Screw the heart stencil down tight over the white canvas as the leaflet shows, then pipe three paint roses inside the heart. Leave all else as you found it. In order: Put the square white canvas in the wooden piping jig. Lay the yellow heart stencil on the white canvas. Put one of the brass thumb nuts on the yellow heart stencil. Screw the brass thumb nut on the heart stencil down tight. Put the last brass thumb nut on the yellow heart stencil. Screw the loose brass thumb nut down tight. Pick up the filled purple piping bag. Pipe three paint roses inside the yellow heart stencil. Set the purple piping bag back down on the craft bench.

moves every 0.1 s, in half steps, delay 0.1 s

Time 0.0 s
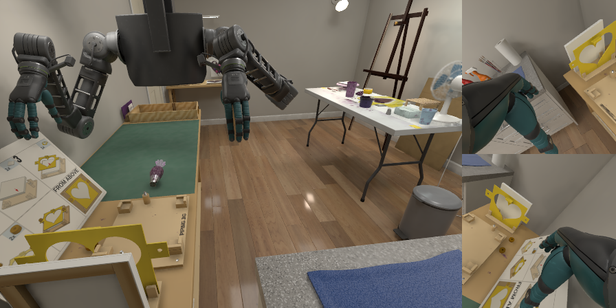C527 R367547391500600500511500401096t515488623i521606624m504606625r487607622e335570462 L497550383501600501489499599096t515512623i521394624m504394625r487393622e545545467

hold
R500494500 L500494500
R500482500e500482500 L500482500e500482500
R500464500e500464500 L500464500e500464500
R500450500e500452497 L500450500e499452499
R500446500e500452492 L500446500e499452496
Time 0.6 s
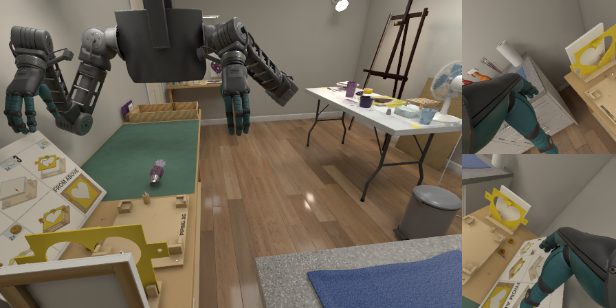C527 R367540391500600500511500401096t515488623i521606624m504606625r487607622e336564461 L497543383501600501489499599096t515512623i521394624m504394625r487393622e545539467

R500450500e500454494 L499450499e499454496
R500456500e500456500 L500458500e500456500
R500468500e498460510 L500468500e501460504
R500482500e498474513 L500482500e501472507
R500496500
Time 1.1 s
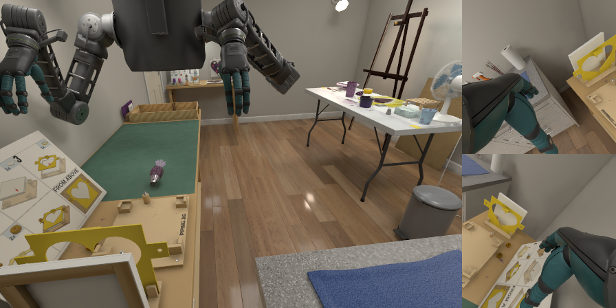C527 R367530391500600500511500401096t515488623i521606624m504606625r487607622e335553462 L497533382501600501489500599096t515512623i521394624m504394625r487393622e545529467

hold
hold
hold
hold
B500505503
B500516508
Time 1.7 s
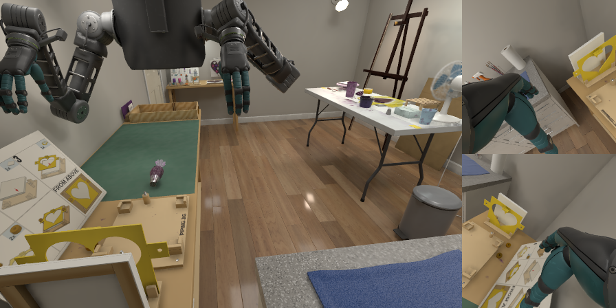C527 R367530391500600500511500401096t515488623i521606624m504606625r487607622e336553462 L497533383501600501489499599096t515512623i521394624m504394625r487393622e545529468

B500530516
B500543523
L506498500 B501553528
B502560532
B504565534
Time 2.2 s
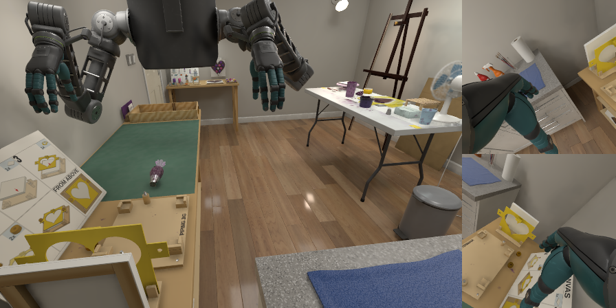C527 R395530389500600500518500402096t515488623i521606624m504606625r487607622e363553457 L525533390501600501482500598096t515512623i521394624m504394625r487393622e571529480

B506566535
B507564534
B507558532
B508550527
B508539521
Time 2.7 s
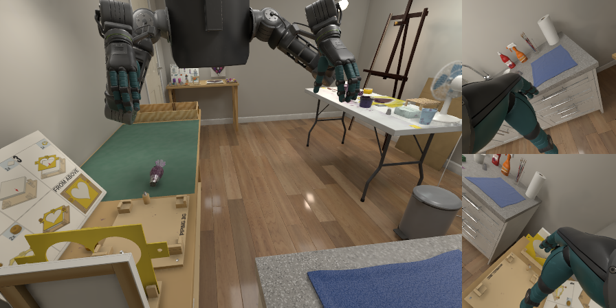C527 R443530388500600500530500405096t515488623i521606624m504606625r487607622e401553451 L573533405501600501470500595096t515512623i521394624m504394625r487393622e605529499

B505526514
B502513508
hold
hold
hold
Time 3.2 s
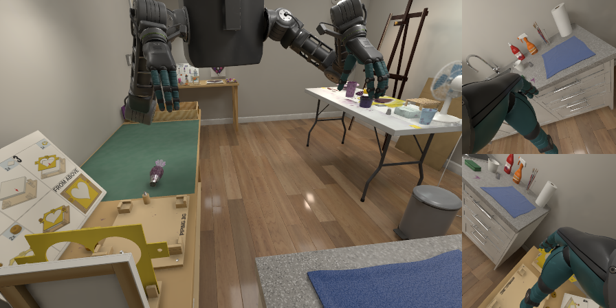C527 R457530388500600500533500406096t515488623i521606624m504606625r487607622e410553450 L586533409500600501466500594096t515512623i521394624m504394625r487393622e613529503

hold
hold
hold
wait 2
Rr500497501
Ri501500500m501500500r500476499
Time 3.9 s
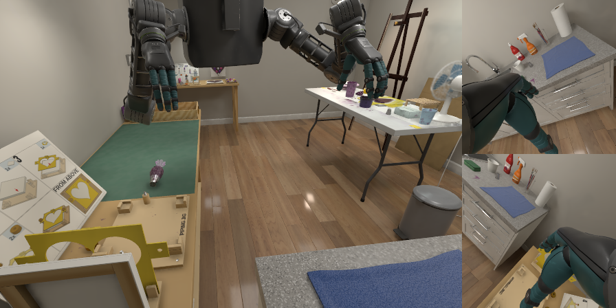C527 R457530388500600500533500406096t515488623i521606624m504606625r487607622e410553450 L586533409501600501466500594096t515512623i521394624m504394625r487393622e613529503

Ri502500500m502500500r501442481
Ri502500500r502442455
Rr503466451
hold
hold
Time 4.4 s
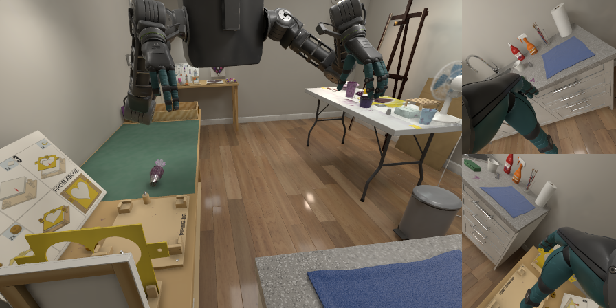C527 R457530388500600500533500406096t515488623i523605624m506606625r490540575e410553450 L586533409501600501466499594096t515512623i521394624m504394625r487393622e613529503

Rr500500494
R496504487t500508501i500489501m500492500e487494498
R486514454499504499500t500512501i500485501m500488500e465482491
R475522421497506500500t500514501i500487500m500488500e467480487
R470522403497508500500t500512500i501489500m500488500e484482479
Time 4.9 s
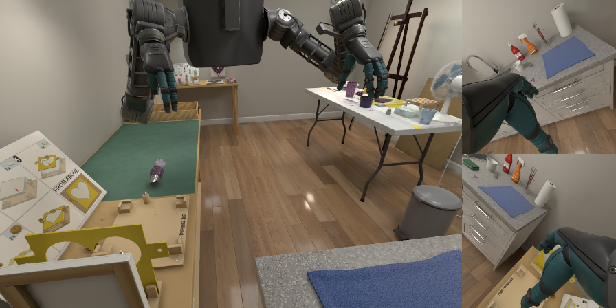C527 R455532382500600499532499405082t515498624i523592625m506597625r490540566e405550448 L586533409501600501466499594096t515512623i521394624m504394625r487393622e613529503

R473520401497508500500t500513500i501488500m500488500
R470520401496506498500t500513500i500488500m500488500
R469518399496506498500t500512500i500489500m500488500
R469518399496506498500t500509500i500495500m501489500
R472518399497506500500t500502500i500496500m501495500
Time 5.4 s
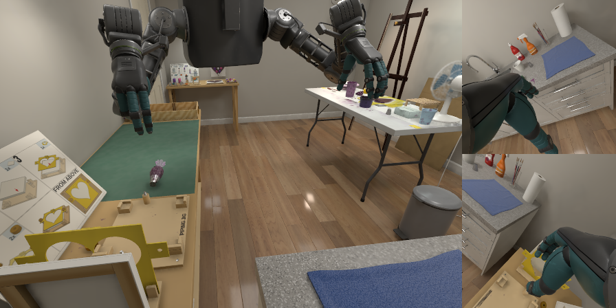C527 R447538353501600497526497403041t515518624i524574625m506575625r490540566e406545440 L586533409501600501466500594096t515512623i521394624m504394625r487393622e613529503

R472520402496506501500t500502500m500497500
R472522402496506501500t500502500i500497500m500498500
R472524402496506498500t500501500i500499500m500499500
R470524401496506498500t500501500i500501500
R472528402494506500500t500501500i500501500
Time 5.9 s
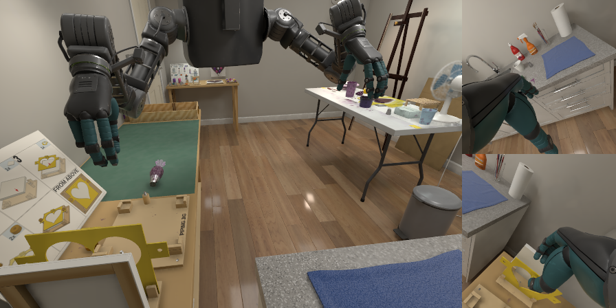C527 R439543328501600496521495402037t515520625i524572625m507572625r490540566e410538430 L586533409501600501466500594096t515512623i521394624m504394625r487393622e613529503

R473534404496506501500
R474542408496508501500
R477550414494508500500
R481562428494508500500
R487572447494508500500
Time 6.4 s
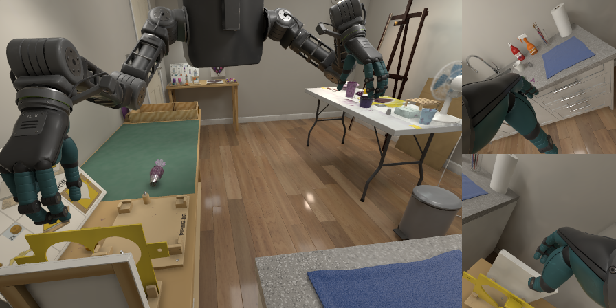C527 R433553307501600493515493401036t515521625i524572625m507573625r490540566e417528420 L586533409501600501466500594096t515512623i521394624m504394625r487393622e613529503

R493568471496506501500
R496556490
R501530499
hold
R501500499
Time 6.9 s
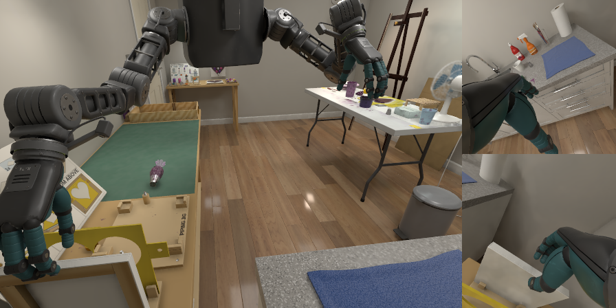C527 R431566301501600491512491401036t515521625i524572625m507573625r490540566e419527419 L586533409501600501466499594096t515512623i521394624m504394625r487393622e613529503

hold
hold
R501512501500502500500t500505500i500495500m500495500
R501526501
R501536501t500505500i500495500m500495500
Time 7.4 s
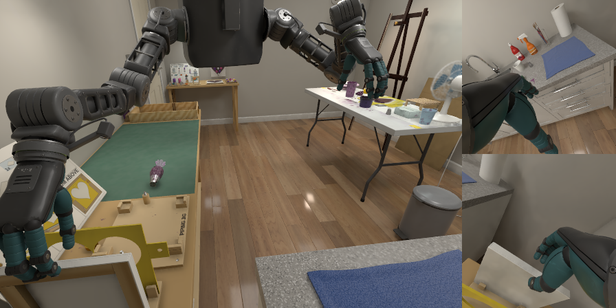C527 R432569301501600491511491401029t515525625i524568625m507569625r490540566e420528419 L586533409501600501466499594096t515512623i521394624m504394625r487393622e613529503

R501532499499500499500t500505500i500495500m500495500
R500520497t500505500i500495500m500495500
Rt500505500i500494500m500495500
Rt500504500i500494500m500494500
Rt500505500i500494500m500494500
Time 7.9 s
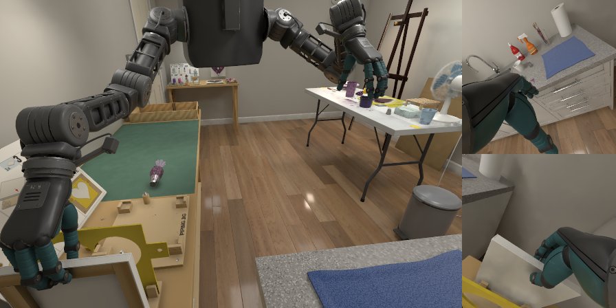C527 R432573301501600491511491401015t515531625i524561626m507562626r490540566e421528419 L586533409501600501466500594096t515512623i521394624m504394625r487393622e613529503

Rt499500500i500499500m500494500
Rt500509497i499496498m500497498r500500499
Rt502518494i498492497m499494496r500500497
Rt503525490i498489496m499491494
Rt502523491r500500497
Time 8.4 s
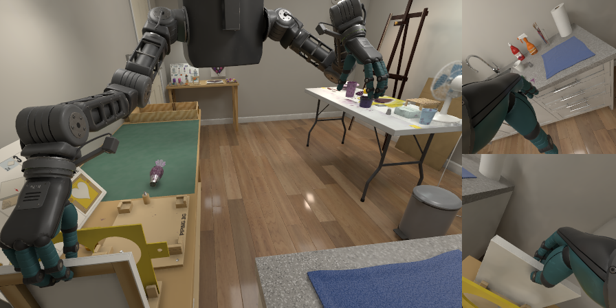C527 R432573301501600491511491401011t515533624i524559625m506559625r490540563e421528419 L586533409501600501466499594096t515512623i521394624m504394625r487393622e613529503

Ri498488496m499489495r500500497
hold
Rr500500497
hold
Rr500501497
hold
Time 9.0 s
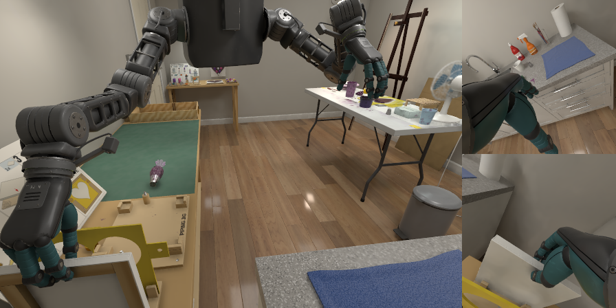C527 R432573301501600491511491401011t515533624i524559626m506559625r490540558e421528419 L586533409501600501466499594096t515512623i521394624m504394625r487393622e613529503

hold
Rr500501499
R497498500
hold
Rr500501499
R500500500
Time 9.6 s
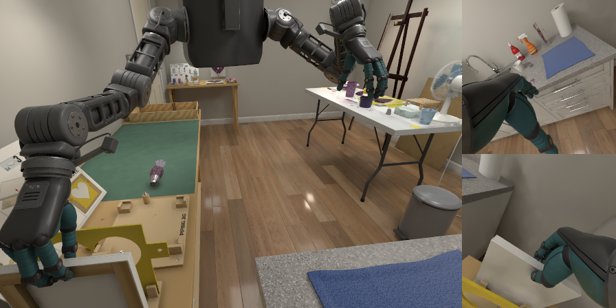C527 R431573301501600491511491401011t515533624i524559626m506559625r490543556e420528419 L586533409501600501466499594096t515512623i521394624m504394625r487393622e613529503

hold
R500490500
R500472500
R500448500
R500428503
R498414513494500500500
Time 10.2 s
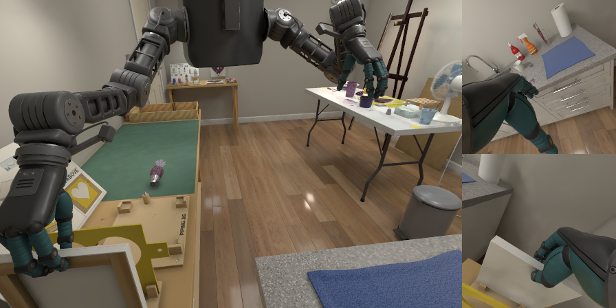C527 R431561302501599490511490401011t515533624i524559626m506559625r490543556e419528419 L586533409501600501466500594096t515512623i521394624m504394625r487393622e613529503

R497406530486500499500
R496402541485500498500
R495398542487500498500
R497394535492500500500
R497392532
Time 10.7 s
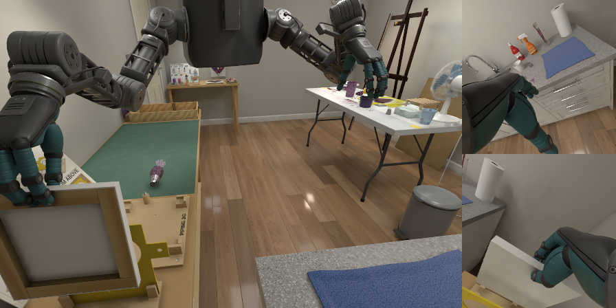C527 R430538310502598479510479403010t515533624i524559626m506559625r490543556e411532425 L586533409500600501466499594096t515512623i521394624m504394625r487393622e613529503

R500396533501496499500
R502400536501490499500
R505416536506484500500
R507440534515476502500
R508460530522472504500
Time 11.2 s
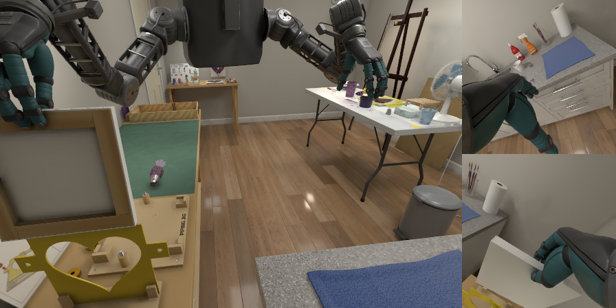C527 R431515320504599484521483404010t515533624i524559626m506559625r490543556e408525421 L586533409501600501466499594096t515512623i521394624m504394625r487393622e613529503

R510474529525472507500
R514488531526472509500
R514498533525472510500
R515506535523470511500
R515516535523472511500
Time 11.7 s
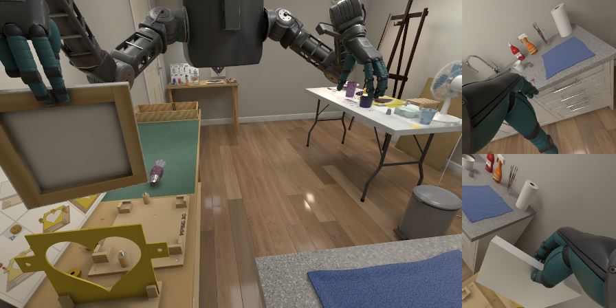C527 R434513329497600506545507411010t515533624i524559626m506559625r490543556e409517416 L586533409501600501466499594096t515512623i521394624m504394625r487393622e613529503

R518524535523472511500
R520532538523472514500
R522538540522472515500
R522544540520472517500e496504504
R522552542519470518500e480500507
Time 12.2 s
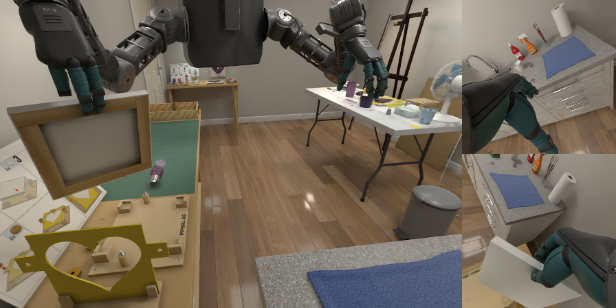C527 R439523340478595523565532431010t515533624i524558626m506559625r490543556e410517415 L586533409501600501466499594096t515512623i521394624m504394625r487393622e613529503

R520558544519472518500e471498510
R521562545519472518500t503522492i497487495m500490495e473496508
R523566544517472519500e475496509
R521570545516472521500e477496507
R521574545514472522500e481496506
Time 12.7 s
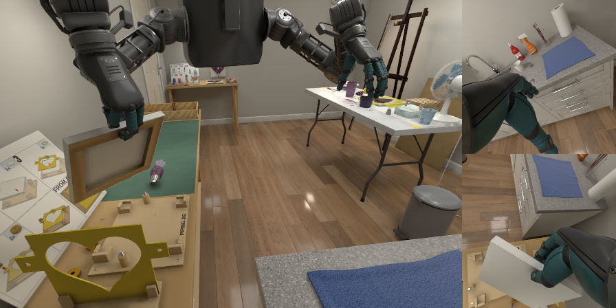C527 R444540352455585528572553455011t515533624i523558625m507559625r490543556e403516418 L586533409501600501466499594096t515512623i521394624m504394625r487393622e613529503

R520576546514472522500e486496505
R520576544511472522500e496504504
R519578542511472522500e507516505
R519580542510472523500
R517578541509472525500
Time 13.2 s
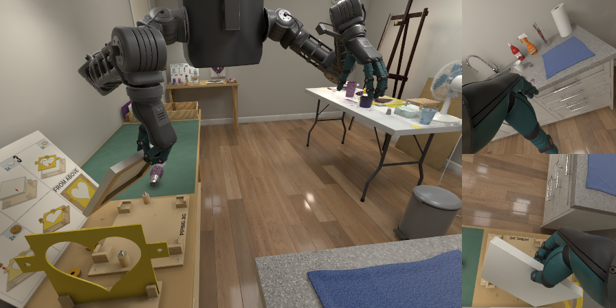C527 R448560363432570521567571479011t515533624i523558625m507558625r490543556e403518419 L586533409501600501466499594096t515512623i521394624m504394625r487393622e613529503

R516578539506472524500
R515578535506472524500
R512578532504472526500
R511574528503472527500
R509570525501472526500
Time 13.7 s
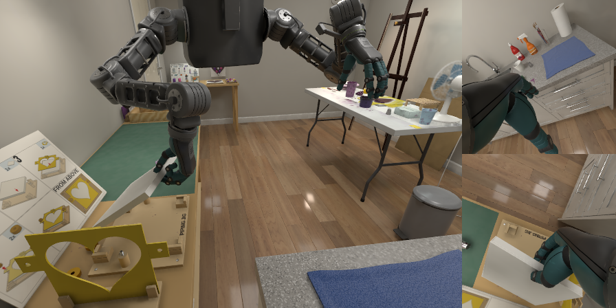C527 R451577371416553506553585496011t515533624i523558625m507558625r490543556e409525420 L586533409501600501466499594096t515512623i521394624m504394625r487393622e613529503

R506566516500472524500
R502562511500476521500i499488496m499491497
R502546506499482514500
R500522503
R500504500499498501500
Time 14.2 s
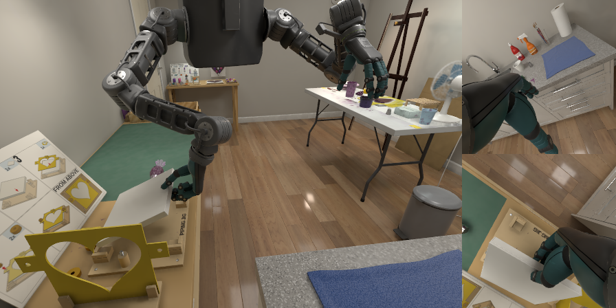C527 R451590373409540490540592505011t515532624i524558626m506558625r490543556e414529421 L586533409501600501466499594096t515512623i521394624m504394625r487393622e613529503

hold
hold
hold
R500504500499502501500
R500510500497504500500
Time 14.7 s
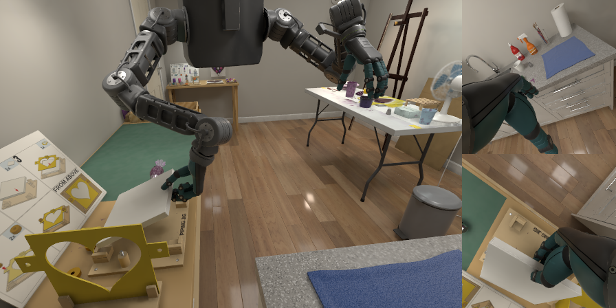C527 R451590373409540491540592504011t515532624i524558626m506558625r490543556e414529421 L586533409501600501466500594096t515512623i521394624m504394625r487393622e613529503

R501514499497504500500
R501514499497502500500
R500514500
R499514501
R500514500
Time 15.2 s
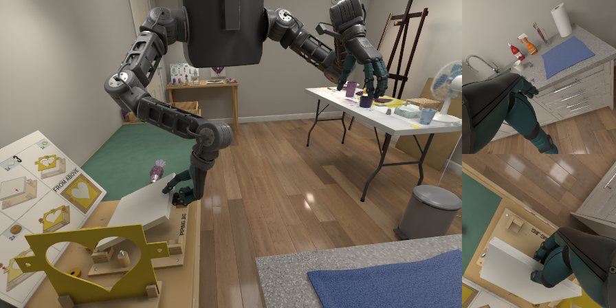C527 R451594373409540492540592501011t515532624i524558626m506558625r490543556e415531422 L586533409501600501466499594096t515512623i521394624m504394625r487393622e613529503

R500514500
R500510500
hold
hold
hold
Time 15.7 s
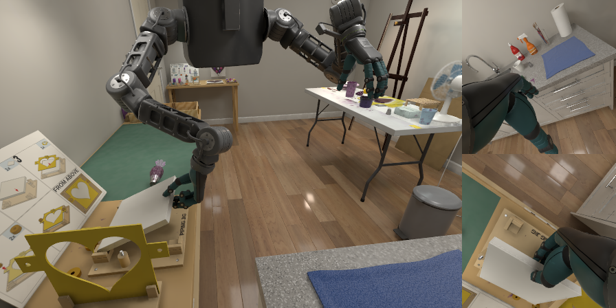C527 R451596373409540491540592501011t515532624i524558626m506558625r490543556e416531422 L586533409501600501466500594096t515512623i521394624m504394625r487393622e613529503

R503516500
R508534500497502500500
R513544502
R511542501
R507540499
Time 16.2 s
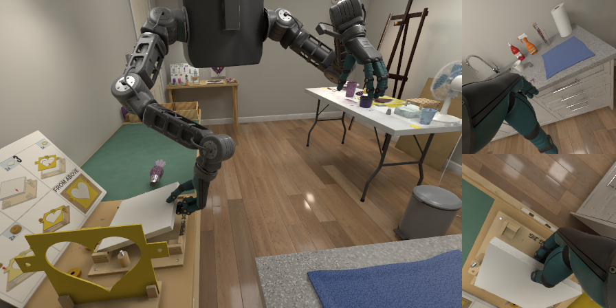C527 R453604373409540492540592500011t515533624i524558626m506559626r490543556e420534423 L586533409501600501466499594096t515512623i521394624m504394625r487393622e613529503

R504536502
R504530502i497487494m499489495
R501524501
R500518500
R500516500
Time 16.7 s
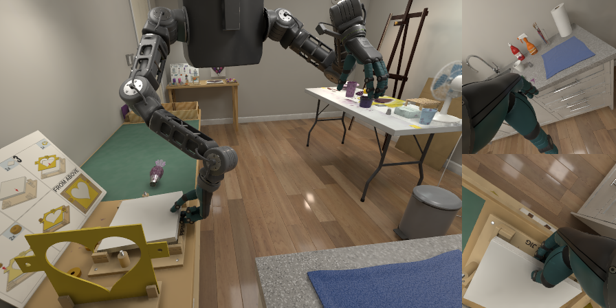C527 R454611373408539492539592500011t514534624i524560626m506560627r490543556e424536424 L586533409501600501466500594096t515512623i521394624m504394625r487393622e613529503

R500514500
R500514500t504520493i497485494m500487493
hold
hold
hold
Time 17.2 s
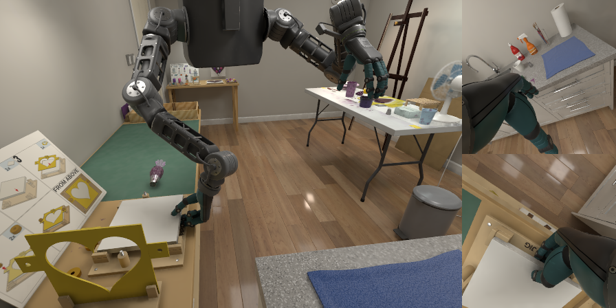C527 R454614373408539492539592500011t515535624i524560626m507561627r490543556e426537425 L586533409501600501466500594096t515512623i521394624m504394625r487393622e613529503

R504498502t503515496i498488496m499490495
R508496500t501505499i499496499m500496499
R514494501t500499500i500501500m500501500
R517492501t500497500i500503500m500503500
R527492503t500496499i500504499m500504499
R530488503
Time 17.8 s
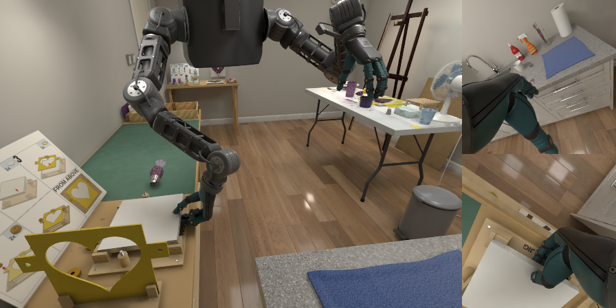C527 R458612373409540492540592500018t515531624i524564626m507564627r490543556e427537425 L586533409501600501466499594096t515512623i521394624m504394625r487393622e613529503

R527472503t500499500i500502500
R520448501i500502500m500502499r500499504
R513424499t500499501i500501500m500501499r500498506e480476483
R506414500i500499500m500500499r500498507e474472480
R501442499i500499500r500499505
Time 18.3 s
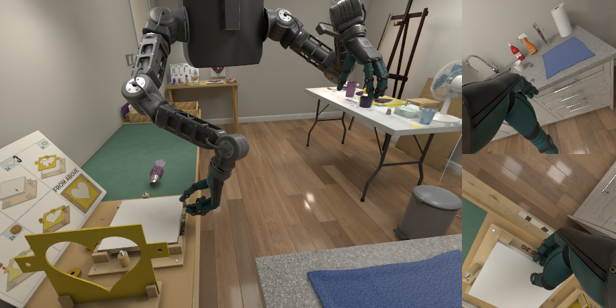C527 R462596374409540491540591500022t514529624i524566626m507566625r490540563e425532421 L586533409500600501466500594096t515512623i521394624m504394625r487393622e613529503

R500478500m500499500r500500504
hold
hold
hold
hold
R499486501500486503500t501495500i500505500m500505500
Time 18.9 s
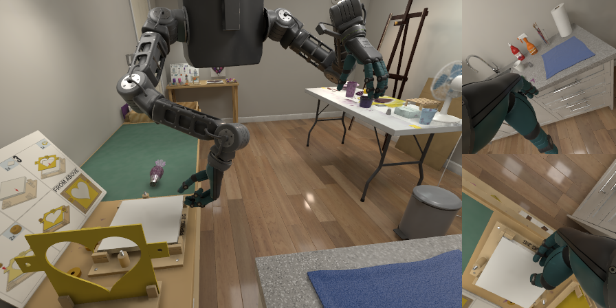C527 R462595374409540492540592500022t514529624i524565626m507566626r490541565e425532421 L586533409501600501466499594096t515512623i521394624m504394625r487393622e613529503

R494470500501474507500
R489466497500466508500
R483472493498464510500
R478476490498464510500
R473478484498464510500
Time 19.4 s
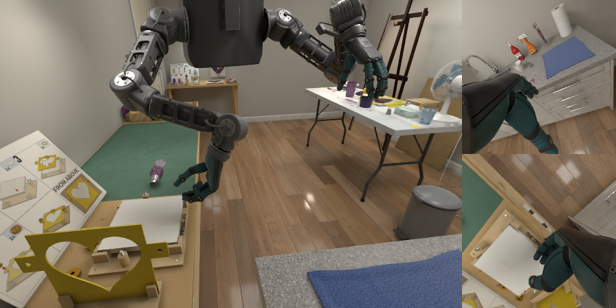C527 R459587372412533466532594510032t515524624i524570626m507571626r490541566e417528420 L586533409500600501466499594096t515512623i521394624m504394625r487393622e613529503

R470480478497464511500
R466482477495464510500
R462482475495464510500
R458484471494464508500
R457486466494464508500
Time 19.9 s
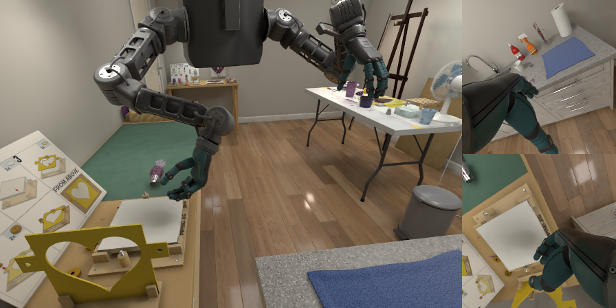C527 R452583365424525440521597514032t515524624i524570626m507571626r490541566e405523420 L586533409500600501466499594096t515512623i521394624m504394625r487393622e613529503

R457488466494464508500
R455488465493464507500
R455490462493464507500
R454492461493464507500
R457492461491464505500
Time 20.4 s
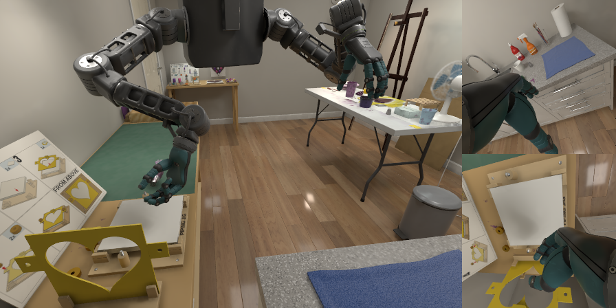C527 R441579355446516417510599513032t515524624i524570626m507571626r490541566e391516424 L586533409500600501466499594096t515512623i521394624m504394625r487393622e613529503

R458492459493464504500
R461494460493464504500
R463496458490462504500
R465498461490462504500
R470496463491464502500
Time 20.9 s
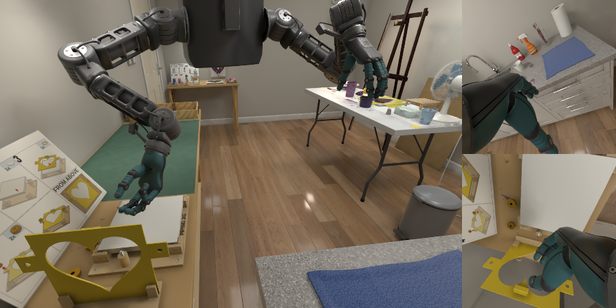C527 R431577343478506403502600506032t515524624i524570626m507571626r490541566e379509431 L586533409500600501466499594096t515512623i521394624m504394625r487393622e613529503

R474496462491464502500
R480500462490462501500
R487502464490464501500
R492500461493474501500
R499498460496484501500
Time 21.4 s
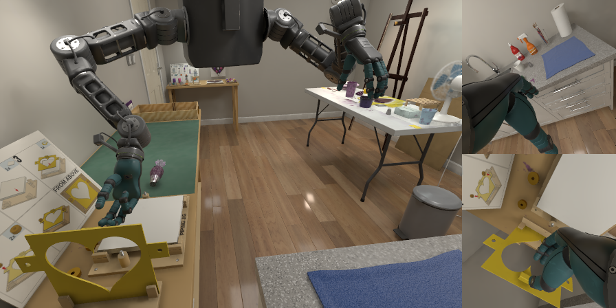C527 R428576333508498400500600498032t515524624i524570626m507571626r490541566e374506435 L586533409501600501466499594096t515512623i521394624m504394625r487393622e613529503

R503498473499492499500
hold
hold
hold
hold
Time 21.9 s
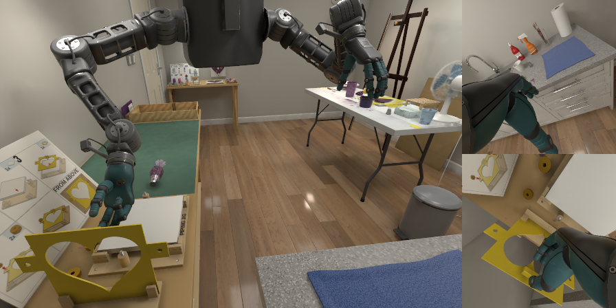C527 R429576329512497401501600497032t515524624i524570626m507571626r490541566e375506434 L586533409501600501466500594096t515512623i521394624m504394625r487393622e613529503

hold
Re498518510
Re496532520
Re496534522
R500500500e498528518
Re499528517
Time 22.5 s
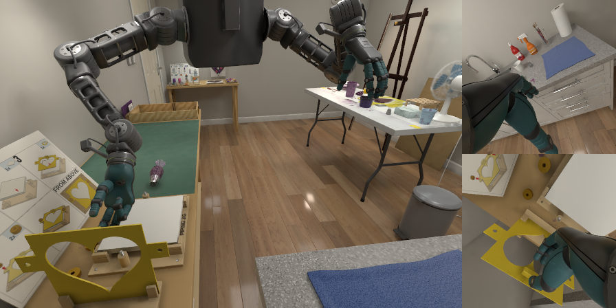C527 R429576329511498401501600498032t515524624i524570626m507571626r490541566e374512438 L586533409501600501466499594096t515512623i521394624m504394625r487393622e613529503

Re500530518
Re502534523
Re504538523
Re506540524
Re509542525
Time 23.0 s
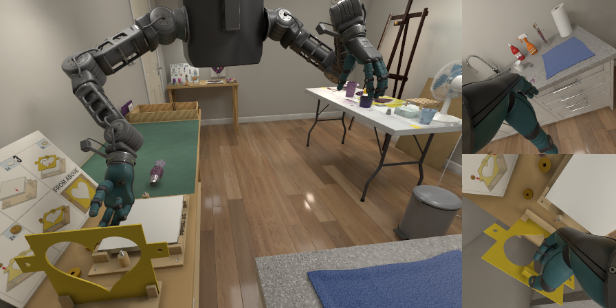C527 R429576329511498401501600498032t515524624i524570626m507571626r490541566e375521443 L586533409501600501466500594096t515512623i521394624m504394625r487393622e613529503

Re510542526
Re514544528
Re517548528
R501500499e521550530
Re527552530
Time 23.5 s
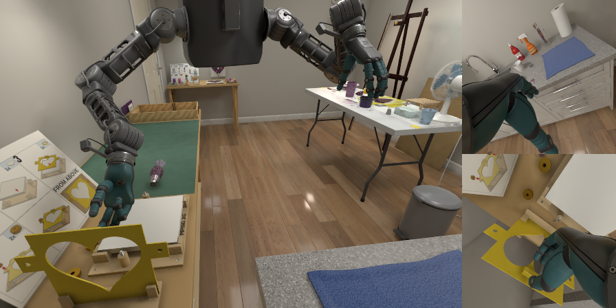C527 R428576329511498401500600498032t515524624i524570626m507571626r490541566e378532450 L586533409501600501466499594096t515512623i521394624m504394625r487393622e613529503

Re528546529
hold
hold
R500500500
hold
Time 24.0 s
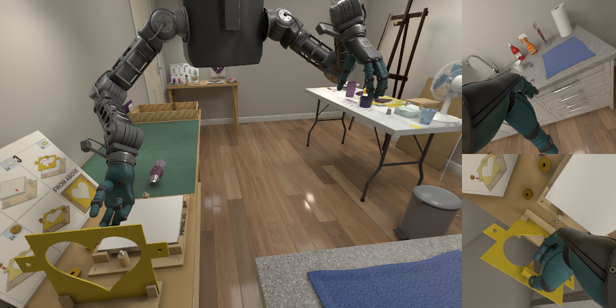C527 R428576329511497401500600497032t515524624i524570626m507571626r490541566e382538454 L586533409501600501466500594096t515512623i521394624m504394625r487393622e613529503

hold
R501496486499498501500t500505500i500494500m500494500
R503494473497498500500
R503494465t500505500i500494500m500494500
R505498469t500504500i500494500m500494500
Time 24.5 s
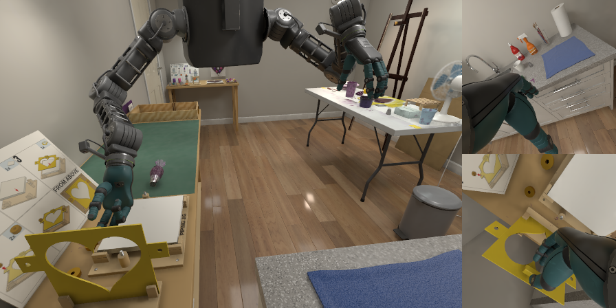C527 R429576325512496401501600496021t515528624i524564626m507565626r490541566e384538451 L586533409501600501466500594096t515512623i521394624m504394625r487393622e613529503

R502500482t500504500i500494500m500494500
Rt500504500i500493499m500494499
R500500500t500504500i500493499m500494499
Rt499504500i500499500m500499500
Rt500502499i499499499m500499499
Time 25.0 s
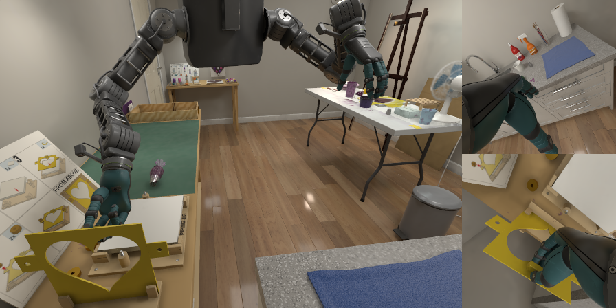C527 R429576323512496401501600496010t515533625i524557626m507557625r490541566e385538449 L586533409501600501466499594096t515512623i521394624m504394625r487393622e613529503

Rt501508497i499496498m499496498r500500499
Rt501513495i498492497m499492496r500500497
Rt501514495i499492497
Rr500500497
Rt501513496r500500497
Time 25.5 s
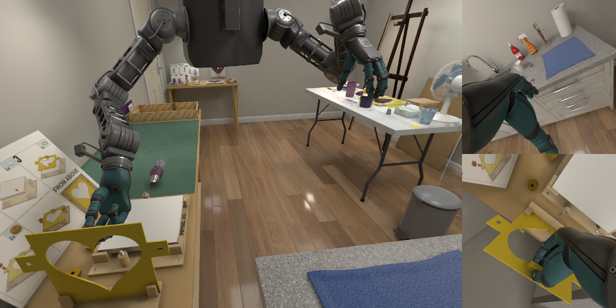C527 R429575323512496401501600496007t515535624i524557625m506557625r490541563e385538449 L586533409501600501466499594096t515512623i521394624m504394625r487393622e613529503

hold
Rr500501497
hold
hold
R500480500r500501498e499498501
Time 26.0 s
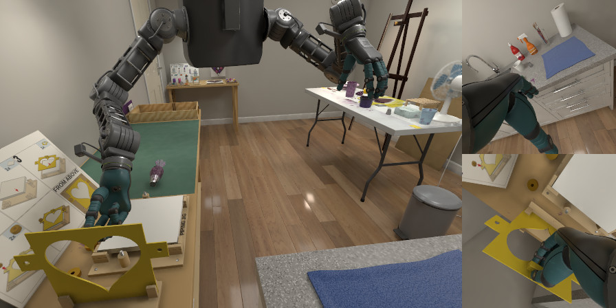C527 R429575323512496401501600496007t515535624i524557625m506557625r490542558e385538449 L586533409501600501466499594096t515512623i521394624m504394625r487393622e613529503

R500460500
R499442499503502500500
R499436499507508502500
R501444501517516501500
R504460507524522500500
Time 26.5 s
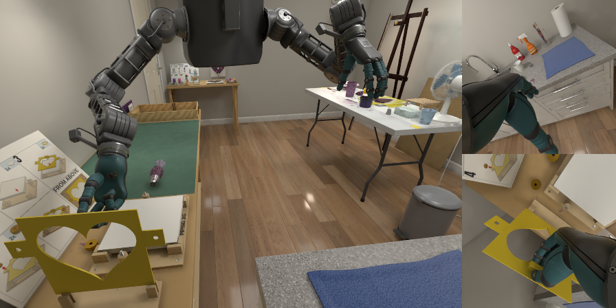C527 R429564323508500400500600500007t515535624i524557625m506557625r490543557e383534446 L586533409501600501466499594096t515512623i521394624m504394625r487393622e613529503

R504472510527526500500
R501478513528528499500
R498484515530528497500
R496490520529528496500
R493496522529528496500
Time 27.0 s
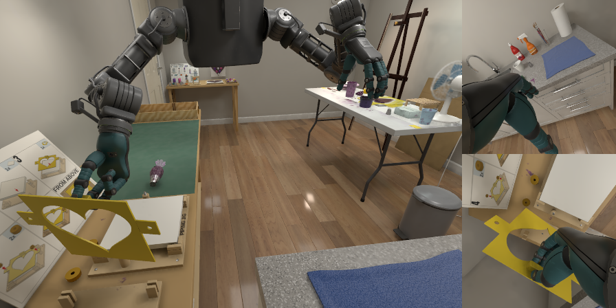C527 R428558327483527405505596527007t515535624i524557625m506557625r490543557e390533438 L586533409501600501466500594096t515512623i521394624m504394625r487393622e613529503

R493502525529528493500
R493506528529528490500e529506482
R491510529528528489500
R490514533528526489500
R487516533528526489500
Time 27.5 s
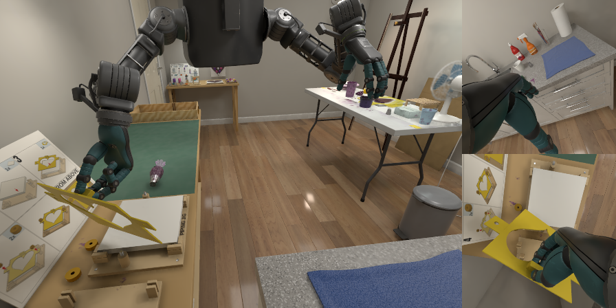C527 R425561334467549420520587545007t515535624i524557625m506557625r490543557e396534434 L586533409501600501466499594096t515512623i521394624m504394625r487393622e613529503

R485520535526528487500
R487524533525528486500
R487528536524528484500
R485530537524528484500
R482532537524528482500
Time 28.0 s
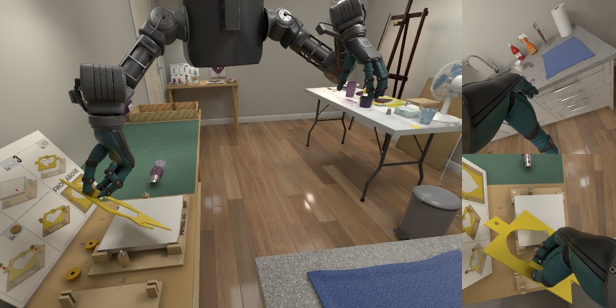C527 R421568344458570442543571555007t515535624i524557625m506557625r490543557e399536434 L586533409501600501466500594096t515512623i521394624m504394625r487393622e613529503

R484534536522526480500
R482534534521526479500
R482536534518526478500
R482538534518528478500
R482538534520528477500e486508518
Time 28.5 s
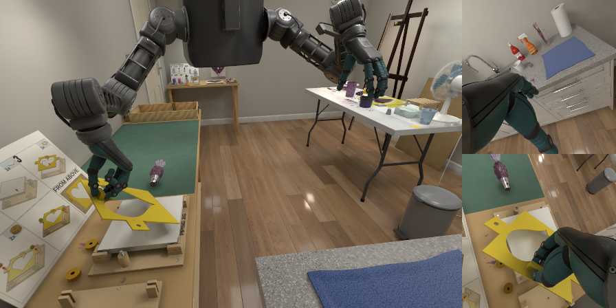C527 R417579356462587469570549553007t515535624i524557625m506557625r490543557e399539438 L586533409501600501466499594096t515512623i521394624m504394625r487393622e613529503

R483538532518528476500e485506519
R481536527516526475500
R486538526514526474500
R487540525511526474500
R485538522510528472500
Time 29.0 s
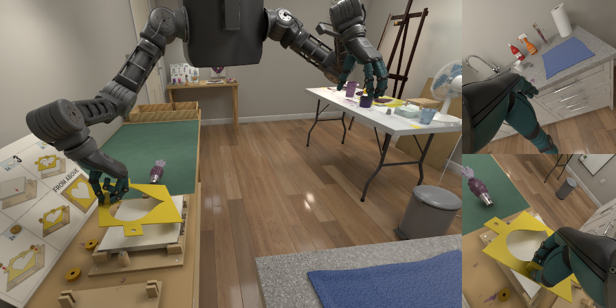C527 R414588363477597488588526540007t515535624i524557625m506557625r490543557e397542443 L586533409501600501466500594096t515512623i521394624m504394625r487393622e613529503

R486536520510528472500
R489534515507526472500
R491532511507526472500
R491532508507524475500
R494530502503520479500t502513496i498492497r500501499
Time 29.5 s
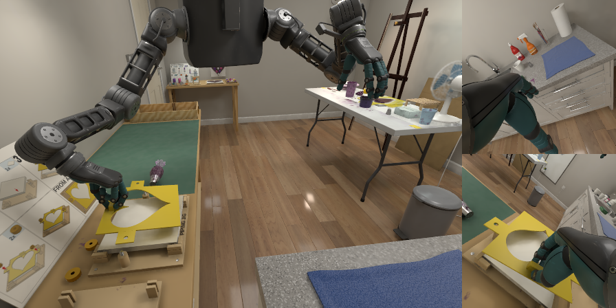C527 R411597368500600499598500519007t515535624i524557625m506557625r490543557e397546447 L586533409501600501466499594096t515512623i521394624m504394625r487393622e613529503

R499520501501512489500
hold
hold
R500498500499500499500
hold
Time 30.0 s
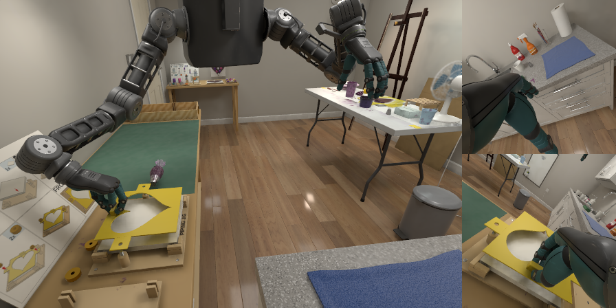C527 R411601368507600500599493511007t515535624i524557625m506557625r490544556e398547448 L586533409501600501466500594096t515512623i521394624m504394625r487393622e613529503

R500500500
hold
R499504499501500501500
R499508499
R499510499500500503500
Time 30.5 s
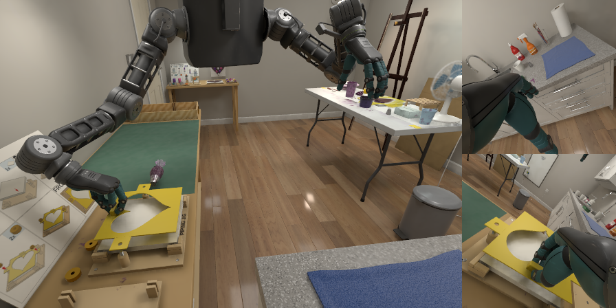C527 R411602368507600500599493511007t515535624i524557625m506557625r490544556e398546448 L586533409501600501466499594096t515512623i521394624m504394625r487393622e613529503

R501510499500502503500
R501510499500502503500
R501510499
R499510499501500501500
R500510500
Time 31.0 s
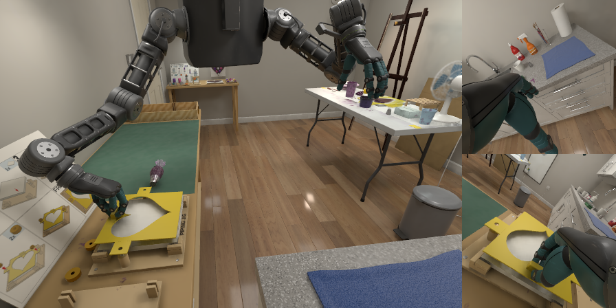C527 R411605368504600500599496510007t515535624i524557625m506557625r490544556e399547448 L586533409501600501466499594096t515512623i521394624m504394625r487393622e613529503

R500508500
R500508500
R500506500
hold
hold
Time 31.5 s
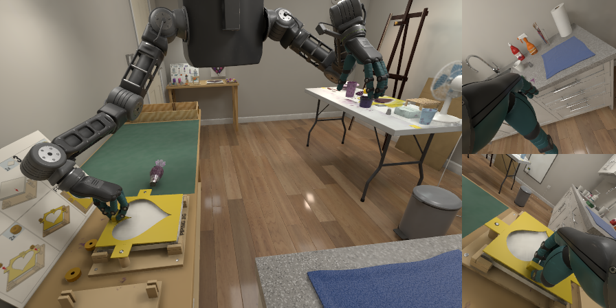C527 R411606368504600500599496510007t515535624i524557625m506557625r490544556e399546447 L586533409501600501466500594096t515512623i521394624m504394625r487393622e613529503

hold
R499504499499500499500
R499508499499500496500
R499510499500500494500
R500508500500500494500
R500506500
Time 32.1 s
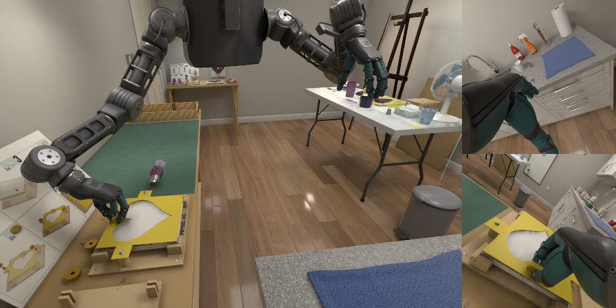C527 R411608367507600500599493510007t515535624i524557625m506557625r490544556e400546446 L586533409501600501466500594096t515512623i521394624m504394625r487393622e613529503

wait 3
Rt501506498i499496498m500496498
Rt501500500i500499500m500499500
Rt500498500i500502500m500502500
Rt500496500i500504500m500504500
Rt500491500i501511500m500511500r500499502
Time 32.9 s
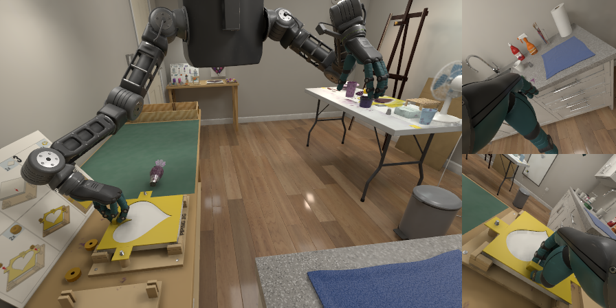C527 R411609367508600500599492510011t516533624i524559625m506559625r490544556e400546446 L586533409501600501466499594096t515512623i521394624m504394625r487393622e613529503

Rt500491500i500510500r500499505
Rt500495500r500499505
Rr500499505
R500494500r500499505
R500482500r500498504
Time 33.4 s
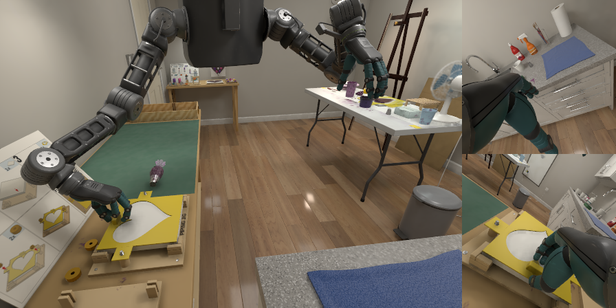C527 R411608367508600500599492510030t515524624i524569625m507569625r490542562e400546446 L586533409501600501466499594096t515512623i521394624m504394625r487393622e613529503

R499466501
R499456501
R500462500r500500501
R499480499
R500494500
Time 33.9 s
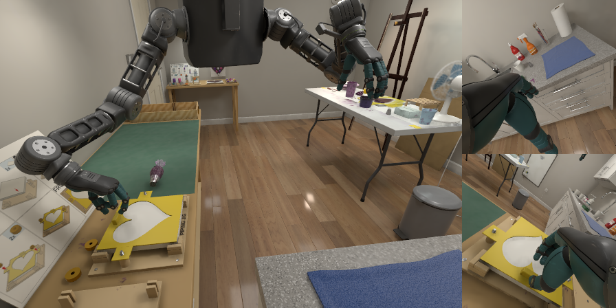C527 R411600367508600500599493510030t516524624i524569625m507569625r490540566e398546448 L586533409501600501466500594096t515512623i521394624m504394625r487393622e613529503

hold
hold
Rt499499501i499502501m500499500
Rt499491502i498511502m499491494
Rt499479502i496522502m498478477
Rt500470499i496530498m499478462
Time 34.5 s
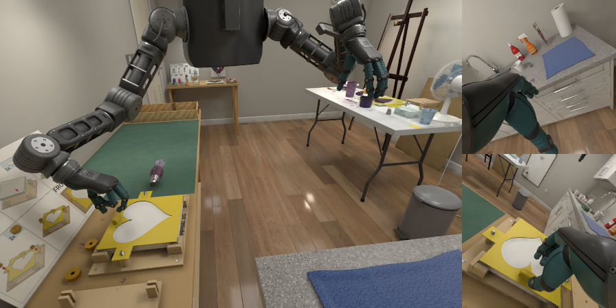C527 R411600367508600500599492510040t514514626i522582628m507557615r490540566e398546448 L586533409501600501466499594096t515512623i521394624m504394625r487393622e613529503

Rt501474497i495523497m498488461
Ri495515497m501496478
Ri496505498m501498492
Rm501499495
Rt500499500
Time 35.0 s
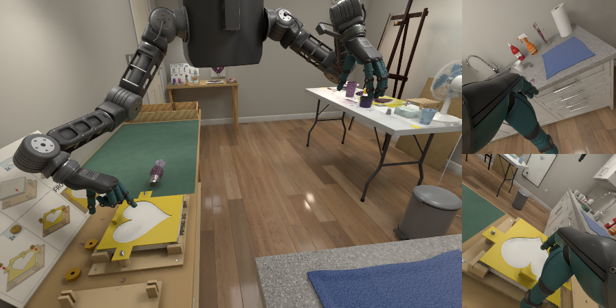C527 R411600367508600500599492510069t515489623i516603625m506543577r490540566e398546448 L586533409501600501466499594096t515512623i521394624m504394625r487393622e613529503

hold
hold
R499488499500514500500t500502501i500498501
R498476494500528503500t500513501i500488500
R496476490500534503500t500512501
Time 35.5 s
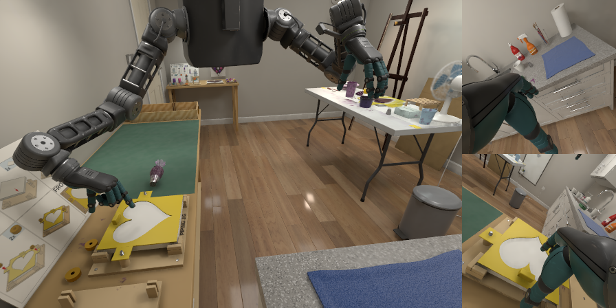C527 R410597367506600499600494498057t515496625i516593626m506543574r490540566e397547450 L586533409501600501466499594096t515512623i521394624m504394625r487393622e613529503

R495484483500536503500t500512500i500490499
R491490475500538500500t499512500i499490500
R490494471500540500500t499511500i499494500
R488498468501540501500t500505500i500495500
R488502462500538503500t500504500
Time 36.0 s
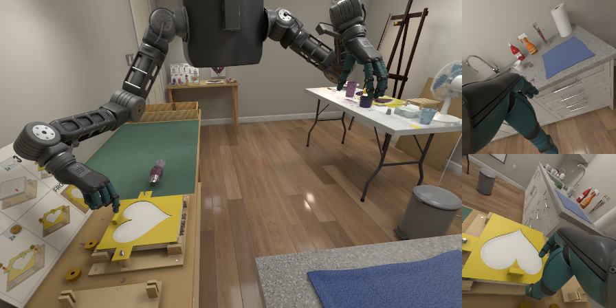C527 R408595360505600498593495464037t515511624i515582625m506543574r490540566e399550453 L586533409501600501466499594096t515512623i521394624m504394625r487393622e613529503

R487504458500538503500i501495500r500500499
R485506457500538503500t500502500i500499500r500500499
R484510455500538500500t501504500i500495500m500500499
R484512455499538501500t501500500i499502500m500501500r500500501
R484514455500538503500t500499500i500502500r500500501
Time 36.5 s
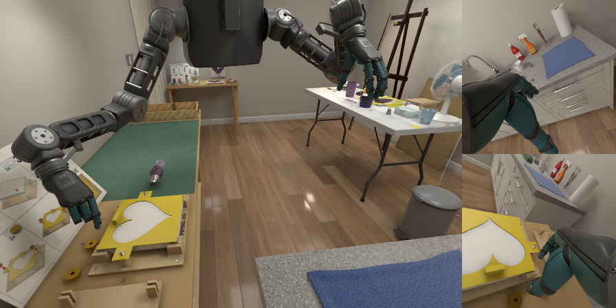C527 R404597349503600497578496437031t515514624i515578625m506544574r490540566e402549450 L586533409501600501466500594096t515512623i521394624m504394625r487393622e613529503

R485516457500538503500m500500501
R485520457501538501500i500501500
R485520459501538501500e525498480
R487520461501540501500
R489522464501540501500
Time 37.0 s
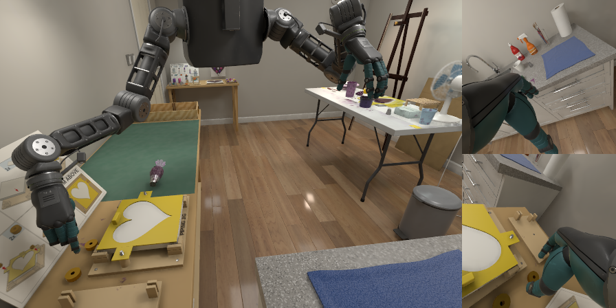C527 R400602338501600498551498414034t515513624i515581625m506544575r490540566e407549445 L586533409501600501466500594096t515512623i521394624m504394625r487393622e613529503

R489524470500538503500
R490524474500538503500
R493524480500538500500
R497526484500536500500
R498532491501528501500
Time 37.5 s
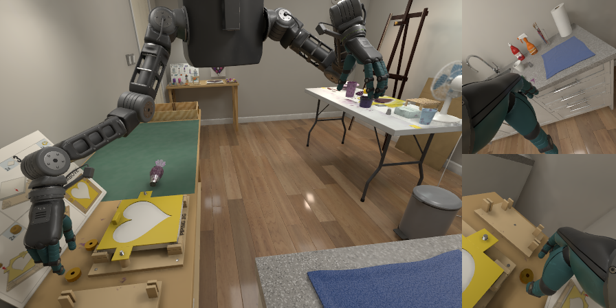C527 R398608332500600499520499402034t515513624i515581625m506544575r490540566e412549442 L586533409501600501466500594096t515512623i521394624m504394625r487393622e613529503

R500538497501518501500
R500526500
R499510501
hold
hold
R499514501500502500500t500505500i500495500
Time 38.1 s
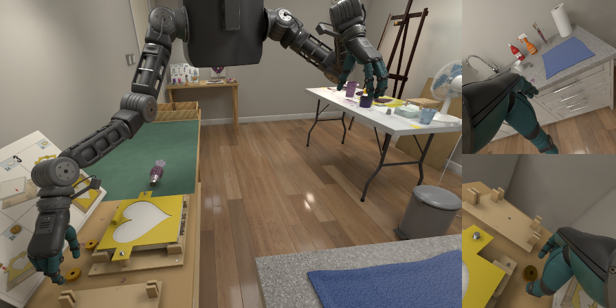C527 R398613332500600499512499401034t515513624i515581625m506544575r490540566e414549441 L586533409501600501466500594096t515512623i521394624m504394625r487393622e613529503

R500528503
R500534503t500505500i500495500
R501532501t500504500i500495500
R499520499t500504500i500495500
R500506500t500504500i500495500
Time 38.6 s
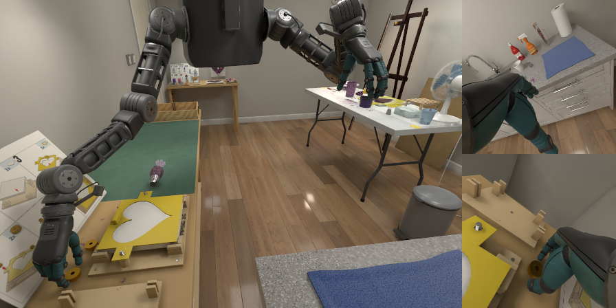C527 R398620332500600499511499401024t515520625i515573625m506543575r490540566e414548440 L586533409501600501466500594096t515512623i521394624m504394625r487393622e613529503

Rt500504500i500495500
Rt500504500i500495500
Rt500505500i500495500
Rt500505500i500499500
Rt500502500i500501500
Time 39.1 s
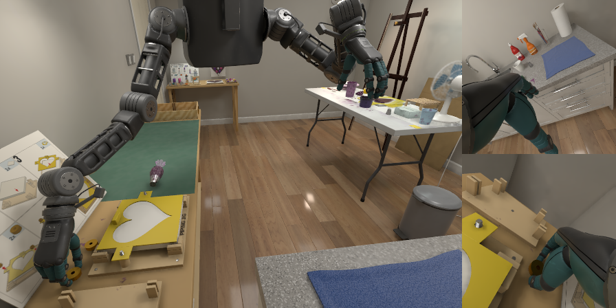C527 R398620332500600499511499401016t515525625i515567626m506543575r490540566e414548440 L586533409501600501466500594096t515512623i521394624m504394625r487393622e613529503

Rt500504499i501494499m500500499r500500499
Rt500508497i501488497m500500497r500500497
Rt501513496i502486496
Ri501488497m500500497r500500497
Rm500500497r500500497
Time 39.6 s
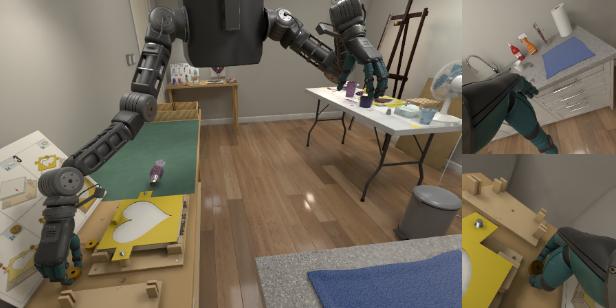C527 R398620332500600499511499401013t515526624i515566625m506544571r490540563e414548440 L586533409501600501466499594096t515512623i521394624m504394625r487393622e613529503

Rt501513497m500500497r500500497
Rm500500497r500500497
R499496499
R499482499m500500497r500501497
R501464499500496500500
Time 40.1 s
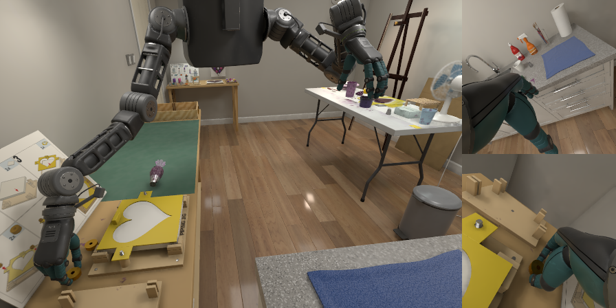C527 R398619332500600499511499401013t515527624i515566625m507544567r490541559e414548440 L586533409501600501466499594096t515512623i521394624m504394625r487393622e613529503

R511446501500486500500m500500497r500501498
R525434501500476500500
R547432504501470499500i502487496m500501498r500501499
R566440508501468499500
R580456515501468499500
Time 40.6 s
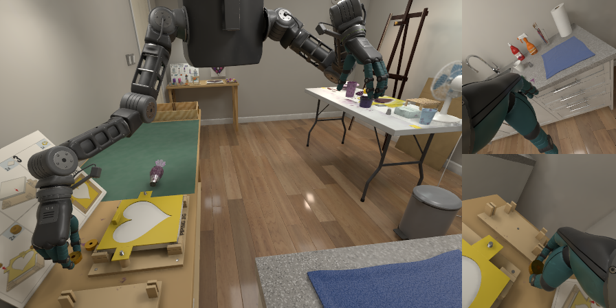C527 R409602333500600499534499406014t515526624i515566625m507545563r490542556e413550443 L586533409501600501466499594096t515512623i521394624m504394625r487393622e613529503

R585470520500468500500
R584488525500468500500
R575502524501468499500e519512510
R550520517501474499500
R526528509500480497500
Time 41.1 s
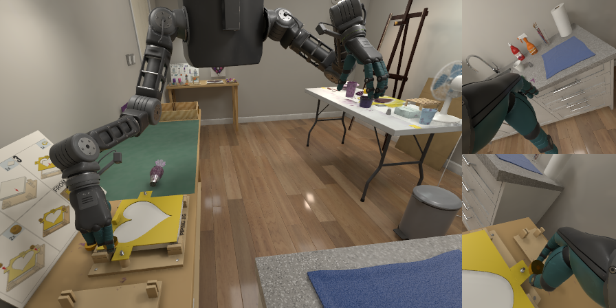C527 R426601338500600499555500417014t515526624i515566625m507545563r490542556e417553446 L586533409501600501466499594096t515512623i521394624m504394625r487393622e613529503

R508522503
R501508501500496500500
hold
hold
hold
R500504500
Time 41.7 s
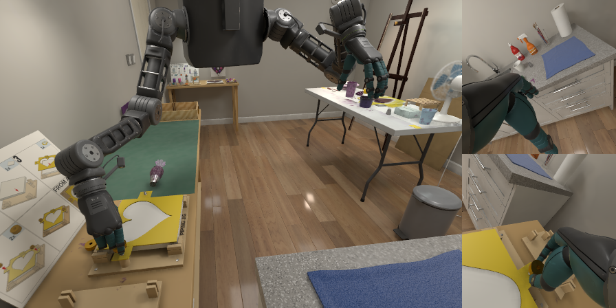C527 R427604339500600500560500420014t515526624i515566625m507545563r490542556e417553446 L586533409501600501466500594096t515512623i521394624m504394625r487393622e613529503

R500508500
R500510500
R500510500
R500512500
R500512500
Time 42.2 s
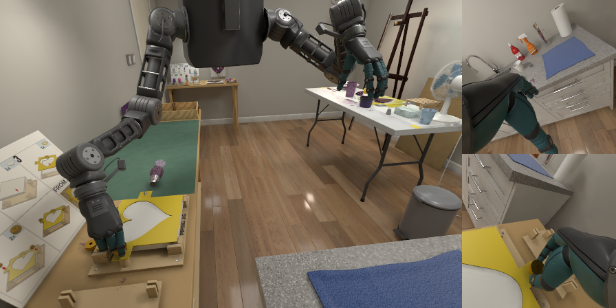C527 R427607339500600500560500420014t515526624i515566625m507545563r490542556e417553445 L586533409501600501466499594096t515512623i521394624m504394625r487393622e613529503

R500508500
R499506501500506500500
R499506501500530500500t500512497i502488497r500501499
R500504500500556500500
R501504501500570500500
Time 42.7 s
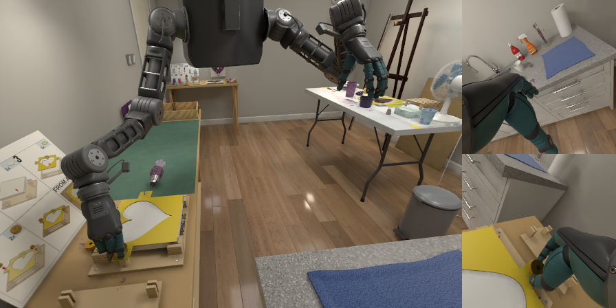C527 R427608339500600499537499407014t514526624i515565625m507545563r490543555e420555449 L586533409501600501466499594096t515512623i521394624m504394625r487393622e613529503

R500502500500572500500
R499502501501574501500
R499502501501570501500
R500502500500546500500
Rt503513497
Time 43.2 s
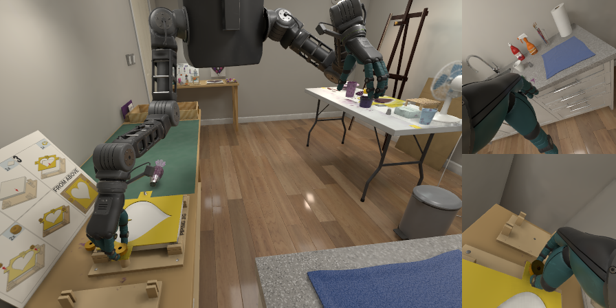C527 R427608339501600500487500401014t513526624i515565625m507545563r490543555e433558453 L586533409501600501466500594096t515512623i521394624m504394625r487393622e613529503

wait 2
Rt502509498i501491498
Rt500503499i500497499
Rt500499500i500501500
Rt500497500i500503500
Rt500496500i500505500
hold
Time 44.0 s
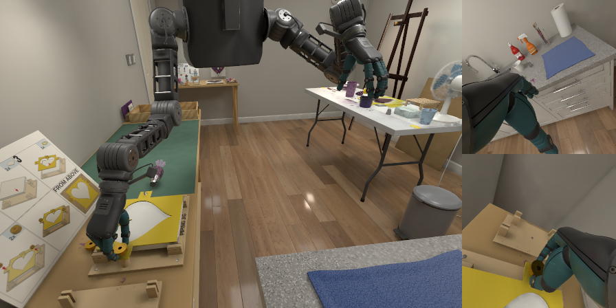C527 R427608339501600500486500401018t514523624i515568625m507545563r490543555e433558453 L586533409501600501466499594096t515512623i521394624m504394625r487393622e613529503

Ri500503500m500499503r500499503
Rt501499500i500502500m500500506r500499505
R498498504m500499507r500499505
R484498525500498503500i500501500m500500506r500499505e474510525
R475498547500494503500m500500505r500499505e443516548
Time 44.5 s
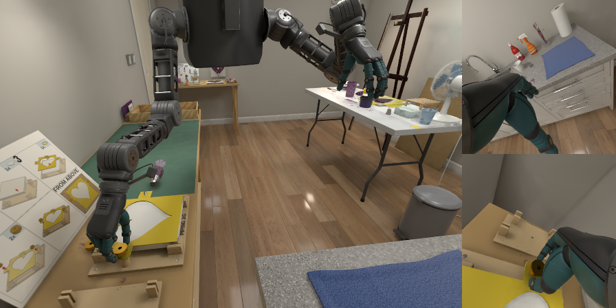C527 R427608339501600500486500401022t515521624i515572625m507544570r490542560e432559455 L586533409501600501466500594096t515512623i521394624m504394625r487393622e613529503

R480502556501490501500r500499504e433514554
R496504552501490499500i500495500e442508549
R521504535501490499500i501493500e459502532
R535504515501490499500i501493500e480500510
R542502490501490499500i502495500
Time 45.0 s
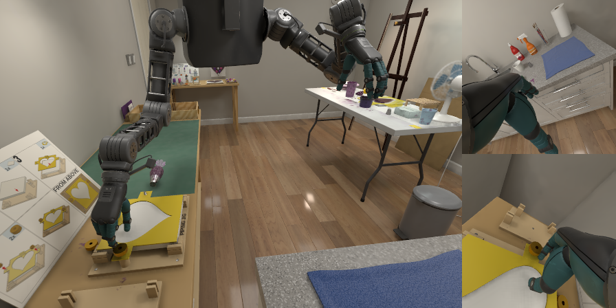C527 R425608350499600500494500400022t515521624i514571625m507544574r490541565e419561465 L585533409500600501467499594096t515512623i521394624m504394625r487393622e613529503

R541502471501488499500
R528502456500488500500i501505501
R503500452500490500500i500510501
R479500465500492500500i499510501
R464498481500490500500i498509501
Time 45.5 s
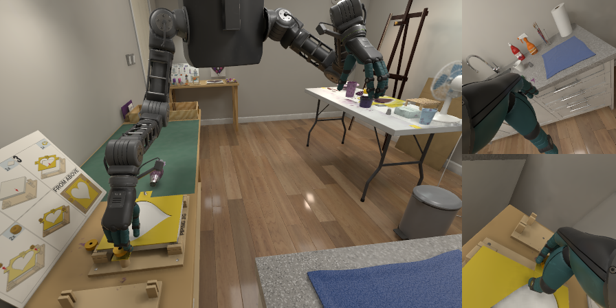C527 R431608343499600500502500400021t515521624i517568625m507544574r490541565e420558456 L586533409501600501466500594096t515512623i521394624m504394625r487393622e613529503

R453498502499490501500i498507500
R451500523500492500500i498503500
R464502538500492500500i499498500
R483502544500492500500i499492500
R508502536500490500500i501489499
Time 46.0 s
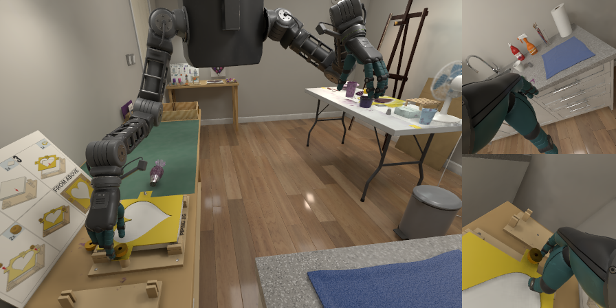C527 R421608347499600499511499401028t515520624i513583626m507544574r490541565e412559462 L586533409500600501467500594096t515512623i521394624m504394625r487393622e613529503

R528504523501490499500i502488499
R544504498501490499500i502491499
R549504480501488499500i501497500
R536502462500488500500
R513502454500490500500i500509502
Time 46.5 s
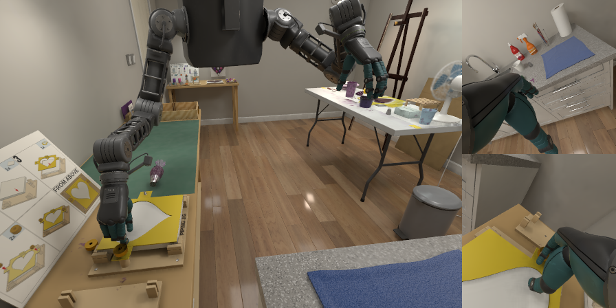C527 R430608347500600500520500402018t515521624i516564624m507544574r490541565e414558460 L586533409501600501466499594096t515512623i521394624m504394625r487393622e613529503

R487500461500490500500i499510502
R468498473500490500500i499509502
R454498493499492501500i499508501
R447498513500492503500
R456500531501492501500i499498499
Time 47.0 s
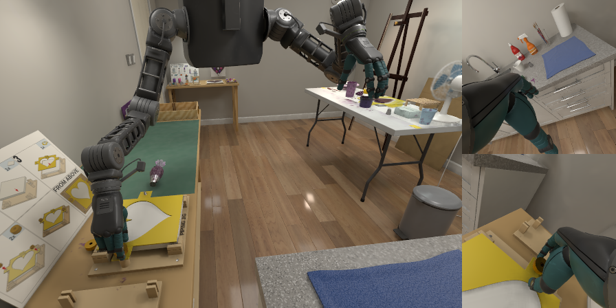C527 R425608342500600499527499404026t515521624i516580626m507544574r490541565e409555455 L586533409501600501466500594096t515512623i521394624m504394625r487393622e613529503

R474502540500492500500i499492499
R501502537500490500500i500488499
R524504527501490499500i502488500
R545504508501488499500i502490500
R553506490501488499500
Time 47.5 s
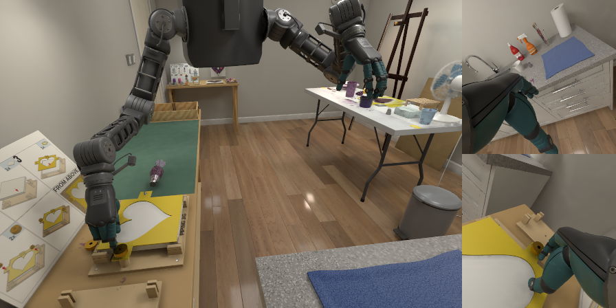C527 R423608349499600499535500407020t515520624i515566624m507544574r490541565e406556461 L585533409500600501467499594096t515512623i521394624m504394625r487393622e613529503

R543504473501488499500i501504501
R522502459500490500500i500509501
R495498459499492501500i499510501
R474498467500492500500i499509501
R456498483500490500500i499508501
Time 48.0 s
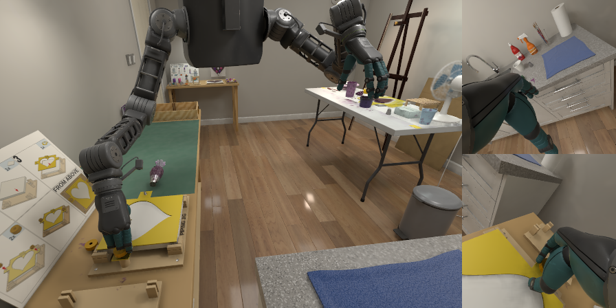C527 R429609343500600500543500410022t515521624i516571625m507544574r490541565e408553452 L586533409501600501466500594096t515512623i521394624m504394625r487393622e613529503

R445498501499490501500
R451500523499492501500i499498500
R467500535500492500500i499493499
R492502536503490500500i500488499
R518504532503490500500i502487499
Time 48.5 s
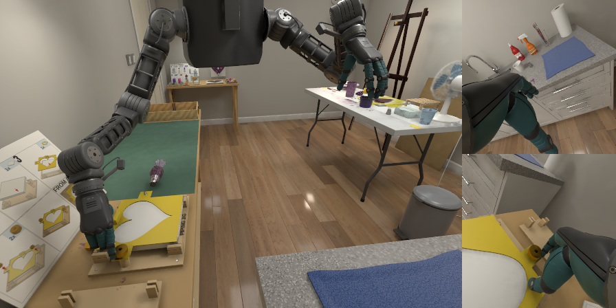C527 R418608345499600499550500413028t515520624i513582625m507544574r490541565e402552455 L586533409500600501466500594096t515512623i521394624m504394625r487393622e613529503

R543506518501488499500i502489500
R554506503501488499500
R548504482500488500500i501503501
R532502464500490500500i500508501
R510500454i499510501
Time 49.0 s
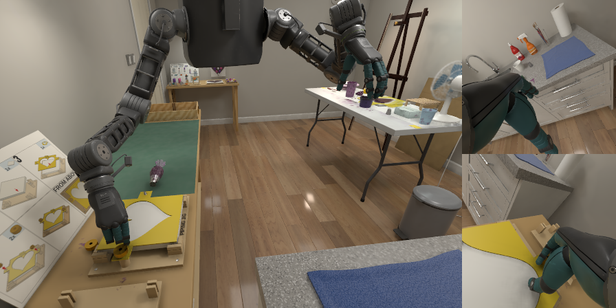C527 R428609347499600500558500419018t515521624i516564624m507544574r490541565e405552452 L586533409501600501466499594096t515512623i521394624m504394625r487393622e613529503

R493498453i499509501
R488496468i499509501
Ri499506501
Ri499500500
Rr500500501
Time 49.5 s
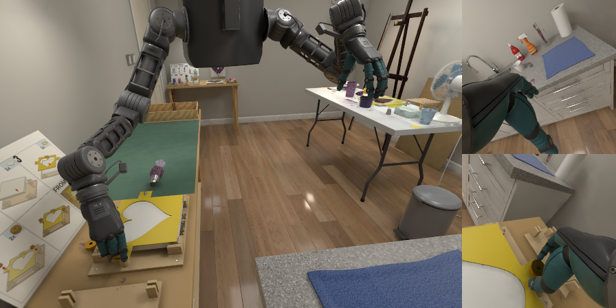C527 R427608339499600500559500420025t515521624i515577626m507544574r490541565e407549446 L586533409501600501466499594096t515512623i521394624m504394625r487393622e613529503

R494500500i500497500
R474500507
R452500516499500499500
R450498525
R463500536i500493499
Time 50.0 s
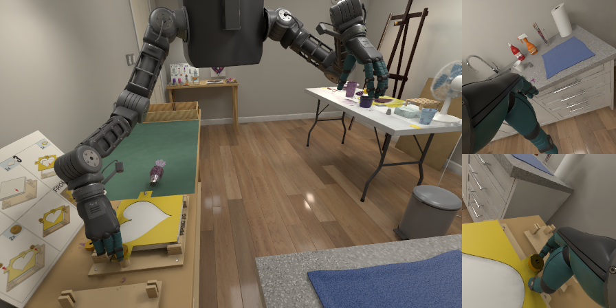C527 R420608341500600499559499419027t515520624i514581626m507544574r490541566e403550449 L586533409501600501466500594096t515512623i521394624m504394625r487393622e613529503

R491502541i501490499e491514538
R519504537i502489499e501516534
R540506521i502492499
R554506503i502498500
R566504484i501503501
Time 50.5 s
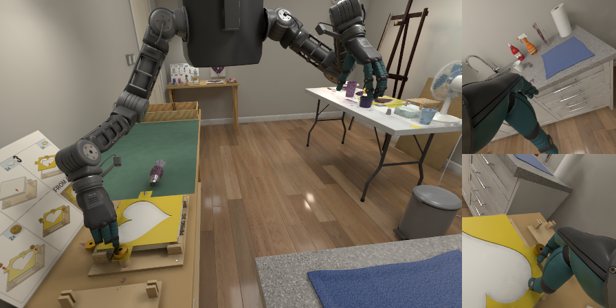C527 R422608348500600499559499419017t515520624i516561623m507544574r490541566e403552455 L586533409500600501466499594096t515512623i521394624m504394625r487393622e613529503

R568502471i500510502
R525502462i499514503
R470498463i499507501
R442498482
R448500501
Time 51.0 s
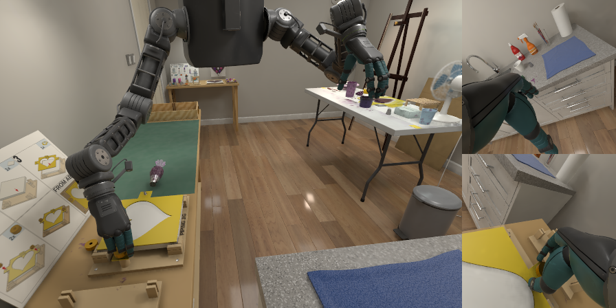C527 R426608340500600499559499420024t515521624i516575626m507544574r490541566e406550447 L586533409501600501466500594096t515512623i521394624m504394625r487393622e613529503

R442504522i499497499
R440504535i499492499
R481502541i501490499
R532500536i501496500
R557500516i501500500
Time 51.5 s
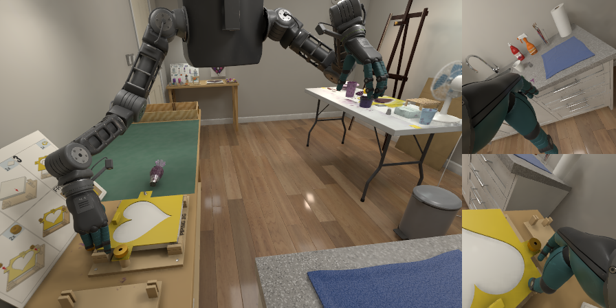C527 R417608347500600499559499419023t515520624i515572625m507544574r490541566e401551454 L586533409500600501467499594096t515512623i521394624m504394625r487393622e613529503

R555502499i500503501
R563502481i500507501
R568502469i499513502
R535504455i498520503
R481500455i499507501
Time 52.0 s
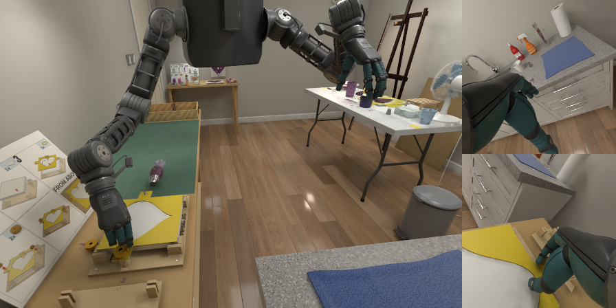C527 R432609343500600499559499420024t515521624i515575625m507544574r490541566e407552449 L586533409501600501466500594096t515512623i521394624m504394625r487393622e613529503

R465498472i500499500
hold
R501500499i500497500
hold
Rt500504501i500495500
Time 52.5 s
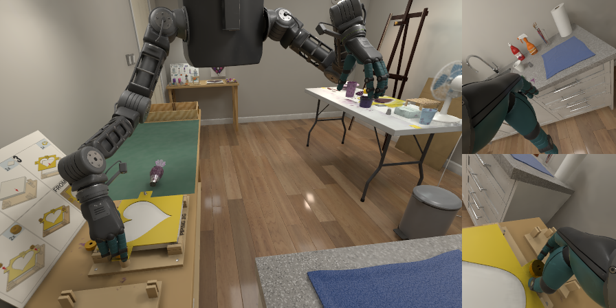C527 R427609339500600499559499420023t515520624i515574626m507544574r490541566e407549446 L586533409501600501466500594096t515512623i521394624m504394625r487393622e613529503

Ri500494500
Rt500504500i500494500
Rt500505500i500494500
Rt500505500i500499500
Rt500506499i501492498
Rt501519494i503479493m500500498r500500497
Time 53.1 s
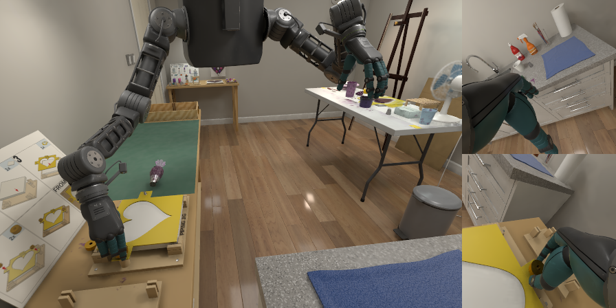C527 R427608339500600499559499419014t515527625i515568626m507544573r490541565e407549446 L586533409501600501466500594096t515512623i521394624m504394625r487393622e613529503

Rt503530488i505468487m500500497
Rt503532487i506466485m500500497r500500497
Rt502532487i505465485m500500497r500500497
Rm500500497
Rt503524492i503473490m500500497r500500497
R497500500500504500500t504526491i504472490m500500497
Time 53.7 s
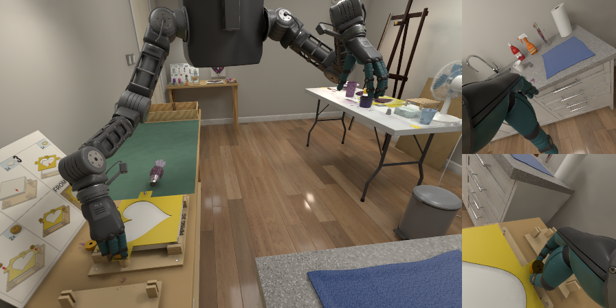C527 R427609339500600499559499420013t515527624i516567625m507544569r490541561e407549446 L586533409501600501466500594096t515512623i521394624m504394625r487393622e613529503

R497500500500524500500t504529489i504469488m500500497r500501497
R500500500500544500500t502526491i501472489m500500497
R500500500500556500500t503529489i499470487m500500497r500501498e528528531
R497500500500558500500t506522493i497478491r500501498
R500500500499558501500t508518495i495482493m500501498
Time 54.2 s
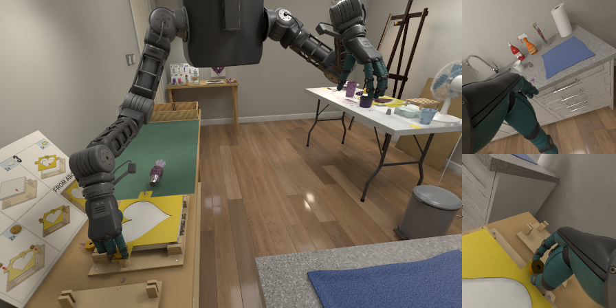C527 R427609339501600500531499405011t510528624i521565626m507544564r490542557e412555452 L586533409501600501466499594096t515512623i521394624m504394625r487393622e613529503

R493498498500558503500t511519494i498480493r500501499
R490498498500560503500t512523492i500477491
R489498499500558503500t511526491i502475490
R484498501500546503500t511529488i504472488
R496500501500494500500t512533486i505469486
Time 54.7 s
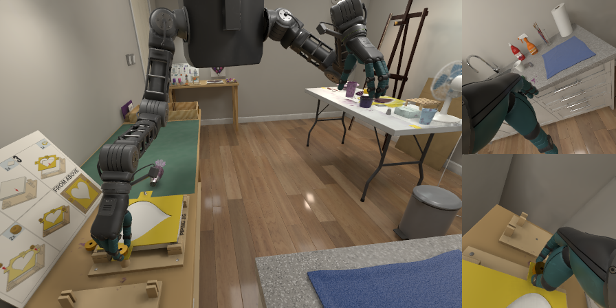C527 R428609339501600499483499402013t512528624i516565625m507545562r490543556e424558454 L586533409501600501466500594096t515512623i521394624m504394625r487393622e613529503

Ri503468485
Rt510532487
Ri504468486
hold
Rt508527490i504475490
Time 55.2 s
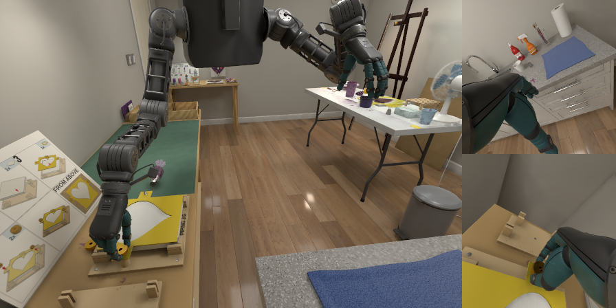C527 R428609339501600499490499401013t514528624i517566625m507545562r490543556e421558454 L586533409501600501466500594096t515512623i521394624m504394625r487393622e613529503

Rt503511497i501490497
Rt500499500i499501500
Rt500497500i499502500
Rt500495500i499504500
Rt501485500i500515500m500499505r500498504
Rt501487500i500515499m500499506r500497506
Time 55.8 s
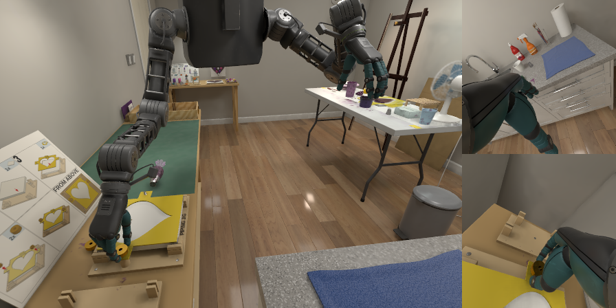C527 R428609339501600499489499401024t514520624i515574626m507545564r490542557e421558454 L586533409501600501466499594096t515512623i521394624m504394625r487393622e613529503

Rt501492500i500508500m500500506r500497507
Rm500500506r500499506
Ri499498500m500500505
R500496500500498500500t500501500m499499504
R493470504500492500500i500499500
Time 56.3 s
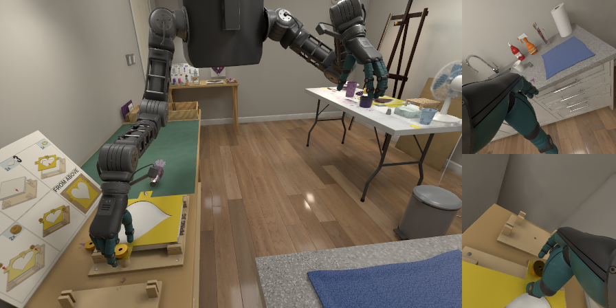C527 R428608339501600499490499400035t515512624i515581625m506543574r490540565e421558454 L586533409501600501466500594096t515512623i521394624m504394625r487393622e613529503

R480444510500484500500m500500501r500500501
R449448524501474501500
R421474538501468501500
R402500547503468500500
R401516548501470499500
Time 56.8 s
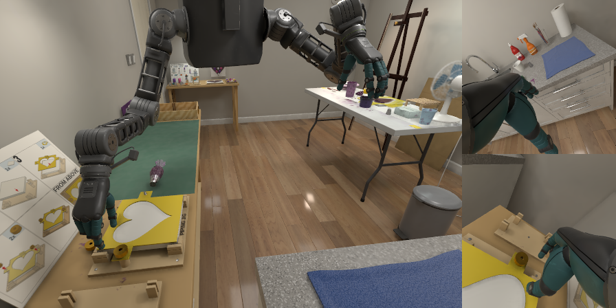C527 R411600347500600500515500401034t515513624i515581626m506544574r490540566e406556460 L586533409500600501466499594096t515512623i521394624m504394625r487393622e613529503

R407532546501468499500
R417546542500468500500
R445554528500474500500
R474556513500484500500
R494538502500492500500
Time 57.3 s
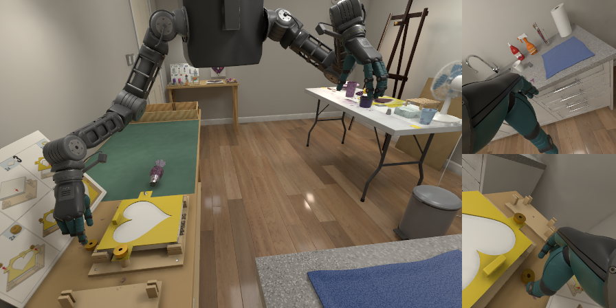C527 R396611355500600500535500406034t515513624i515581626m506544574r490540566e395552465 L586533409500600501466499594096t515512623i521394624m504394625r487393622e613529503

hold
R500502500
hold
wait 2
R503500500
hold
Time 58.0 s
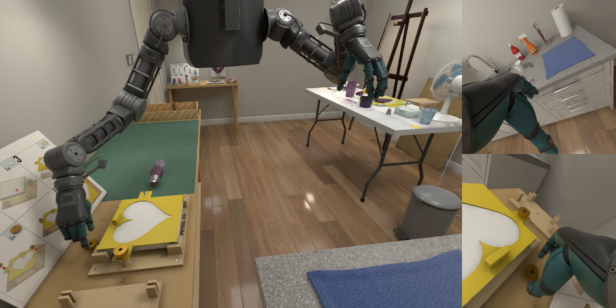C527 R396613355500600500536500407034t515513624i515581626m506544574r490540566e395553464 L586533409501600501466499594096t515512623i521394624m504394625r487393622e613529503

R503500500
hold
hold
R499514499500498500500t500505500i500495500
R496528496
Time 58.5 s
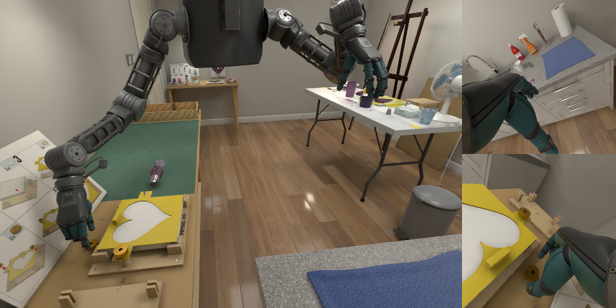C527 R397615354500600500537500407030t515515624i515578626m506544574r490540566e395553464 L586533409501600501466499594096t515512623i521394624m504394625r487393622e613529503

R497534497i500495500
R499530499t500504500i500494500
R499520501i500494500
R500508500t500504500i500494500
Rt500504500i500494500
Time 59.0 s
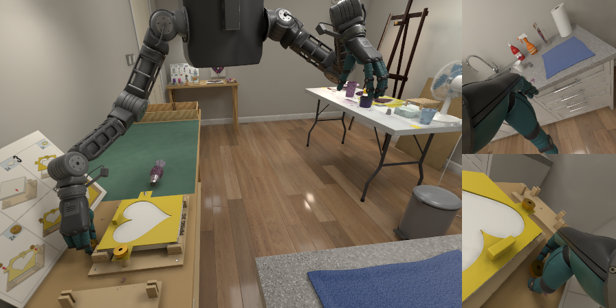C527 R396620354500600500537500407022t515520624i515570626m506544574r490540566e397553462 L586533409501600501466499594096t515512623i521394624m504394625r487393622e613529503

Rt500504500i500494500
Rt500504500i500494500
Rt500504500i500493500
Rt500502500i500496499
Rt500507498i501492497m500500499r500500498
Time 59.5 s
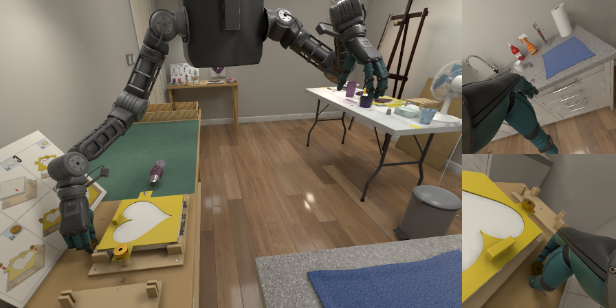C527 R396620354500600500537500407016t515523625i515565626m506544574r490540566e397553462 L586533409501600501466500594096t515512623i521394624m504394625r487393622e613529503

Rt501512497i502488496m500500497r500500497
Rt501514497i502487496r500500497
Rt501514497i502487496m500500497r500500497
Rm500500497r500500497
Rm500500497r500500497
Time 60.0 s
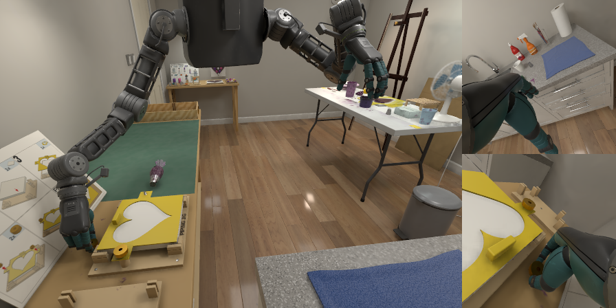C527 R396620354500600500537500407015t515524624i515564625m507544570r490540561e397553462 L586533409501600501466499594096t515512623i521394624m504394625r487393622e613529503

Rm500500497r500500497
R500496500
R500480500500496500500m500500497r500501498
R499462501500490500500
R494458505500478500500m500500497r500501498
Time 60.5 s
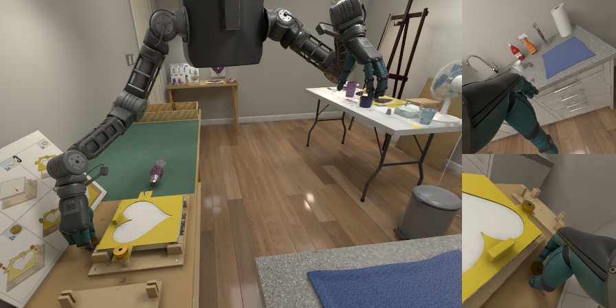C527 R396616354500600500540500408015t515524624i515564625m507544566r490541558e395552463 L586533409501600501466499594096t515512623i521394624m504394625r487393622e613529503

R494462514500468500500
R493466522500462500500
R493466528500460500500m500501499r500502499
R497468535501460499500
R499470541501460499500
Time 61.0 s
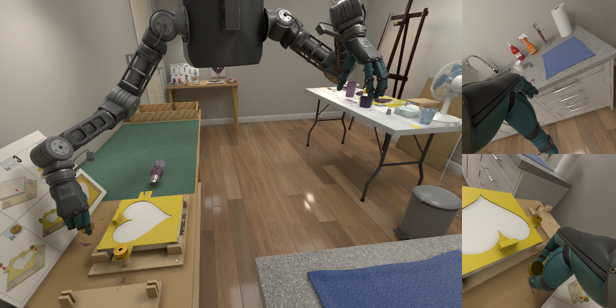C527 R395607361500600500570500428015t515524624i515564625m507545563r490543556e388548464 L586533409500600501466499594096t515512623i521394624m504394625r487393622e613529503

R504472547500460500500
R510474550500460500500
R517476555501460499500
R521478556501460499500e487496525
R528480558501460499500
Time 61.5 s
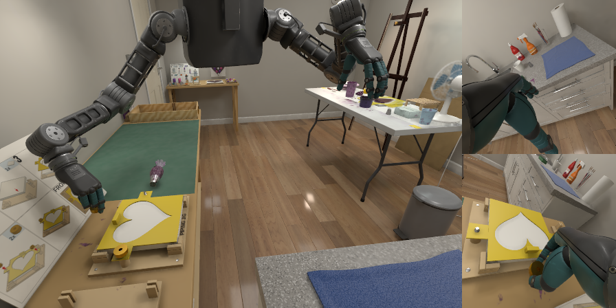C527 R399600375499600499591500458015t515524624i515564625m507545563r490543556e382545470 L586533409500600501466499594096t515512623i521394624m504394625r487393622e613529503

R535484560501462499500
R539486559501462501500
R543490558500460500500
R546496555501460499500
R548500551501460499500
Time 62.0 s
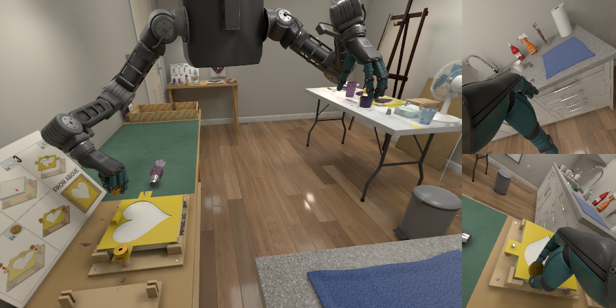C527 R408598389499600499599501488015t515524624i515564625m507545563r490543556e380545477 L586533409501600501466499594096t515512623i521394624m504394625r487393622e613529503

R547502547501460499500
R544506541501460499500
R539514535503460500500
R534518526500462500500
R522524515500466500500
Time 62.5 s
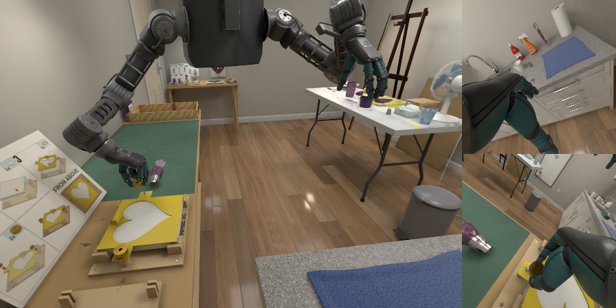C527 R419600399499600499597501524015t515524624i515564625m507545563r490543556e379544476 L586533409501600501466499594096t515512623i521394624m504394625r487393622e613529503

R511528509500472500500
R504520504500484500500
hold
R500500500
hold
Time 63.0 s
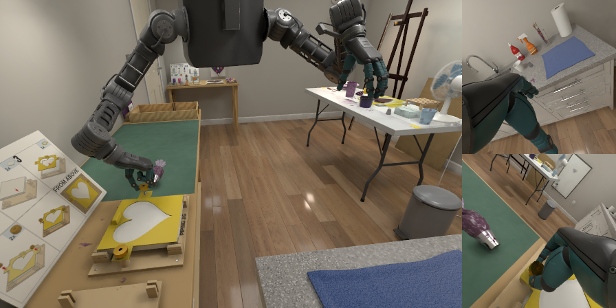C527 R421604400499600499593501536015t515524624i515564625m507545563r490543556e380544473 L586533409501600501466500594096t515512623i521394624m504394625r487393622e613529503

hold
R500504497
R500508497
R500510497
R500510500
R500510500
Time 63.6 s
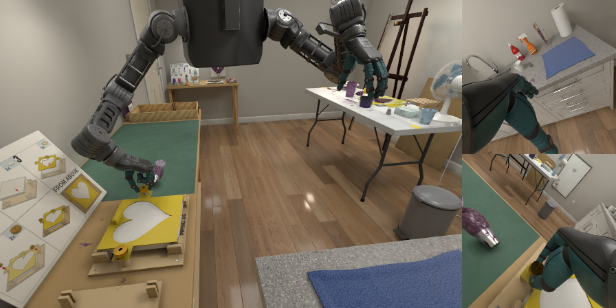C527 R421606400499600499593501536015t515524624i515564625m507545563r490543556e380544473 L586533409501600501466499594096t515512623i521394624m504394625r487393622e613529503

R500510500
R500510500
R500508500500504500500
R501506499500528500500
R501504499500556500500
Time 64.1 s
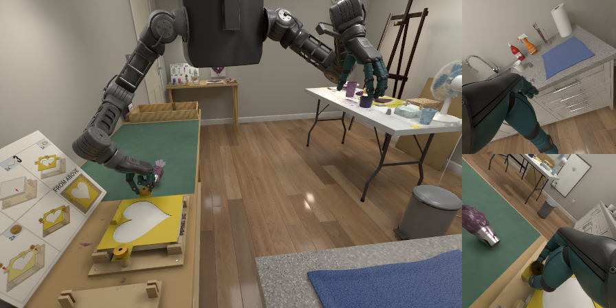C527 R421608399499600499596501529015t516524624i515563625m507545563r490543556e381545474 L586533409501600501466500594096t515512623i521394624m504394625r487393622e613529503

R501502499500570500500
R500502497500574500500
R500502497500574500500
R500502497500570500500
R500500497500546500500
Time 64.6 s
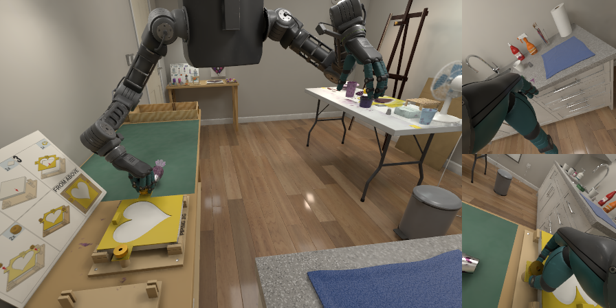C527 R421608399499600500595501468015t515524624i515563625m507545563r490543556e385549491 L586533409500600501466499594096t515512623i521394624m504394625r487393622e613529503

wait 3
R501502499t500507499i501494499
Rt499500500i500499500
Rt500498500i500502500
Rt500496500i500504500
Rt500495500i500509500m500500502r500499502
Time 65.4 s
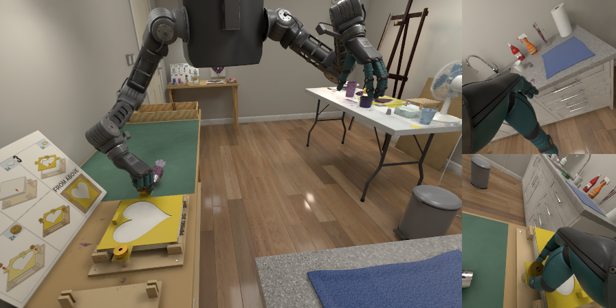C527 R421608399499600500592501460019t515521625i515565625m507545563r490543556e386550493 L586533409501600501466500594096t515512623i521394624m504394625r487393622e613529503

Rm500499506r500499505
Rt500501500r500499505
Rm499500506r500499505
R482498498499498499500m499500505r500499505
R455498492500494497500m500499504r500499504
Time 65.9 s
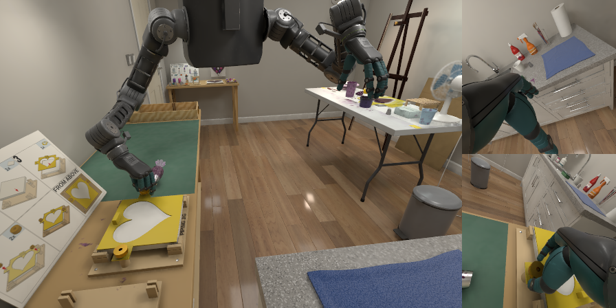C527 R420608399500600500592500461024t515520624i515573626m506544571r490541563e385550493 L586533409501600501466500594096t515512623i521394624m504394625r487393622e613529503

R438498494501492499500m500500502r500499503
R442498501500490500500m500500501
R458500519500490500500i500493499m500500501
R481502533501490501500i501491499e496496520
R508504539501490501500i501492499
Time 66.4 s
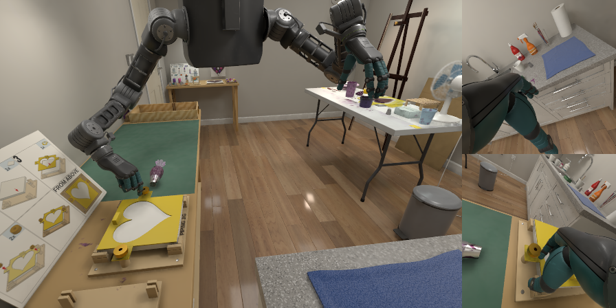C527 R408607400500600500595500468023t515520624i514574625m506543574r490540566e382547493 L586533409500600501466500594096t515512623i521394624m504394625r487393622e613529503

R533504537500488500500i501496500
R547504525501488499500i501501501
R553504506501490499500i500506502
R542502484500490500500i500510502
R522500464499490501500i499512502
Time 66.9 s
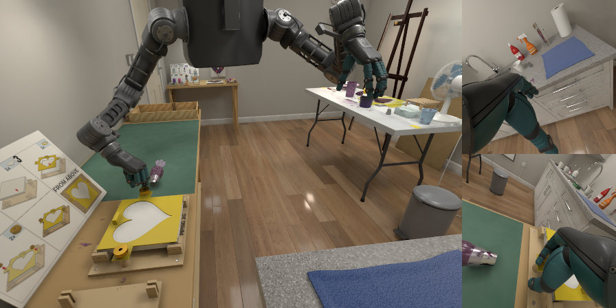C527 R416608405500600501597500476019t515520625i516564625m506543574r490540566e383548494 L586533409501600501466499594096t515512623i521394624m504394625r487393622e613529503

R495498456499490501500i499511501
R474498456500492500500i498507500
R459500469500492500500
R454500487500492500500i498496499
R458500508500490500500i499492500
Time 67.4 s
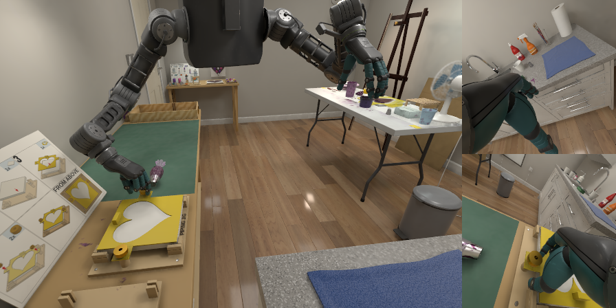C527 R413608396501600500599499484028t515520624i514583626m506544574r490540566e381547484 L586533409501600501466500594096t515512623i521394624m504394625r487393622e613529503

R474502525500490500500i501489500
R498504540501490501500i502489500
R524506548501488501500i502492499
R543506536500488500500
R552504516500488500500i500504501
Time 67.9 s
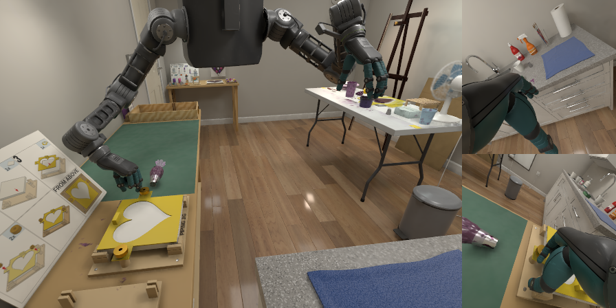C527 R412607403500600500600500493018t515520625i516564624m506543574r490540566e379545489 L586533409500600501467499594096t515512623i521394624m504394625r487393622e613529503

R544502493500490500500i499509502
R530502471500490500500i499511502
R507500456500492500500i499511501
R483498451500492500500i498507500
R465498461500490500500
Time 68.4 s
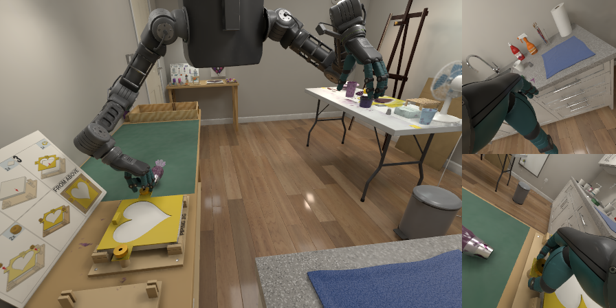C527 R417608398500600501600500502026t515520624i515580626m506544574r490540566e381546480 L586533409501600501466500594096t515512623i521394624m504394625r487393622e613529503

R456500478500490500500i499496500
R458500498499492501500i500492500
R469502519499492501500i502489500
R489504539501490501500i502489500
R514506552503488500500i502492499
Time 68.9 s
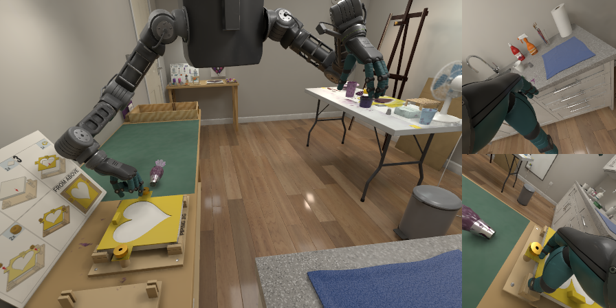C527 R408607397500600500600500509022t515520624i514571625m506543574r490540566e378544478 L586533409500600501466500594096t515512623i521394624m504394625r487393622e613529503

R536506543501488499500
R547504525500488500500i501504501
R544502501500488500500i500509502
R534502478500490500500i499511502
R515500460500492500500i498510501
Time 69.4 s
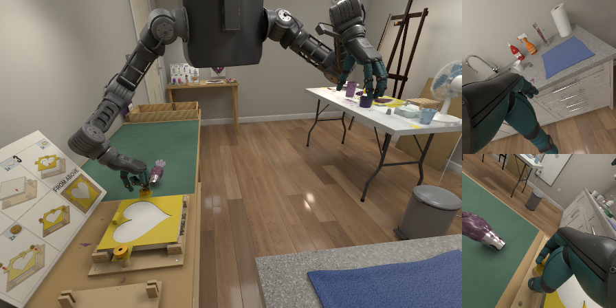C527 R417608402500600501598500519022t515520625i517570625m506544574r490540566e379545479 L586533410501600501466499594096t515512623i521394624m504394625r487393622e613529503

R494498449499492501500i498507500
R476498455499490501500i498501500
R461500468500490500500i499496500
R459500491500490500500i500492500
R467500514500490500500i501489499
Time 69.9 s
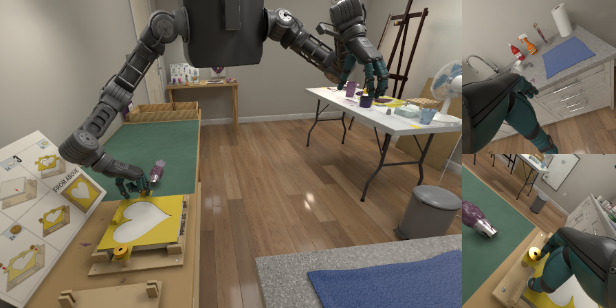C527 R412608392501600500596499527028t515520624i513582626m506543574r490540566e380543469 L586533409501600501466500594096t515512623i521394624m504394625r487393622e613529503

R482502537501490501500i502488499
R503506554501490501500i502492499
R525508550501488501500
R541506533500488500500i501503501
R548504511501492499500i500507502
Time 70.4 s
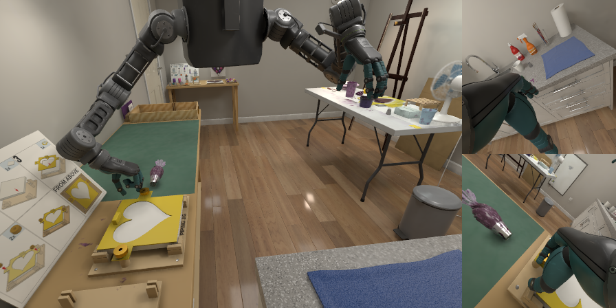C527 R412608401500600500594500534018t515520625i516564623m506543574r490540566e378542475 L586533409500600501467499594096t515512623i521394624m504394625r487393622e613529503

R549502491i499510502
R538500480500498500500i498510502
Ri498507501
Ri499501500
Ri500498499
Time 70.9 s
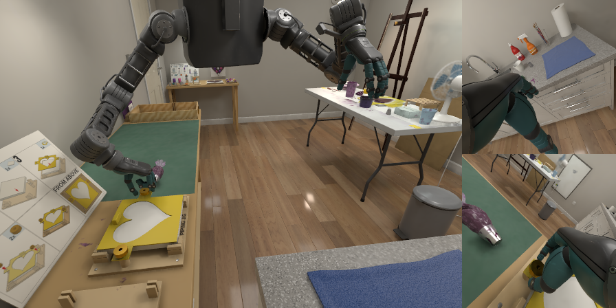C527 R420608399500600500593500537024t515520624i515575626m506544574r490540566e380544471 L586533409501600501466499594096t515512623i521394624m504394625r487393622e613529503

hold
R495500488
R481502469
R466500450497502500500
R452498441
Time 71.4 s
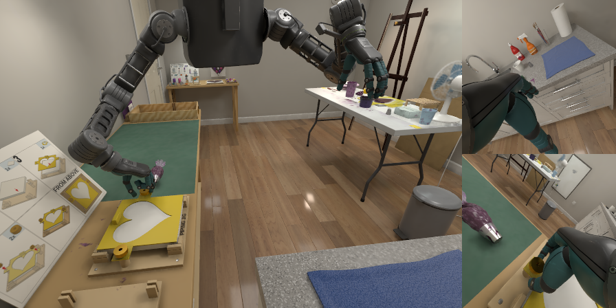C527 R418609396501600501593499537026t515520624i515578626m506544574r490540566e381544467 L586533409501600501466499594096t515512623i521394624m504394625r487393622e613529503

R451500466i500492500
R465500518i501494500
R487502554i500499500
R507502558
R527504554
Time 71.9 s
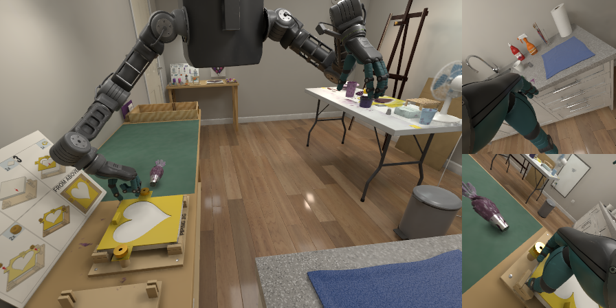C527 R409608396500600499593500536020t515520624i515568625m506543574r490540566e378542471 L586533409500600501466500594096t515512623i521394624m504394625r487393622e613529503

R548506559i500509501
R555506537i499513502
R546502486i499508501
R525496459i499500500
R510498472i500498500
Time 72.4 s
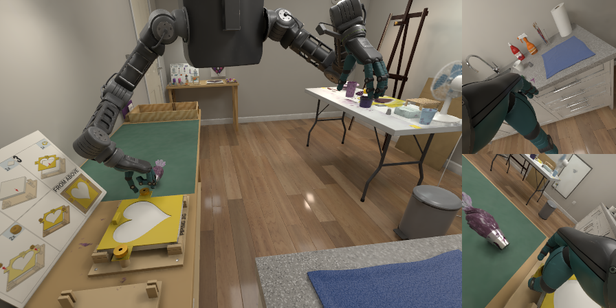C527 R419609401500600499593500536024t515520625i515576626m506544574r490540566e380544473 L586533409501600501466499594096t515512623i521394624m504394625r487393622e613529503

Ri500498500
R501500501
Ri500499500
Rt500505500i500494500
hold
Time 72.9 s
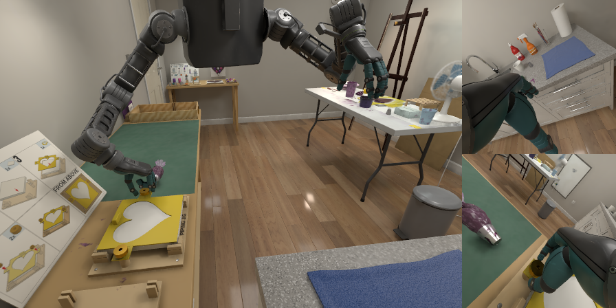C527 R420608399500600499593500536022t515521625i515573626m506543574r490540566e380544472 L586533409501600501466500594096t515512623i521394624m504394625r487393622e613529503

Rt500505500i500493500
Rt500505500i500493500
Ri500498500
Rt500507498i501491497
Rt502519494i504479493m500500497r500500497
Rt503530489i505468487
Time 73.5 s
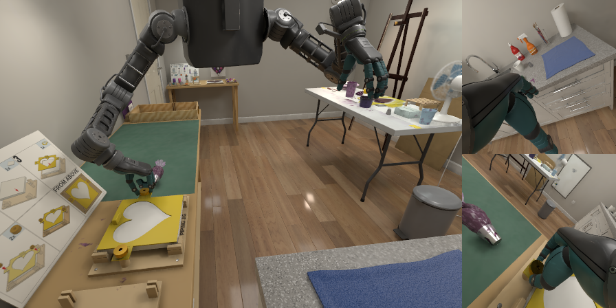C527 R420609399500600499593500536013t515527624i515566625m506544573r490540565e380544472 L586533409501600501466499594096t515512623i521394624m504394625r487393622e613529503

Rt504533487i506467485m500500497r500500497
R499500501i504467485m500500497r500500497
Rm500500497r500500497
Rm500500497r500500497
R499500499500512500500m500500497r500501497
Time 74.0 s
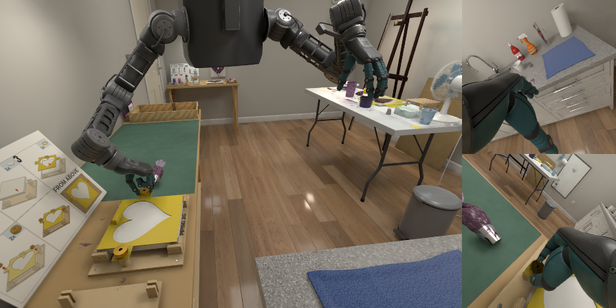C527 R420609399500600499593500536012t514527624i515565625m506544568r490540560e380544472 L586533409501600501466500594096t515512623i521394624m504394625r487393622e613529503

R499500499500536500500e507512534
R499500499500552500500m500500497r500501498
R499500499500558500500
R500500497500558500500
R500500497500560500500t509532487m500501498r500501499
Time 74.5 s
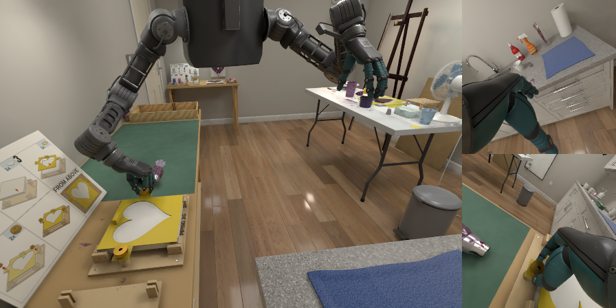C527 R420609400500600500600500490012t510528624i516565625m507544564r490542557e382547484 L586533409500600501466499594096t515512623i521394624m504394625r487393622e613529503

R500498497500560500500
R499498496497560500500t512532487i505468486r500501499
R499498496497560500500
R499498496499560501500t515533487e538520555
R497498497500550500500
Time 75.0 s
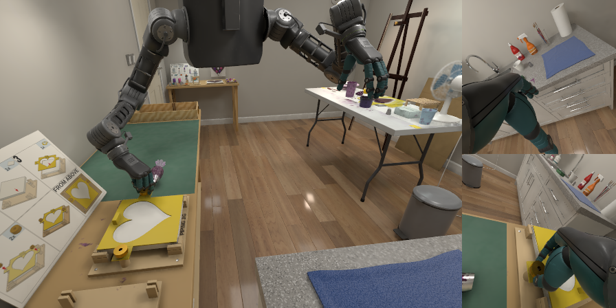C527 R420609400500600500582500442012t507528624i517564625m506545563r490543556e388551498 L586533409501600501466499594096t515512623i521394624m504394625r487393622e613529503

R497498497500536500500
R496498496499526501500t518533486i504470486
R496498496499522501500
R496498498499522501500t521533486
R499500499500494500500
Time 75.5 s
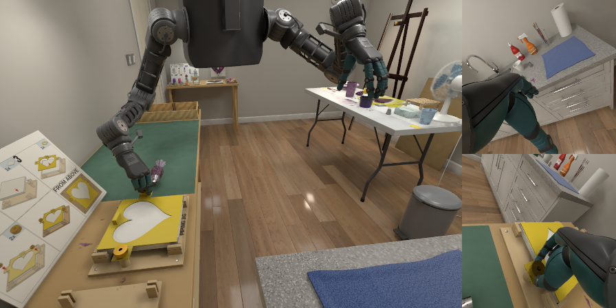C527 R420609399501600499569499427011t506528623i519564625m506545563r490543556e394553504 L586533409501600501466499594096t515512623i521394624m504394625r487393622e613529503

hold
Rt522534485
hold
Rt521534485
Rt513520495i501482494
Rt501502500i500498500
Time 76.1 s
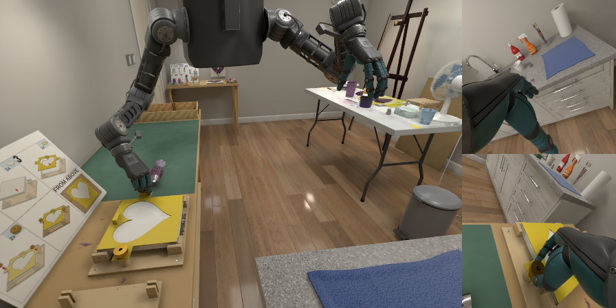C527 R420609399501600499574499433012t508527624i519564625m506545563r490543556e392552502 L586533409501600501466500594096t515512623i521394624m504394625r487393622e613529503

Rt500498500i500502500
Rt500496500i499504500
Rt503490500i499509500m500499502r500499502
Rt506486500i498516500m500499506r500499505
Rt505491501i497510500m500498507r500497506
Rt504497500m500500506r500498506
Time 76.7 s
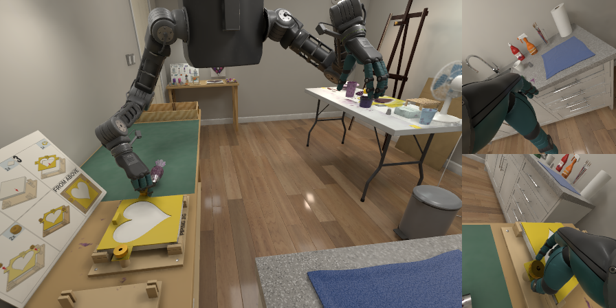C527 R420609399501600499573499432033t512513624i517580626m507543568r490541561e392553502 L586533409501600501466499594096t515512623i521394624m504394625r487393622e613529503

Rt502501500m500500505r500499505
Rm500501504
R500494500
R500482500
R500468500
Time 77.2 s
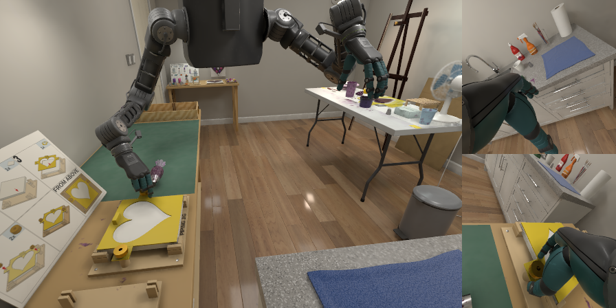C527 R420608399501600499573499432033t514514624i516580626m506544574r490540565e391552502 L586533409501600501466499594096t515512623i521394624m504394625r487393622e613529503

R500456500i499500500
R500460500
R500476500
hold
Rr500500501
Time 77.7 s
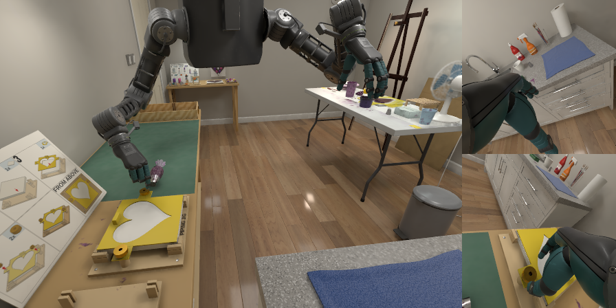C527 R420600399501600499573499432033t514514624i515580626m506544574r490540566e390551503 L586533409501600501466499594096t515512623i521394624m504394625r487393622e613529503

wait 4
R497500500
hold
hold
hold
Ri500501500m500500501
Rt501495501i501507501m499500510r500499503
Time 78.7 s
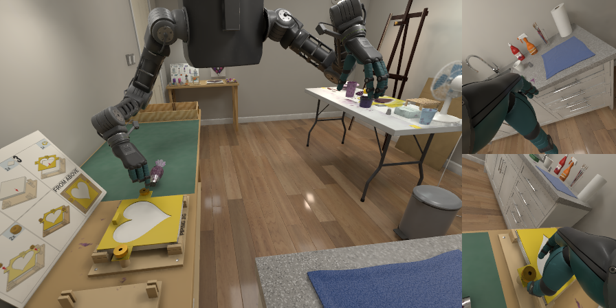C527 R420600399501600499573499432033t514514624i515580626m506544574r490540566e389551503 L586533409501600501466500594096t515512623i521394624m504394625r487393622e613529503

Rt501485502i503516501m498508530r499499521
Rt501479500i505518500m498536546r498523548
Rt500481497i505515498m498558537r497558549
Ri503510498m500550517r499559529
Rr500537506
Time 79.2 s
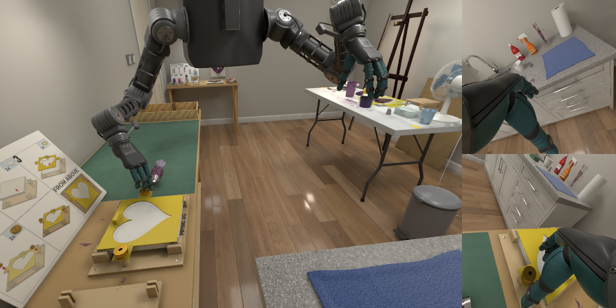C527 R420600399501600499573499432095t515490623i520603625m504597626r487589624e389551503 L586533409501600501466499594096t515512623i521394624m504394625r487393622e613529503

Rm500510499r500517498
Rt500499500r500509498
hold
Rt500502501i500499501m500499500r500499500
R500488506500492500500t500509501i500491501m500495500r500495500
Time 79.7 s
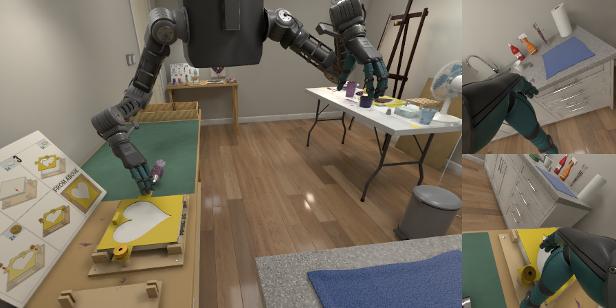C527 R420600399501600499573499432096t515488623i521606624m504606625r488606621e389551503 L586533409501600501466499594096t515512623i521394624m504394625r487393622e613529503

R499468517500478500500t500509501i500491501m500495500r500495500
R495462534500466500500m500495500r500495500e471478507
R493468555500462500500m500495500r500496500e473474521
R491482575500462500500m500496500
R489492590501462501500
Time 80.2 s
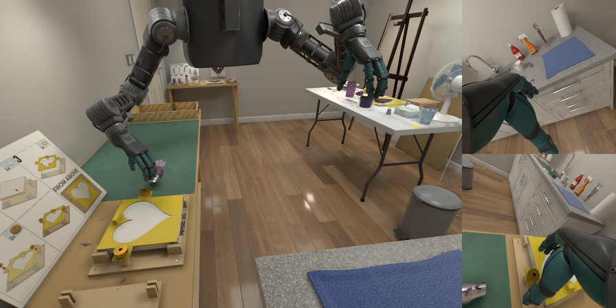C527 R419593410500600499589499454085t515497624i521597625m504598625r488598622e383545507 L586533409500600501466499594096t515512623i521394624m504394625r487393622e613529503

R489502599501460501500
R489510601501460499500
R489518599501462499500
R489526593500462500500
R491534577500460500500
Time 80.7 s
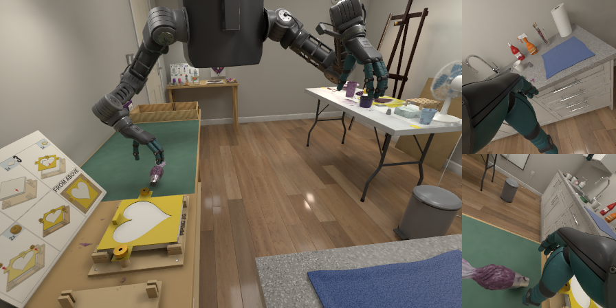C527 R416596435500600499599500488085t515497624i521597625m504597625r488598622e380534522 L586533409500600501466499594096t515512623i521394624m504394625r487393622e613529503

R494540562501460501500
R494544538501468501500
R498548518501478501500
R500538506500488500500
R500518500
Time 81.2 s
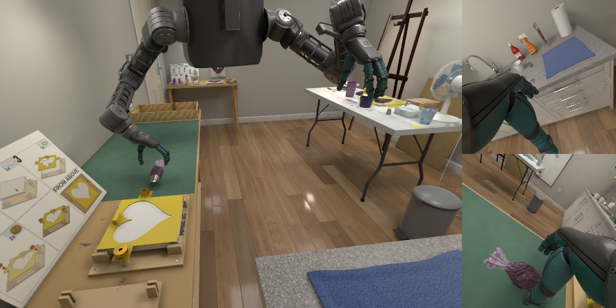C527 R415607445499600499599501513085t515497624i521597625m504597625r488598622e378532522 L586533409501600501466500594096t515512623i521394624m504394625r487393622e613529503

hold
hold
R500502500t500502500i500498500m500499500r500499500
R500512500501502499500t500514500i500487500m500488500r500488500
R500524500501504499500i500487500m500488500
R500528500t500513500i500488500m500488500r500488500e513514499
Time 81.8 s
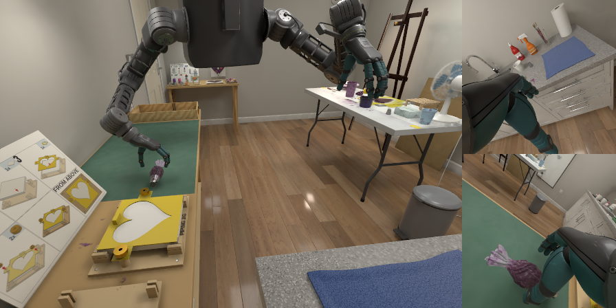C527 R415610445500600500599500512064t515508624i521586625m504588625r488588622e378533521 L586533409501600501466500594096t515512623i521394624m504394625r487393622e613529503

R501530501t500512500i500488500m500488500r500488500
R501530501t500511500i500488500m500488500r500488500
R500530500t500509500i500495500m500489500r500489500
R499530499t500502500i500495500m500495500r500495500
R500532503t501503500m500495500r500497500
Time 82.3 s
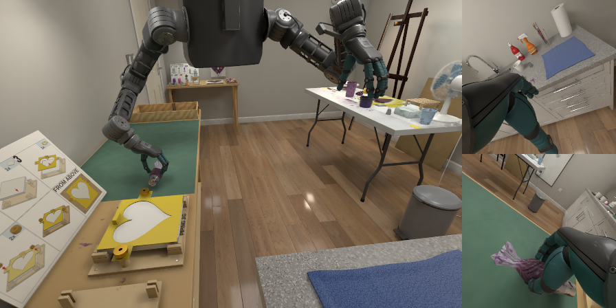C527 R415616444500600500599500511040t514519624i521574625m504574626r488573622e380536520 L586533409501600501466500594096t515512623i521394624m504394625r487393622e613529503

R498526504t501503500i500498500m500499500r500495500
Rt501509499i500496499m500498499
Rt501514498i500493499m500497499
hold
hold
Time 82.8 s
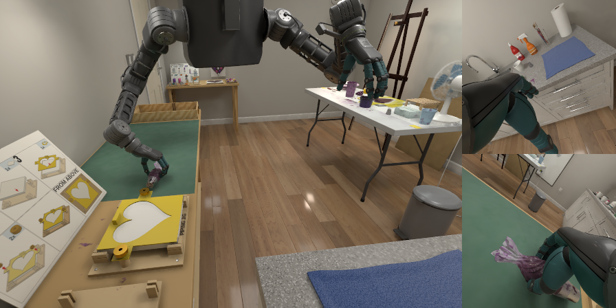C527 R415619444500600499599500512039t515518624i521571625m504573625r488570622e381537519 L586533409501600501466500594096t515512623i521394624m504394625r487393622e613529503

Rm500496500
Rr500496500
Rt501512499i500494499
hold
Rt500512498i500494499m500496499r500497499
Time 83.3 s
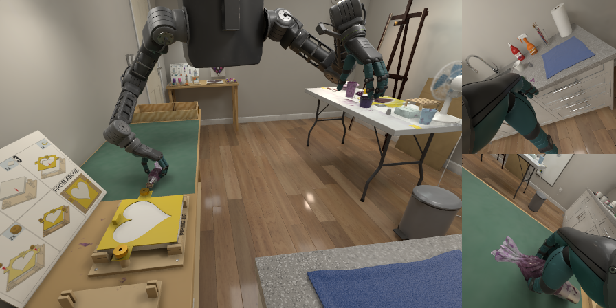C527 R415619444500600499599500512036t516520624i521570625m504572625r487569622e381537519 L586533409501600501466500594096t515512623i521394624m504394625r487393622e613529503

Rt500512498
Ri500494499
hold
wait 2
R500484503
R499460501503502500500
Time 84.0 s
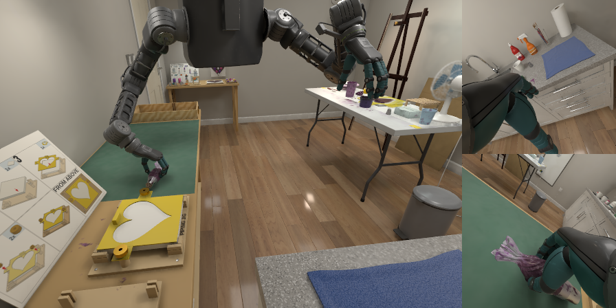C527 R415618444500600499599500511035t516521624i521570625m504571625r487569622e381537520 L586533409501600501466500594096t515512623i521394624m504394625r487393622e613529503

R499450496510510499500t500512498i500494499m501496499
R501452489516520499500
R500458482521528500500
R501458477524530500500t500512498i500493499m500495499
R499460469526530499500
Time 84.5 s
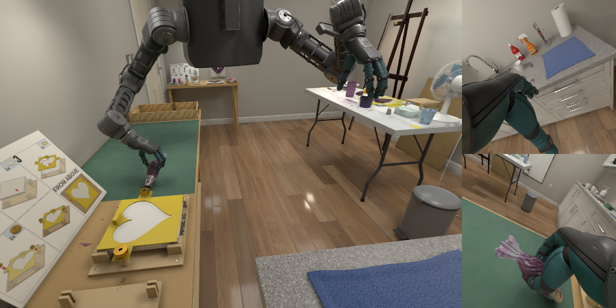C527 R415606442502599514600499493033t516522624i521569625m504571625r487567621e379536518 L586533409501600501466499594096t515512623i521394624m504394625r487393622e613529503

R501462465524530497500
R500462457524530494500t500509498
R501462453524530494500t500507499i499495499
R500462446523530493500t500505499i499496499m500497499
R500464443523530493500t500504499i500497499
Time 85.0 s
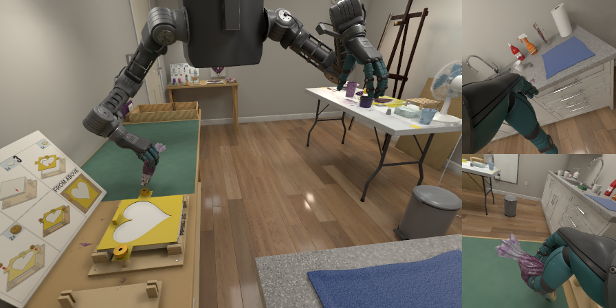C527 R415596432513593534594499467033t515522624i521569626m504570625r487567621e377539508 L586533409501600501466500594096t515512623i521394624m504394625r487393622e613529503

R502464439523530490500m500498500
R502466436522530489500t500504500
R500468433521530487500t501506499m500497499
R500468433521530487500t501507499i500496499m500497499
R501468429521530487500
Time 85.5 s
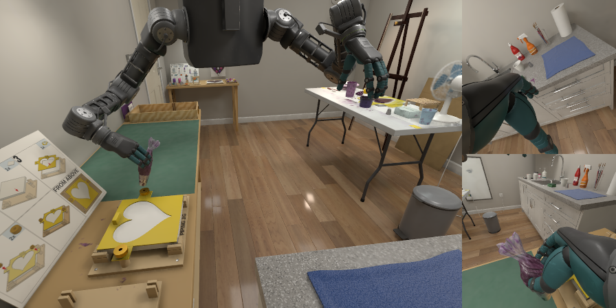C527 R416587416533583545582499442034t515521624i521569625m504569625r487567621e377543494 L586533409501600501466500594096t515512623i521394624m504394625r487393622e613529503

R503470428519530486500t501506499
R501474426518530484500
R501476429517530483500
R501478429514530482500
R501478429514530482500
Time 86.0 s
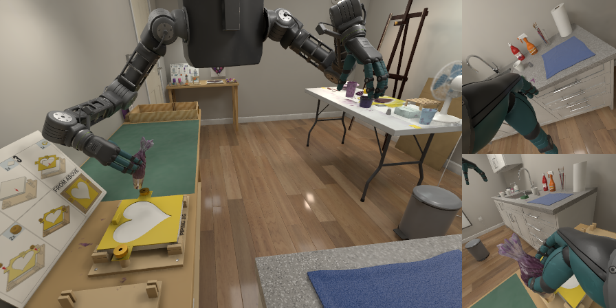C527 R418579395559567545561499421034t514520624i521569625m504569625r487567621e380546481 L586533409501600501466500594096t515512623i521394624m504394625r487393622e613529503

R501482429515530481500
R500484431514532480500
R502486434511532479500
R502490436510530478500
R502494439510530478500
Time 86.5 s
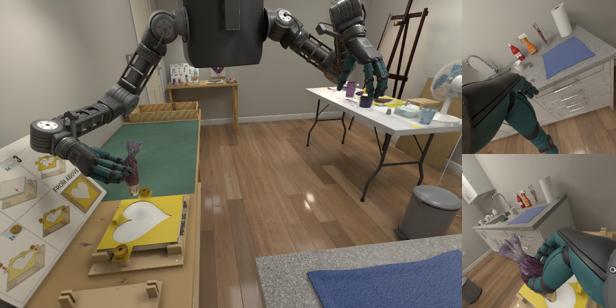C527 R419575379579551534540500408034t514520624i521569625m504569625r487567621e386549472 L586533409501600501466500594096t515512623i521394624m504394625r487393622e613529503

R502496442508530476500
R500498446506532476500
R503502449506532476500
R503506455506530476500
R502510460503530476500
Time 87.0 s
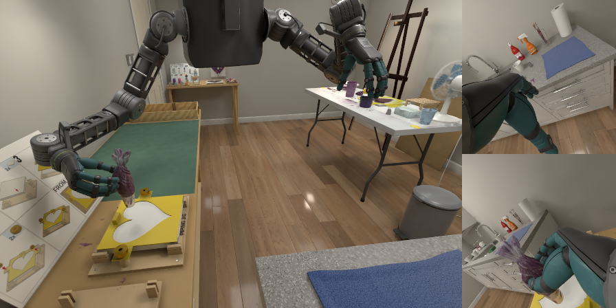C527 R420574364594530513514500401033t514521624i521569625m504569625r487567621e394553468 L586533409501600501466500594096t515512623i521394624m504394625r487393622e613529503

R502514466500530476500
R502518472500530476500
R501522477500532476500
R504526483499530474500
R503532492497528479500
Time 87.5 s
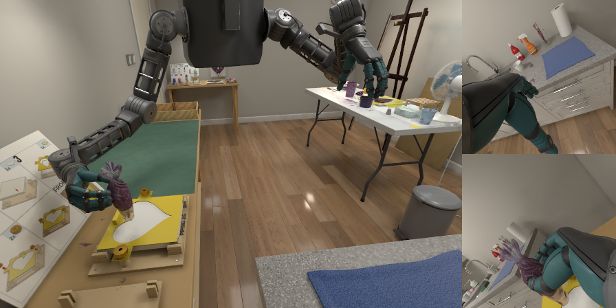C527 R421580356599506485485500401033t514521624i521568625m504569625r487567621e406559470 L586533409501600501466499594096t515512623i521394624m504394625r487393622e613529503

R503532497497522481500
R500522500499514490500
hold
hold
hold
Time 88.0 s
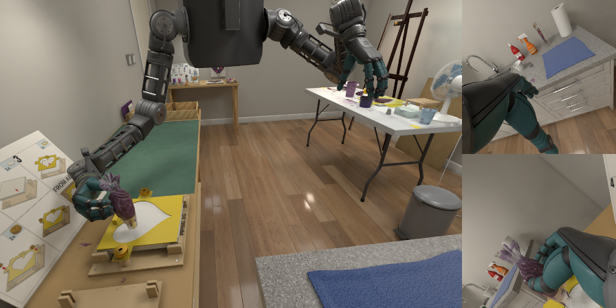C527 R421583356597500476476500403033t514521624i521568625m504569625r487567621e412561471 L586533409501600501466500594096t515512623i521394624m504394625r487393622e613529503

hold
R500472500501492504500t501508499i500496499
R500444500502484511500t501512498i499494499m500496499
R496442504502478517500t502513498i499494499r500499500
R497460511503474521500t502513498
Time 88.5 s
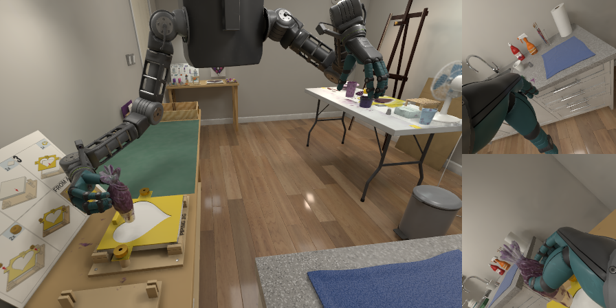C527 R421575357599509488488500401030t514523624i521567625m504569625r487567621e406559471 L586533409500600501466499594096t515512623i521394624m504394625r487393622e613529503

R498472518503470524500i500494499m500496499
R497476524500468524500i500493499m500495499
R497480530499468525500t501512498
R499486538497470524500t501511498
R499488544497470524500t501509498i500495499
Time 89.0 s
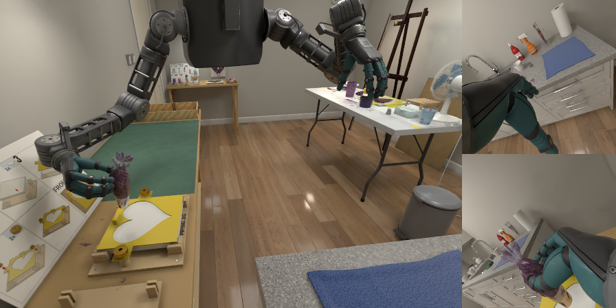C527 R420570366594531514515500401028t514524625i521566626m503568626r487566621e394553469 L586533409501600501466499594096t515512623i521394624m504394625r487393622e613529503

R497494548494470524500t501507499
R497496554493468525500t501505499i500496499
R498500558493468522500t501505499i500497499m501496499
R499504562493468522500t501505499
R498506564490470522500t501505499m500497499
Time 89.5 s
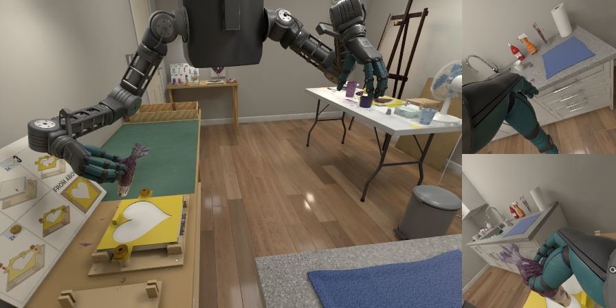C527 R419571380580550534539500408030t514522625i521566625m504568626r487566621e386549473 L586533409500600501466499594096t515512623i521394624m504394625r487393622e613529503

R497510569487470522500t501505499
R496514571487470522500i500498500
R499516574488468519500
R500518572486468518500t501507499i500497499
R499522574485470519500
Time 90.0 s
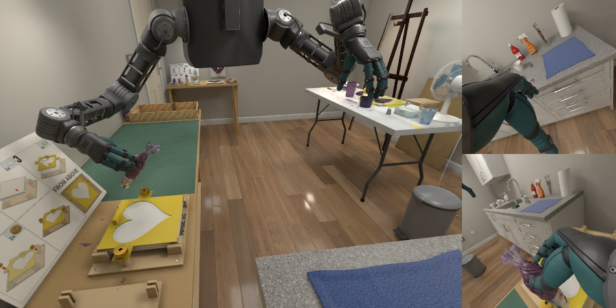C527 R418576400555570546565499424022t515527624i521564625m504565625r487566621e380546483 L586533409500600501466499594096t515512623i521394624m504394625r487393622e613529503

R498526576485470519500t500500501i500503500m500502500r500502500e482484549
R500526575483470517500
R500516548490480509500
hold
R499500499500498500500
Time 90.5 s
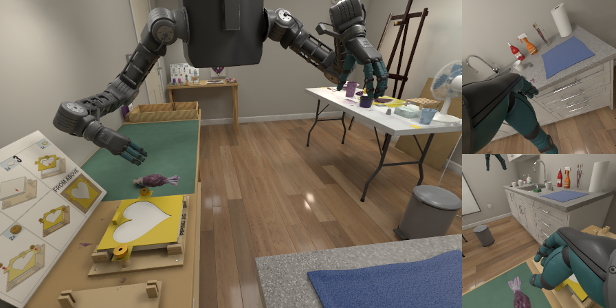C527 R417581413540579547576500436026t514526625i521567625m504567625r487568621e378544493 L586533409501600501466499594096t515512623i521394624m504394625r487393622e613529503

hold
hold
hold
hold
R501512513493510507500t501496499i500504500m500504500r500504500
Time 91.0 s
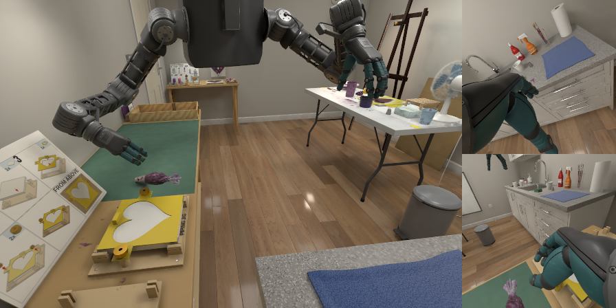C527 R417581413540579547577500436026t514526625i521567625m504567625r487568621e378543492 L586533409501600501466500594096t515512623i521394624m504394625r487393622e613529503

R501524528487522512500t501484499i500516500m500516500r500516500
R502530541483530517500t500473500i500527500m501522501r500525501
R502526538482530519500t500476500i500523500m501520501r500520500
R501524537483530520500m500515500r500513499
R502526538486530520500
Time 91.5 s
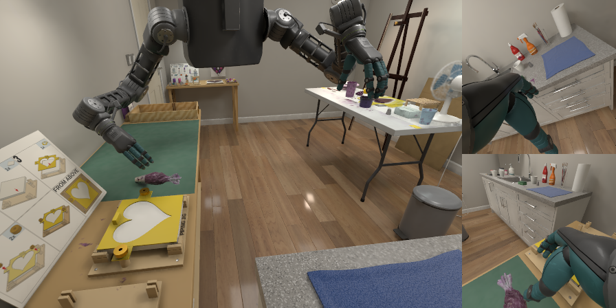C527 R417588421535591524557500418083t515498624i521596625m504595626r487595621e385543515 L586533409500600501466499594096t515512623i521394624m504394625r487393622e613529503

R503528540486532520500r500503500
R502530538487530522500
R504530537489530523500
R504530534489530523500
R504532531492530524500
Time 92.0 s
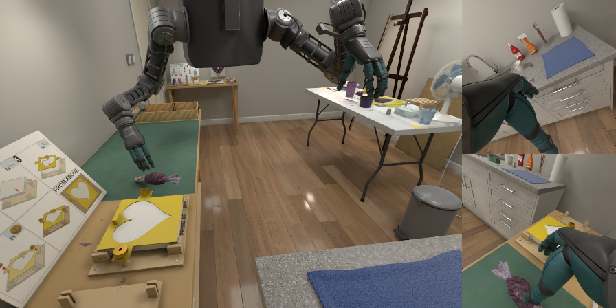C527 R417595429522597508535500406085t515497624i521596625m504597625r487597622e401540536 L586533409501600501466499594096t515512623i521394624m504394625r487393622e613529503

R506532527493530525500e576488553
R505530520494530527500e561486542
R503532516496530525500e549486531
R502538509496522520500e532494515
R503540503498514513500e517502504
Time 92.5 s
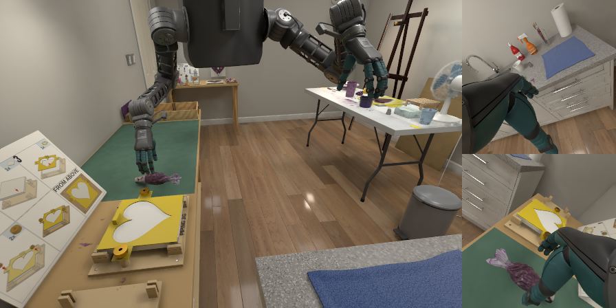C527 R418604434502600500510500401085t515497624i521596625m504597625r487597622e415537546 L586533409501600501466500594096t515512623i521394624m504394625r487393622e613529503

R501528501e504504499
hold
hold
hold
R499512499t500512500i500488500m500488500r500488500e482498498
R497524500e466496492
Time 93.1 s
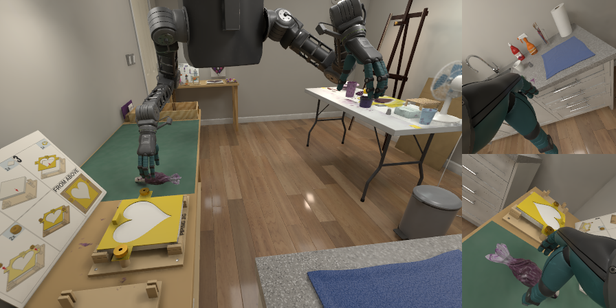C527 R418609434500600500508500400079t515500625i521593626m504594626r487594622e415537545 L586533409501600501466500594096t515512623i521394624m504394625r487393622e613529503

R497530500t500511500i500489500m500488500r500488500e471498491
R500530500t500511500i500488500m500488500r500488500e476500492
R503532500t500511500i500488500m500488500r500488500e475502490
R500532500t500510500i500488500m500488500r500488500e479502489
R499532501t500509500i500494500m500494500r500495500e479502489
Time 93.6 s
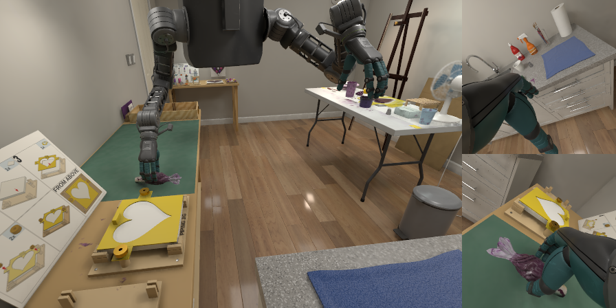C527 R417616433500600499508499400043t515517625i521575626m504574626r487573622e408537543 L586533409501600501466500594096t515512623i521394624m504394625r487393622e613529503

R500534506t500504500i500498500m500497500r500495500e477500489
R498528510t500505499i499495499m500497499r500495500
Rt500510498i499491498m500495499
Rt500513498i499488498m500494499
Rt500512498
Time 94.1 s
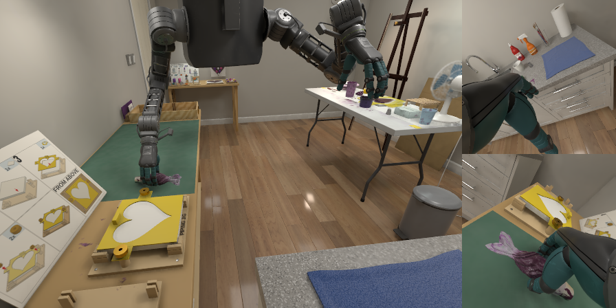C527 R417619432500600498508498400038t516520624i521573625m504573625r487569622e405537541 L586533409501600501466500594096t515512623i521394624m504394625r487393622e613529503

R499514511
Rt500511498m501495499r501496500
Ri500490498m501494499
Rt500511498
Rr500496499
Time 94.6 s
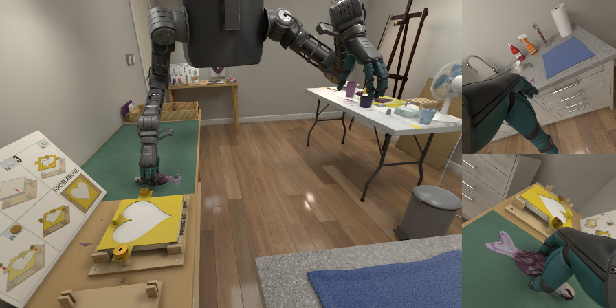C527 R417619432499600498508498400034t516522624i521571625m504571625r487567622e405538541 L586533409501600501466500594096t515512623i521394624m504394625r487393622e613529503

hold
hold
hold
hold
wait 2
R500492506501500501500
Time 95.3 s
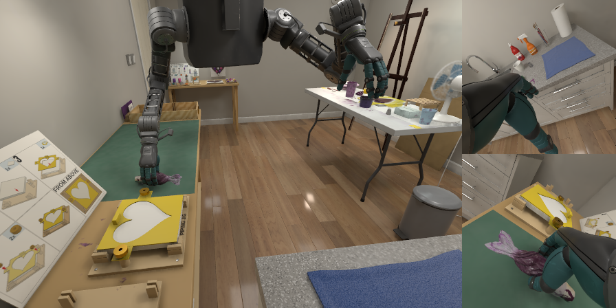C527 R417619432499600498508498400033t516522624i521571625m504570625r487566622e405538541 L586533409501600501466500594096t515512623i521394624m504394625r487393622e613529503

R499472501500500500500i500491499
R499454499t500511498
R498442494t500512498i500491499m500496499
R499458496m500495499
R501482501t500513498
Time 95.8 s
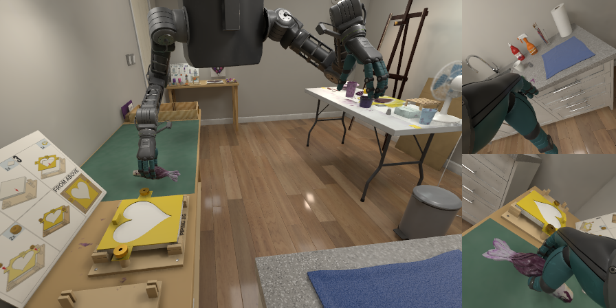C527 R417609432499600498508498400032t516521624i521568626m504568625r487566622e403535543 L586533409501600501466499594096t515512623i521394624m504394625r487393622e613529503

Rm500495499
Rt500512498
Rt500510498
Rt500508499i500494499m500497499
Rt499506499i500495499
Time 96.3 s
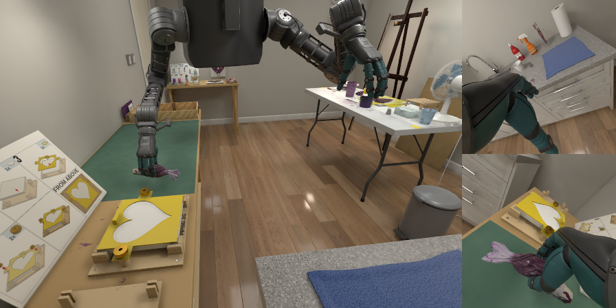C527 R417609433499600498508498400033t516520625i521568626m504568625r487565622e403534543 L586533409501600501466500594096t515512623i521394624m504394625r487393622e613529503

R499490496499500496500t500509498i500494498
R496468493501502483500t500514497i499491498m500495499
R494448484503506473500
R494442473503506468500
R497448460502508463500e451494469
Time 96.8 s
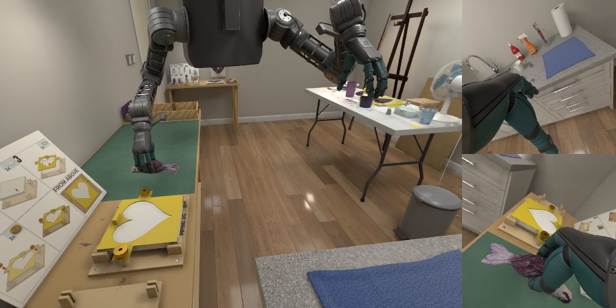C527 R417601429516599499505498400031t515521624i521567626m504567626r487565622e394531540 L586533409501600501466499594096t515512623i521394624m504394625r487393622e613529503

R496450447501508462500e472516463
R497452436501508462500e479528455
R500452425499506463500e472530442
R499454418499506463500i500493498
R499458412498508462500
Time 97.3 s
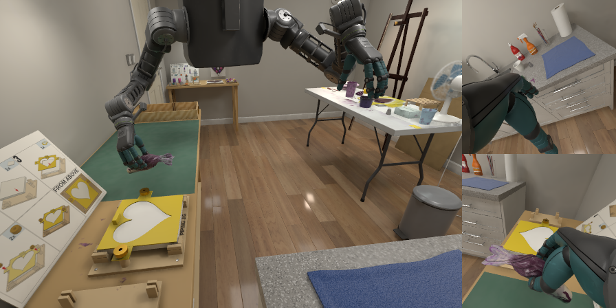C527 R418588412548588498498498400031t515521624i521567626m504567626r487565622e386537527 L586533409501600501466500594096t515512623i521394624m504394625r487393622e613529503

R500460406498508462500
R500464404498508462500
R500468401496508463500
R501474402496508463500
R503478404496508463500
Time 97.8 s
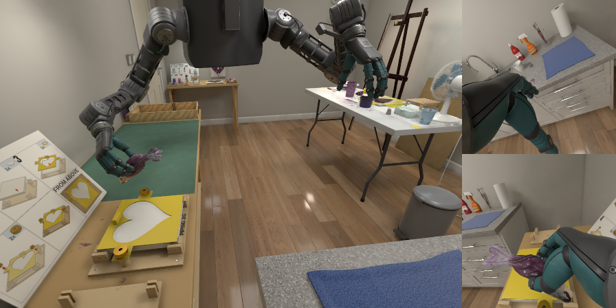C527 R419578387574566492491498400030t515521624i521566626m504567626r487565622e384546506 L586533409501600501466500594096t515512623i521394624m504394625r487393622e613529503

R501482405496506463500
R501488408496508463500
R502494415495508464500
R504502424495508464500
R503510431494508463500
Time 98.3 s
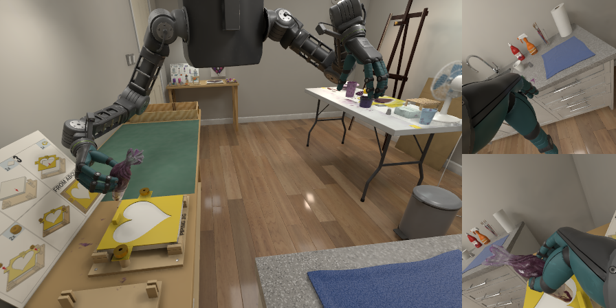C527 R420575364591538485485499401030t514521624i521566625m504567626r487565622e392554485 L586533409501600501466500594096t515512623i521394624m504394625r487393622e613529503

R502516439494508463500
R500524452494508463500
R501532465493508466500
R503540479495506470500
R502538490496506477500
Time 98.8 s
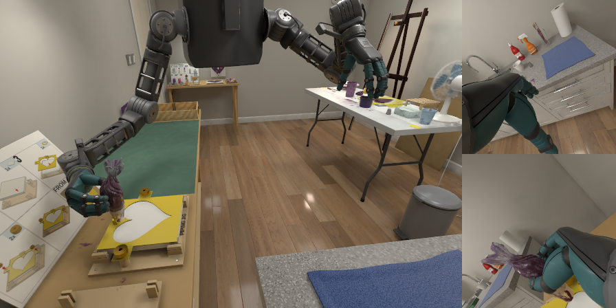C527 R421582352597504478478499402030t514521624i521566625m504567626r487565622e406559470 L586533409501600501466500594096t515512623i521394624m504394625r487393622e613529503

R500522497498504489500
hold
R499498499500500500500
hold
hold
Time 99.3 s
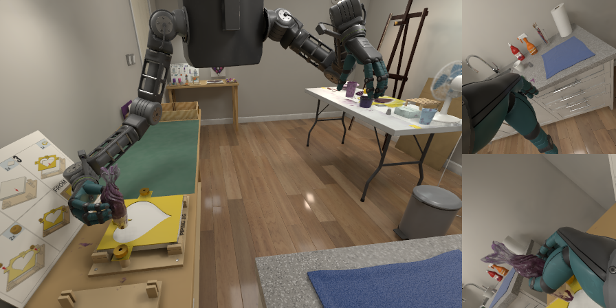C527 R421583352597500477477499403030t514521624i521566625m504567626r487565622e409559468 L586533409501600501466499594096t515512623i521394624m504394625r487393622e613529503

hold
R497518503
R496532504
R497526503
hold
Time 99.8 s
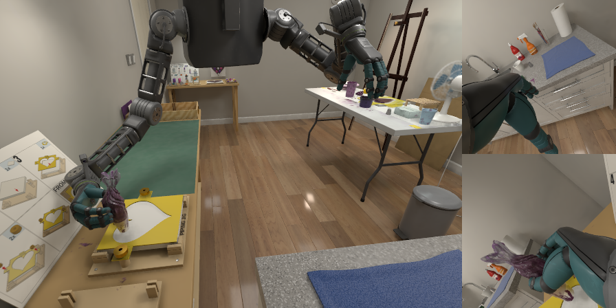C527 R421588353597500477477499403030t514521624i521566625m504567626r487565622e409559466 L586533409501600501466499594096t515512623i521394624m504394625r487393622e613529503

hold
hold
Rt502515497i500492498m500495498r501497499
Rt503526493i500486496m500492497r501496499
Rt504535488i499481493m500490496r501495498
Rt504534488i499481493m500490496
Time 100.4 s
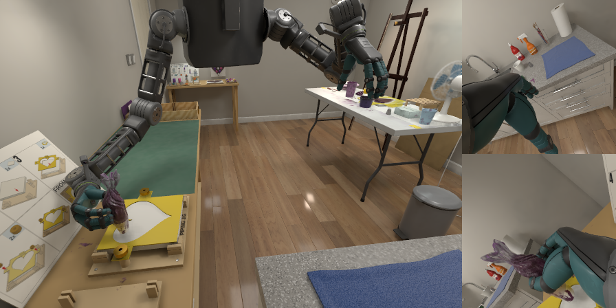C527 R420588353597500477477499403025t515525624i521565625m504566625r488565622e409559466 L586533409501600501466499594096t515512623i521394624m504394625r487393622e613529503

Ri499481493m501489496
Rt503529489
Rt503529488i500481493m501489496
Rt503530488i500481493
Rm500489496
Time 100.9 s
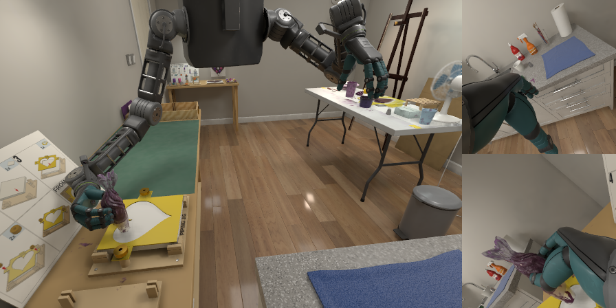C527 R420588353597500477477499403018t516530623i522562625m505564625r488564621e409559466 L586533409501600501466499594096t515512623i521394624m504394625r487393622e613529503

Ri498481493
Rt503530488m500489496
Ri499481493m500489496
Rt503530488i501480493m500489496r500497499
hold
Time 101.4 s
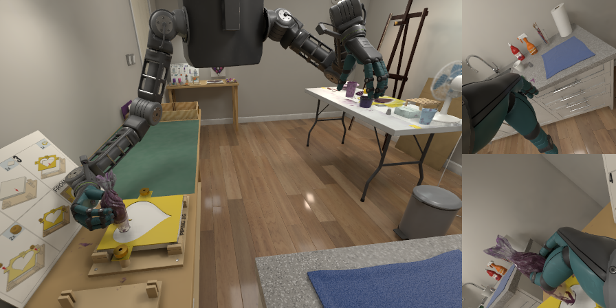C527 R420588353597500477477499403016t516531623i521562625m504562625r488564621e409559466 L586533409501600501466499594096t515512623i521394624m504394625r487393622e613529503

Rt503530488m501488496
Ri498480492
Rt503531487m501488495
Rm500488495
hold
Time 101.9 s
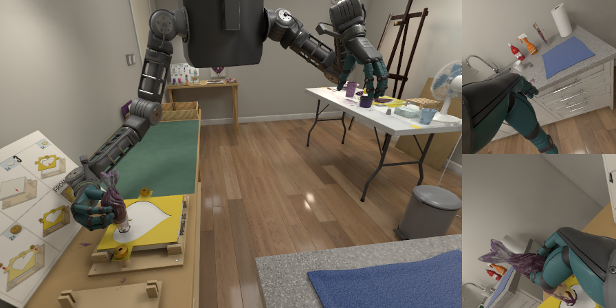C527 R420588353597500477477499403015t516531623i523560625m504562626r487564621e409559466 L586533409501600501466499594096t515512623i521394624m504394625r487393622e613529503

hold
Ri497480492
Rm501488495
hold
Rt503531487
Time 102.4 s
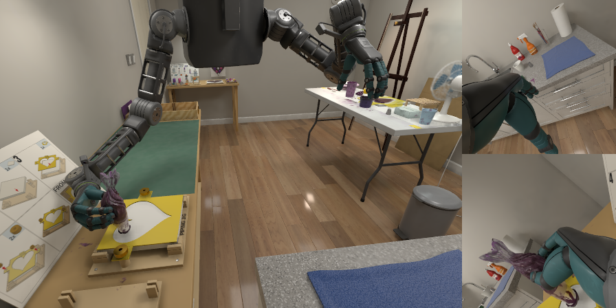C527 R420588353597500477477499403014t516532623i521560625m504561626r487564621e409559466 L586533409501600501466499594096t515512623i521394624m504394625r487393622e613529503

hold
Rm500488495
Ri499479492
hold
hold
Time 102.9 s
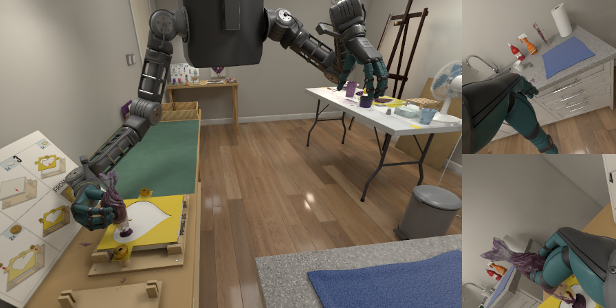C527 R420588353597500477477499403013t516533623i520560626m503561626r487564621e409559466 L586533409501600501466499594096t515512623i521394624m504394625r487393622e613529503

Rt503531487m501487495
Rt503530488m501488495
Rt501523492i500483494m501490496r501498500
Rt501518494i500486495m501491496r500499500
Rt500514496i501488496m501492497
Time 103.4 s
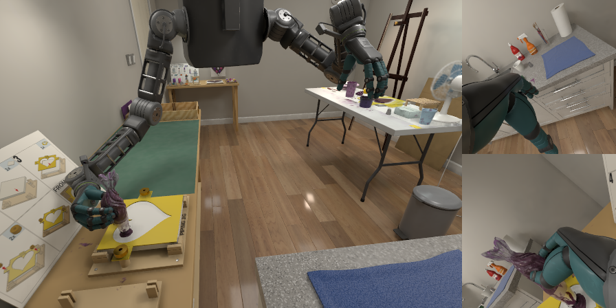C527 R420588353597500477477499403014t516531624i520560626m504561626r488564621e409559466 L586533409501600501466499594096t515512623i521394624m504394625r487393622e613529503

Rt500512497i500490497m501493497
Rt500511497i500491497m500494497
Rt500511498i500492498m500494498r501499500
Rt500511498i500493498
Rr500499500
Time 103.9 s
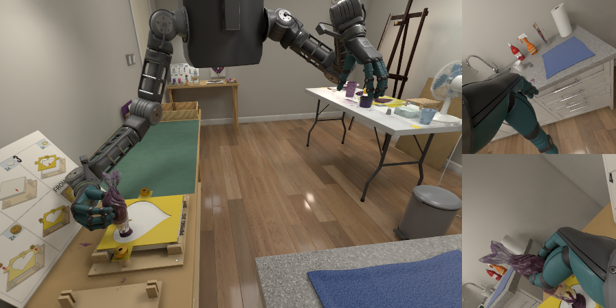C527 R420588353597500477477499403020t515526625i521560626m504561627r488565622e409559466 L586533409501600501466499594096t515512623i521394624m504394625r487393622e613529503

Rt501511498m500494498
hold
hold
R508494509t501511498i500494498m501495498
R523488525
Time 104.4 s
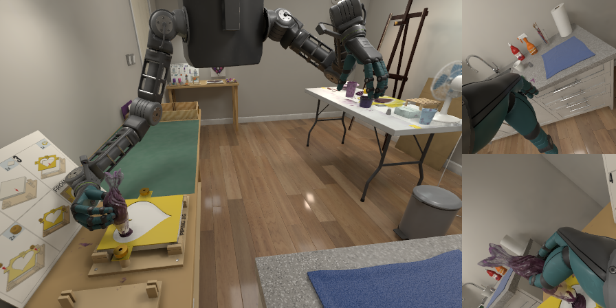C527 R421587353597500477477499403021t514525626i521560626m504561627r487565622e409559467 L586533409501600501466500594096t515512623i521394624m504394625r487393622e613529503

R536488540
R540492545
R540498542
R537508539e510508547
R529510530e501502534
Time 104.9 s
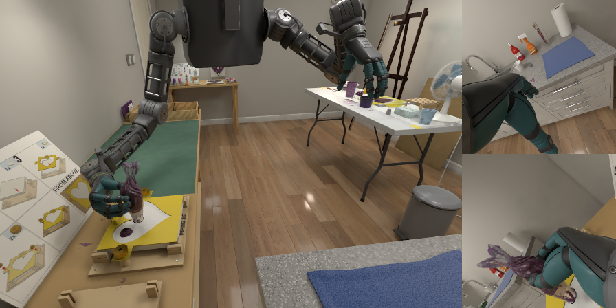C527 R430586363597501476476499403021t514525626i521561626m504561627r487565622e414563481 L586533409501600501466499594096t515512623i521394624m504394625r487393622e613529503

R513506515
hold
hold
hold
hold
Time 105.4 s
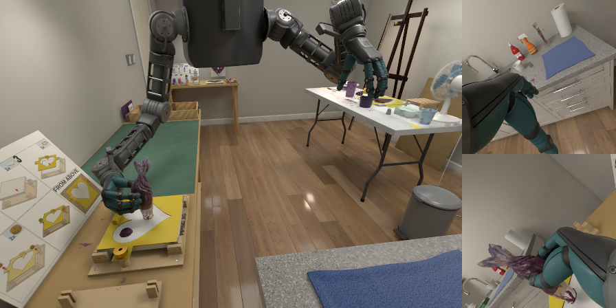C527 R432587366597500477477499403021t514525626i521561626m504561627r487565622e413563483 L586533409501600501466499594096t515512623i521394624m504394625r487393622e613529503

Rt502519495i499490497m500492497r500498499
Rt503530490i499483494m500489495r501496499
Rt505540484i498477491m500486494r501495499
Rm501486493
Ri501479491m501487494
Rr500496499
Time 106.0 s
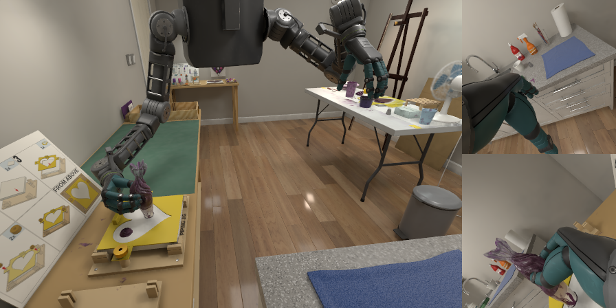C527 R432587366597500477477499403013t516531624i516559626m504559626r488562621e413563483 L586533409501600501466499594096t515512623i521394624m504394625r487393622e613529503

Ri502478491
Rm501487494
Rt503535485r500495498
Ri490484493
Rt505536484m500486494
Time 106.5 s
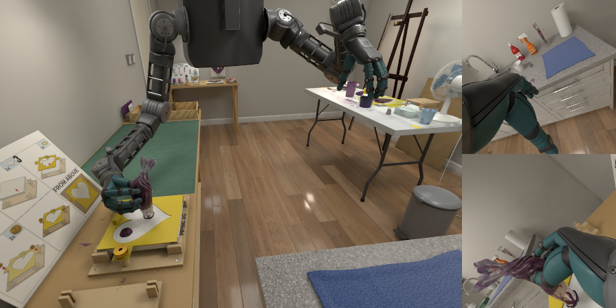C527 R432587366597501477477499403011t514531624i530554625m505559626r487563622e413563483 L586533409501600501466499594096t515512623i521394624m504394625r487393622e613529503

Ri491483492
Ri494480491
hold
Ri502478491r501496499
hold
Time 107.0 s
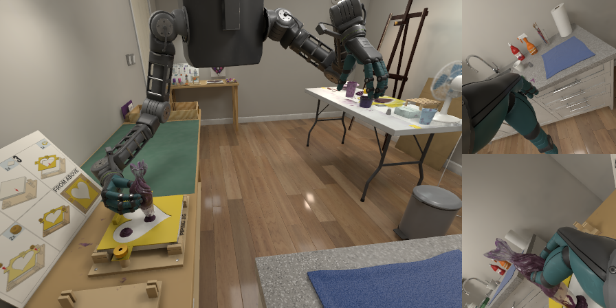C527 R432587366597500477477499403011t515532624i516558626m503558626r487561621e413563483 L586533409501600501466499594096t515512623i521394624m504394625r487393622e613529503

hold
hold
hold
hold
hold
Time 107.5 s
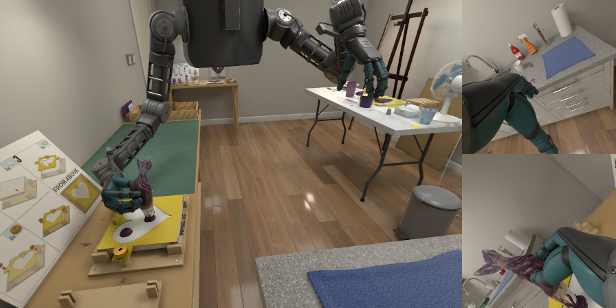C527 R432587366597500477477499403010t515532624i524556626m504558627r488562621e413563483 L586533409501600501466499594096t515512623i521394624m504394625r487393622e613529503

Rt504532486i496481491m501488494
Rt503525491i496486494m501490495r500497499
Rt502520494i494489496m500492496r500498499
Rt502517495i494492497m500492497
Rt502515496i498491497m500493497r500498500
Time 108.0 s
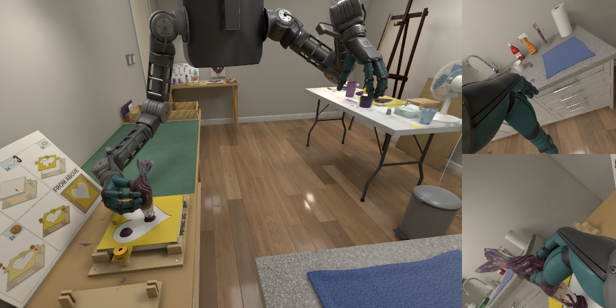C527 R432587366597500477477499403014t514529625i522558626m504559627r487562621e413563483 L586533409501600501466499594096t515512623i521394624m504394625r487393622e613529503

Rt502514496i499491497r500499500
Rt501513497i499492497m500494497
Rt501513497
Rt501513497
Ri499493498m501494498
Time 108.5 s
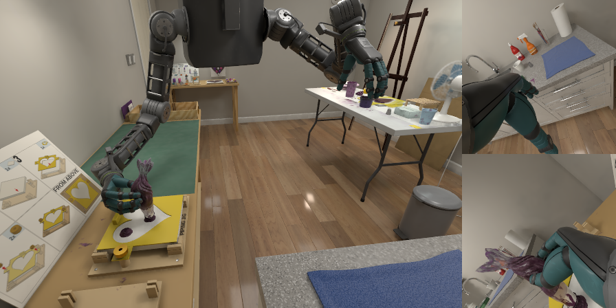C527 R432587366597500477477499403017t514527625i521558626m503559627r487563622e413563483 L586533409501600501466499594096t515512623i521394624m504394625r487393622e613529503

R497498500t501512498
R485494508
R469486514
R458488519i500493498
R455494521
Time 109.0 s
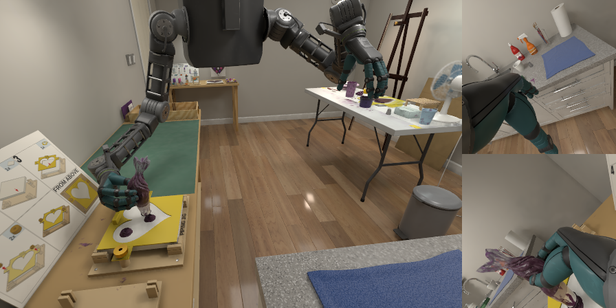C527 R427585368597501477477499403018t514526626i521559627m504559627r487563622e411562485 L586533409501600501466499594096t515512623i521394624m504394625r487393622e613529503

R455504521
R458510522
R469510514
hold
hold
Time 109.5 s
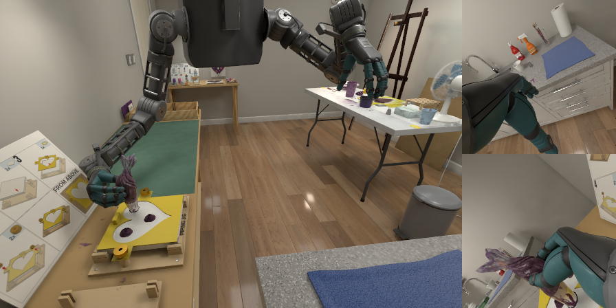C527 R419587372597501477477499403018t514526626i521559627m504559627r487563622e408561486 L586533409501600501466499594096t515512623i521394624m504394625r487393622e613529503

hold
Rt502513497
Rt502517496i499491497m500493497
Rt503527492i499485495m501490496r501497499
Rt504536487i498480492m501487494r501496499
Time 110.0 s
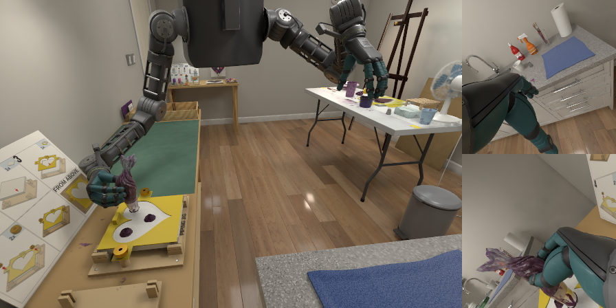C527 R419587372597501477477499403016t514528625i521558627m504559627r488563622e408561486 L586533409501600501466499594096t515512623i521394624m504394625r487393622e613529503

Rt504537486i498479491r501495498
Rt504535486
hold
hold
Rr500498499
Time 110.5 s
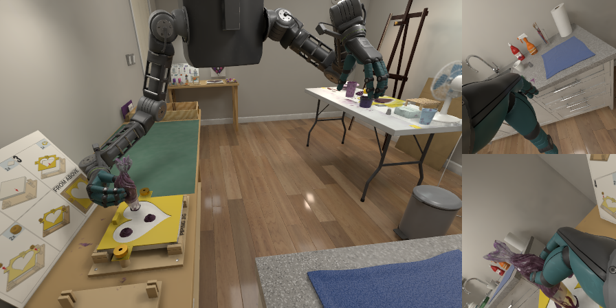C527 R419587372597501477477499403011t515531625i516557626m504557627r488561621e408561486 L586533409501600501466499594096t515512623i521394624m504394625r487393622e613529503

hold
Rm501488494
hold
hold
hold
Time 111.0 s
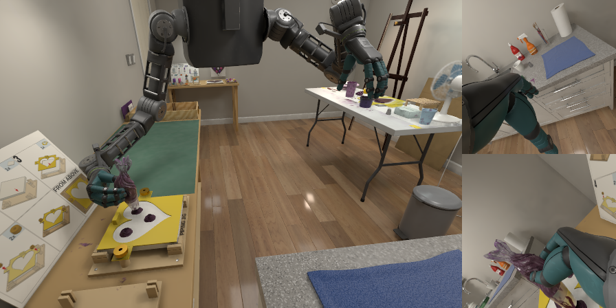C527 R419587372597501477477499403011t516532625i516557626m503557626r488561621e408561486 L586533409501600501466499594096t515512623i521394624m504394625r487393622e613529503

hold
hold
Rt502529489i504482493m501489495
Rt502523492i504485495m501491496r500499500
Rt501519494i502487496m501492497r500500501
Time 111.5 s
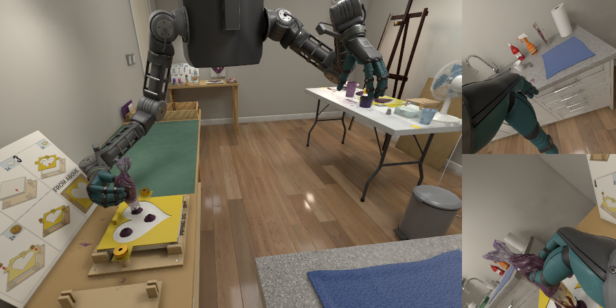C527 R419587372597501477477499403012t516531625i521557626m504558627r488562621e408561486 L586533409501600501466499594096t515512623i521394624m504394625r487393622e613529503

Rt501517495i499489496m501493497
Rt500515496i499489497
Rt500514497i500490497m500493497r500498499
Rt500514497i500491497
Rt501514497
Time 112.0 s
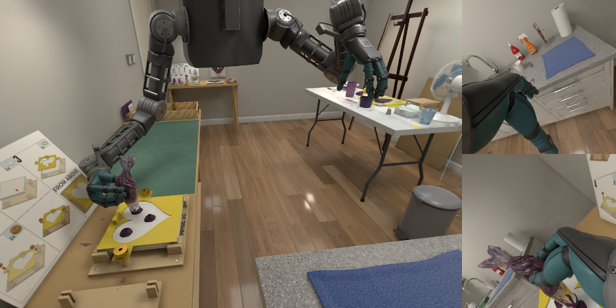C527 R419587372597501477477499403016t514527626i521558627m503558627r488562622e408561486 L586533409501600501466499594096t515512623i521394624m504394625r487393622e613529503

Rt501514497
R499492499501498501500t501514497i499492498r500499500
R499472499501490507500
R497456500502482514500t501514497m501494497
R498458504503474519500i500492497
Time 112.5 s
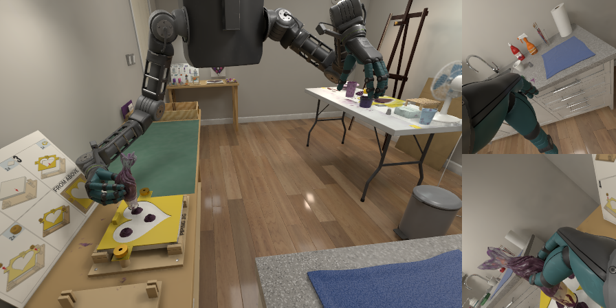C527 R419583372598506483483499401017t514526626i521558627m503559627r487562622e403560486 L586533409501600501466499594096t515512623i521394624m504394625r487393622e613529503

R498470510503472521500
R499480514502470523500
R499482517500470524500
R499486523499470523500t501513497
R498488528499470523500
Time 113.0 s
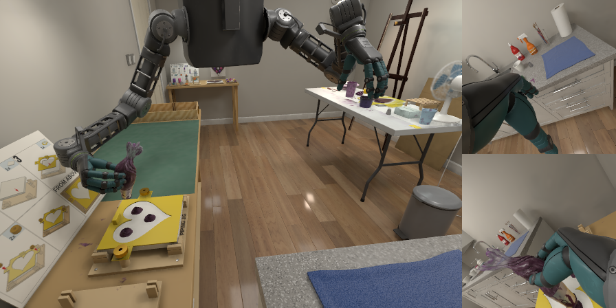C527 R419578378595528511512499401018t514526626i521558627m504559627r487562622e391553483 L586533409501600501466499594096t515512623i521394624m504394625r487393622e613529503

R498492534496470522500
R498494537494470524500
R501498540493468522500
R500502543493468522500e466474501
R500504545492470521500
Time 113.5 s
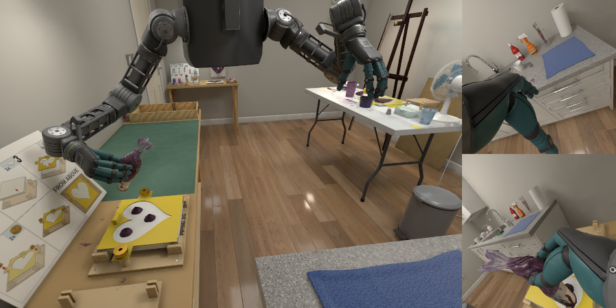C527 R418578388583546532536499407018t514526626i521558627m504559627r487562622e382547482 L586533409501600501466499594096t515512623i521394624m504394625r487393622e613529503

R499506549490470522500
R500508551489470521500
R500510551488470519500
R500512554488470519500
R501516555486470518500
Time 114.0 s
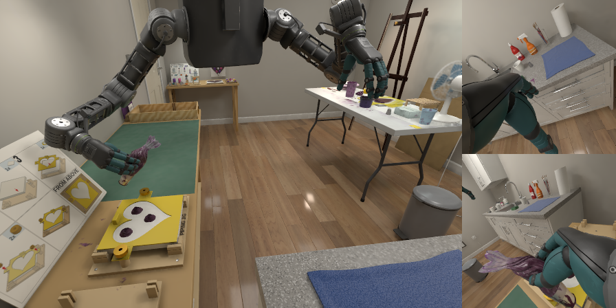C527 R417581402562564546560499420018t514526626i521558627m504559627r487562622e377543487 L586533409501600501466499594096t515512623i521394624m504394625r487393622e613529503

R502518557485470516500
R501518558483470517500
R501520558483470517500
R500522557484470515500
R501524555482470513500
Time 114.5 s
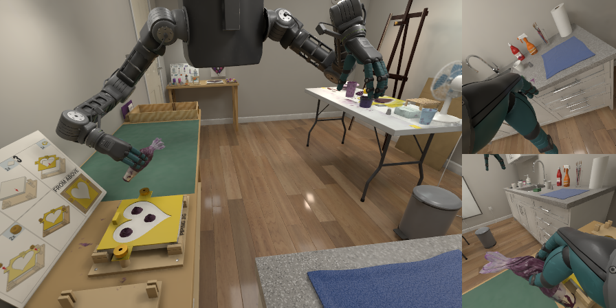C527 R417588419536580548581499441018t514525626i521558627m504559627r487562622e374540495 L586533409501600501466499594096t515512623i521394624m504394625r487393622e613529503

R501524555481470512500
R501526555481470512500
R500526554480470510500
R501526552480470510500
R501528550478470509500
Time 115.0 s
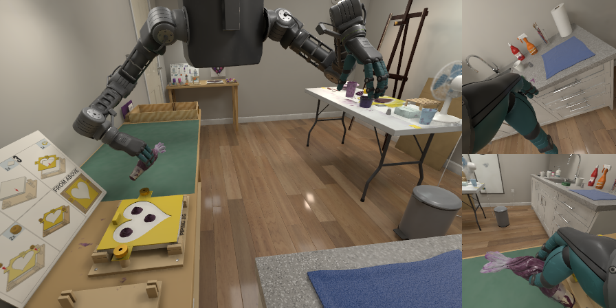C527 R416595433515591539594500465018t514525626i521558627m504559627r487562622e373536504 L586533409501600501466499594096t515512623i521394624m504394625r487393622e613529503

R502528547477470507500
R499530544477470507500
R499530541478470506500
R501530537477470504500
R501530531477470502500
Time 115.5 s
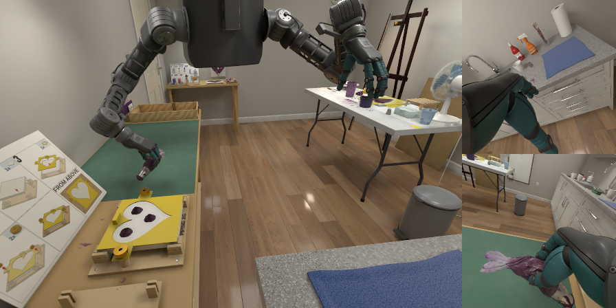C527 R416603442503597524599500489018t515525626i521558627m504559627r487562622e374533513 L586533409501600501466499594096t515512623i521394624m504394625r487393622e613529503

R501530528476470500500
R499530523476470500500
R498530518477472499500
R499530511480476499500
R501532507485482498500
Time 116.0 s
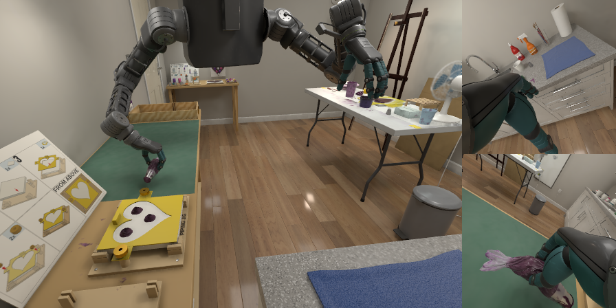C527 R416612447500600502599500516018t515525626i521558627m504559627r487562622e375531518 L586533409501600501466499594096t515512623i521394624m504394625r487393622e613529503

R500532503492490500500
R500528500
R500516500
hold
R499504501
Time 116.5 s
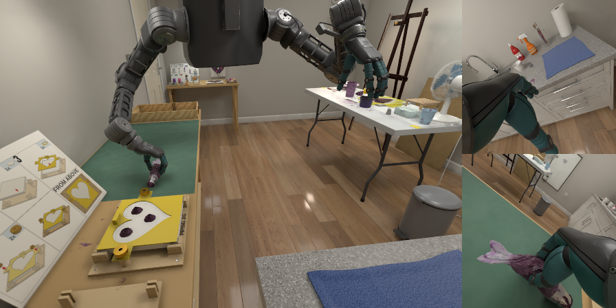C527 R416617447500600500598500519018t515525626i521558627m504559627r487562622e376533518 L586533409501600501466500594096t515512623i521394624m504394625r487393622e613529503

hold
R500498500500500500500
hold
hold
R500502500
R500498500
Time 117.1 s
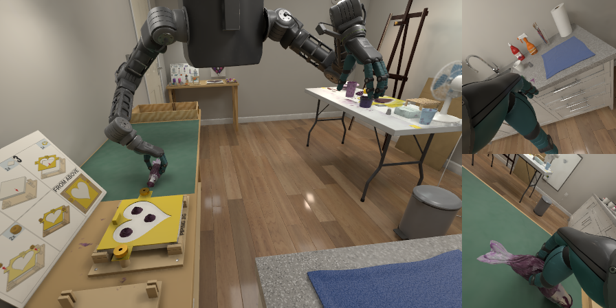C527 R416616447500600500598500519018t515525626i521558627m504559627r487562622e376533518 L586533409501600501466499594096t515512623i521394624m504394625r487393622e613529503

hold
R500500500
hold
R500498500
hold
hold
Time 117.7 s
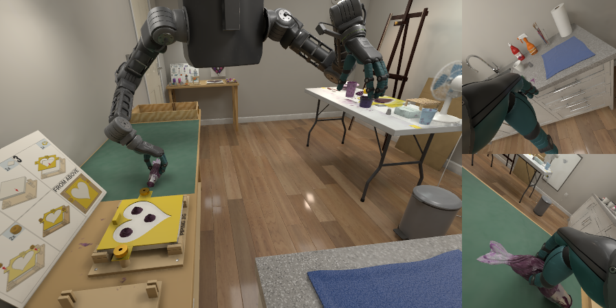C527 R416616447500600500598500519018t515525626i521558627m504559627r487562622e376532518 L586533409501600501466500594096t515512623i521394624m504394625r487393622e613529503

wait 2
R500502500t500510498i500497499m500498499r500502500
Rt500496500i500513501m500513501r500512501
Rt500481499i500525500m500522499r500526500
Rt500477498i499527498m500524498
Ri500520497
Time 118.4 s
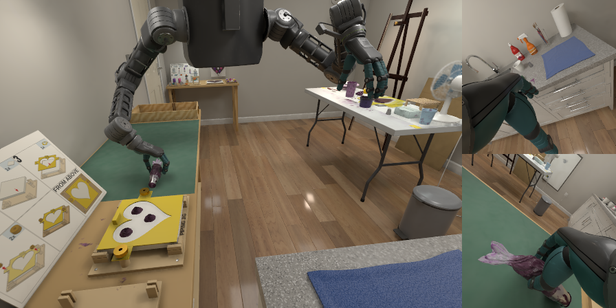C527 R416616447500600500598500519056t515510625i521582627m504580627r487585622e376532518 L586533409501600501466499594096t515512623i521394624m504394625r487393622e613529503

Rm500512499r500508499
Ri500504500
hold
hold
hold
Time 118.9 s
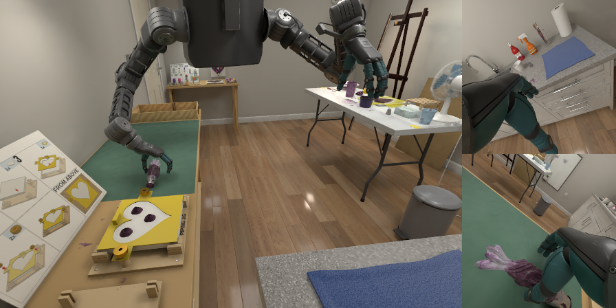C527 R416616447500600500598500519075t515502624i521592626m504592626r487593621e376532518 L586533409501600501466499594096t515512623i521394624m504394625r487393622e613529503

hold
hold
hold
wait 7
R500492500
R499482499
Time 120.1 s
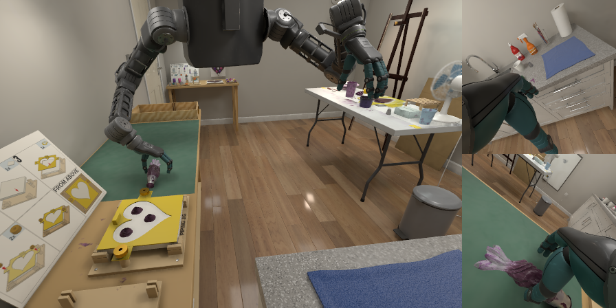C527 R416616447500600500598500519075t515502624i521592626m504592626r487593621e375532518 L586533409501600501466499594096t515512623i521394624m504394625r487393622e613529503

R497474500
R497472500
R500464500
R501456499
R501440499e507496517
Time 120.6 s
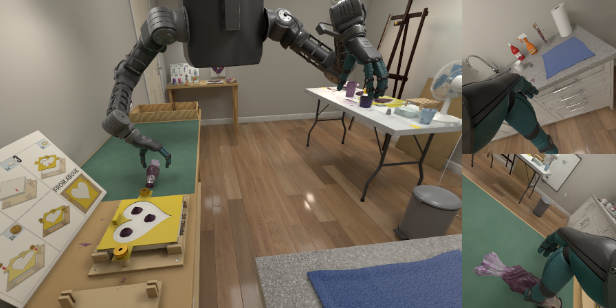C527 R416607446500600500598500519075t515502624i521592626m504592626r487593621e374529520 L586533409501600501466500594096t515512623i521394624m504394625r487393622e613529503

R500424500e521508527
R501410499e534518529
R500404500e537524523
R500426500e532524512
R500466500e517516504
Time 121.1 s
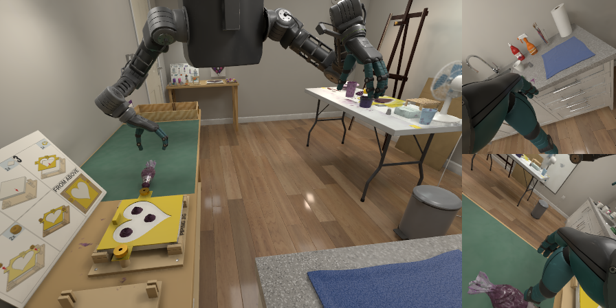C527 R416586447500600500598500519075t515502624i521592626m504592626r487593621e381533526 L586533409501600501466500594096t515512623i521394624m504394625r487393622e613529503

hold
hold
hold
hold
hold
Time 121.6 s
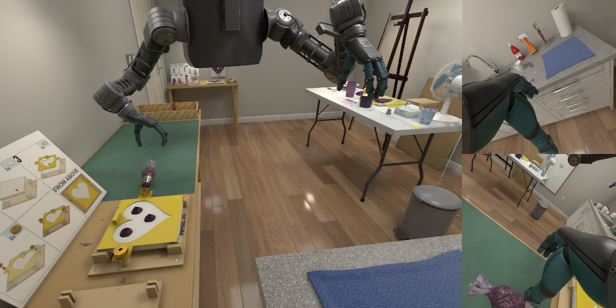C527 R416585446500600500598500519075t515502624i521592626m504592626r487593621e382534526 L586533409501600501466499594096t515512623i521394624m504394625r487393622e613529503

hold
hold
hold
hold
hold
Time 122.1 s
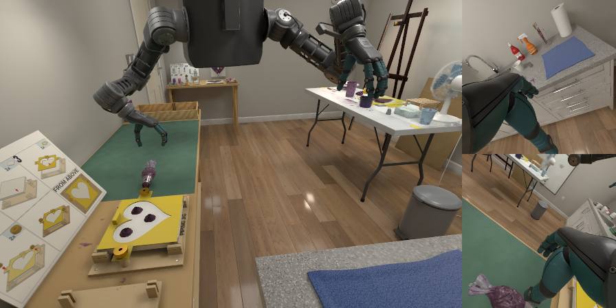C527 R416585446500600500598500519075t515502624i521592626m504592626r487593621e382534526 L586533409501600501466500594096t515512623i521394624m504394625r487393622e613529503

hold
hold
hold
hold
hold
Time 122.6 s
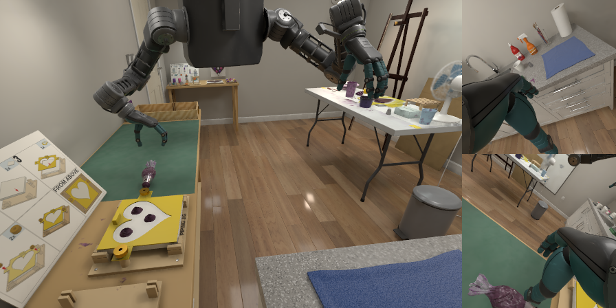C527 R416585446500600500598500519075t515502624i521592626m504592626r487593621e382534526 L586533409501600501466499594096t515512623i521394624m504394625r487393622e613529503

done
